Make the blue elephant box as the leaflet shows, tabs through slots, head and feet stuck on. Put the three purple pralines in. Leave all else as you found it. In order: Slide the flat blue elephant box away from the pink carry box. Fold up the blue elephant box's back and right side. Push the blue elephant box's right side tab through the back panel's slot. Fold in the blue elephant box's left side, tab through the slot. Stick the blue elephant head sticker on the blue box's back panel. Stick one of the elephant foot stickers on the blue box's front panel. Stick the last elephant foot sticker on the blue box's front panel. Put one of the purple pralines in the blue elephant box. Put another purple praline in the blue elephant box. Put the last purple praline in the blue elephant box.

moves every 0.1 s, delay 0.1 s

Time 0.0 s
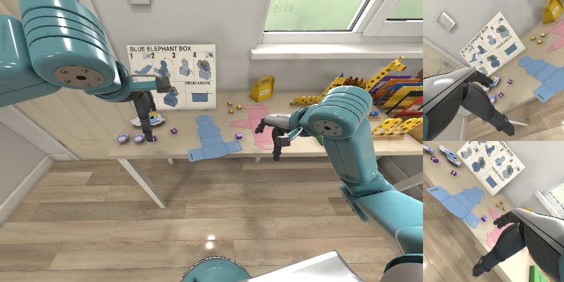C549 R544582322500600500478500598096t515488623i521606624m504606625e597585278 L459557321500600500522500402096t515512623i521394624m504394625e396521272 E487549

hold
B503503497
B509511489
B518522479
B526533469
B532540462
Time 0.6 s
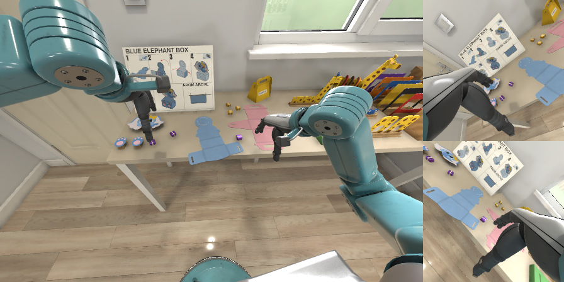C549 R544582322500600500478500598096t515488623i521606624m504606625e598585279 L459557321500600500522500402096t515512623i521394624m504394625e397521270 E487549

B537544457
B538545456
B537544457
B533540461
B528533467
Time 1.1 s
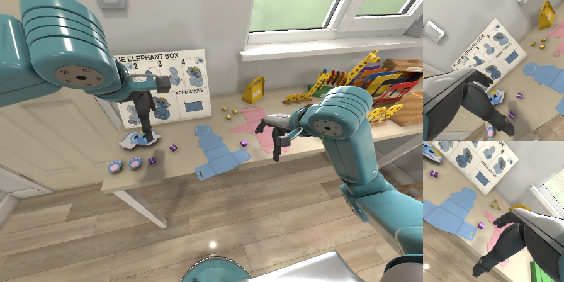C549 R544582322500600500478500598096t515488623i521606624m504606625e599585278 L459557321500600500522500402096t515512623i521394624m504394625e398521269 E487549

B520524476
B511514486
hold
hold
hold
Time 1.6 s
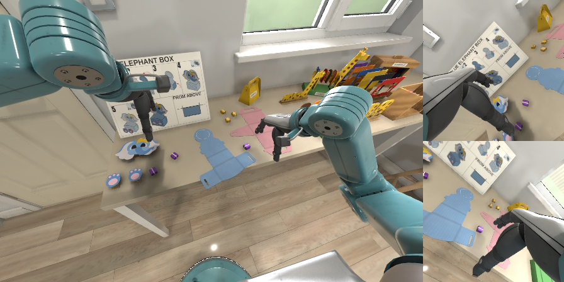C549 R544582322500600500478500598096t515488623i521606624m504606625e597585278 L459557321500600500522500402096t515512623i521394624m504394625e396521272 E487549

hold
hold
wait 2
E513493
E534482
E551473
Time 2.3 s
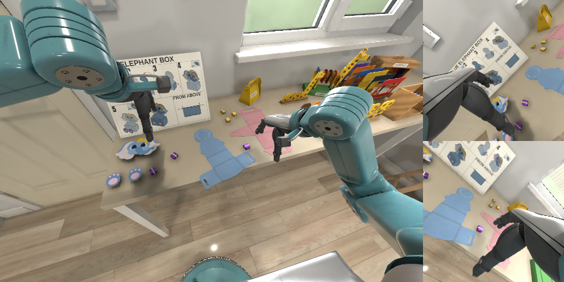C548 R545582321500600500479500598096t515488623i521606624m504606625e598585277 L460557321500600500520500402096t515512623i521394624m504394625e397521273 E488549

E550474
E533483
hold
hold
hold
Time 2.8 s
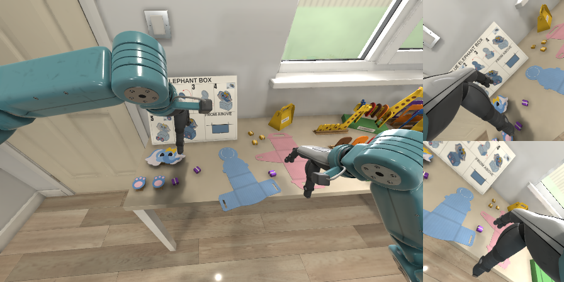C542 R563585308500600500500500600096t515488623i521606624m504606625e605587254 L480559325500600500500500400096t515512623i521394624m504394625e408523291 E499542

hold
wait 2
R500498500 L500498500
R500492499e502490498 L500491499e503508501
R500483499501500500500e504479495 L500482498501500500500e507511500
R500476499e504472495 L500476498e509508498
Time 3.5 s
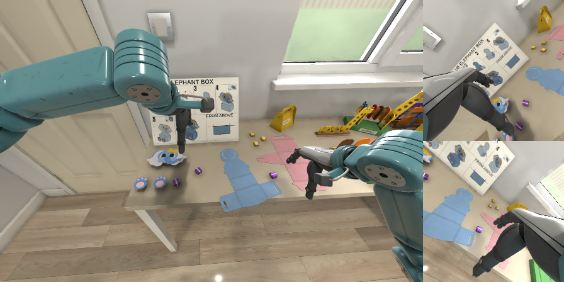C542 R564584308500600500501500600096t515488623i521606624m504606625e606588254 L481559326500600500499500400096t515512623i521394624m504394625e409526293 E500542

R500474499e502472498 L500475499e510503497
R500475501e501473499 L500477501e511502497
R500480501e502475496 L500481502e511503496
R500488501499500500500e502478490 L500488501e510506495
Re502488491 L500497501499500500500e509511496
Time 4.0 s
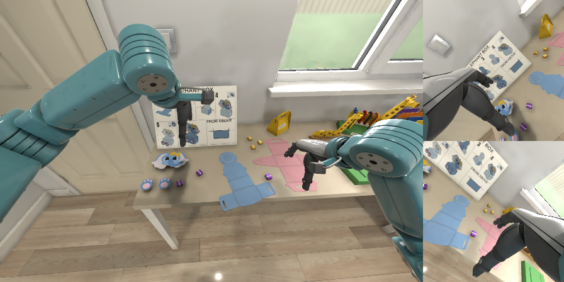C542 R564583314500600500501500600096t515488623i521606624m504606625e607585258 L481558332500600501499501400096t515512623i521394624m504394625e414540297 E500542

Le505509499
hold
hold
hold
hold
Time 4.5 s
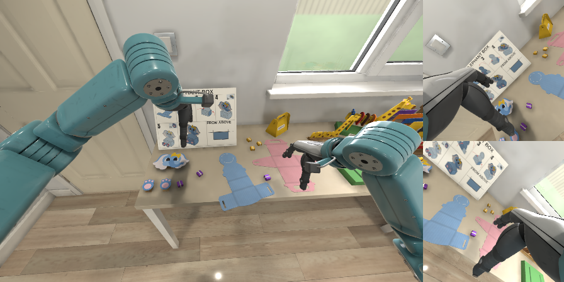C542 R564586315500600500501500600096t515488623i521606624m504606625e608584257 L481560333500600500499500400096t515512623i521394624m504394625e416546297 E500542

Rm500497500
Ri498500500m500480498
Ri496500500m500453483
Ri495500500m502443459
Ri496500500m502459454
Rm502483465
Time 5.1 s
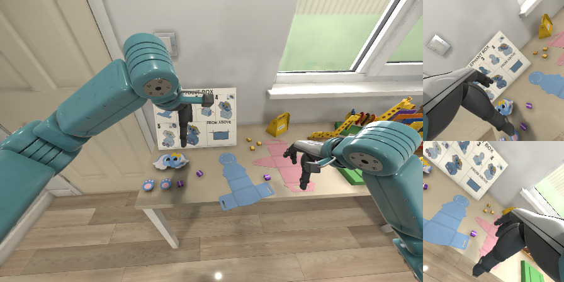C542 R564585315500600500501500600086t515488623i519605624m504572617e608584257 L481560333500600500499500400096t515512623i521394624m504394625e416545297 E500542

hold
hold
hold
Lm500503500
Li498500500m500520498
Li496500500m500547483
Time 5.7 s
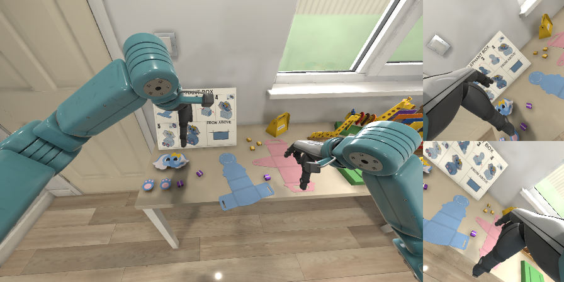C542 R564585315500600500501500600072t515488623i516605624m506544574e608584257 L481560333500600500499500400096t515512623i521394624m504394625e416545297 E500542

Li495500500m502557459
Li496500500m502541454
Lm502517466
hold
Lm500501495
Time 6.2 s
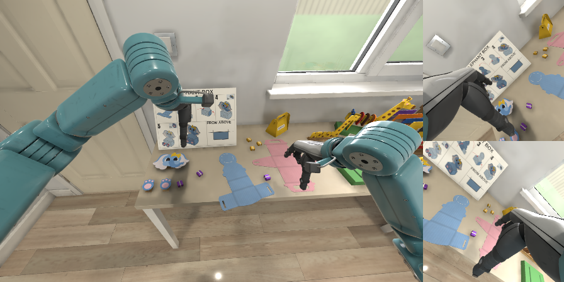C542 R564585315500600500501500600072t515488623i516605624m506544574e608584257 L481560333500600500499500400072t515512623i516395624m506455583e416545297 E500542

Rt500501500i499495501 Lt500499500i500505501
R496503504502495499500t500506501i500489501e505497498 L500504502497498498500t500494501i500511501e498500499
R490506508504488497500t500512501i500484501e510492496 L500510505494494494500t500488501i500516501e495499498
R486509510505483496500t500516501i500486500e509493496 L499514507491492492500t500485501i500514500e492499498
R485509511505482497500t500513500i500494500 L499515507490492491500t500487500i500513500e491499497
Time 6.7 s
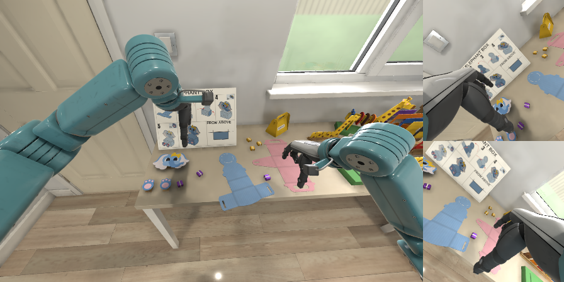C542 R562587317502600502493498600061t515493624i515594625m506544574e609583256 L481562334504600496503495400060t515506624i516406625m506457575e415545297 E500542

R486510511505483497500t500502500i500497500 L500515507491492491500t500488500i500513500e491499497
R486509512506483497500t500509500i500488500m500500498 L500514506491492491500t500487500i500513500e492499497
R485509511506482496500t500503500i500497500m500499500e495506499 L499515506491492491500t500487500i500512500e493503497
R486509511505482496500t500511500i500492500m500500499e494507500 L499515506490492490500t500489500i500512500
R486509511505483497500t500501500i500505500m500500501 L499515506490492490500t500491500i500504500
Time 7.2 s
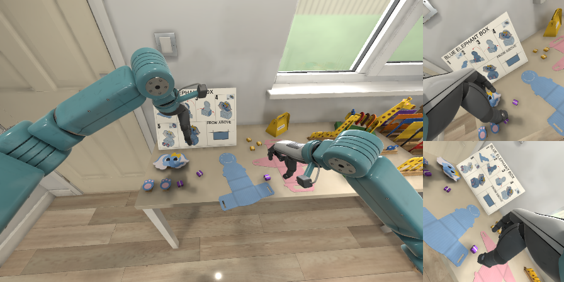C542 R555592323507599514461490591039t515508624i515580625m506544573e609583256 L481570336522596480515477404030t515486624i516426625m506457575e411545296 E500542

R486509511505483497500t500499500 L499515506491492491500t500491500i500504500
R486509511506483496500 L500515506491492492500t500501500
R486509511506482496500 L500516506491492491500t501493499i501511498m500500498
R486509511505482497500 L500516506491492491500t500498500i500502500m500499500
R486509511505483497500 L499516506491492491500t500496500i499500500
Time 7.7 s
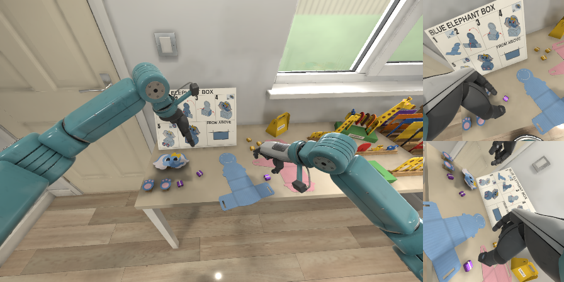C542 R547596330508596525433486573041t515509624i515585625m506544574e608584257 L482578339541586468523457413017t515478624i516434625m506457574e411552294 E500542

R487510511505483496500 L499515506490492491500t500496500i500502500
R487510512506483496500 L499515506490491491500t499500500i499498500
R486509512506482497500 L500516505491492491500t500497499i500502499
R486509511505482497500 L500516505491492491500t499500500i499497500
R487509511505483496500 L500515506491492491500m500501500
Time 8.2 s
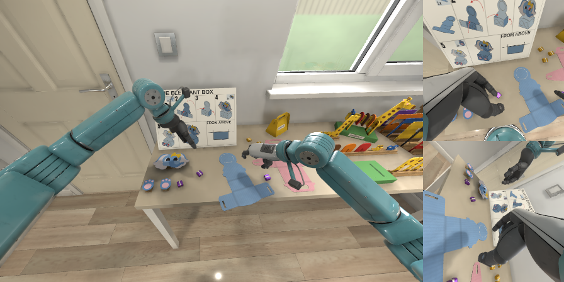C542 R540601336504593536413486546041t515508624i515585625m506544574e605584261 L482586342559571462527438426012t515473624i516436625m506456574e411559293 E500542

R487509511505483496500 L500516505491492491500
R487509511506482496500 L499517505491492491500i500499501
R487509512506482496500 L499516505490492491500
R487509512505483496500 L500516505490492491500
R486509511505483497500 L500516505491492492500
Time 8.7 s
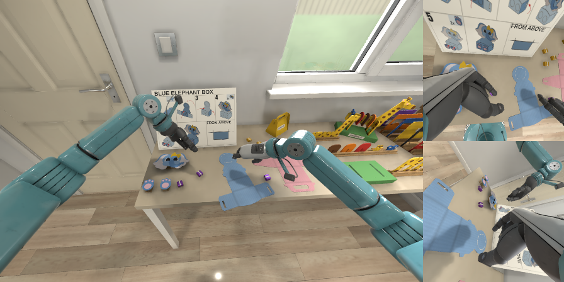C542 R533606343498589545402490515041t515508624i515585625m506544574e601583267 L483593345575553461525422443012t515473624i515434625m506457574e411565290 E500542

R487510511505482496500 L500516505491492492500
R487509512506482496500 L500516504491491491500
R487509512506483496500 L500517504491491491500
R487509511505483496500 L500516505491492491500
R491506508504487497500 L500512503493495494500
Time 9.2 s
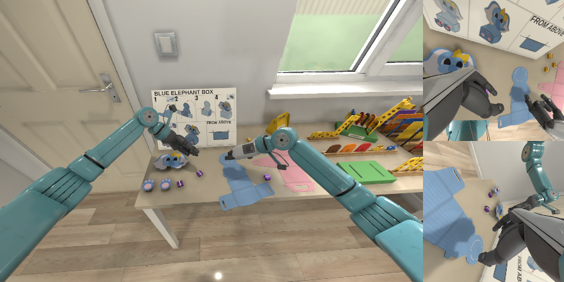C542 R525611349488585551402497482041t515508624i515585625m506544574e594581274 L483601347588533466519410461012t515473624i515434626m506457574e413571288 E500542

R496503504
hold
hold
L500500500500499500500
hold
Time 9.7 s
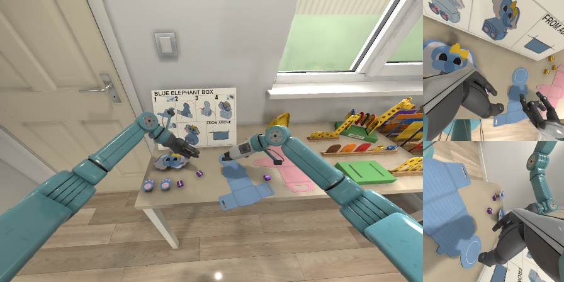C542 R523613352484583553404500471041t515508624i515585625m506544574e590580278 L484604348591526468515407467012t515473624i515434626m506457574e415573288 E500542

L500500500500500500500
hold
hold
hold
Le495493502
Le491487504
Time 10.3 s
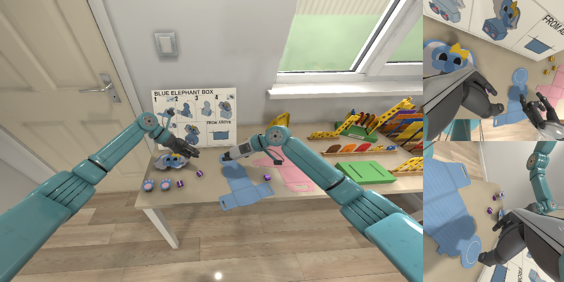C542 R523613352484583553404500471041t515508624i515585625m506544574e590580277 L484604348591526468515407467012t515473624i515434626m506457574e414573288 E500542

Le490484504
Le490483504
Le491482505
Le493483505
Le495484504
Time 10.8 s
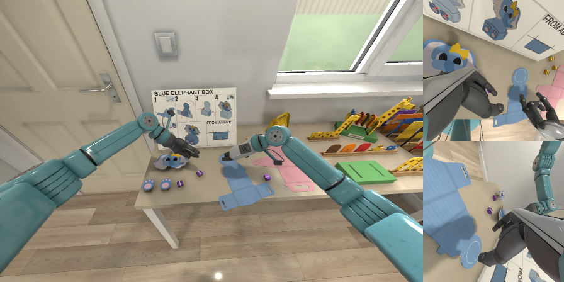C542 R523613352484583553404500471041t515508624i515585625m506544574e590580277 L484604348591526468515407467012t515473624i516434626m506457574e410565290 E500542

hold
hold
hold
R501511503 L503507501
R502521506 L505514501
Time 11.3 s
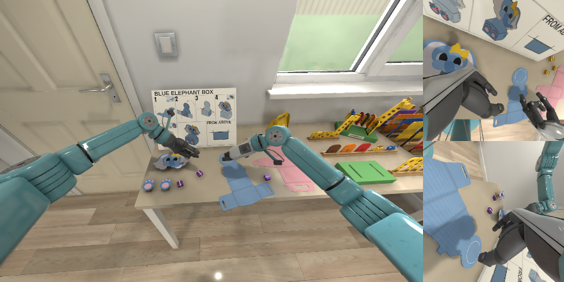C542 R523613352484583553404500471041t515508624i515585625m506544574e590580277 L484604348591526469515407467012t515473624i516434626m506457574e408561291 E500542

R502527507499500500500 L506517501
R502526506 L506515501
R501523504 L504510501
R501519502500500499500
R500513500
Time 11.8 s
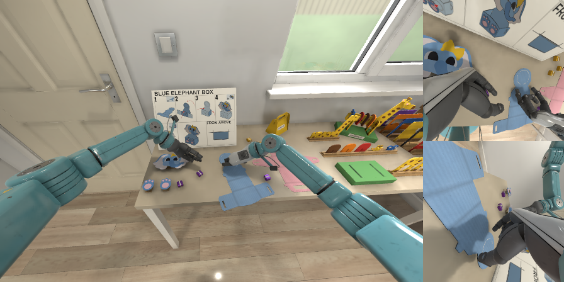C542 R524625354484584552404500471041t515508624i515585625m506544574e586584277 L486611349591526468515407467012t515473624i516434626m506457574e412564291 E500542

R500508500
R500504500
L500500500
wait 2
R500502500t500501500i500498500
R500501500t501506500i501493500m500500499
R501500500t501512500i501488500m500500497
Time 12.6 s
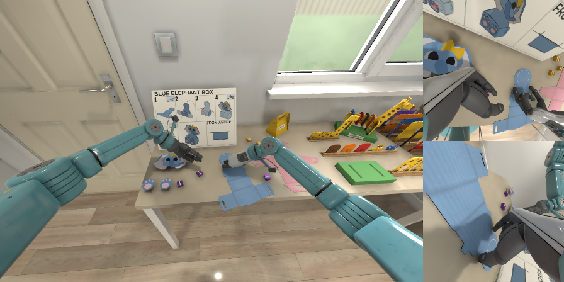C542 R523628355484584552404500471041t514508624i515585625m506544574e585585277 L486611349591526468515407467012t515473624i516434626m506457574e412564291 E500542

R500500500500501500500t501515499i501485499
R497501499500505500500t501514499i501487499m500500497
R494501498500510500500t501507499i501494499m500500497
R492501497500512500500t501504500i501497500m500500497
R491501496500513500500t501502500i500499500m500500497
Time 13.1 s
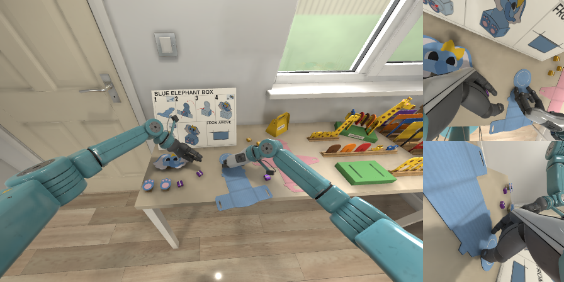C542 R522628354489584554402500480027t514517624i515575625m506544570e586586276 L486611349591526468515407467012t515473624i516434626m506457574e412564291 E500542

R490501496500513500500t501501500i500501500m500500497
R490501496500513500500t501500500
R489501496500513500500t501499500i500502500m500500501
R489501495499513500500t501498500m500500503
R489501495499512500500t501497500i500505501
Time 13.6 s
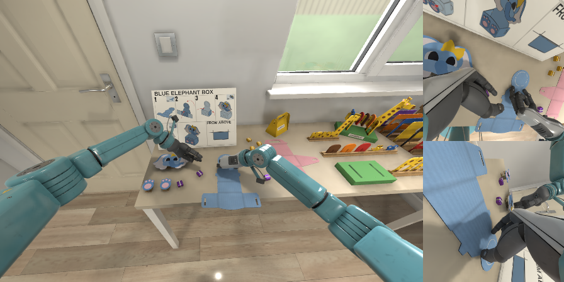C542 R517628352502584555400500504028t514516624i515575625m506544567e585589272 L486611349591526468515407467012t515473624i516434626m506457574e412564291 E500542

R490501495500511500500m500500503
R494501497500508500500
R498501499m500500502
Rm500500502
hold
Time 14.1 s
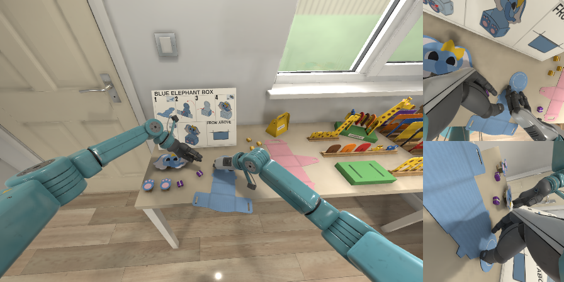C542 R515628351509584553402500517032t515514624i515579626m506544572e581593270 L486611349591526468515407467012t515473624i516434626m506457574e412564291 E500542

hold
R501501500500494500500m500500501
R502501500500488500500
R502501500500485500500t500499500
R502501500500485499500
R502501500500485499500
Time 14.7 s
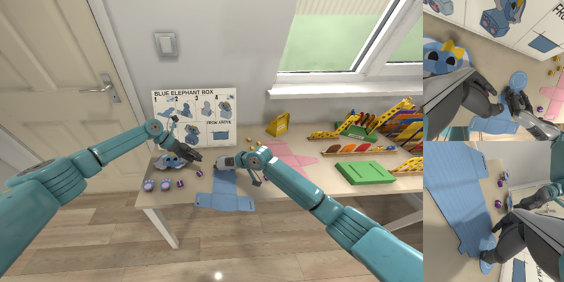C542 R515628351501584555400500501033t515513624i515580626m506544573e583590272 L486611349591526468515407467012t515473624i516434626m506457574e412564291 E500542

R502501500500485500500
hold
R501501501499497500500
hold
hold
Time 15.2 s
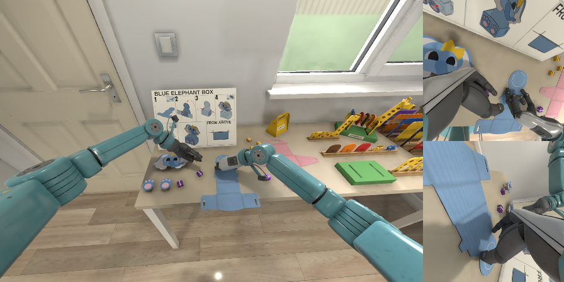C542 R515628351492584554401500485034t515513624i515580626m506544573e585587275 L486611349591526468515407467012t515473624i516434626m506457574e412564291 E500542

R501489498t501506500i501493499
R502479494501501502500t501511499i501489499m500500499
R506479487502506506500t501515498i501486498m500500497
R511488478501511510500t501514498i501487498
R514493474501513513500t500499501i500499501m500500502
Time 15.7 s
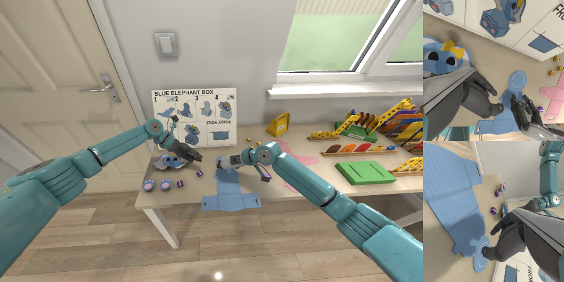C542 R516622348491583555401497489020t515522624i516571625m506544572e589587272 L486611349591526468515407467012t515473624i516434626m506457574e412564291 E500542

R514494473502513514500t499501501i499500501
R514494474503513514500t499504501i499500501
R514495474503513513500t499503500i499496500
R514496474502513513500t500504500i500496500
R512496476502512512500t500503500i500496500
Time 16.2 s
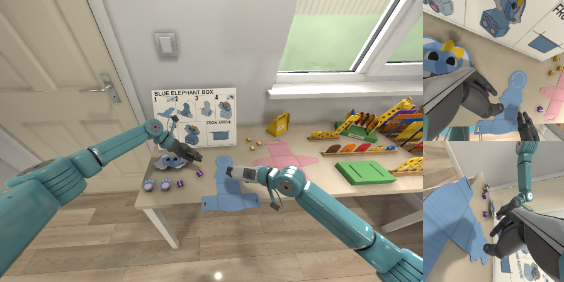C542 R524618332485577562405471514010t515529624i515565625m506544574e601594251 L486611349591526468515407467012t515473624i516434626m506457574e412564291 E500542

R507497486501507507500t501504499i501497499
Rt500499500i500499500
Rt501500500i500499500
R500500499500501501500t500504499i500495499m500500499
R505498491500505505500t500499500i499500500m500500501
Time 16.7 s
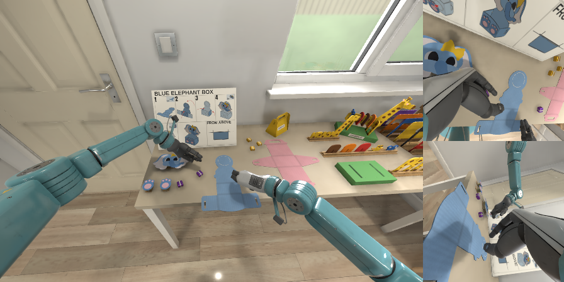C542 R526617328484575564410462522007t515531624i516562625m506544574e602597239 L486611349591526468515407467012t515473624i516434626m506457574e412564291 E500542

R510497482501510509500t500501500i500499500m500500501
R512496478501513511500t500504499i501496499m500500499
R512496477502514512500t500498501i500501501m499500500
R513497477501513513500t500503499i500497499m500500499
R514498478501512514500t499497501i499504501m500500501 L501500500
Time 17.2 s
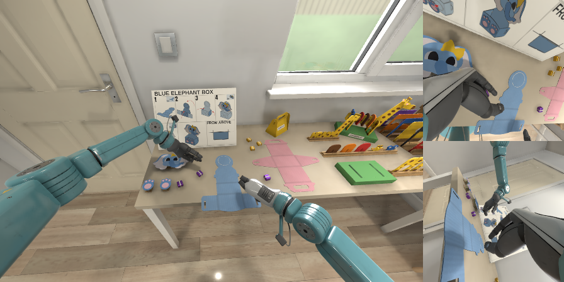C542 R531615318483571568424446537003t515533623i516559625m506544574e599601221 L486611349591526468515407467012t515473624i516434626m506457574e412564291 E500542

R514500479500509515500t500499501 L508502499500499500500
R514503481500505516500 L516505498500498499500
R513505484500501517500 L521507498500498499500
R512508487500498518500 L521507498500498499500
R511509489499496518500 L520506498500497499500
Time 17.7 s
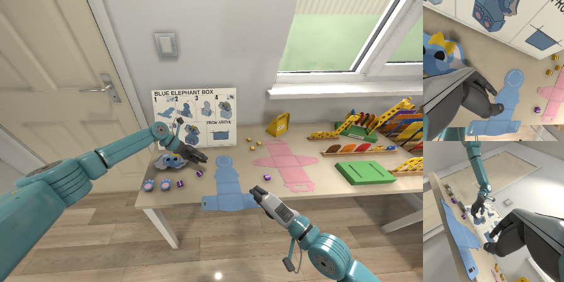C542 R538616308470564571447427544006t515532625i515562625m506544574e602595204 L493613348592525471515407468012t515473624i516434626m506457574e415566291 E500542

R511509491499494517500 L520506498500498499500
R511510492500494517500 L513504499500499499500
R511510492500494517500
R510509491500494517500 L500500500
R510509491500493517500
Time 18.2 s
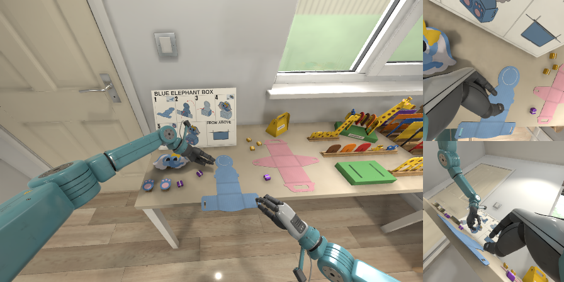C542 R542620303447553566466415541006t515532625i515562625m506544574e619582216 L500615347593524473514406468012t515473624i516434626m506457574e419568292 E500542

R510510492500493517500
R509510492500493517500
R508511492500494517500
R506512494500494517500
R496513501500496512500
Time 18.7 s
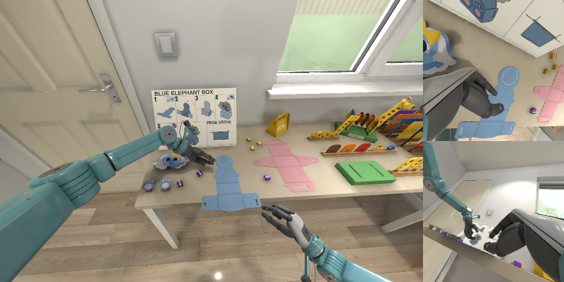C542 R547625298424530558492408537006t515532625i515562625m506544574e617585222 L500615348593524473515406468012t515473624i515434626m506457574e419568292 E500542

R486514508499498505500
R487510508499499501500
R494504504
hold
hold
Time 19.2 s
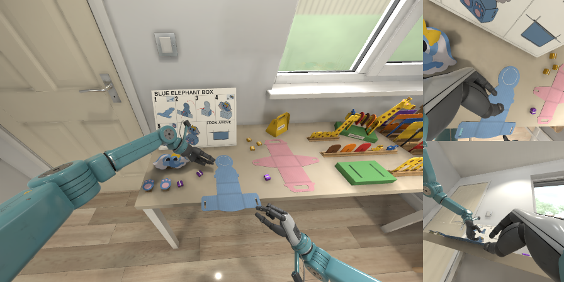C542 R543629300420524555498407538006t515532625i515562625m506544574e610592226 L500615347593524473515406468012t515473624i516434626m506457574e419568292 E500542

R495501504
R490503507
R488505508
R489505507
R493505505
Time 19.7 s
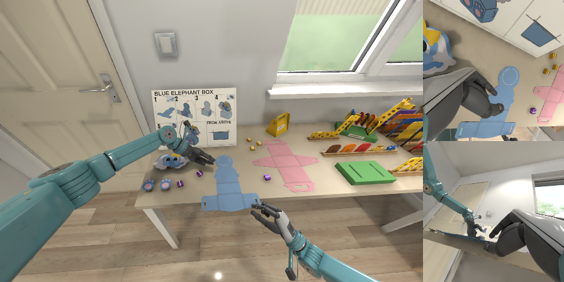C542 R540631302420524555498407538006t515532625i515562625m506544574e608594227 L500615347593524473514406468012t515473624i516434626m506457574e419568292 E500542

R498507501
R500507499
R500506499
R500506500
R500506500
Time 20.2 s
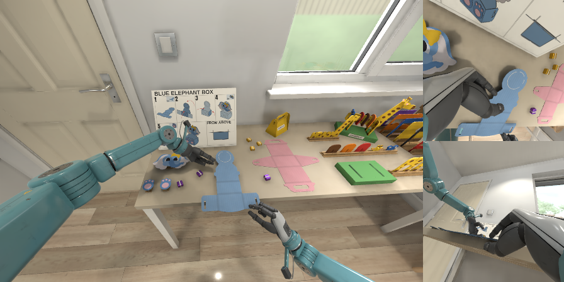C542 R538634303420524555498407538006t515532625i515562625m506544574e605596229 L500615348593524473514406468012t515473624i516434626m506457574e419568292 E500542

hold
R500501500
hold
hold
L506503499498500500500t501498500i500503500
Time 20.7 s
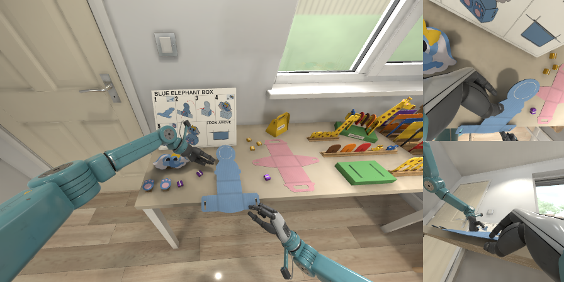C542 R538635303420525555498407538006t515532625i515562625m506544574e604597229 L500615348593524473514406468012t515473624i516434626m506457574e419568292 E500542

L512506497497500500500t500495500i500505500
L515507496i500506500
L514505496499500500500t500496500i500506500
L514504497t500496500i500506500
L513503497t500496500i501506500
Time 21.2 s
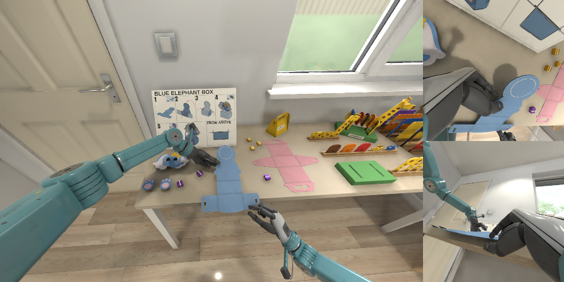C542 R538635303420525555498407538006t515532625i515562625m506544574e604597229 L506617346593523472514405471004t515468624i516440626m506457574e423569292 E500542

L508502498t500496500i501506500
Lt500496500i501506499
Lt500496500
Lt500496500
Lt500499500
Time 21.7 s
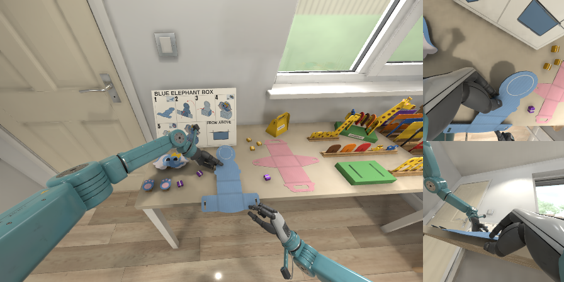C542 R538635303420525555498407538006t515532625i515562625m506544574e604597229 L509618345593523472514405471000t515463624i517448625m506457574e425570292 E500542

Lt501491497i502510497m500500498
Lt502482492i504519491m500500497
Lt503476489i505525487m500500497
Lm500500497
R500497501t500506500i501495500 Li505523489m500500497
R500491503 Li504522489m500500497
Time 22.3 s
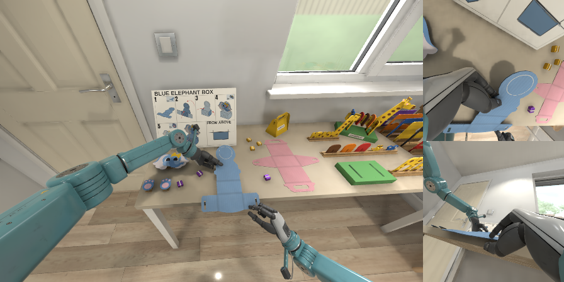C542 R538635303420525555498407538006t515532625i515562625m506544574e604597229 L509618345593523472514405471000t515461624i517450625m506457571e425570292 E500542

R500488506t500506500i501495500 Lt503478490m500500497
R500490507t500505500i500495500
R499494506t500505500i500495500 Lt503479491m500500497
R499497503t500505499i500497499
Rt502513494i502489495m500500497 Li504522489m500500497
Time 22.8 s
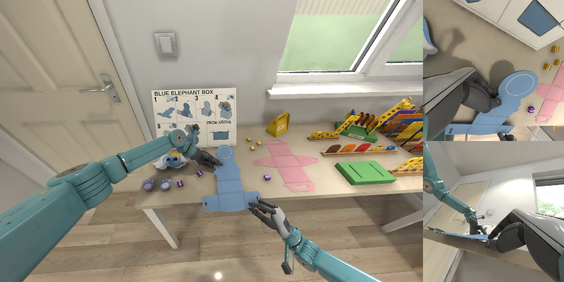C542 R538631305420525555498408538000t515538625i516556626m506544574e606595229 L508618345593523472514405471000t515460624i517450625m506457567e425570292 E500542

Rt503522490i503482491
Rt504523489i504480490m500500497 L500500499504500500500
Rm500500497 L500501498512500501500m500499498
Rt504521491m500500497 L500503497517500501500e481500495
Rt507521491m500500497 L500503497518500501500
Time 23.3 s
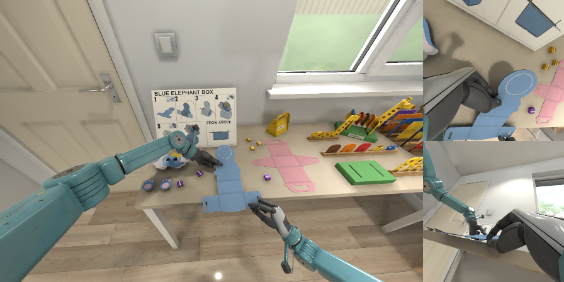C542 R538631306420524555498407538000t513542623i519551624m506544571e606595229 L508618345593525474515408464000t515460624i517450625m506456564e422570291 E500542

Ri503484492m500500497 L500502496519500501500
L501500494519500501500
Rt509521491m500500497 L501497491519500501500
L501495488518500501500
Rt509521491i503484493m500500497 L502495487518501501500
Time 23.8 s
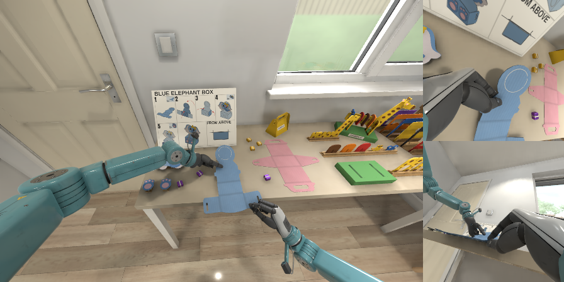C542 R538631306420525555498407538000t512541623i517551624m506544567e606595229 L508618343593534485517426435000t517460624i517450625m506456563e413570288 E500542

L503495487519501501500
L503495488519500501500
Rt509521491m500501498 L502496488519500501500
L501497488519500501500
L501498488519500501500e496522480
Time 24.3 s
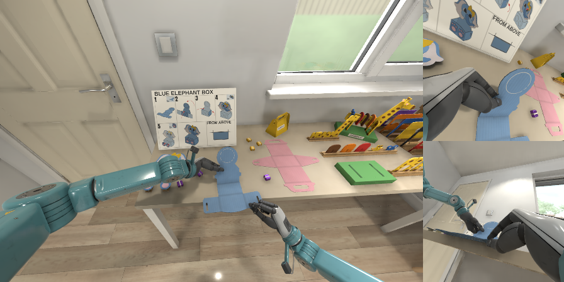C542 R538631306420524555498407538000t513542623i517552624m506544564e606595229 L509615338592539497517453414000t516460624i517450625m506456563e407577281 E500542

L501499488518500501500
L501500488518500501500
L500501491515499500500
L499502496508499500500
R500501500500501500500 L499502500
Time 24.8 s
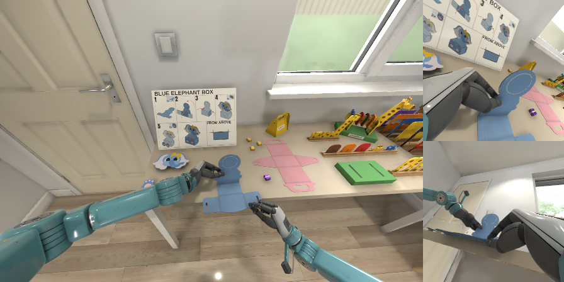C542 R538631306420524555498407538000t513542623i517552624m506545563e606595230 L509614332592539509517483403000t516460624i517450625m506456563e405588270 E500542

hold
Rt510520491
R500499501499500499500t510522490i503481491
R500494501492500498500
R501489502485500496500t510523489i503481490
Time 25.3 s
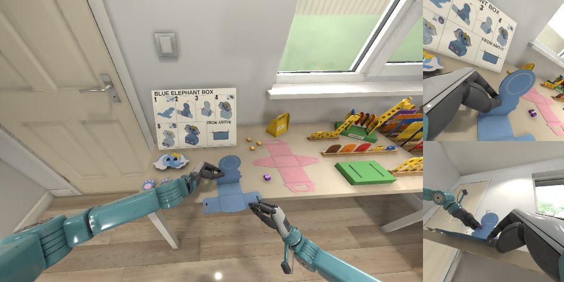C542 R538631306421524556498407538000t514542623i517552624m506545563e606595229 L509614332592539510517485403000t516460624i517450625m506456563e406589269 E500542

R501487503482501495500
R500487503482503494500
R499487504482505493500t511523489e516483489
R499487505483505493500
R498488506483505491500
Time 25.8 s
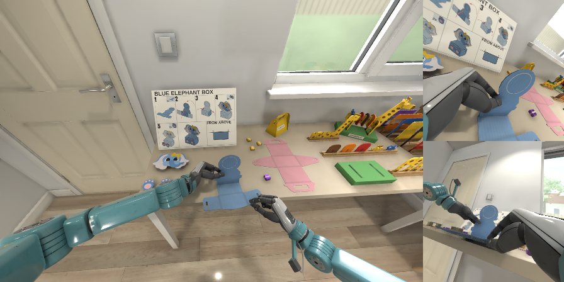C542 R538626307425545548493422562000t514542623i518552624m506545563e616586224 L509614332592538510517485403000t516460624i517450625m506456563e406589269 E500542

R496489508484504489500
R495489507487502487500
R497491507489500485500e456536475
R499494508491500482500e462529494
R499495510493500481500e473521510
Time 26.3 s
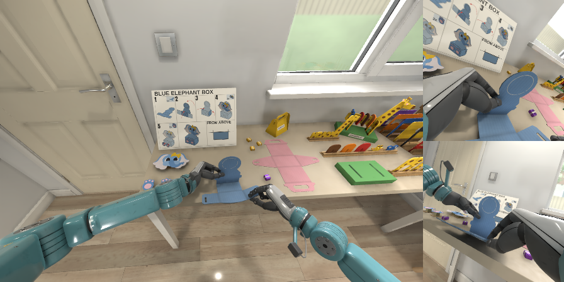C542 R536620310440572535482446582000t514541623i518551624m506545563e605595212 L509614332592538510517485403000t516460624i517450625m506456563e405589269 E500542

R498495509495499480500e483514520
R497496509496497480500t512524488i502482491e490509527
R496496509498495481500
R496497509499494481500
R495498508500493481500
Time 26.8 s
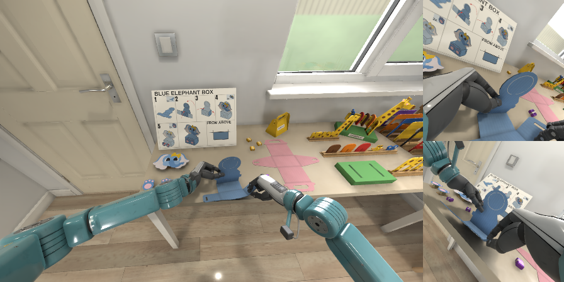C542 R536618313464590526465461585000t514541623i519551624m506545563e598601222 L509614332592539511518485403000t515461624i517450625m506456563e405589269 E500542

R495498508501492482500
R495499508503490483500
R495500508503489483500t513524488i501481490
R496500507503488484500
R496500507504488485500
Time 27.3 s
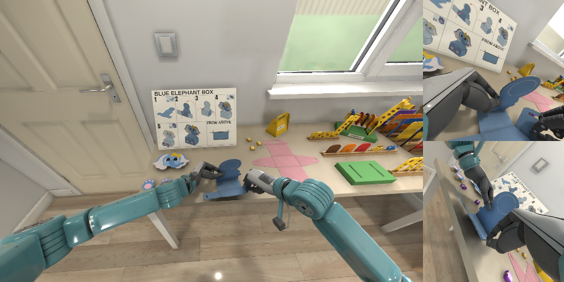C542 R535616318493596525439476576000t514541623i519551624m506545563e598600237 L509614332592539511518485403000t515461624i517450625m506456563e405589269 E500542

R496501507504486487500t514525488i502482491
R496501507504485489500
R497501506503484491500i502483492
R498501506502482494500
R498501506501481496500i503484493
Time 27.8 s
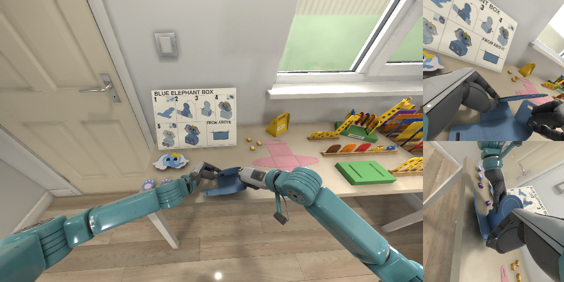C542 R533616321506595532419486557000t514540624i517551624m506545562e601595247 L509615332592539511518485403000t513461624i517451625m506456563e406589269 E500542

R498501505500482498500
R498501503500489500500
hold
Lt507478491i504520490m500499500
hold
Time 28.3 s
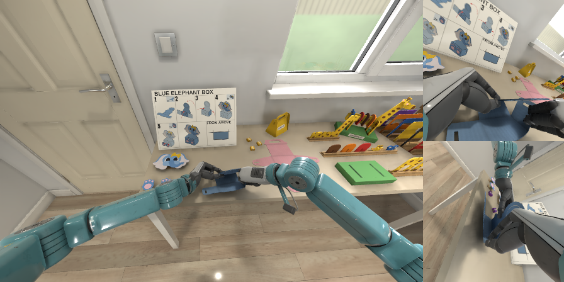C542 R533617323502594534406490533000t516540624i517551624m506545562e604590252 L509615332591539511518485403000t512461624i517451625m506456563e406589269 E500542

hold
R499500498500501500500 L500499500498501500500
R499501495500502500500 L500497501497501500500
R499502492501504501500 L499496503495501500500
R499502491501505501500 L498497504494501500500t508477490
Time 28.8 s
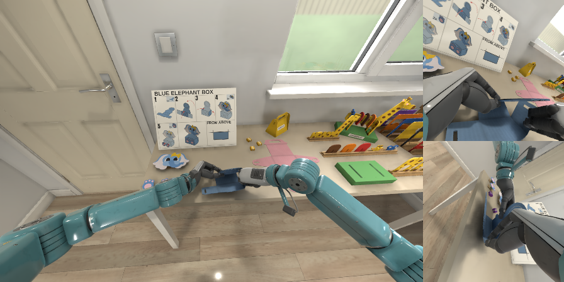C542 R532617322503594534407490535000t516540624i517551624m506545562e604591252 L509614332592539509518482403000t513461624i517451625m506455562e405588270 E500542

R498502490501505501500 L498497506494501500500
R498502489501505501500 L499498507494501499500
R498502488501505501500 L499499506493501500500
R498502489501505501500 L499500506493501500500
R498503489501505501500 L500501506494501500500
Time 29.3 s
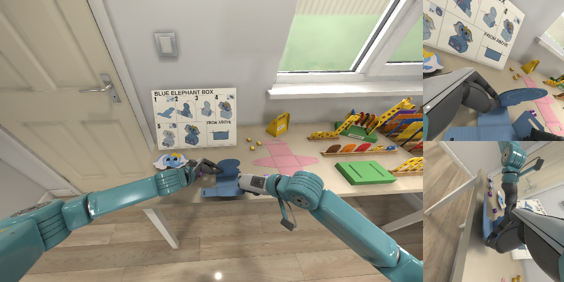C542 R531618316504593535410488542000t517540624i517551624m506545562e604593246 L508613335592539504516472405000t513461624i517451625m506455562e404583275 E500542

R498503490501504501500 L500502506495501500500e501487511
R499503491501503501500 L500502506495501500500
R499502493501503501500 L500502505496501500500
R499502494501503500500 L500503503497501500500
R499502496 L500503502498500500500
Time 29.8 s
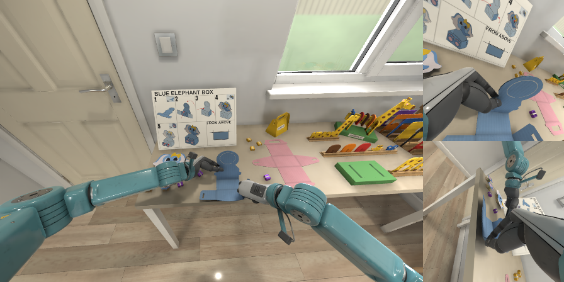C542 R530619311504593538414485548000t517540624i517552624m506545562e603596240 L509614338592539498514463408000t514461624i517451625m506455562e405577280 E500542

Lt507478491
L500502500499500501500
R501500499
L499501500
R500500500
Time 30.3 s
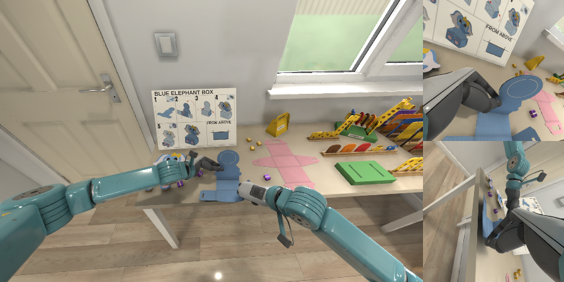C542 R530620310505592538414485549000t517540624i517552624m506545562e603596238 L509614338592539497514461409000t515461624i517451625m506455562e406576281 E500542

hold
hold
R501500503493502500500 L501503500501501500500
R502499505487502500500t509526487 L502504501502502500500
R501498506486502500500 L502504501
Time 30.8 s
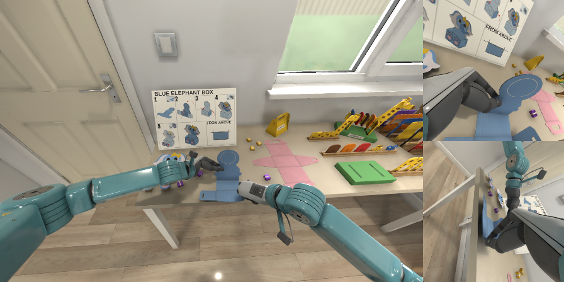C542 R530620311505594534414486550000t517540624i517552624m506545562e603596240 L509614338592539497513462409000t515461624i517451625m506455562e406576282 E500542

R500497505487501500500
R500497505488500499500
R501498506489500499500
R501498508486501500500
R500497511483501500500
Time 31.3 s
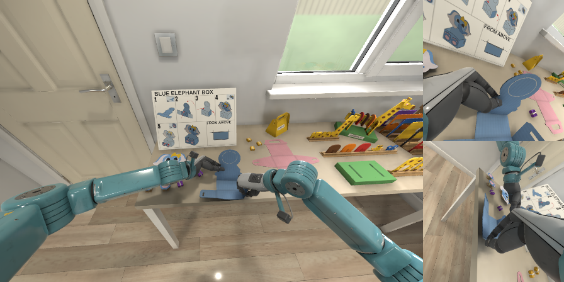C542 R531618313505599512415498552000t517540624i517552624m506545562e600595251 L509615339592539496512463408000t516461624i517451625m506455562e406576282 E500542

R500497513481500499500
R500498513481500499500
R500498512483500500500
R500499510485500500500
R499500508488500499500
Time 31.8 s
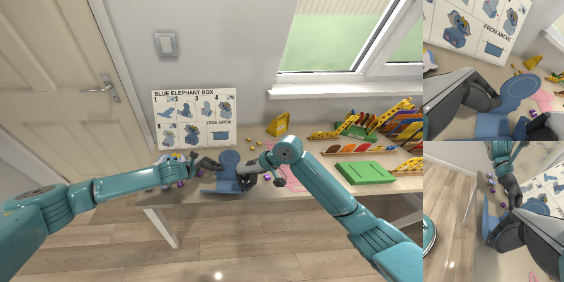C542 R531617318505597477415516550000t517540624i517552624m506545562e593591265 L509615339592539497512463408000t516461624i517451625m506455562e406576282 E500542

R499500507492500499500
R500500504
R500500501499501500500
hold
hold
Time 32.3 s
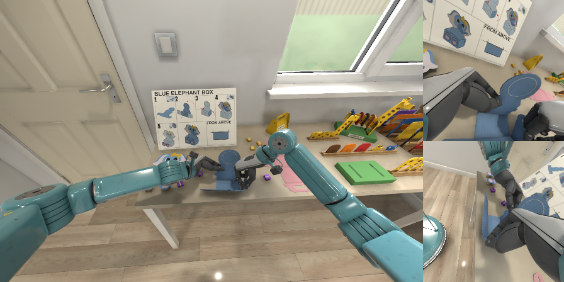C542 R531617320505594468415521548000t517541624i517552624m506545562e589588271 L509615339592539496512463408000t516461624i517451625m506455562e406576282 E500542

R500500503501500499500t509523489i502485493
R500500505503499499500t509520492i502488495 Lt506477490i504519491
R499500506506498500500t507517493i501491496
R499500506508498500500t507515494i501493497
R499501506511497500500t506514494i501494497
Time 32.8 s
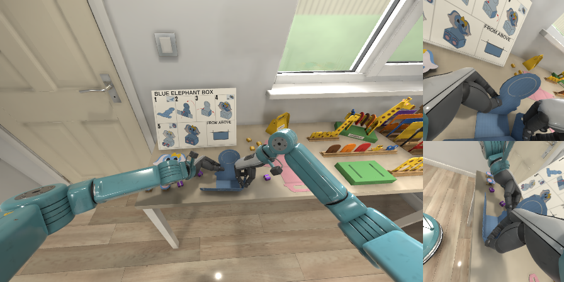C542 R531617322505596473414518548000t516540624i517551624m506545562e589588271 L509615339592539496512463408000t516461624i517450625m506455562e406576282 E500542

R499501505513497500500t506513495i501495498
R500501504515496500500t505512495
R500502503517496500500t504512496
R499502502518496500500t503511496i500495498
R500502501517495500500e508509482
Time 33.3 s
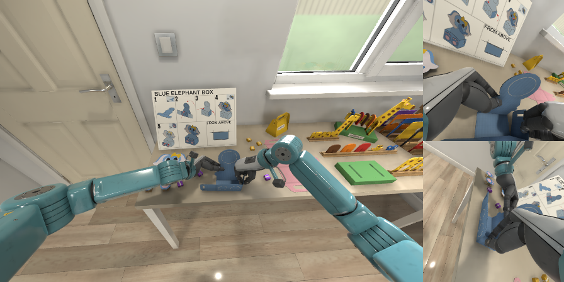C542 R531617325507600500411506545000t518540624i517553624m506545562e593590266 L509615339592539497512463408000t516461624i517450625m506455562e406576282 E500542

R500502500516495500500
R500502499516496500500
R499502499514497500500
R499502499511497501500
R499501499506498500500
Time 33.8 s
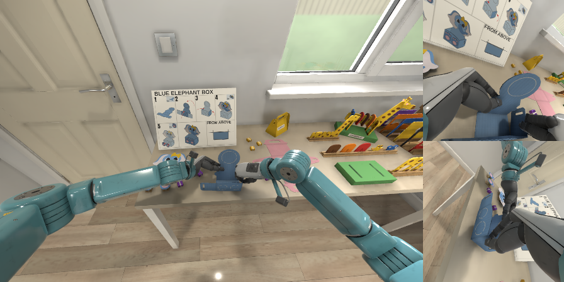C542 R531617325506596528408494539000t518541624i517553624m506545562e597593257 L509615339592539497512463408000t516461624i517450625m506455562e406576282 E500542

R500501500502499500500t502510497
hold
hold
hold
R500501501496497501500t502515494i502488496m500500501 L501502496507500500500t505476489i504521489
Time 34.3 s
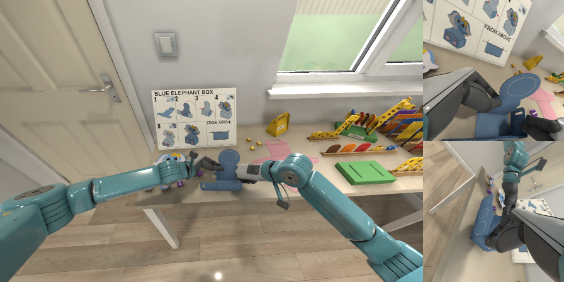C542 R531617325505595531407493537000t518541624i516553624m506545562e598593255 L509615339592539497512463408000t516461624i517450625m506455562e406576282 E500542

R500502503492493502500t503523489i504480491 L501502492515501500500
R501502503491491502500t503523489i504480490 L500502490518501500500
R501501503491491502500t503523489i504479490 L500502492517500500500
R500501502494495501500m500500499 L500502495511500500500t505476489i504522489
hold
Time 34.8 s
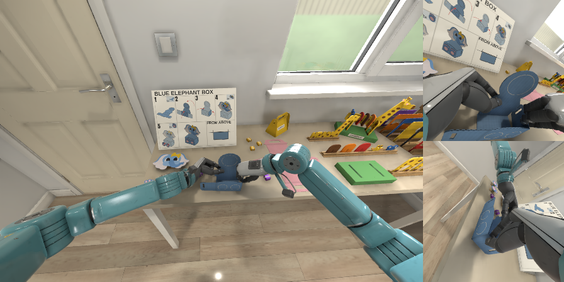C542 R531617326499598520404494527000t518542623i517553625m506545563e598590260 L509614336592539505511485402000t516461624i517450625m506455562e406586273 E500542

Rt502523490
hold
hold
R499501500500494499500
R497501499499488497500
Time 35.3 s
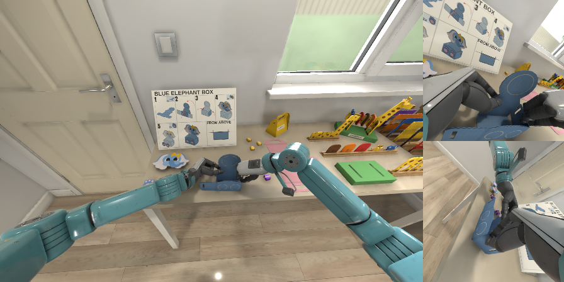C542 R531617326499598518403494525000t518542624i517553625m506545562e598590261 L509614335592538506511489401000t516460624i517450625m506455562e406587271 E500542

R496501500499486497500
R497501500499486497500
R497501500500486497500 L500503499500500501500
R497501500500487498500t501523489i504479489
R498502501500491499500
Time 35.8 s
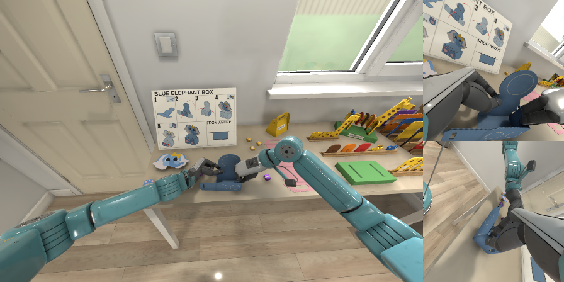C542 R530617326500598517400499501000t518542624i517553625m506545562e596587266 L509614335592539506511489401000t516460624i517450625m506455562e406587271 E500542

hold
R499501500
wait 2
Rt500512495i502489495
R500500500t500499500i500499500
Ri500501500
Rt500499500i500502500
Rt500499500i500502500
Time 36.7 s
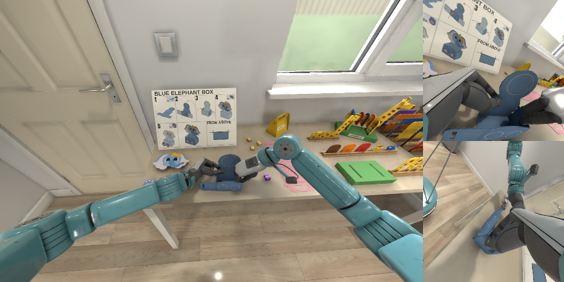C542 R529617326499599517400500495000t518540624i516554625m506545562e596586268 L509614335592539506511489401000t516460624i517450625m506455562e406587271 E500542

R500499500t500498500i500502500
R500494499t499493500i499505500m500499504
R500487499t498493500i499505500
R500484498t498495500m500499508
R500485498m500500505
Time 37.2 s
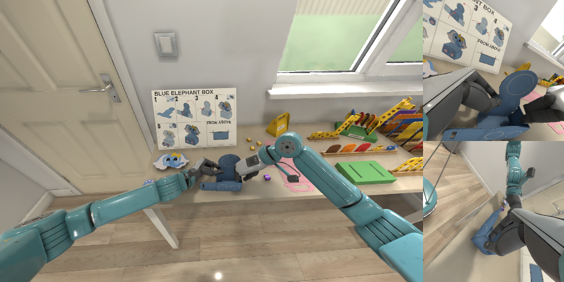C542 R529613325499598517400500495003t516534624i516559625m506544566e596586269 L509614335592539506511489401000t516460624i517450625m506455562e406587271 E500542

R500491498m500501504 Lt504477490i505523488
Rm500500502
Rm500500502
Rm500500502
Ri500501500m500500502
L501502500500500500500t502488496i502512495
Rm500500501 L501500500t500499500i500501500
Rm500499501 L501499499t500501500i500499500
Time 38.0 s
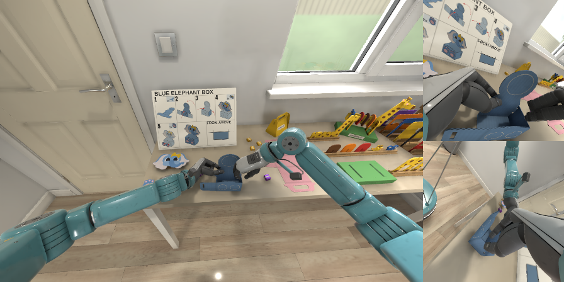C542 R529610325499598517400500495005t515533624i516561625m506544573e597584269 L509614335592539506511489401000t516461624i517450625m506455562e406587271 E500542

Lt501501500i500499500
Lt501502499i500498499
L500500500t501502499i500497499
L493497500t500509500i498487500m500502503
L480491499t499509500m500501504
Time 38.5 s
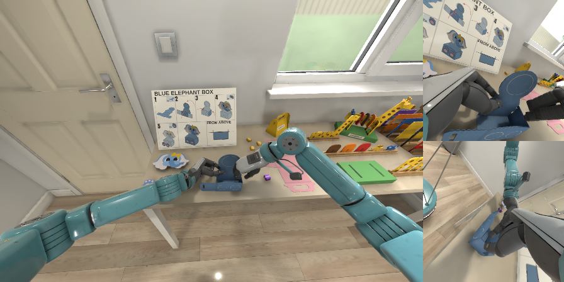C542 R529610325499598517400500495005t515533624i516562625m507543574e597584269 L509614335592539506511489401000t516464624i517448625m506455563e406587271 E500542

R500500500 L469488493499497500500t499506501i498491501m500501508e472487491
L466489484498493501500t500501500i500497500m500500504
R494500501499501500500 L472494476497489503500
R483500502498503500500 L480499470497485504500t500499500m500500502
R475502504497505499500 L485502468497483504500
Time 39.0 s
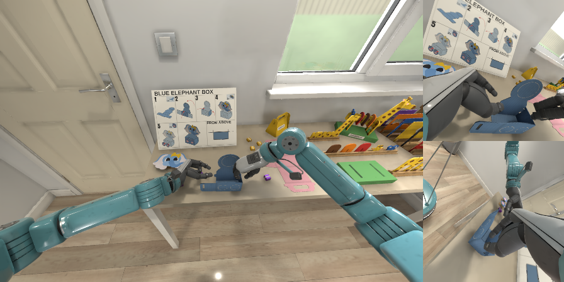C542 R529610325499599517400500495005t515533624i516562625m507543574e596584270 L497609331591540512518487403010t515471624i515436625m506456569e394584264 E500542

R473505504497505499500 L486503468496482504500m500500502e502517473
R479511504498504500500 L489505471496482504500m500500502e508517478
R488518504 L494510475496482504500m500500502e516521481
R495523503499501500500 L501518483496482504500m500500502e527526485
R499524503 L507525492496482504500m500500502e536527489
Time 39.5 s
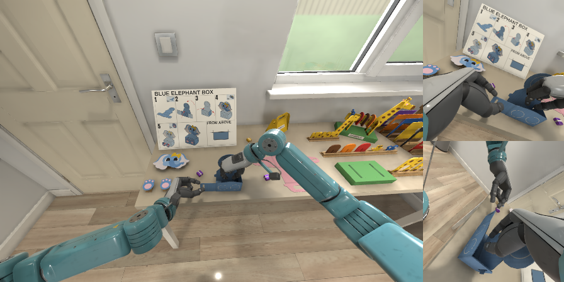C542 R518615327501599513400500502005t515533624i516562625m507543574e587587274 L488612315578549538551483416009t515471624i516435625m506457572e396594251 E500542

R500520502 L511529498496482504500m500500502e541525492
R500510501 L514530500496483504500e543522494
L511523500497487503500
L505511500
L501503500
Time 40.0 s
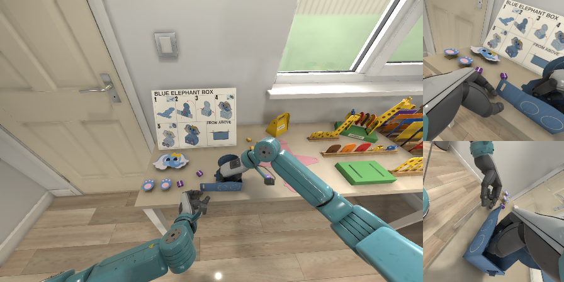C542 R517623328501599512400500503005t515533624i516562625m507543574e586589272 L492625313562557555574483435009t515471624i516436625m506457574e415606246 E500542

R500500500
hold
R500501500
R500506501500499500500
R500511501500497501500 L500500501
R500512501 L501500505500499500500
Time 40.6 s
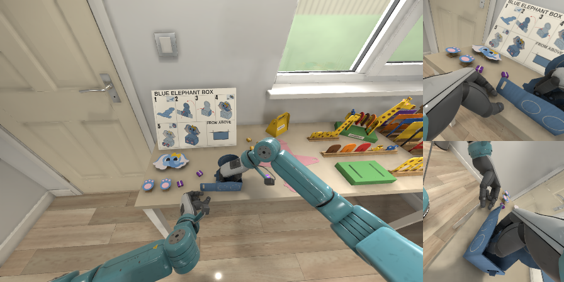C542 R517623328501599512400501502005t515533624i516562625m507543574e586589272 L492627314560557556576483437009t515471624i516436625m506457574e416606246 E500542

R500510501 L502499509500500501500
R500507500500499500500 L501499512501506502500
R500505500 L499500514501512503500
R500504500 L498501515501516503500
L500501514501517503500e477484517
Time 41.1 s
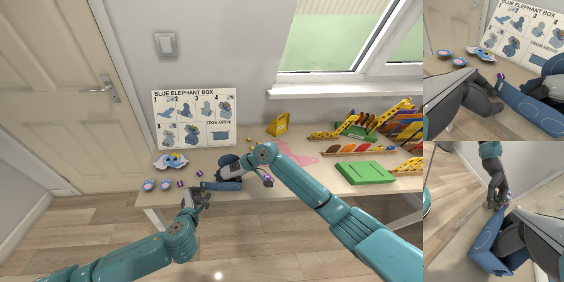C542 R517628328499599512400500499005t515533624i516562625m507543574e585590271 L493627318563558552571485431009t515471624i516436625m506457574e414604249 E500542

Rt500503500i500499500 L501501514502518503500
Rt501507498i501494498m500500498 L502501513502518502500
Rt501512497i501490497m500500497 L503501512501518502500i499500501
Rt501511497m500500497 L504500511501518502500
R499503500t501507498i501496499m500500497 L505500511502517503500
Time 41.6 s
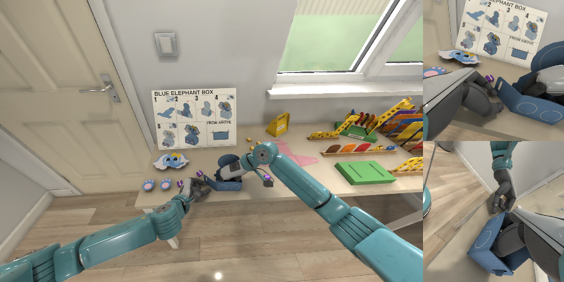C542 R517628328500599512400500499001t515535624i516558624m507543573e585590272 L494627324572560534549490413009t515471624i516436625m506457574e404596258 E500542

Rt500490503i499508503m500500502 L506500510503517502500e491482519
Rt500488503 L507500509502518502500
Rt500487503m500500502 L507500509502518502500
Rt500488503i499506502m500500502 L508500508502517502500
Rt500490502i499506501 L508500506502517502500i500499499
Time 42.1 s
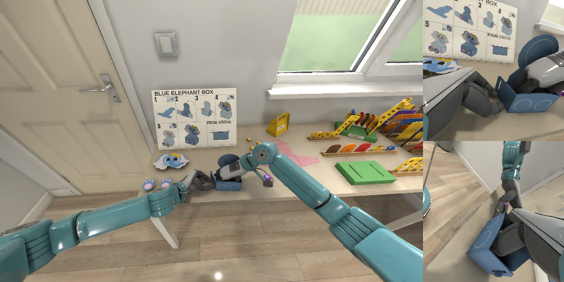C542 R517628328499599512400499499000t515536623i516557624m507543573e585590271 L497627328577563512518495402009t515471624i515436626m506457574e400587268 E500542

Rt500491502i498505501 L507500505502515501500
L506501504502512501500
Rt500494501 L504500502501507501500
L501500501
Rt501496500 L493500501500501500500
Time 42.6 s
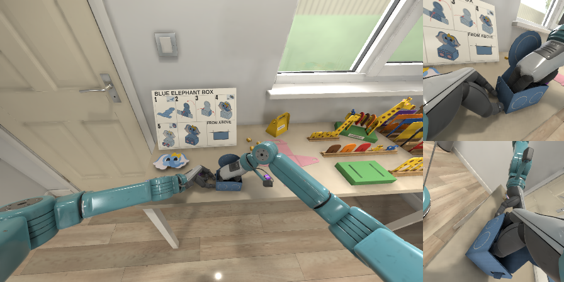C542 R517627328499599512400499499008t515530625i515563626m507543574e585590272 L501627330576564494492500400009t515471624i515436625m506457574e400578276 E500542

Rt501497500i499500500 L486500500
L488500500
Rt501499501i500499500
hold
Rt502500501
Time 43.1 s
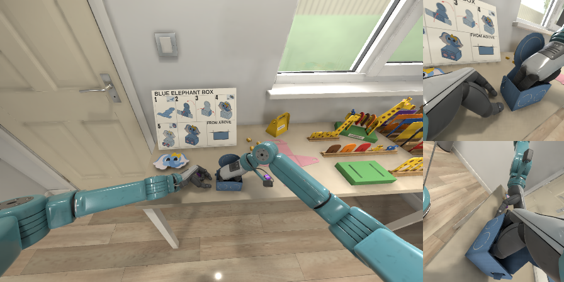C542 R517627329499599512400499499009t514529625i515563626m507543574e585590272 L497627330576564493491500400009t515471624i515436625m506457574e397576275 E500542

Rt502500500i500498499
Rt502501500
R501502499t502498500i500501500 L498499501499499500500
R501490498500501500500t502493500i500507500 L488491505495496501500
R501474496500502500500t502492500 L478482510490492503500e486470509
R501461495500504500500t500495500 L471475513487489504500e484461511
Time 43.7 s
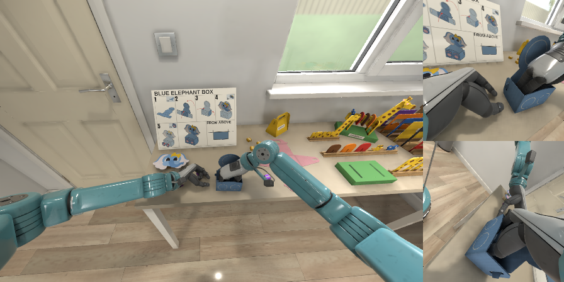C542 R517624328500599512400500500012t516527625i515565625m507543574e585590271 L493625331576565493495495400009t515471624i515436625m506457574e396574275 E500542

R502459494499506501500t499500499 L468475513485489504500
R504461493499511502500 L467479513484489504500
R506464491499515502500 L468484513485489504500
R507470489498518502500 L468491513485488504500
R506475490498519503500 L468497514485488504500
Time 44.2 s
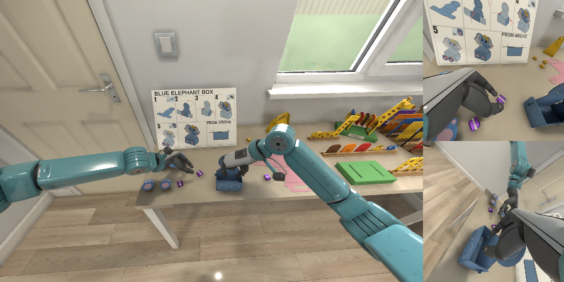C542 R519604324500599511402498519015t516525624i515568625m507543574e590586273 L477614338572568490517469406009t515471624i515436625m506457574e389556279 E500542

R504479493498519503500 L468501514484489505500
R501481496498519503500 L467502514484489505500e501486504
R499483499498519503500 L467502514485488504500e502488505
R497484501498519503500 L468502514485488504500
R497484502498519503500 L468502514485489505500
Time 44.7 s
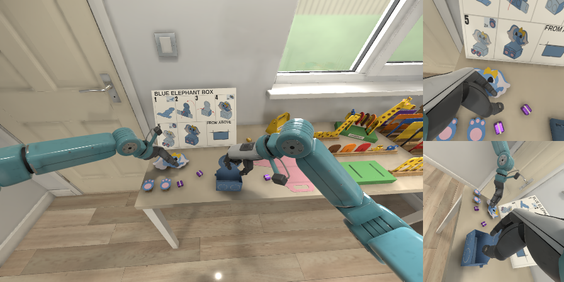C542 R520593321498600508415494552015t516525624i515568625m507543574e592585272 L459614346570570486539447425009t515471624i515436625m506457574e388548281 E500542

R496484503498519503500 L468501514485489505500
R496484503498519503500 L468502513485488504500
R496485503498519503500 L468503514485488504500
R497487504498519503500 L468503514485489504500
R497489505498519502500 L468502514485489505500
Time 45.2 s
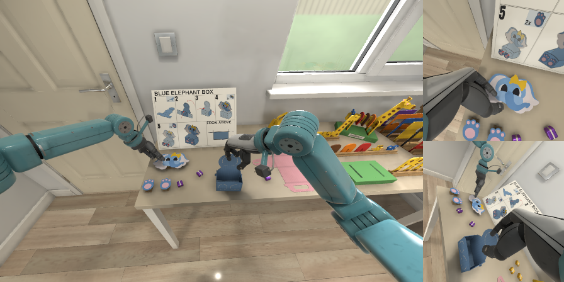C542 R518585322495600506438492578015t516525624i515568625m507543574e586585276 L442615353568571481557433452009t515471624i515436625m506457574e392547285 E500542

R497490506498519502500 L468502514486489505500
R497492508498519503500 L470502513487489504500
R498494509498519503500 L481501507492493503500
R498495510498518503500
R498496511499518502500
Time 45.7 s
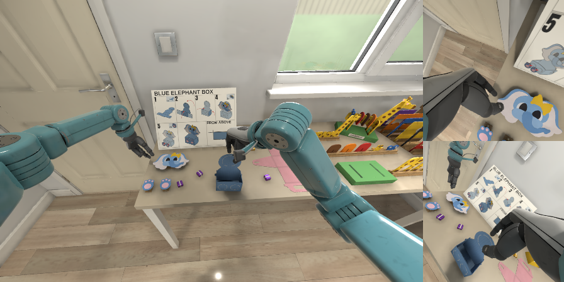C542 R517581326491600504470493595015t516525624i515568625m507543574e578584280 L429616358567571477567429477009t515471624i515436625m506457574e404548292 E500542

R498498512499519502500 L500501500500500500500
R498498512498519503500 L500501501
R498498512498519503500e492489509
R498498512499519502500e499482512
R499498512499518502500e501481512
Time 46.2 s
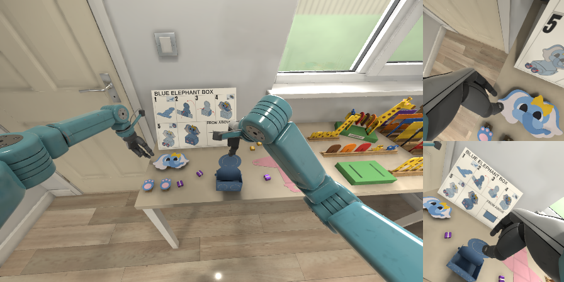C542 R515579333488599505504496600015t516525624i515568625m507543574e572581285 L429616359567571477567429477009t515471624i515436625m506457574e405548293 E500542

R499499507499511502500e500488508
hold
R500500500
hold
hold
L501510499
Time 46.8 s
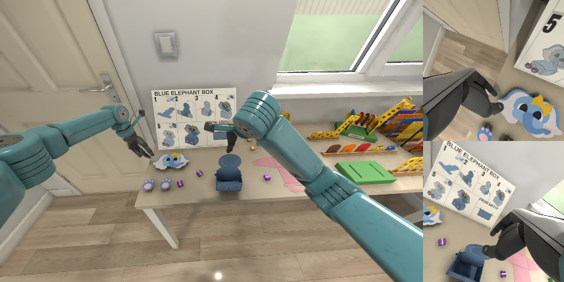C542 R515579335487599506518497598015t516525624i515568625m507543574e572576288 L429616359567571477567429477009t515471624i515436625m506457574e405548293 E500542

L502519498
L504520498
L506516497
L509509496
L512504496e498497500
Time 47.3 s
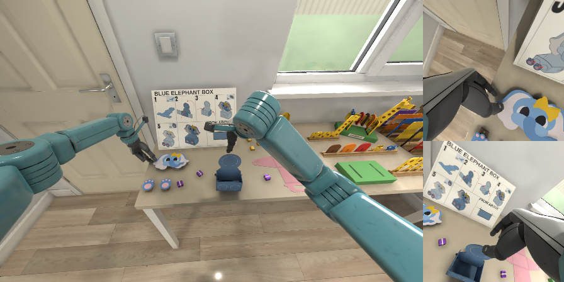C542 R515579335487599506518497598015t516525624i515568625m507543574e572576288 L431624357567571477567429477009t515471624i515436625m506457574e406552292 E500542

L512501496
L511500496
L507499497
hold
hold
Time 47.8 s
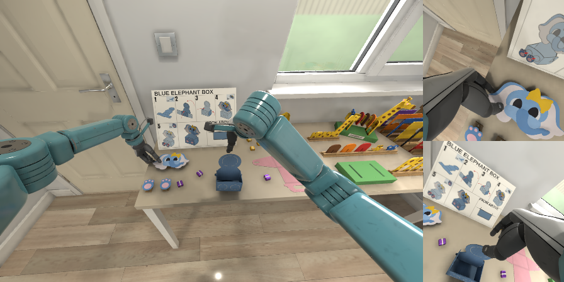C542 R515579335487599506518497598015t516525624i515568625m507543574e572576288 L436624356567571477567429477009t515471624i515436625m506457574e405551292 E500542

hold
Lt500496500i500503500
hold
Lt500496500
Lt500496500i501503500
Li500503500
Lt499497500i500503500
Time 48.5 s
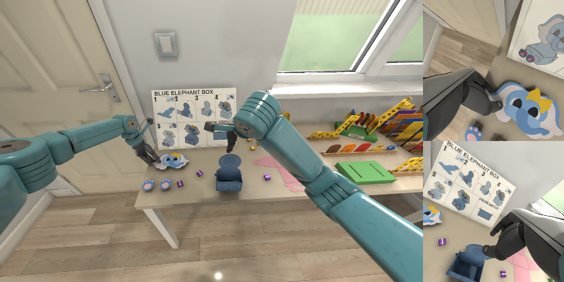C542 R515579335487599506518497598015t516525624i515568625m507543574e572576288 L436624356567571477567429477003t515466624i515438625m506457574e405551292 E500542

Lt500497500i500503500
Lt500496500i501504500
Lt500496500
Lt500496500i500504500
Lt500501500i500504500
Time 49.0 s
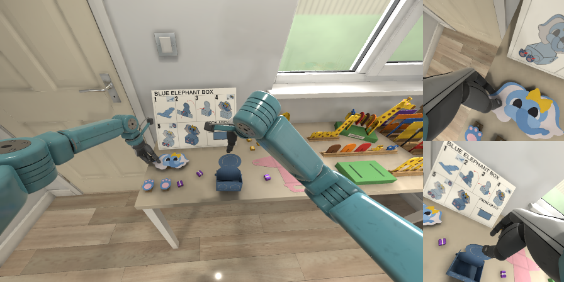C542 R515579335487599506518497598015t516525624i515568625m507543574e572576288 L436624356567571477567429477000t515462624i516443625m506457574e405551292 E500542

Lt500499500i500501500
Lt500494498i500503498m500500499
Lt501490497i501506497m500500497
Lt501489496i501508497
Lm500500497
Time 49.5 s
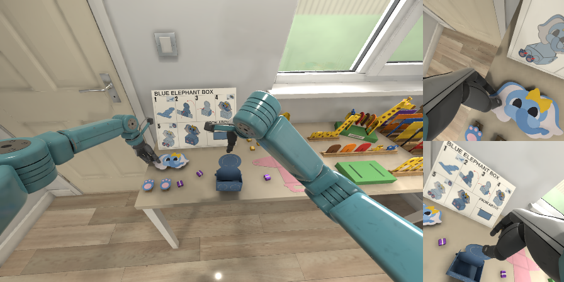C542 R515579335487599506518497598015t516525624i515568625m507543574e572576288 L436624356567571477567429477000t515460624i517447624m506456573e405551292 E500542

Lm500500497
Lm500500497
L499500501m500500497
L499499501m500500497
L499498501
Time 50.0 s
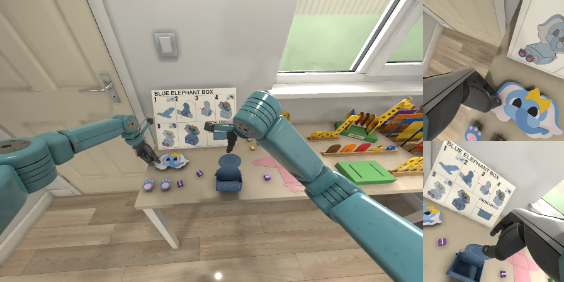C542 R515579335487599506518497598015t516525624i515568625m507543574e572576288 L436624356567571477567429477000t515460624i517448624m506456569e405551292 E500542

L499497501m500500497
L499497501
Lm500500497
L499491500
L499478500501500500500
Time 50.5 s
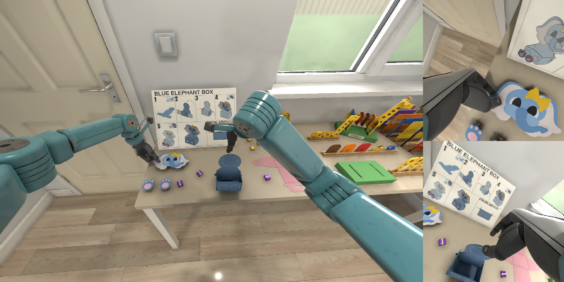C542 R515579335487599506518497598015t516525624i515568625m507543574e572576288 L436623356567571476567429477000t516460624i517447624m507456565e405550292 E500542

L500469498504502498500m500499498
L502466494510505494500
L504468490513508491500
L504471489514509491500
L506474489515509491500
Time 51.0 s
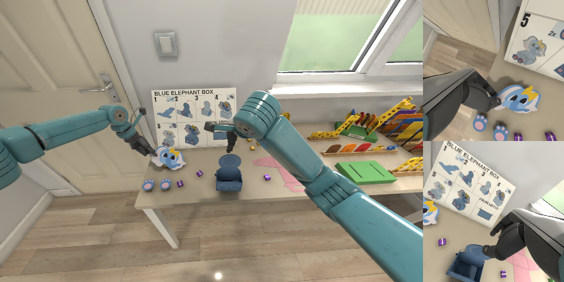C542 R515579335487599506518497598015t516525624i515568625m507543574e572576288 L437609353570568481560428464000t515459624i517448624m507455562e393544286 E500542

L508478488515508490500
L511484486514508490500e478498476
L514488484514509490500
L517493482514509491500
L520498481514508491500
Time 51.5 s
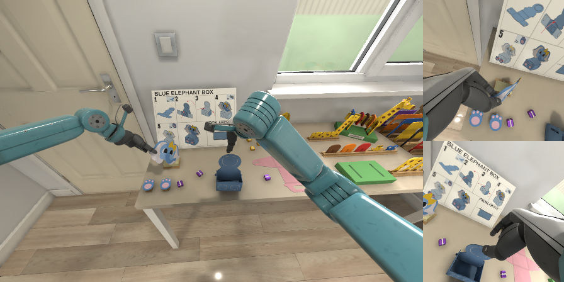C542 R515579335487599506518497598015t516525624i515568625m507543574e572576288 L442599347579560486540433437000t515459624i517448624m507455562e380543273 E500542

L522501481515508490500
L523502480515509490500
L523502480514509491500
L523503480514508491500
L523503480515508491500
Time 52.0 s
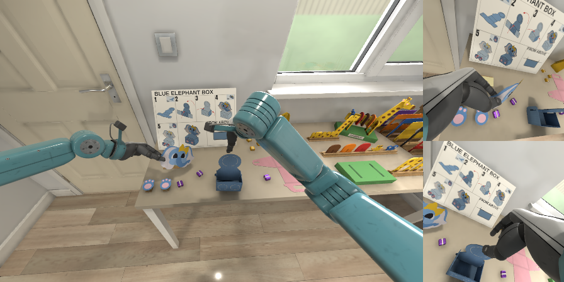C542 R515579335487599506518497598015t516525624i515568625m507543574e572576288 L454598336586550488518448416000t515459624i517448624m507455562e374547264 E500542

L524503480515509491500
L529503484514509490500
L538503489514508490500e509514510
L546502496512506492500e516516520
L552501502510505493500e523526523
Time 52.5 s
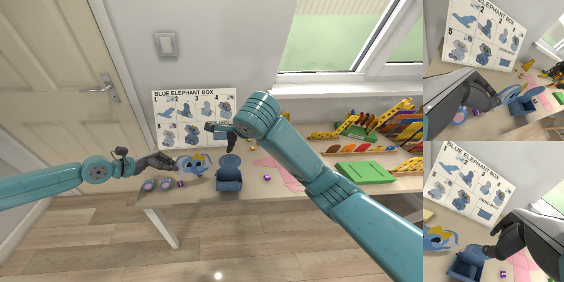C542 R515579335487599506518497598015t516525624i515568625m507543574e572576288 L469599327591538486497471404000t515459624i517448624m507455562e375554262 E500542

L553501506508504494500
L549502509506502495500
L542503509505499496500
L534506508503495498500
L521507507501494500500
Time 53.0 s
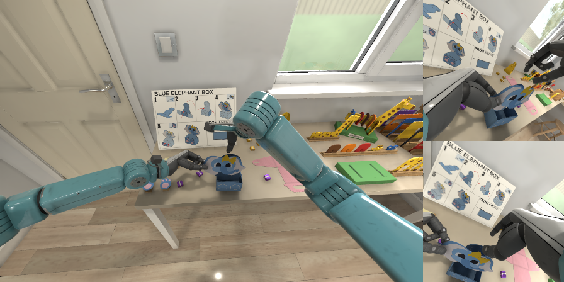C542 R515579335487599506518497598015t516525624i515568625m507543574e572576288 L496599330594530485489486402000t515459624i517448624m507455562e389572271 E500542

L508504504500496500500
hold
hold
hold
R499510500500500499500 L501501502501502500500
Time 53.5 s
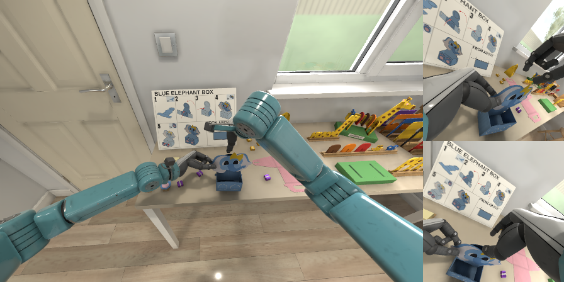C542 R515579335487599506518497598015t516525624i515568625m507543574e572576288 L501601332595530491495486401000t515459624i517448624m507455562e396582269 E500542

R497519500500500498500 L500503504503504499500
R497524500500500497500 L500503506503506499500
R497524500500500497500 L498503506503505500500
R497523500500500498500 L497502505
R497521499500500498500
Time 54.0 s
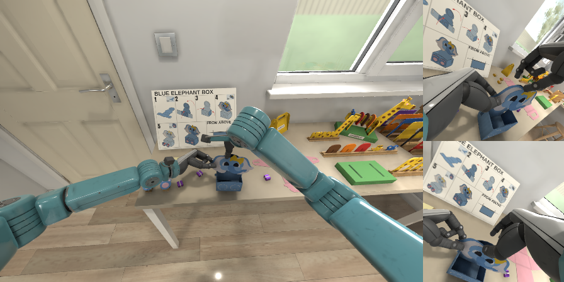C542 R514588335491599506517496598015t516525624i515568625m507543574e572580285 L501602333594530486488491401000t515459624i517448624m507455562e395574275 E500542

R498513499
R499505500 L500500500
hold
hold
Rt500502500i500498500 L503500498500496499500
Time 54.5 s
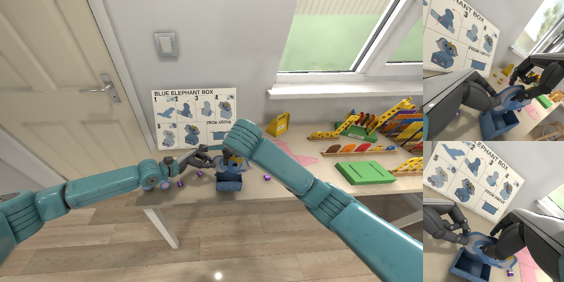C542 R513594335493600505517496598015t516525624i515568625m507543574e572582284 L501603334594530485488491401000t515459624i517448624m507455562e395573276 E500542

R500500501t500504500i500496500 L503501498501491498500t501492498i501507497
L498502500501488499500
R499499501t500503500i500496500 L497501504
Rt499503500i500496500 L499501505500497499500
R500500500i500496500
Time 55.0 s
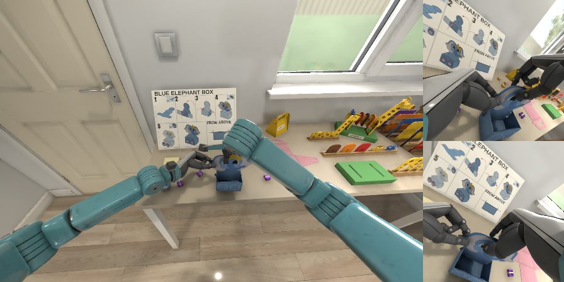C542 R513594336492600506517496598010t516529624i516564625m507543574e572582284 L501603334596529497500492400000t515459624i517448624m507455562e399588265 E500542

Rt499503500i500495500
Rt500503500i500495500
Rt500503500i500495500
Rt500503500i501495500
Rt500503500i501495500
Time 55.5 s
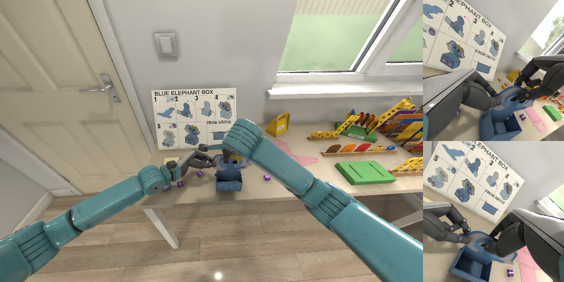C542 R513594336492600506517496598003t515533624i516558626m507543574e572582284 L501603335596528498500492400000t515459624i517448624m507455562e400588265 E500542

Rt500503501i501495500
Rt500503501i500496500
Rt500504500
Rt500502499
Rt500505498i501494498m500500499
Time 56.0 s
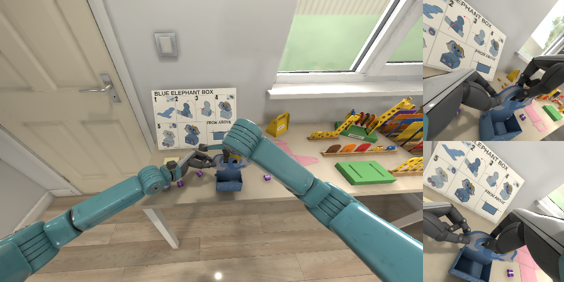C542 R513594336492600506517496598000t515536625i516553626m507543574e572582284 L501603335596528498500492400000t515459624i517448624m507455562e400588265 E500542

Rt501509497i502490496m500500497
Rt501511496i502489496
Rt501512496i501491497m500500497
Rm500500497 Lt502493497
Rt502518493i503487494m500500497 Lt501496499i501503499
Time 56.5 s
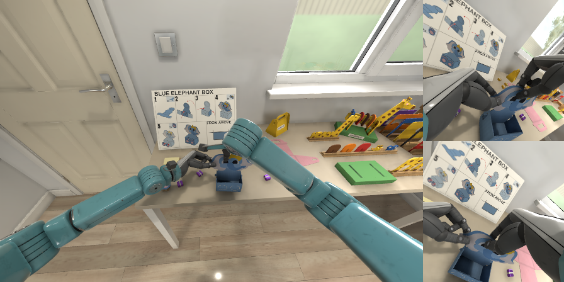C542 R513594336492600506517496598000t515536624i517549625m507543571e572582284 L501603335596528498500492400000t515459624i517448624m507455562e400588265 E500542

Rt502521492i503484492m500500497 Lt500501500i500499500
Rt502521492i502481491m500500497
R500500500500499500500t501519493m500500497 Lt500501500i499498500
R500500500i501480491m500500497 Lt500502500i499497500
Lt500504500i499496500
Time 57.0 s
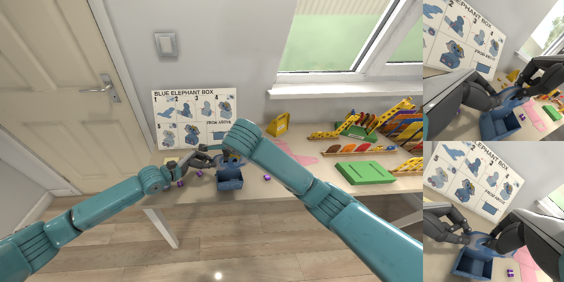C542 R513594336492600506517496598000t514539624i518551625m507543567e572582284 L501603335596528498500492400000t515460624i517447624m507455562e400588265 E500542

Rt504519493m500501498 L499500500t500507500i499491501m500500502
Lt500507500i499490501m500501507
Li499489501m500501505
Rm500501498 Li499491501m500501507
Lm500499504
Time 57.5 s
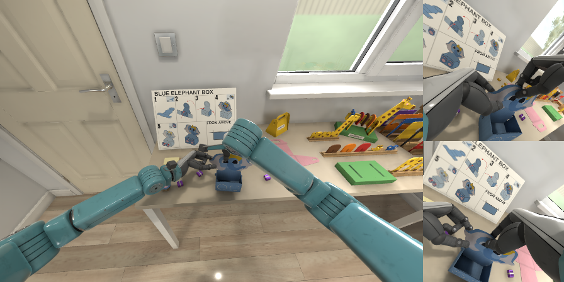C542 R513594336492600506517496599000t515539624i517551625m507544564e572582284 L501603335596528498500492400005t515468624i516438625m507456567e400588265 E500542

Lm500499504
Li498496500m500500502
Li499502500m500500502
Li500506500
Lm499500502
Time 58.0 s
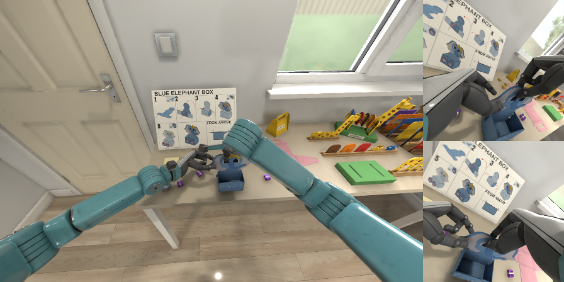C542 R513594336493600505517496599000t514539624i517551625m507545562e572582284 L501603335596528498500492400010t515469624i515431625m507456572e400588265 E500542

L493500499
L482500498
L474500498i500501500
Rt506519493 L471500498
L478500499
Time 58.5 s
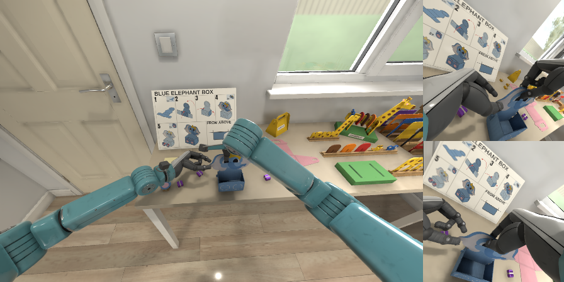C542 R513594336492600505517496599000t514539624i517551625m507545562e572582284 L494603335596528498500492400007t515469624i515437626m506456574e394585264 E500542

hold
hold
hold
hold
Rt504514495i503486494 L488501498494497504500
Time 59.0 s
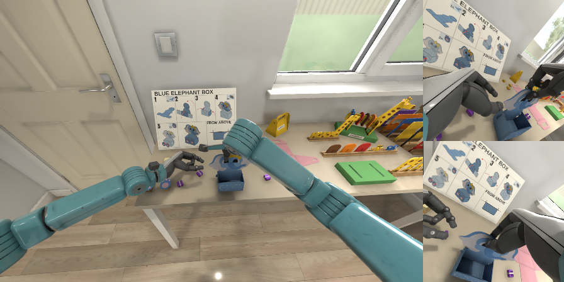C542 R513594336493600505517496599000t514539624i517551625m507545562e572582284 L489603334596528498500492400007t515469624i515438626m506456574e389580263 E500542

Rt501504499i501496499 L477501497487495507500
Rt500499500i499501500 L471502496484494509500
Rt500498500i497502500 L471501497484493509500
Rt500498500i498501500 L471502497484493509500e485480497
Rt501498500i499503500 L471502497484494508500e486478500
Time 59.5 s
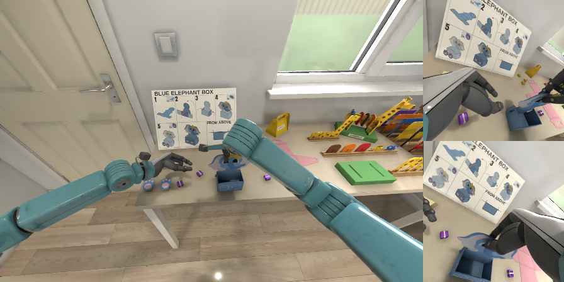C542 R513594336492600505517496599000t514536624i517551625m507545562e572582284 L476604333592540499513470406007t515469624i515438626m506456574e383576260 E500542

Rt501495500i498512501m500499502 L471502497484494508500
R501499500t502491500i498518500m500499507 L471503497484494509500
R507494500500498500500i498517499m500499508 L472503497484493509500
R514490499500495500500t500497500i499510499m500498505 L472504497484493509500
R520492500t500501500i500501499m499500505 L472505497484494509500
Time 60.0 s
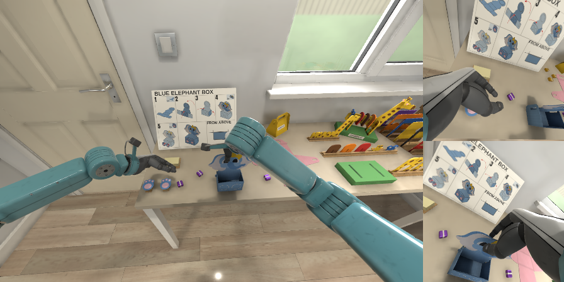C542 R514593335492600505516496599011t515528625i515564626m507544568e573582284 L462606332585552497528449419007t515469624i515438626m506456574e378566260 E500542

R522497500500498500500m500499503 L472506498484494509500
R520504501m500500502 L472507498485494509500
R516508500t500501500i500498500m500500502 L472508498485494509500
R509506500e511500495 L471509498484493509500
R503502500 L471509498484493509500
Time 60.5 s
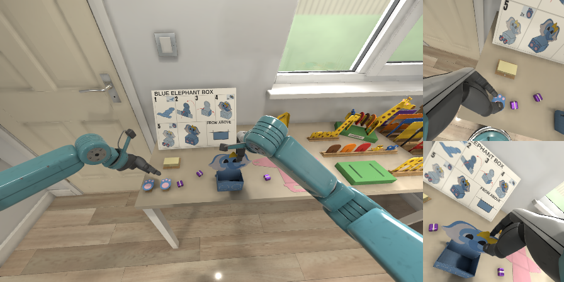C542 R525593335492600505512496599010t515529625i515565625m506543573e582582280 L445610330575565489548434442007t515469624i515438626m506456574e376561261 E500542

Rm500501501 L472509498484494509500
L472510498484494509500
L472510498484493509500
L474509498486494508500
L484505499491497505500
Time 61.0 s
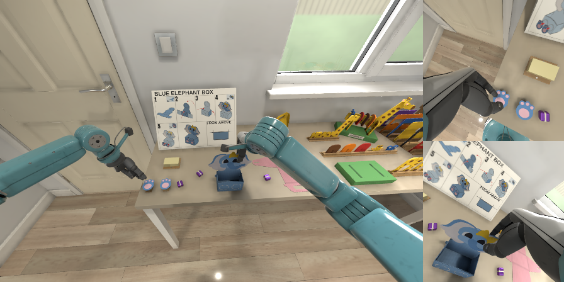C542 R525593335492600505512496599010t515529625i515564626m506544574e583582280 L430616329567571478565430470007t515469624i515438626m506456574e379560266 E500542

hold
hold
L500500500
hold
R499500501500499500500t500506500i501494500 L500507499500499500500
R497500502500497500500 L502518498500498500500
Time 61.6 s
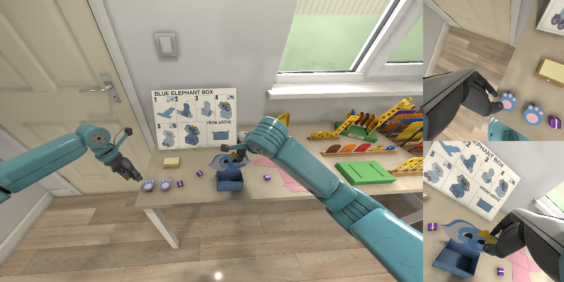C542 R525593335492600505512496599010t515529625i515564626m506544574e583582280 L427617328565572475567430474007t515469624i515438626m506456574e380560268 E500542

R496500502500497500500i501494500 L505522497500497500500
Rt500505500i501494500 L508517496
Rt500505500i500494500 L508509497
Rt499505500i500494500 L505504498
Rt499505500i500495500 Le499497501
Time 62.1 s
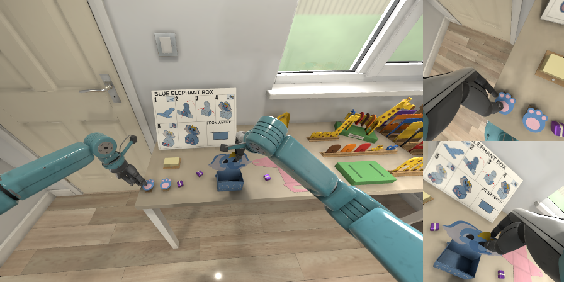C542 R524593336492600505508496600000t515536625i516557626m506544574e583581281 L429624327566572477568430477007t515469624i515438626m506456574e381563267 E500542

Rt500502499
Rt501507497i501492497m500500499
Rt502513495i503487495m500500497
Rt502517493i503484493
Rt502516494m500500497
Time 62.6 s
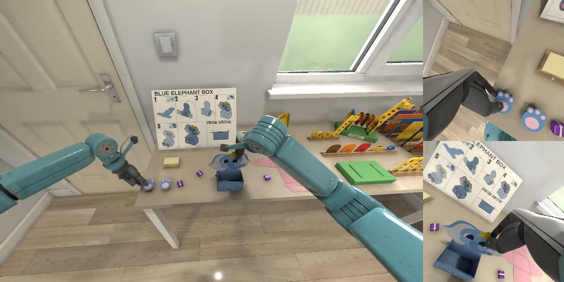C542 R524593336492600505509496600000t515539624i517553626m506544573e583581281 L430625327566572477568430477007t515469624i515438626m506456574e381562267 E500542

Rt502516494m500500497
Rm500500497
Rm500500497
Rt502513495i502487495 Lt500499500i500503500
Rt501506498i501494498m500500499 Lt500496500i501506500
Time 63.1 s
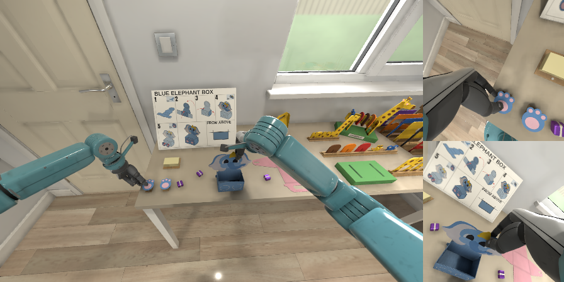C542 R524593336492600505509496600000t515539624i517553625m506544568e583581281 L430625327566572477568430477007t515469624i515438626m506456574e381562267 E500542

Rt500499500i500501500m500500502 Li501506500
Rt500499500i500501500 Lt500496500i501506500
Rt500498500i500502500 Lt500496500i501506500
Rt500498500i500502500 Lt500496500i501506499
Rt500496500i499505500 Lt500496500
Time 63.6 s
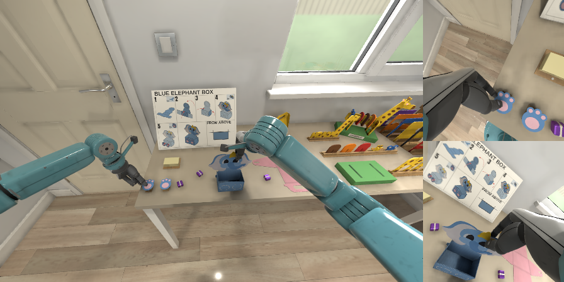C542 R524593336492600505509496600000t515537624i516555626m506544570e583581281 L430625327566572477568430477000t515464624i516445626m506456574e381562267 E500542

Rt500490500i499510500m500500502 Lt500498499i500504498
Rt500490500i499511500 Lt501493497i501506498m501500497
Rm500500502 Lt501492497i501507498
Rm500500502 Li501506498m500500497
Lm500500497
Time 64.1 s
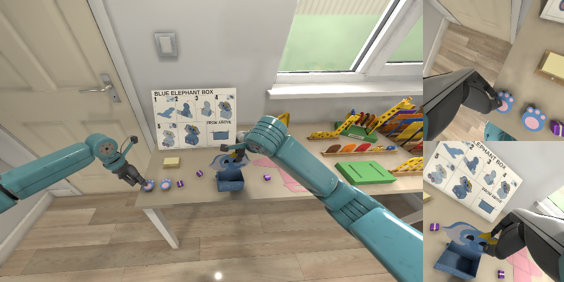C542 R524593336492600505509496600013t515527624i515566626m507544572e583581281 L430625327566572477568430477000t516463624i517449625m507456572e381563267 E500542

Ri500501500m500500502 Lm500500497
Lm500500497
Lm500500497
hold
Lm500500497
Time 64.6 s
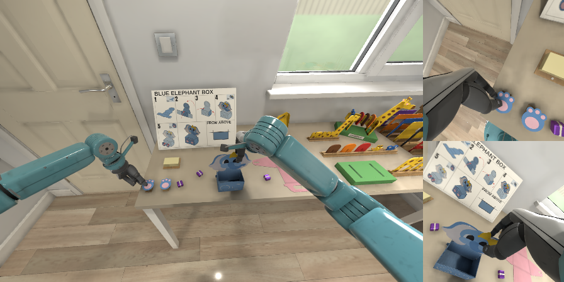C542 R524593336492600505509496600015t515526624i515568626m507544574e583581281 L430625327566572477568430477000t516463624i517450625m506456568e381562267 E500542

hold
L499499500m500500497
hold
R500499500 L499498500
R500490500500499500500 L500498500i501504499m500499499
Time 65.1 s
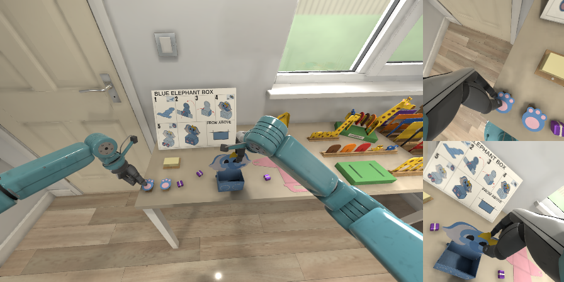C542 R524593336492600505509496600015t515526624i515568626m507544574e583581281 L430624327566572477568430477000t515462624i517450625m506456564e381562267 E500542

R500478498 L501496500
R499477486503499500500 L501487500
R496485470506499500500 L501476500501500500500t501493498i501506498
R494500462508500499500 L511476497506501498500
R492514463508500499500 L525483493511502496500
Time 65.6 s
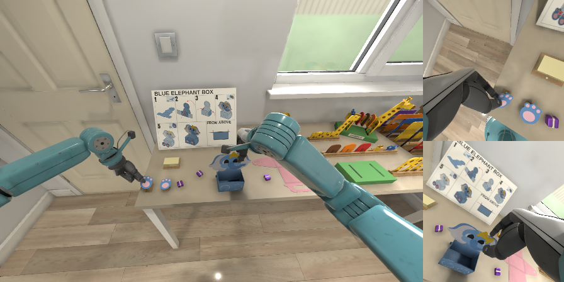C542 R523585328492599511507490599015t515526624i515568626m507544574e583580282 L430617327566572478568431475000t515461624i517449625m506455563e380560267 E500542

R490531476505500499500e504517483 L533493490515503494500
R489543491e504516483 L536499489517503493500
R490547500500500499500 L537503489517503493500
R491545502 L538504489517503493500
R494538502 L538504489517503493500
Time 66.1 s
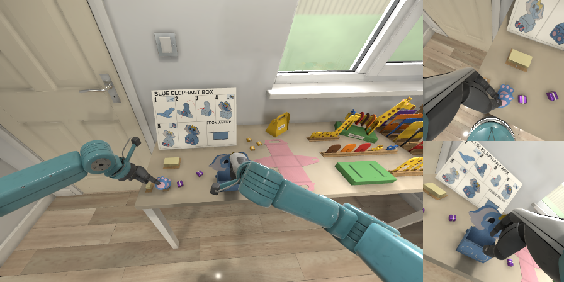C542 R518603320494598517507483598015t515526624i515568626m507544574e584589273 L449615322573568495558434452000t515461624i517449625m506455563e376562261 E500542

R497531502500500500500 L537503488517504493500
R499525502 L537504489517504493500
R499522502e503503494 L538504489517503493500e508520495
R500514501 L538504489517503493500e511523495
L537504489518503493500e514527493
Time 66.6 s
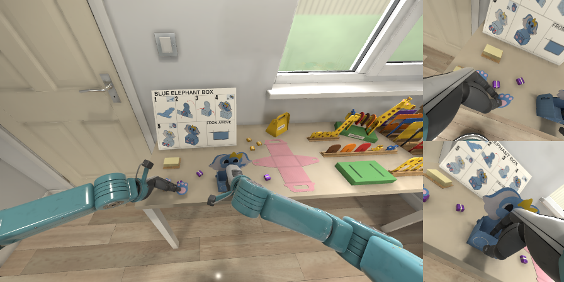C542 R516618321494598517507483598015t515526624i515568626m507544574e585593267 L469617316581558510547446430000t515461624i517449625m506455563e379571257 E500542

R500501500 L537505490518502494500
L537505491518501494500
L536505492518499495500
L534506493517495496500
L531506496516491496500
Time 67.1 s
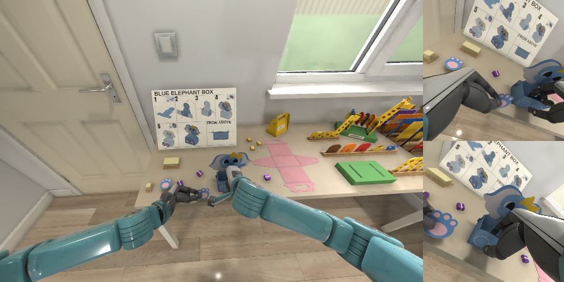C542 R516619322494598517507483598015t515526624i515568626m507544574e586593267 L489619311587543525541466415000t515461624i517449625m506455563e389588252 E500542

L528507498515488497500e541535478
L524507500513486498500
L521506501512485499500e546527475
L519506502511484499500e550525470
L518506501510484499500e549519474
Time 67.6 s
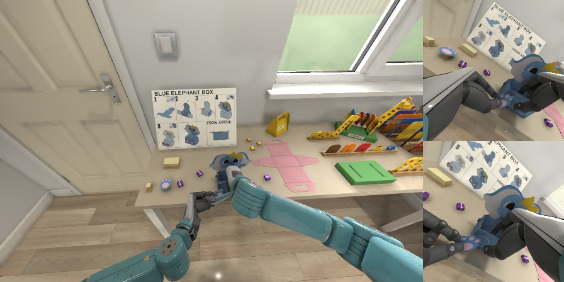C542 R516619322494598517507483598015t515526624i515568626m507544574e586593267 L501621312581532550557483420000t515461624i517449625m506455563e411606240 E500542

L512504501507489499500
L505501501503495500500
hold
L500500500t502492498
hold
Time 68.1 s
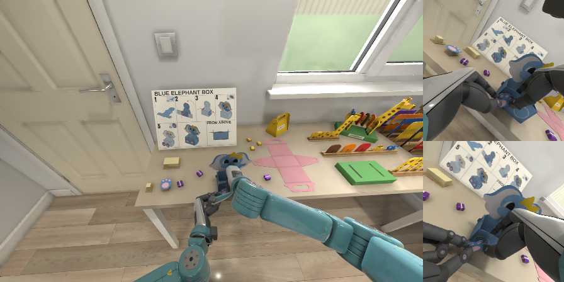C542 R516619322494598517507483598015t515526624i515568626m507544574e586593267 L506623313571525565569490428000t515461624i517449625m506455563e425611232 E500542

Rt501504500i500494500 L502500501499500501500
R500500501500499499500t501505500 L506500505497498505500
R501500502i500494500 L509500509495497507500
R501500502500499500500t500504500i500493500 L509500510496497506500
Rt500504500i501494500 L505500508498498503500
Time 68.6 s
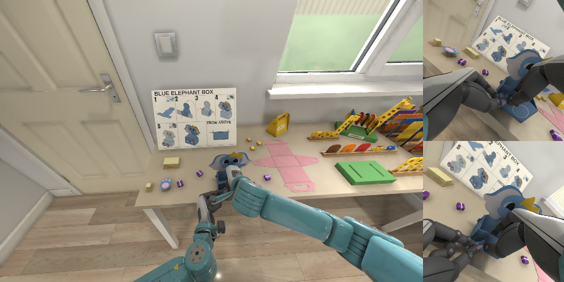C542 R516619322495598517506483598007t515530624i515562626m507544574e586593267 L509623315568533566572491431000t516461624i517449625m506455563e429611234 E500542

Ri501493499 L502500504499499501500
Rt500504500i501493499
Rt500504500i501494500
Rt500504500
Rt500501499i500499499
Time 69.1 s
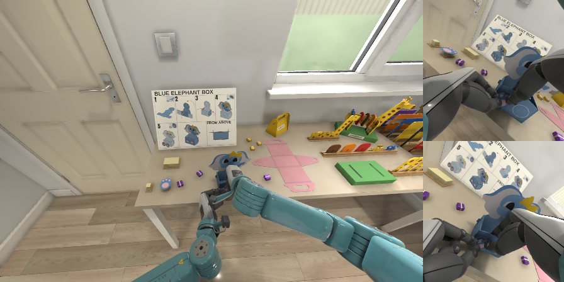C542 R516619322494598517505483598000t515535625i517553626m507544574e586593267 L509623317566535566573492432000t516461624i517449625m506455563e432611235 E500542

Rt500505498i500495498m500500498
Rt501507497i501494497m500500497
Rm500500497
Rt500507498m500500497
Rt501511497i502490496m500500497 Lt501496499i500503499
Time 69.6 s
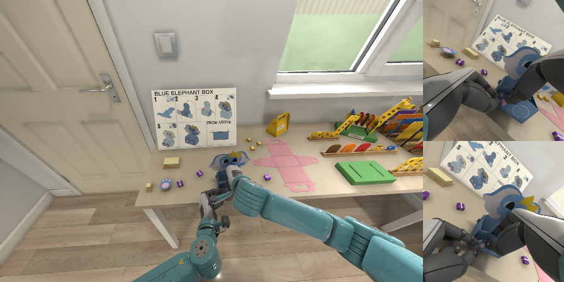C542 R516619322494598517505483598000t516537623i517551625m507544571e586593267 L509623317566535566573492432000t516461624i517449625m506455563e432611235 E500542

Rt501516495i502485494m500500497 Lt499500500i500501500
Rt501516494i502485493m500500497 Lt500501500i500499500
Ri502484493m500500497 Lt500502500i500498500
Ri502484493m500500497 Lt500502500i500497500
Rt502515495m500500497 Lt500502500i499494501
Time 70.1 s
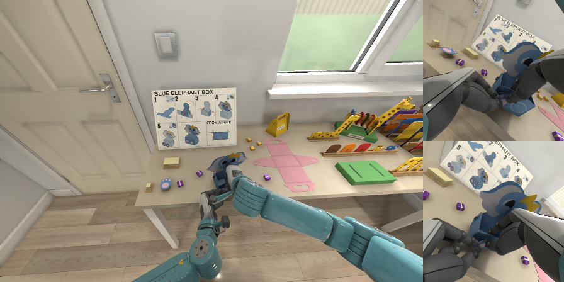C542 R516619322494598517505483598000t515539623i523549625m507544567e586593267 L509623317566535566573492432000t516463625i517450625m506455563e432611235 E500542

Rt504515495m500500497 Lt500505499i499487500m500501504
Lt500506500i498484500m500500506
Lt499503500i497482499m500500506
Lt499500500i497487497m500499504
Lt500498500i498492498m500500502
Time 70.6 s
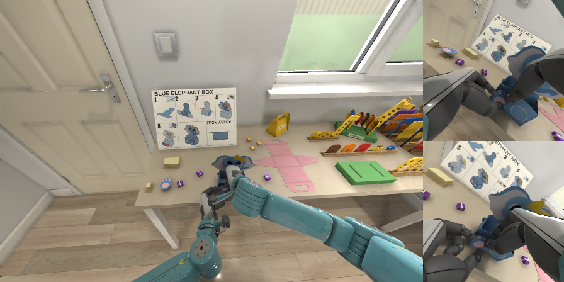C542 R516619322494598517505483598000t518537624i517550625m507544563e586593267 L510623317566535566573492432008t515469624i516436625m506455569e433611235 E500542

Rt499517493i503486494m500501499 Lm500500502
Lt500499500i499499501m500500502
Li499500502m500500502
Li500505502
Li501507501m500500502
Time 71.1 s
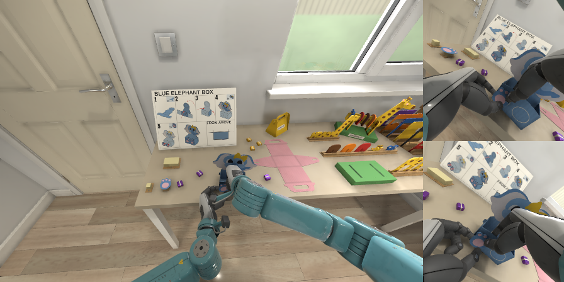C542 R517619322494598517505483598000t519538624i517551625m507545562e586593267 L509623317566535566573492432009t515467624i515431624m506455572e432611235 E500542

Rt497515494i503484492 L500500499i501507501
L498500497m500501501
L496500496m500501501
L493500495
L490500493
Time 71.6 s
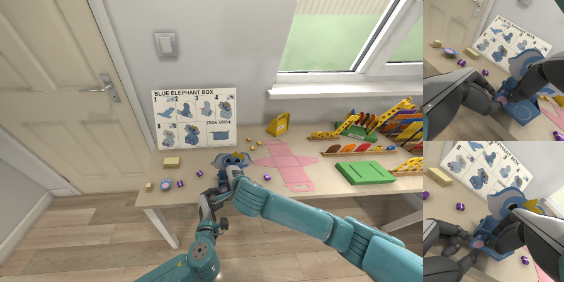C542 R517619322494598517505483598000t518538624i518551625m507545562e586593267 L508623316566535566573492432005t515467624i516439626m507456573e431612234 E500542

L486500491
L488500493
L494500497
hold
hold
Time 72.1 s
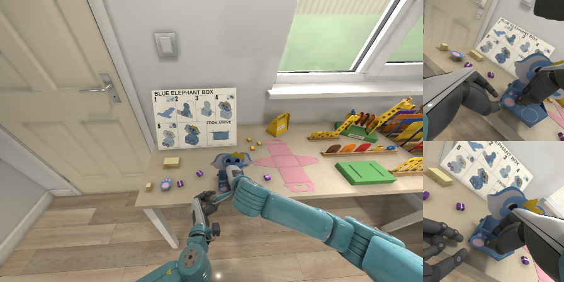C542 R517619322494598517505483598000t518538624i518551625m507545562e586593267 L503623312566535566573492432004t515467624i516439626m507456574e426611231 E500542

Rt498511496i501487495 L490497503496506500500t500502500i500499499e479495509
Rt499504499i500496499 L481492506492513499500
Rt500499500i501500500 L476490508490516499500
Ri501501500 L477490508490515499500
Rt500498499i501502499 L476490508489514500500
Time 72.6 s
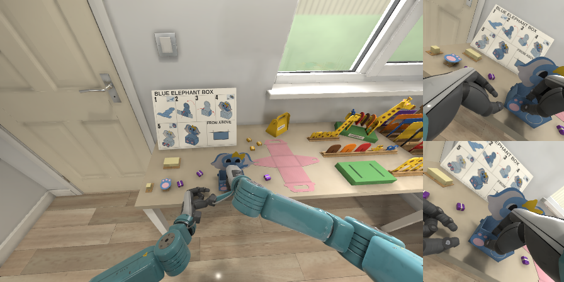C542 R517619322494598517505483598000t518537624i518552626m507545562e586593267 L496621314577541550560483422006t515469624i516438625m507456574e413607237 E500542

Rt500498500 L475490509488513500500
Rt499494500i499507500m500499502 L472491509486511501500e459465528
R499500500i498508501m500499506 L471493509484508502500e464463527
R496500500500502500500t498496501 L471495509483504504500
R493500500500505499500t498499500m500499505 L472496509483500506500
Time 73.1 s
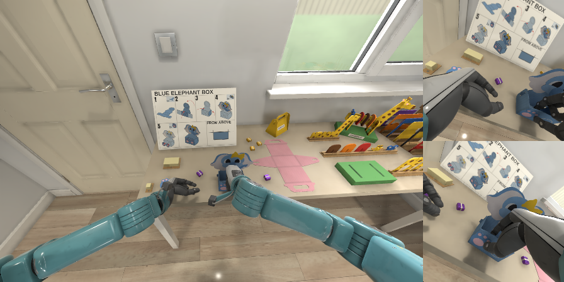C542 R516619322494598517506483598005t517531624i517560625m507544566e586593267 L482617318583551523545464418006t515469624i516438625m507456574e392591250 E500542

R491500500500506498500m500500502 L474498508483497507500
R492500500500505499500t499501500i499501500m500500502 L475499507484496508500
R495500500500504500500m500500502 L476500507484495508500
L476499507484495508500
Rm500500502 L476499508484495509500
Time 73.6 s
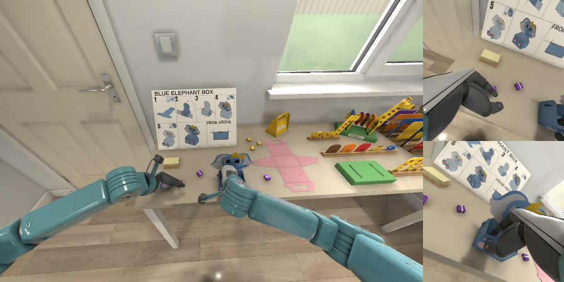C542 R513619322497598517514483598006t515531624i515562626m507543570e579595269 L468616322574567510556449435006t515469624i516438625m507456574e387581259 E500542

Rm500500502 L476499508485495509500
L477500508485495508500e503487517
Rm499500502 L477500508485495508500
Rm499500502 L476500508485495508500
L476500508484495508500
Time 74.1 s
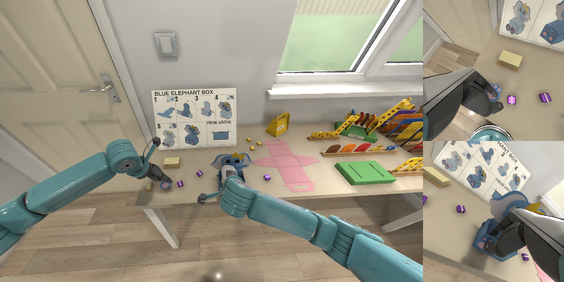C542 R513619322497598517514483598006t515531624i515562626m506543573e579595269 L455616326562578496569443456006t515469624i516438625m507456574e388575267 E500542

L476500509484495508500
L478500508486495508500
L486500505492497505500
L495500501497499502500
hold
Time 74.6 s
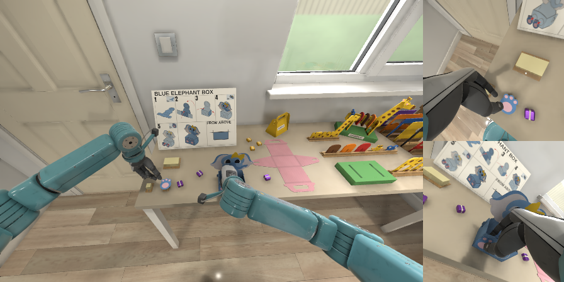C542 R513619322497598517514483598006t515531624i515562626m506543574e579595269 L444617329554582483578443474006t515469624i516438625m507456574e392571274 E500542

L500500500
hold
R500500499t500504500i501494500 L501506500
R500500498500499499500 L503516499
R500500498t500504500i501494500 L505521497
Rt500504500i501494500 L508517497
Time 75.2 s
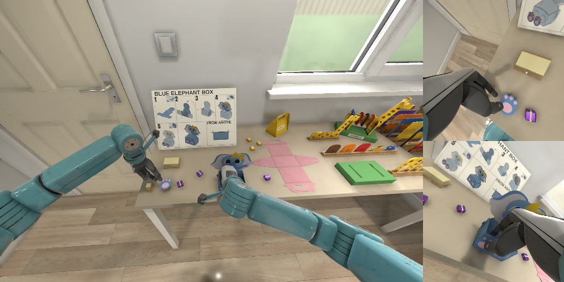C542 R513619322498598517513483598002t515534624i516559626m506543574e579595269 L445620329553583482579444474006t515469624i516438625m507456574e393572274 E500542

Rt500504500i501494500 L508510497
Rt500504500
Rt500504500i500496499 L501501500
Rt500503499i500495499
Rt501509497i501490497m500500498
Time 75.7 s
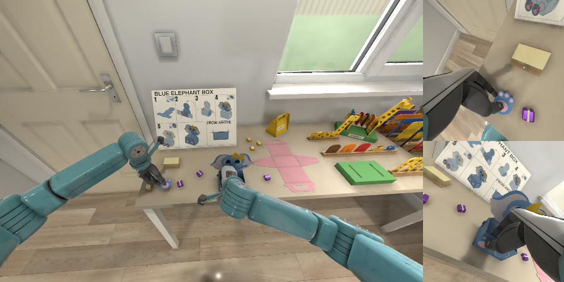C542 R513619322498598517513483598000t515537625i517553626m506543574e579595269 L448625327553583483579444474006t515469624i516438625m507456574e394575274 E500542

Rt501514494i502485494m501500497
Rt502516494i503483493
Rm500500497
Rt502516494m500500497
Rm500500497
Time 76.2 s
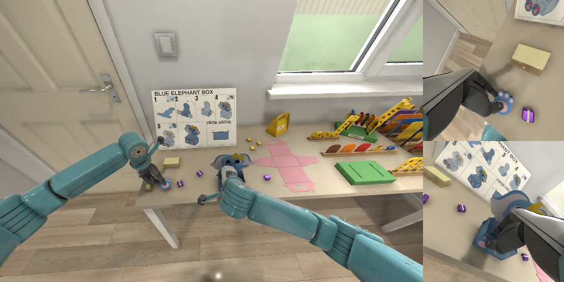C542 R513619322498598517513483598000t515539624i518551626m507543571e579595269 L448625328553583483579444474006t515469624i516438625m507456574e394575274 E500542

Rm500500497
hold
Rt501512496i500486495m500500498 Lt500498500
Rt501505498i500495498m500500501 Lt500495500i500503501
Rt500499500i501500500
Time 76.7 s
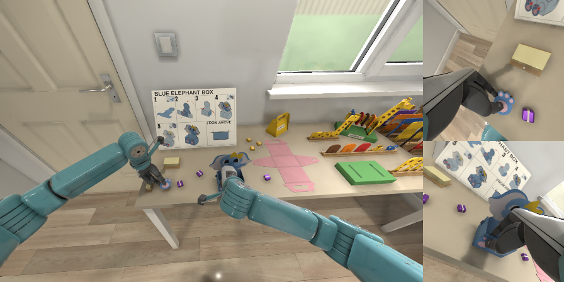C542 R513619322498598517513483598000t515539624i516551626m506543566e579595269 L448625328553583483579444474006t515468624i516438625m507456574e394575274 E500542

Ri502501500 Lt500495500i500504500
Rt500498500i501502500 Lt500496500i501506500
Rt500498500i500502500 Lt500496500i501506500
Rt500495500i500506500m500500501 Lt500501500
Rt500490500i498512500m500500503 Lt500498499i500504499
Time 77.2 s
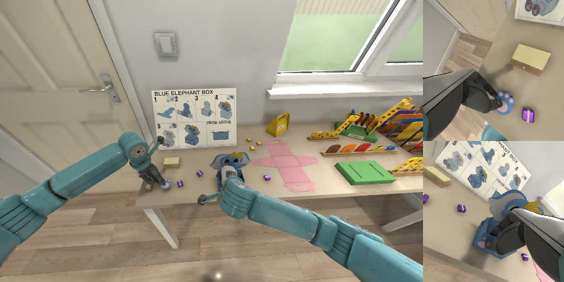C542 R513619322498598517513483598000t515536624i518554626m506543568e579595269 L447624328553583483579444474000t515463625i516444626m507456574e394575274 E500542

Rt500489500i498513499m500500505 Lt501494498i501506498m500500499
Rt500493500i497510499 Lt501490497i501507497m500500497
Ri498505500
Rm500500502 Lt501490497m500500497
Lm500500497
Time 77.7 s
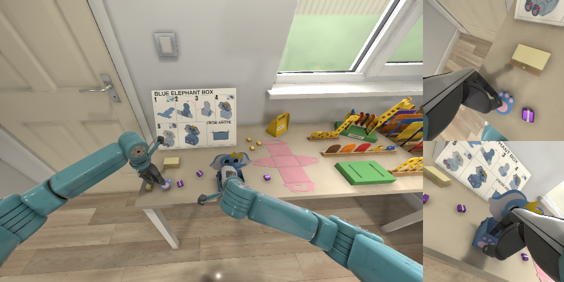C542 R513619322498598517513483598015t515526624i515568625m506543573e579595269 L448624328554583483578444474000t515462624i517448625m507456571e394575274 E500542

Lt501492498m500500497
Lm500500497
Lt500493498m500500497
L499500500m500500497
L499499500m500500497
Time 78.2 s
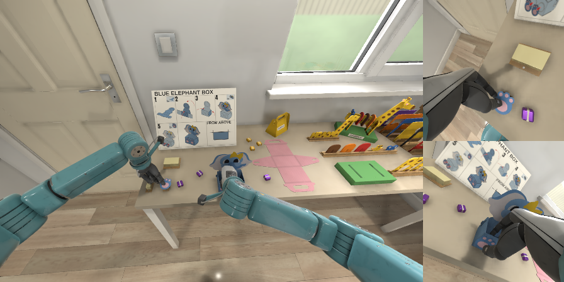C542 R513619322498598517513483598016t515525624i515568626m506543574e579595269 L448624328554583483578444474000t515462624i517448625m507456567e394575274 E500542

R501500500500499501500 L499499500t501492497m500500497
R505498500500495501500 L499498500
R510496501500490501500 L500496500m500499498
R517496503500491500500 L501486500
R522498503500495499500 L502476500501501500500
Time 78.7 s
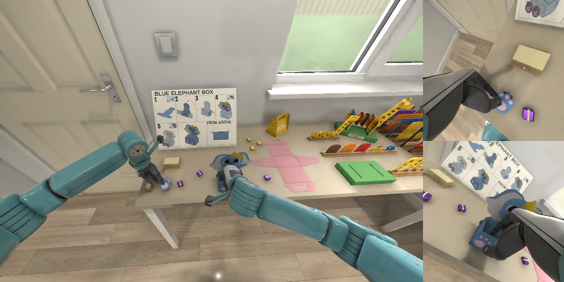C542 R516618322495598517504483598016t515525624i515568626m506543574e584594268 L448623327553583483579444474000t515460624i517448625m507455563e394574274 E500542

R523501503500497498500 L511476496506502498500
R521503503500498498500e522491496 L523483492511503495500
R519504503501497498500 L531493490514504493500e496506492
R517505503501495498500 L534501490515505492500e497509490
R511504502 L534504489516505492500
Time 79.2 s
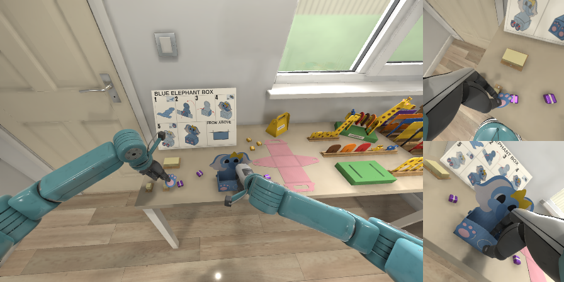C542 R527619323497598518497482598016t515525624i515568626m506543574e596589265 L458614325559581493573444461000t515460623i517448625m507455563e392574273 E500542

L534504489516504492500
L534504489516504492500
L534504489517504492500
L534504489517505492500
L534504489516505492500
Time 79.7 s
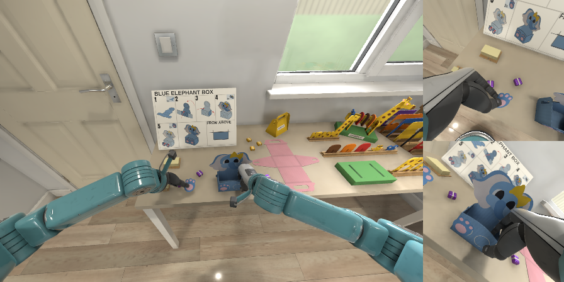C542 R529619324498598518495482598016t515525624i515568626m506543574e599588264 L476616319570570511561449439000t515460623i517448625m507455563e394582267 E500542

L534505490516504492500e510518488
L534505490516504492500
L534504490517504492500
L534505491517502492500
L534506492517499493500e524524483
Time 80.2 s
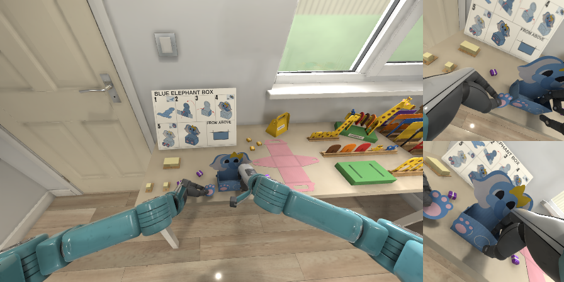C542 R529619324498598518495482598016t515525624i515568626m506543574e599588264 L495617314581554524549462421000t515460623i517448625m507455563e400592260 E500542

L534507494517497494500
L531507497516493495500
L527507498514489496500
L523507500513486497500
L520507502512485498500e542515485
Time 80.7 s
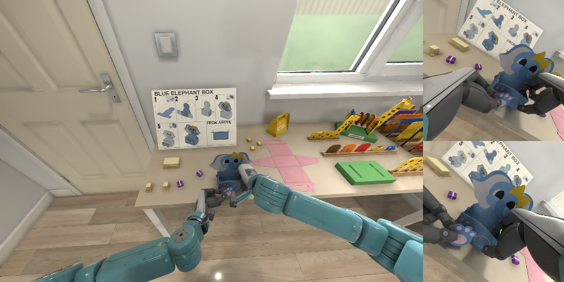C542 R529619324498598518495482598016t515525624i515568626m506543574e599588264 L511621313581537546555480419000t515460623i517448625m507455563e417605249 E500542

L519507503511484498500e542510489
L518506503510485498500
L512503502506490499500
hold
hold
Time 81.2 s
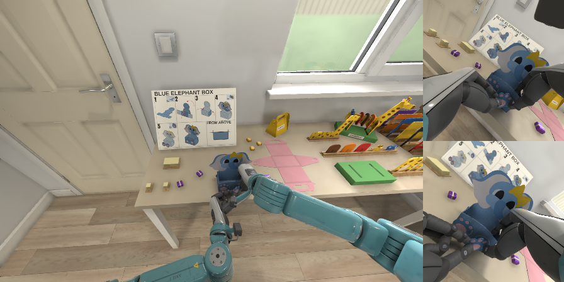C542 R529619324498598518495482598016t515525624i515568626m506543574e599588264 L519623315568526568572490432000t515460623i517448625m507455563e437610243 E500542

L499500500500500500500
hold
hold
R501501498500503500500t500505500i500494500 L505500502501501504500
R501501496500505500500 L510500505503502507500
R500500497500504500500i500494500 L510500506502502506500
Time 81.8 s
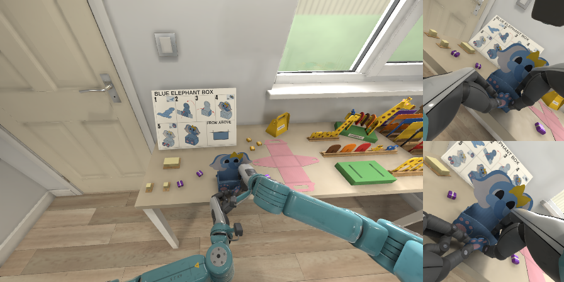C542 R529620324498598518497482598014t515526624i515568626m506543574e598588263 L520623315568527568572492431000t515460623i517448625m507455563e438610243 E500542

Rt500504500i500494500 L506500506501501503500
Rt500503500i501494500
Rt500503500i501493500
Rt500504500i501493500
Rt500504500i501493499
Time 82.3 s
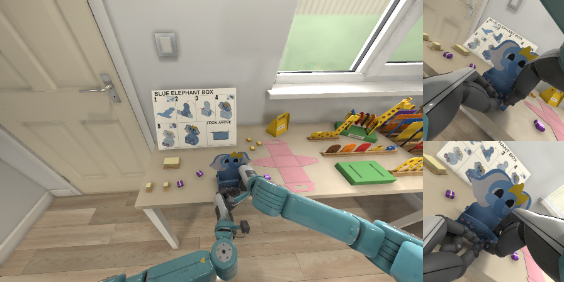C542 R529620323499598518500482598004t515532624i516558626m506543574e597589263 L522623317568529568571497430000t515460623i517448625m507455563e440610245 E500542

Rt500504500
Rt500501500
Rt501505498i501495498m500500498
Rt501507498i501493498m500500497 Lt501494498
Rt501512496i501489496m500500497 Lt500497499i500502499
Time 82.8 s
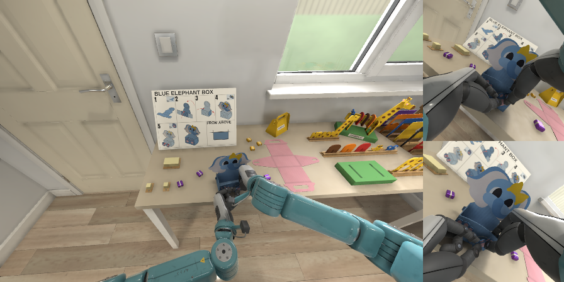C542 R529620323499598518500482598000t515535624i517551625m506543574e597589263 L522623317568529568571497430000t515460623i517448625m507455563e440610245 E500542

Rt502517494i503484493m500500497 Lt500501500i500499500
Ri503485493m500500497
Rt502517493i503484493m500500497 Lt500502500i500498500
Rm500500497 Lt500502500i499497500
Rt502517494m500500497 Lt500504500i499496500
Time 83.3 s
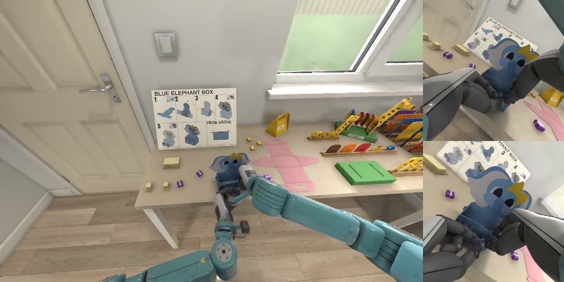C542 R529620323499598518500482598000t515537624i517549625m506543569e597589263 L523623317568529568571497430000t515462624i517447625m507455563e440610245 E500542

Rm500500497 Lt500502500i499496500
Li499496500
Rm500500497 Li499496501
hold
hold
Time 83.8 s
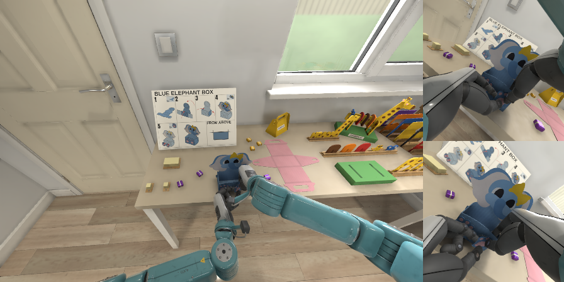C542 R529620323499598518500482598000t516537624i517550625m506543565e597589263 L523623317568529568571497430000t515464624i516443624m507455563e440610245 E500542

Rm500501499
hold
hold
hold
hold
L499500499i500499500
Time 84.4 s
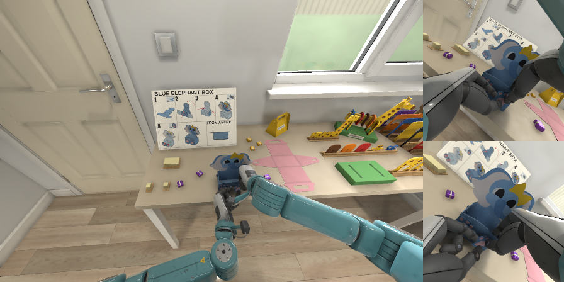C542 R529620323499598518500482598000t516537624i517550625m506544563e597589263 L523623317568529568571497430001t515464624i516442625m507455563e440610245 E500542

L498500498
L496500495
L493500494
L488501492
L485500491i500501500
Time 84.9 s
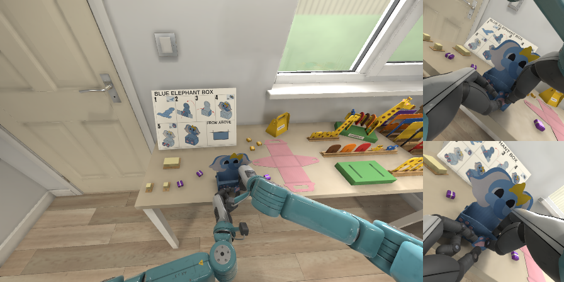C542 R529620323499598518500482598000t516537624i517549625m506544563e597589263 L521623316568529568571497430001t515464624i516441625m507455563e439610244 E500542

L488500493t500501500i500499500m500500502
L494500497t500502500m500501507
Lt500502501m500501505
Lt500502501i499499501m500503505
Lm500501504
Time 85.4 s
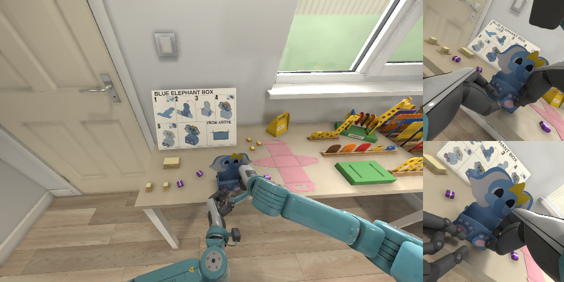C542 R529620323499598518500482598000t516537624i517549625m506544563e597589263 L516623313568529568571497430002t515466624i516441625m507456568e434610242 E500542

Rt501512496i501489496 L500496500500501502500t500504500i499496500m500501504
Rt500504499i500497499 L500483499501506506500t500510500i500490500e490497510
Rt500499500i501500500 L500470499501510510500t500512500i500488500m499500502e484495516
Rt500499500i500501500 L500462499501512513500i500490500m499499502e483493519
Rt500499500i500503500 L500460499501514514500e485491521
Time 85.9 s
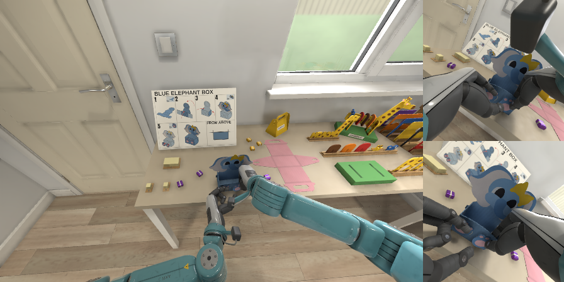C542 R529619323499598518500482598000t515535624i517550625m506544563e597589263 L516617312570534563566503425014t515474624i515432626m507457572e430609245 E500542

Rt500499499i499506501 L500460499502514514500m500499501e486489524
Rt500495499i498513501m500499502 L499460499502514514500e488487527
Rt500494500i499512499m500500506 L498462500502514514500e489485530
R499500500t500496500i498512498m500500507 L496466503502514514500e489482532
R496499499500501501500t500500501i499506499m500500507 L494470506501514513500e487478532
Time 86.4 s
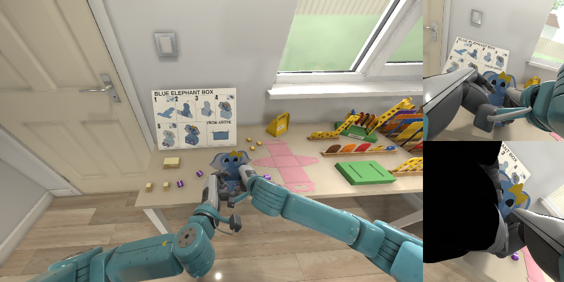C542 R529620323499598518500482598005t515530624i516557626m506544565e597589263 L516596311573551546542520411022t515479624i515427625m506456574e424603259 E500542

R493499499499502502500t500503500i499502501m500500505 L492473509501514513500e484474532
R492499499499503502500m500499504 L489477512502514514500e480470530
R492499499500503502500m500500502 L486481515502514514500e477467527
Rm500500502 L484484518501513514500e473465523
L482488521501513514500
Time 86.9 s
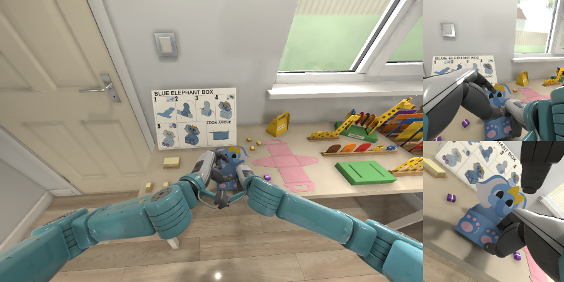C542 R526619322497598517504483598007t515531624i515563625m507543573e594590264 L512584315568566531515529406022t515479624i515427625m506456574e414589275 E500542

L479492525501514514500
L476496527501514513500
L475498527501514513500
L476501527501514514500
Rm499500500 L478504525501513514500
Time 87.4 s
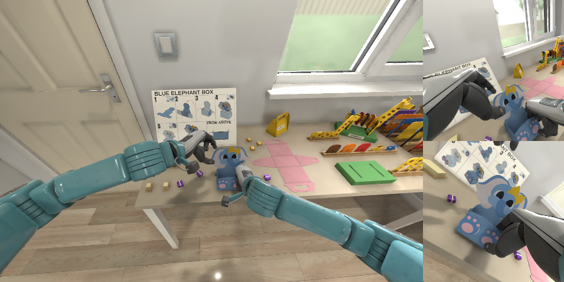C542 R525619322496598518505483598006t515532624i515562625m507543574e594591264 L499580328554582516480532407022t515479624i515427625m506456574e400570281 E500542

L481508522501513514500
L484513519501514513500
L488518516501514513500
L491523512502514514500
L494526509502514514500
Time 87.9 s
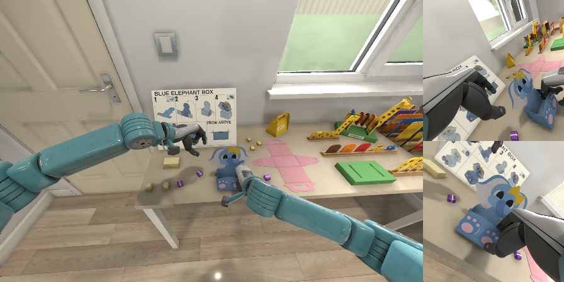C542 R525619322496598517505483598006t515532624i515562625m506543574e594591264 L490585339537592508454526415022t515479624i515427625m506456574e395559284 E500542

L497531505502514514500e509495508
L499535502502513514500
L501537501502513514500
L502538500501514514500
L502538500501513514500
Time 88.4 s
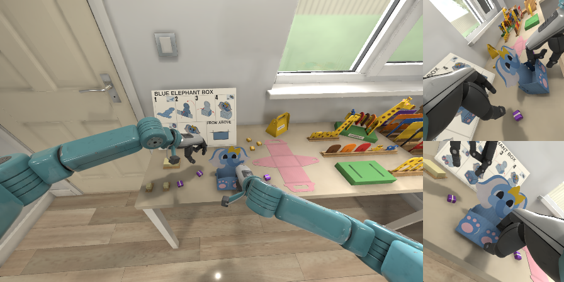C542 R525619322496598517505483598006t515532624i515562625m506543574e594591264 L487601342514599505429514431022t515479624i515427625m506456574e400558288 E500542

L502533500501511512500
L501519500501507507500
L500506500
hold
hold
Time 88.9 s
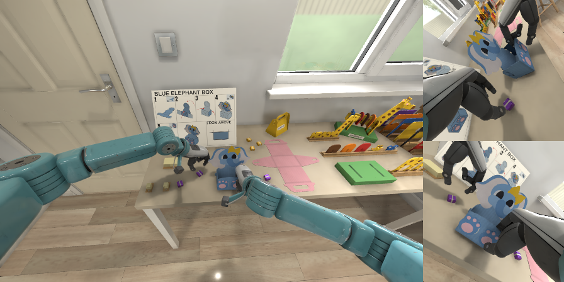C542 R525619322496598517505483598006t515532624i515562625m506543574e594591264 L487616342496600506416500446022t515479624i515427625m506456574e406560290 E500542

R500500500 L500501500500499500500
R498501499500502499500t500504500i501495500 L500505499500495500500
R497502498500504497500 L499510499500490500500
R497502497500504496500t500504500i501495500 L499513499500488500500
R498501498500503497500t500504500i500495500 L499514499500488500500
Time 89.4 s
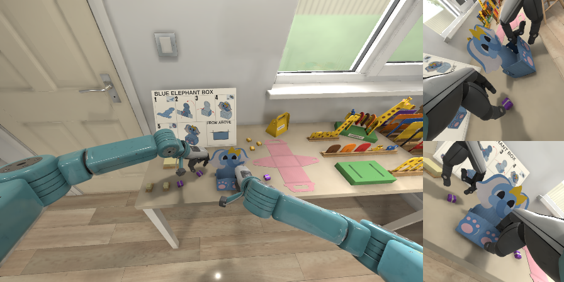C542 R525620322499598517507483598002t515534624i516559626m506543574e592592265 L486618342496600505420500440022t515479624i515427625m506456574e407562290 E500542

R499501499i500495500 L500513499500490500500
Rt500504500i500495500 L499514499500493500500
Rt500504500i501495499 L499513500
Rt500501500i500498499 L500512500e502503500
Rt500504498i501494497m501500499 L500507500
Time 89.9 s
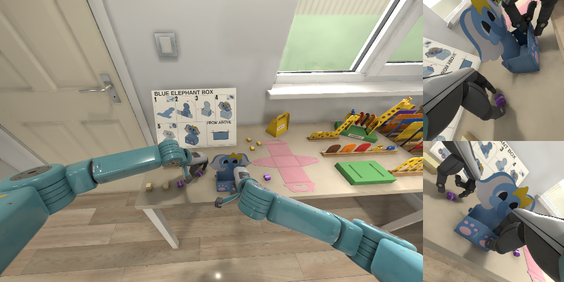C542 R524620321502598517509482598000t515538625i516554626m506543574e590592265 L486626342495600505430500428022t515479624i515427625m506456574e408567288 E500542

Rt501510496i502489496m501500497
Rt502515494i503484494
Rm500500497
Rm500500497
Rm500500497
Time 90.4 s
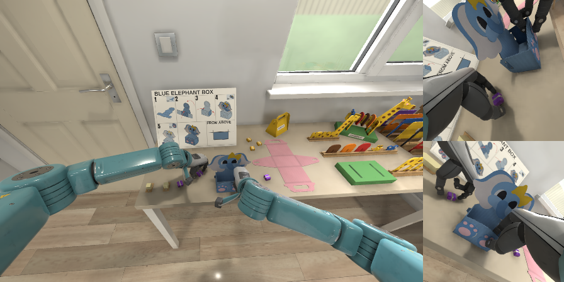C542 R524620321502598517509483598000t515539624i518552625m507544572e590592265 L486627341495600505430500428022t515479624i515427625m506456574e408567288 E500542

Rm500500497
hold
Rt501507498i500493497 Lt501494500i500505500
Rt499500500i500499500m500500501
Rt500499500i500501500 Lt500494500i500505500
Rt500498500i500501500 Lt500495500i500505500
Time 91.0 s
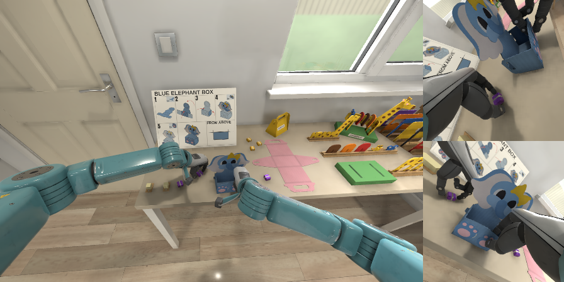C542 R524620321502598517509483598000t515538624i518552626m506544568e590592265 L486627342495600505430500429017t515475624i515430626m506456574e408567288 E500542

Rt500498500i500502500m500500501 Lt500496500i500505500
Rt500498500i500503500 Lt500496500i500505500
Rt500492500i499511500m500500502 Lt500496500i500506500
Rt500487500i498515499m500500504 Lt500497499i500504499
Rt500490500 Lt500495498i500505498m500500497
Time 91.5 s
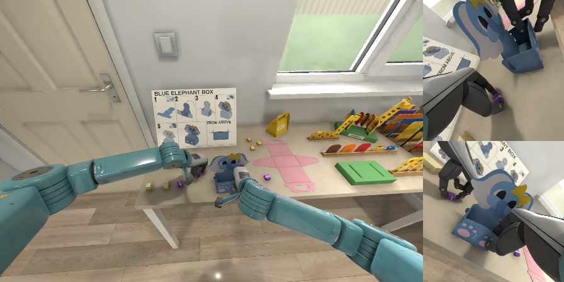C542 R524620321502598517509483598001t515534624i518557626m506544569e590592265 L486627342495600505430500429010t515471625i515435626m506456574e408567288 E500542

Ri498507500m500500503
Lt500492498i501507498m500500497
Rm500500501 Lt500493499i501507499m500500497
hold
Lm500500497
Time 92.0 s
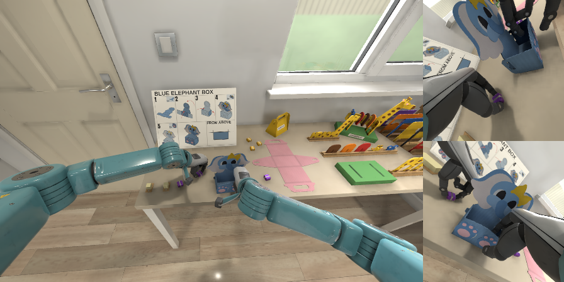C542 R524620321502598517509483598017t515524624i515569626m507543573e590592265 L486627342495600505430500429009t515470624i515436625m506456571e408567288 E500542

hold
Lm500500497
hold
hold
R500494499
R500482498
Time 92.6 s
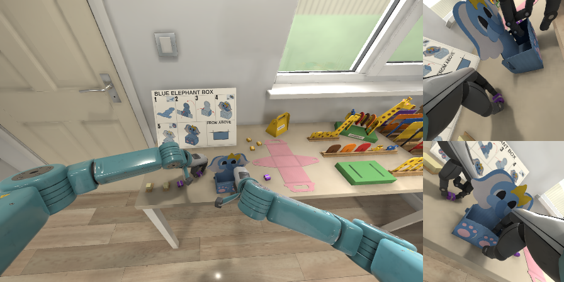C542 R524620321502598517509483598017t515524624i515569626m507543574e590592265 L486627342495600505430500429009t515470625i515436626m506456566e408567288 E500542

R505474498500498499500
R515473497499494498500
R526480496498490496500 L500493500
R534488496497487494500e541476491 L501481500
R537494499497485494500e545472486 L499471498501501500500
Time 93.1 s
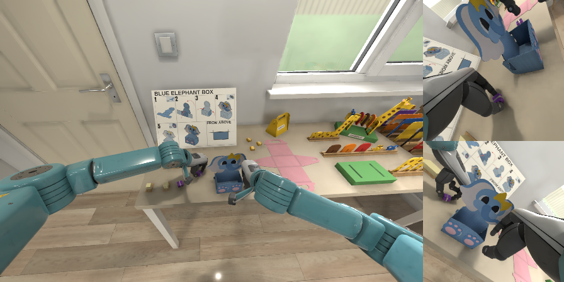C542 R532608319504599516498484599017t515524624i515569626m507543574e596588267 L486625341495600505430500429009t515470625i515436626m506456566e408566288 E500542

R536499504497484494500e542471483 L494468492501504501500
R533504511497484494500 L488471483501508501500
R530508518497484494500 L482478473502514501500
R527512523497483494500 L479486467503517502500
R526514527497484494500 L480490466503518502500
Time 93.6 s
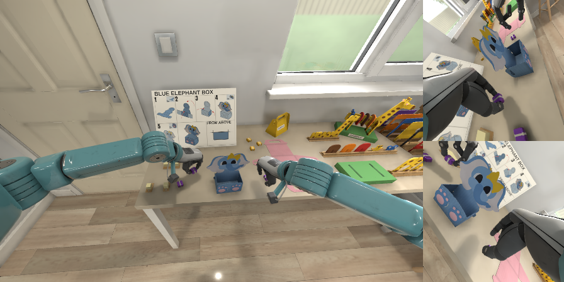C542 R550610324511599512468492594017t515524624i515569626m507543574e615574259 L480611333495599509420501440009t515470625i515436626m506456566e399559286 E500542

R525515527497485494500 L489492469503518502500
R523513526497486495500 L502494474503518502500
R516510519498489496500 L519496482502517501500
R508505509 L535499492501514501500e523499520
L546501500501511501500
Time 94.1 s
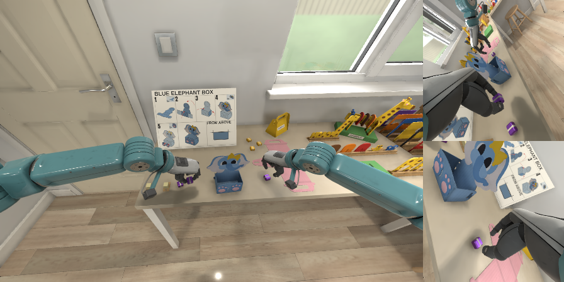C542 R561616336517598511447500585017t515524624i515569626m507543574e618568260 L479608321496599516406501465009t515470625i515436626m506456566e391555282 E500542

L549501503501509501500
L548501504502508501500
L547502505502507501500
L545502505501507500500
L541502504501507500500
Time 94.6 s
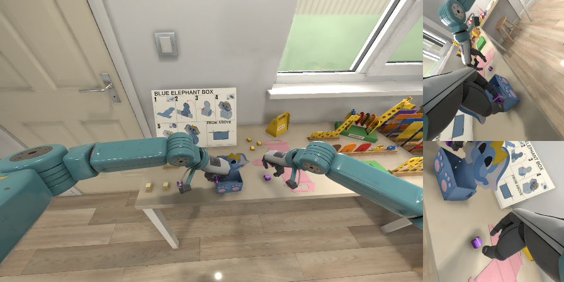C542 R561616336517598511446500584017t515524624i515569626m507543574e618568260 L507608322496598519401500483009t515470625i515436626m506456566e412557294 E500542

R500500500 L529501503502505500500
L513500501
hold
hold
hold
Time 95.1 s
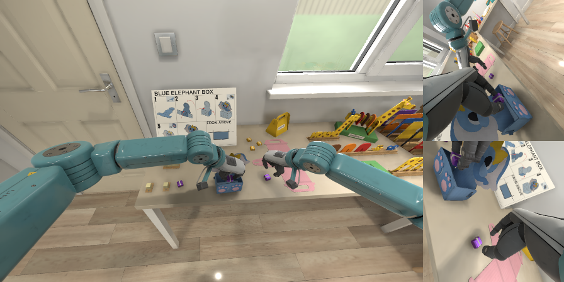C542 R561616336517598511446500584017t515524624i515569626m507543574e618568260 L517609323497598521401500489009t515470625i515436626m506456566e424557297 E500542

R500504500500506500500t500497500i500503500 L499511503e501502499
R499509500500514500500t500496500i500504500 L499522506500499500500
R498511501500517500500 L499528507
R498511501500517500500 L499528507
R499512501500516500500 L499525505
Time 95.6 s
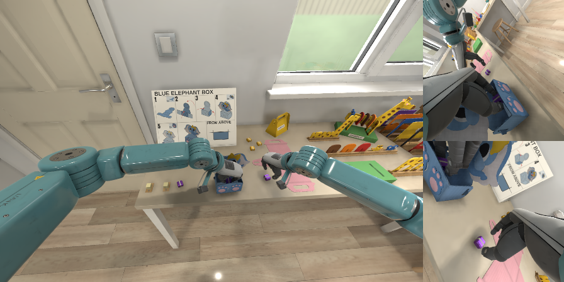C542 R561620336519598508462500593022t515521624i515573626m507543574e616571261 L516618325497598521401500488009t515470625i515436626m506456566e424561296 E500542

R499514500500515499500 L499521504
R499516500500509499500 L500516503
R499515500 L500512503
R500509500 L500506502
R500503500
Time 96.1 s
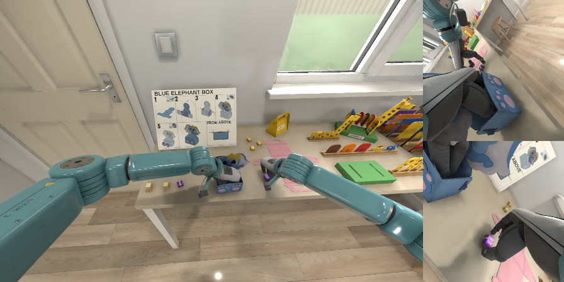C542 R561627336520598504479500598023t515521624i515573626m507543574e611577262 L516627327497598521401500488009t515470625i515436626m506456566e426566294 E500542

hold
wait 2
Rt500505500i500494500 Lt500497499i500503499
Lt501500500i500501500
Rt500505500i500494499 Lt500501500i500499500
Rt500504500i500494499 Lt500502500i500498500
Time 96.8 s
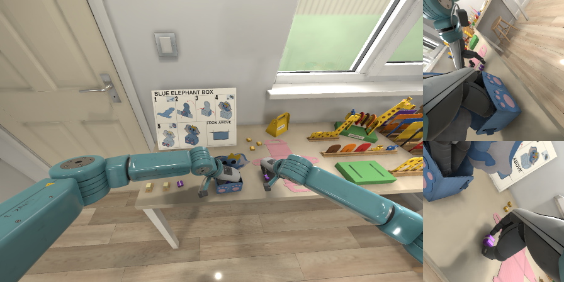C542 R561627336520598504479500598018t515524624i515569626m507543574e611577261 L516627327497598521401500488009t515471624i515436626m506456566e426566294 E500542

Rt500503500i500495500 Lt500502500i500498500
Rt500503500 Lt500503500i500497500
Rt500504500i500496500
Rt500501500i500498500 Lt500501500m500500502
Rt500504499i500495498m500500498 L500500500
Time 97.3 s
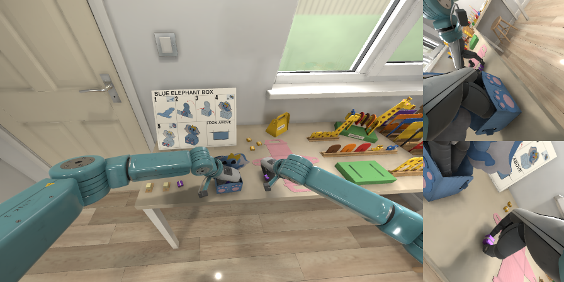C542 R561627336520598504478500598011t515528624i515564626m507543574e611577261 L516627327497598521401500488015t515474625i515432626m506456566e426566294 E500542

R500500500500501500500m500500497
Rt501506499i501494499m500500497 Lm500500502
Ri501495499m500500497 Li500501500m500501503
Rm500500497 Lm500501504
Rt500506499m500500497
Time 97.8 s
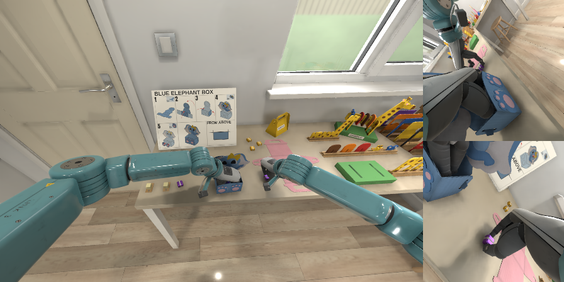C542 R561627336521598504479500598010t515528624i516563625m507544570e610578262 L516627327497598521401500488015t515474625i515432626m506457570e426566294 E500542

L500494499m500500502
Rm500500498 L500483496m500500502
L501475495
L501472495m500499502
L498472493e493484504
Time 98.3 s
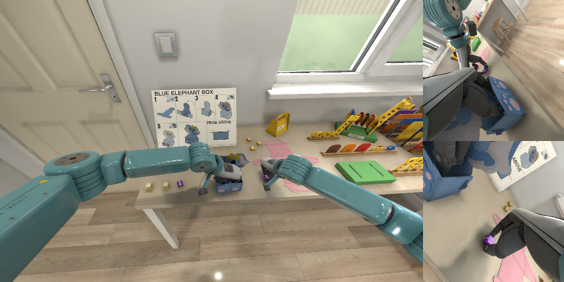C542 R561627336520598504479500598010t515528624i516563625m507544567e610578262 L516620326497598521401500488014t515474625i515432626m506458573e425564295 E500542

L492473491500499500500e488483503
R500493500 L480478489499498500500
R500481500 L465486486499496500500
R499470498500498500500e507486505 L454492487500494500500
R495466494500494500500 L450497490500492500500
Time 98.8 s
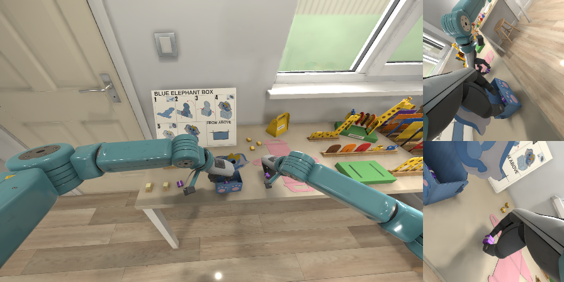C542 R560622336520598504479500598010t515529624i516563625m507544567e611576262 L505608320497598521401500484014t515474625i515432626m507457574e415557295 E500542

R491471490500489500500 L450502498500489500500
R487481487500485500500 L451508507499486500500
R484489484500482500500 L453512515499484501500
R483492484500481500500 L455514520500484501500
R484493483500480500500 L459515521500484500500
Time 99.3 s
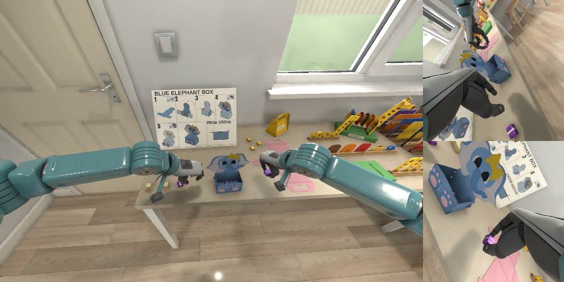C542 R555611331519598509459500591010t515529624i516563625m507544567e615570262 L482611322493598519407500464014t515474625i515432626m507457574e394557283 E500542

R484493483500481500500 L465513519500486500500e485499487
R483493484499481500500 L476509513500490501500
R483494486499481500500 L489504506
R483495488500481501500
R482495490500481501500
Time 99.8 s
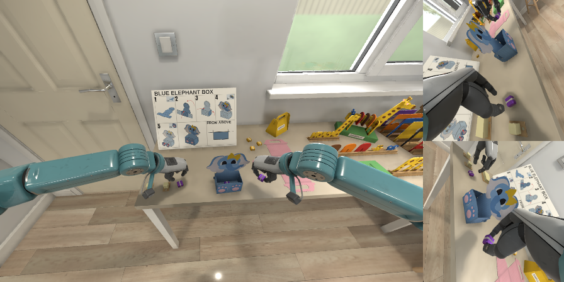C542 R545607322515598515427500568010t515529624i516563625m507544567e617567261 L466616330488598517416499445014t515474625i515432626m507457574e387557277 E500542

R482497493500481500500
R481498495499481500500
R480499497500481500500
R479500499500481500500
R479502502500481500500
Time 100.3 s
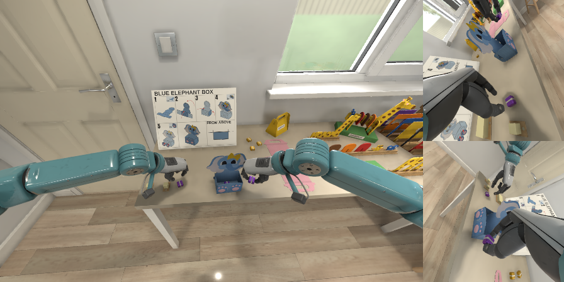C542 R536606319509598519409500542010t515529624i516563625m507544567e615567265 L466616330488598517416499445014t515474625i515432626m507457574e387557277 E500542

R478503505500481500500
R478503506500481500500
R477503506500481500500
R477503507500481500500
R478504507500481500500
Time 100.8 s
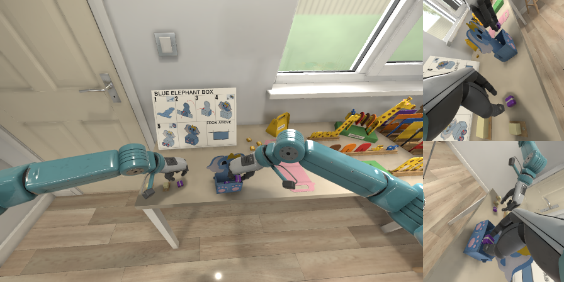C542 R522607322501598521400500505010t515529624i516563625m507544567e606568274 L466616330488598517416499446014t515474625i515432626m507457574e387557277 E500542

R483503505500486500500
R491501502500493500500
hold
hold
R501509502e501500499 L500505499500505499500t500501500i500499500
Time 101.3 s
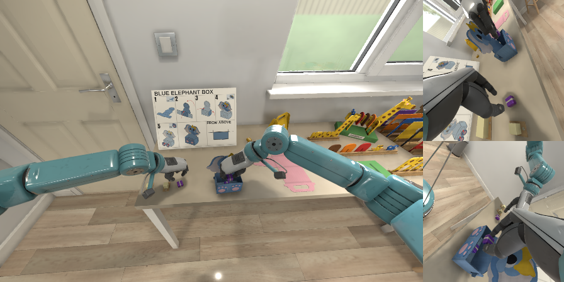C542 R516608324498598520401500488010t515529624i516563625m507544567e599569280 L466616330488598517416499446014t515474625i515432626m507457574e387557277 E500542

R501519504 L500511499500510499500t500506500i500495500
R501524505 L499514499500512500500
R500523504 L500515499500511500500
R499519504 L500514499500508500500
R499515503 L500514499500505500500
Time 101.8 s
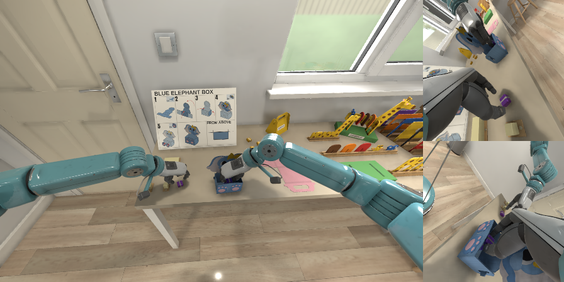C542 R517617326498598520401500488010t515529624i516563625m507544567e598572279 L466621329491598519409500459022t515479625i515428626m506456574e387558277 E500542

R500512503 L500513499500503500500
R500510502 L500511499
R500505501 L500506500
hold
hold
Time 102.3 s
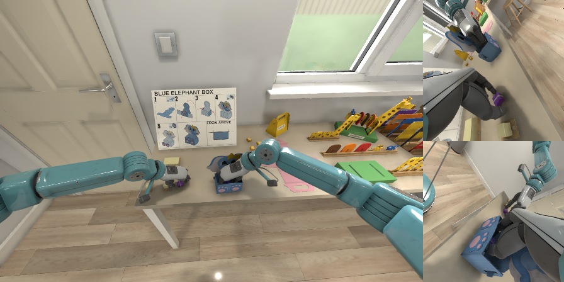C542 R517623327498598520401500488010t515529624i516563625m507544567e596574278 L466627329492598519407500464023t515480625i515427626m506456574e388560277 E500542

hold
Rt500503499i500497499 Lt501493500i500507500
Rt500499500i500499500
Ri500501500 Li500508500
Rt500498500i500502500 Lt500495500i500508500
Rt500498500i500503500 Lt500495500i501508500
Rt500497500i500503500 Lt499498500i500504499
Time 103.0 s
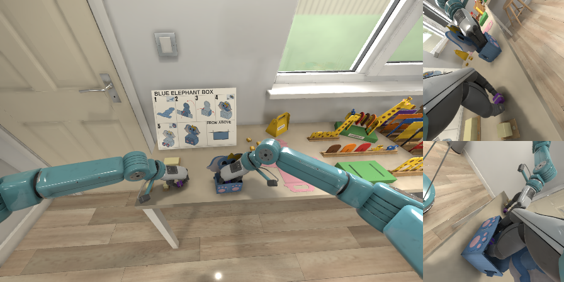C542 R517623327498598521401500488012t515527625i515564625m507544567e596574278 L466627329492598519407500464012t516473625i515435626m506456574e388560277 E500542

Rt500497500i500504500m500500501 Lt500496499i501506498m500500499
Rt500498500m500499503 Lt501494498i501507497m500500497
Rm500498504 Lt501492498i501508498
Rm500500505 Lm500500497
Rt501500500m499501504 Lm500500497
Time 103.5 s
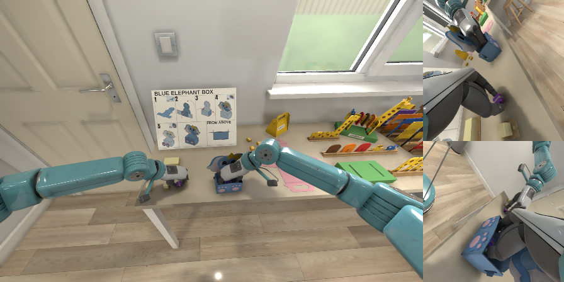C542 R517623327498598521401500488017t515524624i515569625m507543569e596574278 L466627329492598519407500464010t515473625i516439626m507456572e388560277 E500542

Rm499501503
Lm500500497
Rm500500501
R500494499 Lm500500497
R500484496
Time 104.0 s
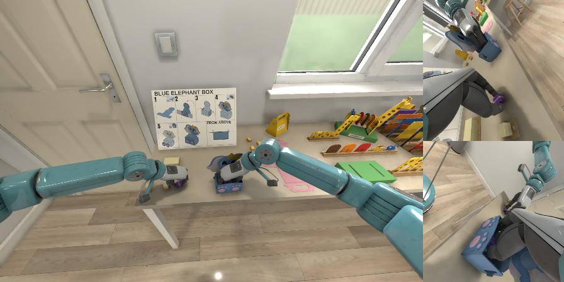C542 R517623327498598520401500488017t515524624i516569625m506543574e596574278 L466627329492598519407500464010t515472625i515439626m507456568e388560277 E500542

R501475495
R503472494
R513474494
R529479496
R543485497 L500493500
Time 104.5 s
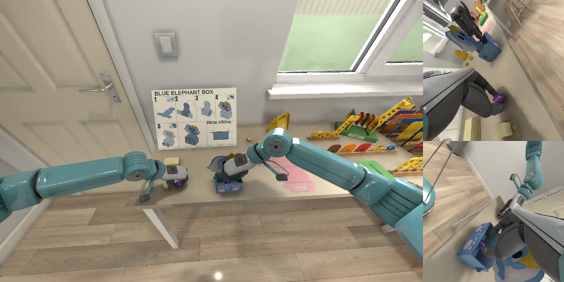C542 R521610324498598521401500488017t515524624i516569625m506543574e601569278 L466627329492598519407500464010t515472625i515439626m507456566e388560277 E500542

R549489497 L500481500
R551491497 L504471498
R551491498e529483475 L510467495500502500500
R548492498 L520470491500503500500
R541493499 L533476486500505500500
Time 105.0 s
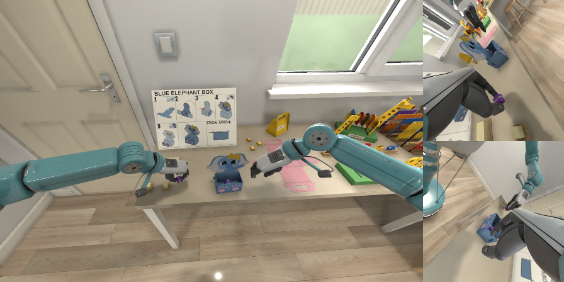C542 R547604322497598521401500488017t515524624i516569625m506543574e616562266 L469615328493598520406500465010t515473625i515439626m507456566e387556278 E500542

R529495499 L543482483500506500500e522496521
L547485483499507500500
R503500500 L548490487499507500500
L549494493500507500500
L549498501500507500500
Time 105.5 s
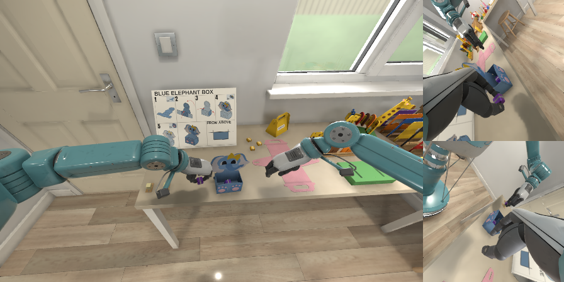C542 R556602322497598521401500488017t515524624i516569625m506543574e622559260 L489607320494598520403500475010t515472625i515439626m507456566e399554288 E500542

L548501508500507500500
L544503512500506499500
L539504512500506499500
L527504509
L513502504501502500500
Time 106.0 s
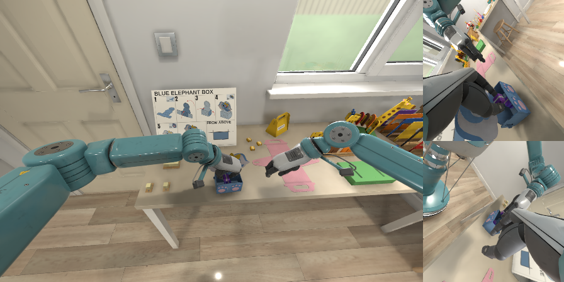C542 R556602322498598521401500488017t515524624i516569625m506543574e621559260 L515608324497598520401500488010t515472625i515439626m507456566e421556297 E500542

hold
hold
hold
L498510503e499502499
L497519505e499506498
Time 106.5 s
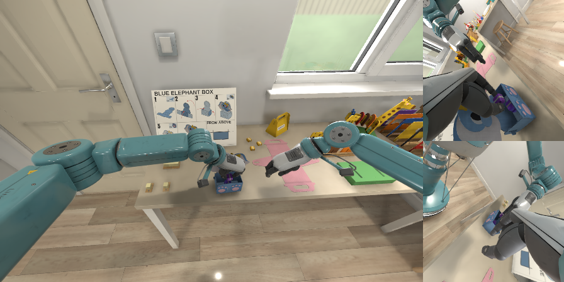C542 R556602322498598521401500488017t515524624i516569625m506543574e621559260 L517608325497598521401500489010t515472625i515439626m507456566e424556297 E500542

L497521505
L499518504
L500514503
L500511502
hold
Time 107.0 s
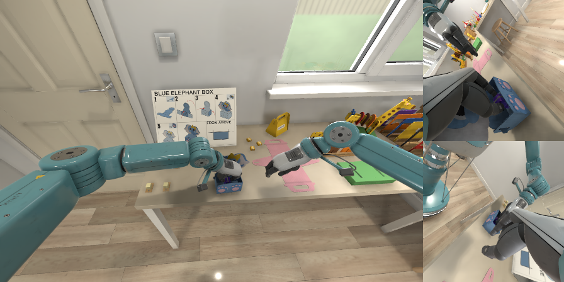C542 R556602322498598521401500488017t515524624i516569625m506543574e622559260 L516618327497598521401499489010t515472625i515439626m507456566e425560296 E500542

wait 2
Lt501496499i501503499
Lt500499500i500501500
Lt500501500i500499500
Lt500502500i500498500
L500501500t500503500i500498500
Lt500503500i499497500
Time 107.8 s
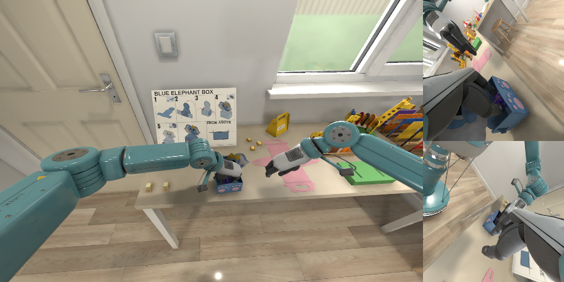C542 R556602322498598521401500488017t515524624i516569625m506543574e622559260 L516619327497598521401500489012t515474625i515437626m507456566e425561296 E500542

Lt500505500i499492500m500500502
Lt500503500i500493500m500500505
Lt500500499
Lt500499500i500499500m499500505
Li500500499
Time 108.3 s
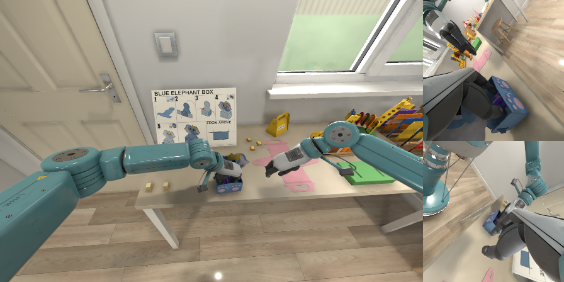C542 R556602322498598521401500488017t515524624i516569625m506543574e622559260 L516619327497598521401500489020t515478624i515429626m507456571e425561296 E500542

Li500501499
Lm500500502
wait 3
L500494499
L500483497
L494475493
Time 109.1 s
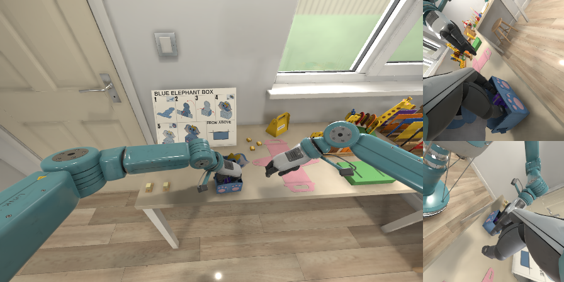C542 R556602322498598521401500488017t515524624i516569625m506543574e622559260 L516618327497598521401500489019t515477625i515430625m506457574e425561296 E500542

L483475489
L470480486
L459485484e458489488
L453489483e453489483
L451490483e453489479
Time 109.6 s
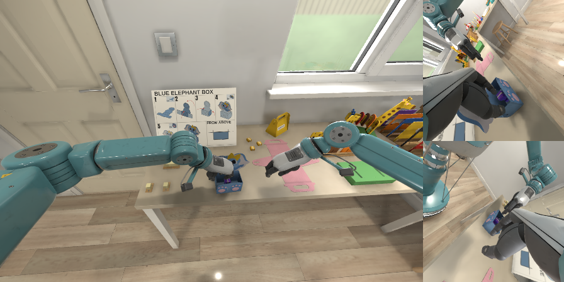C542 R556602322498598521401500488017t515524624i516569625m506543574e621559260 L505607321497598521401500489019t515477625i515430625m506457574e412555294 E500542

L455491484
L461492486
L473495490
L487498496
hold
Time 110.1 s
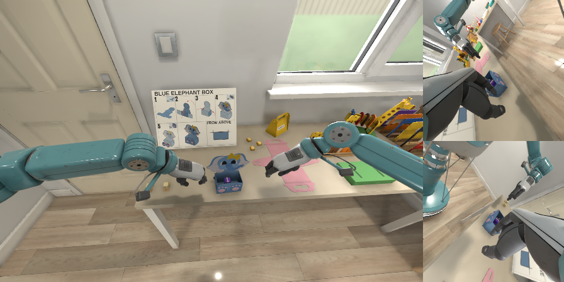C542 R556603322498598521401500488017t515524624i516569625m506543574e622559261 L483603314498598521401500489019t515477625i515430625m506457574e391551283 E500542

R500500500
hold
hold
hold
hold
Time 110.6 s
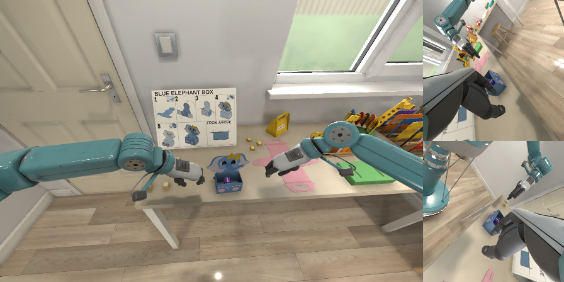C542 R556602322498598521401500488017t515524624i516569625m506543574e622559260 L482602313497598521401500489019t515477625i515430625m506457574e391551283 E500542

hold
hold
hold
hold
hold
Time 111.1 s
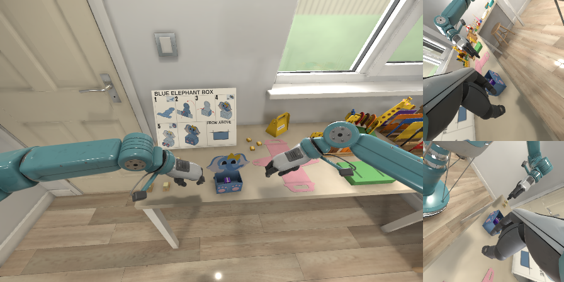C542 R556602322498598521401500488017t515524624i516569625m506543574e622559260 L482602314497598521401500489019t515477625i515430625m506457574e391551283 E500542

done
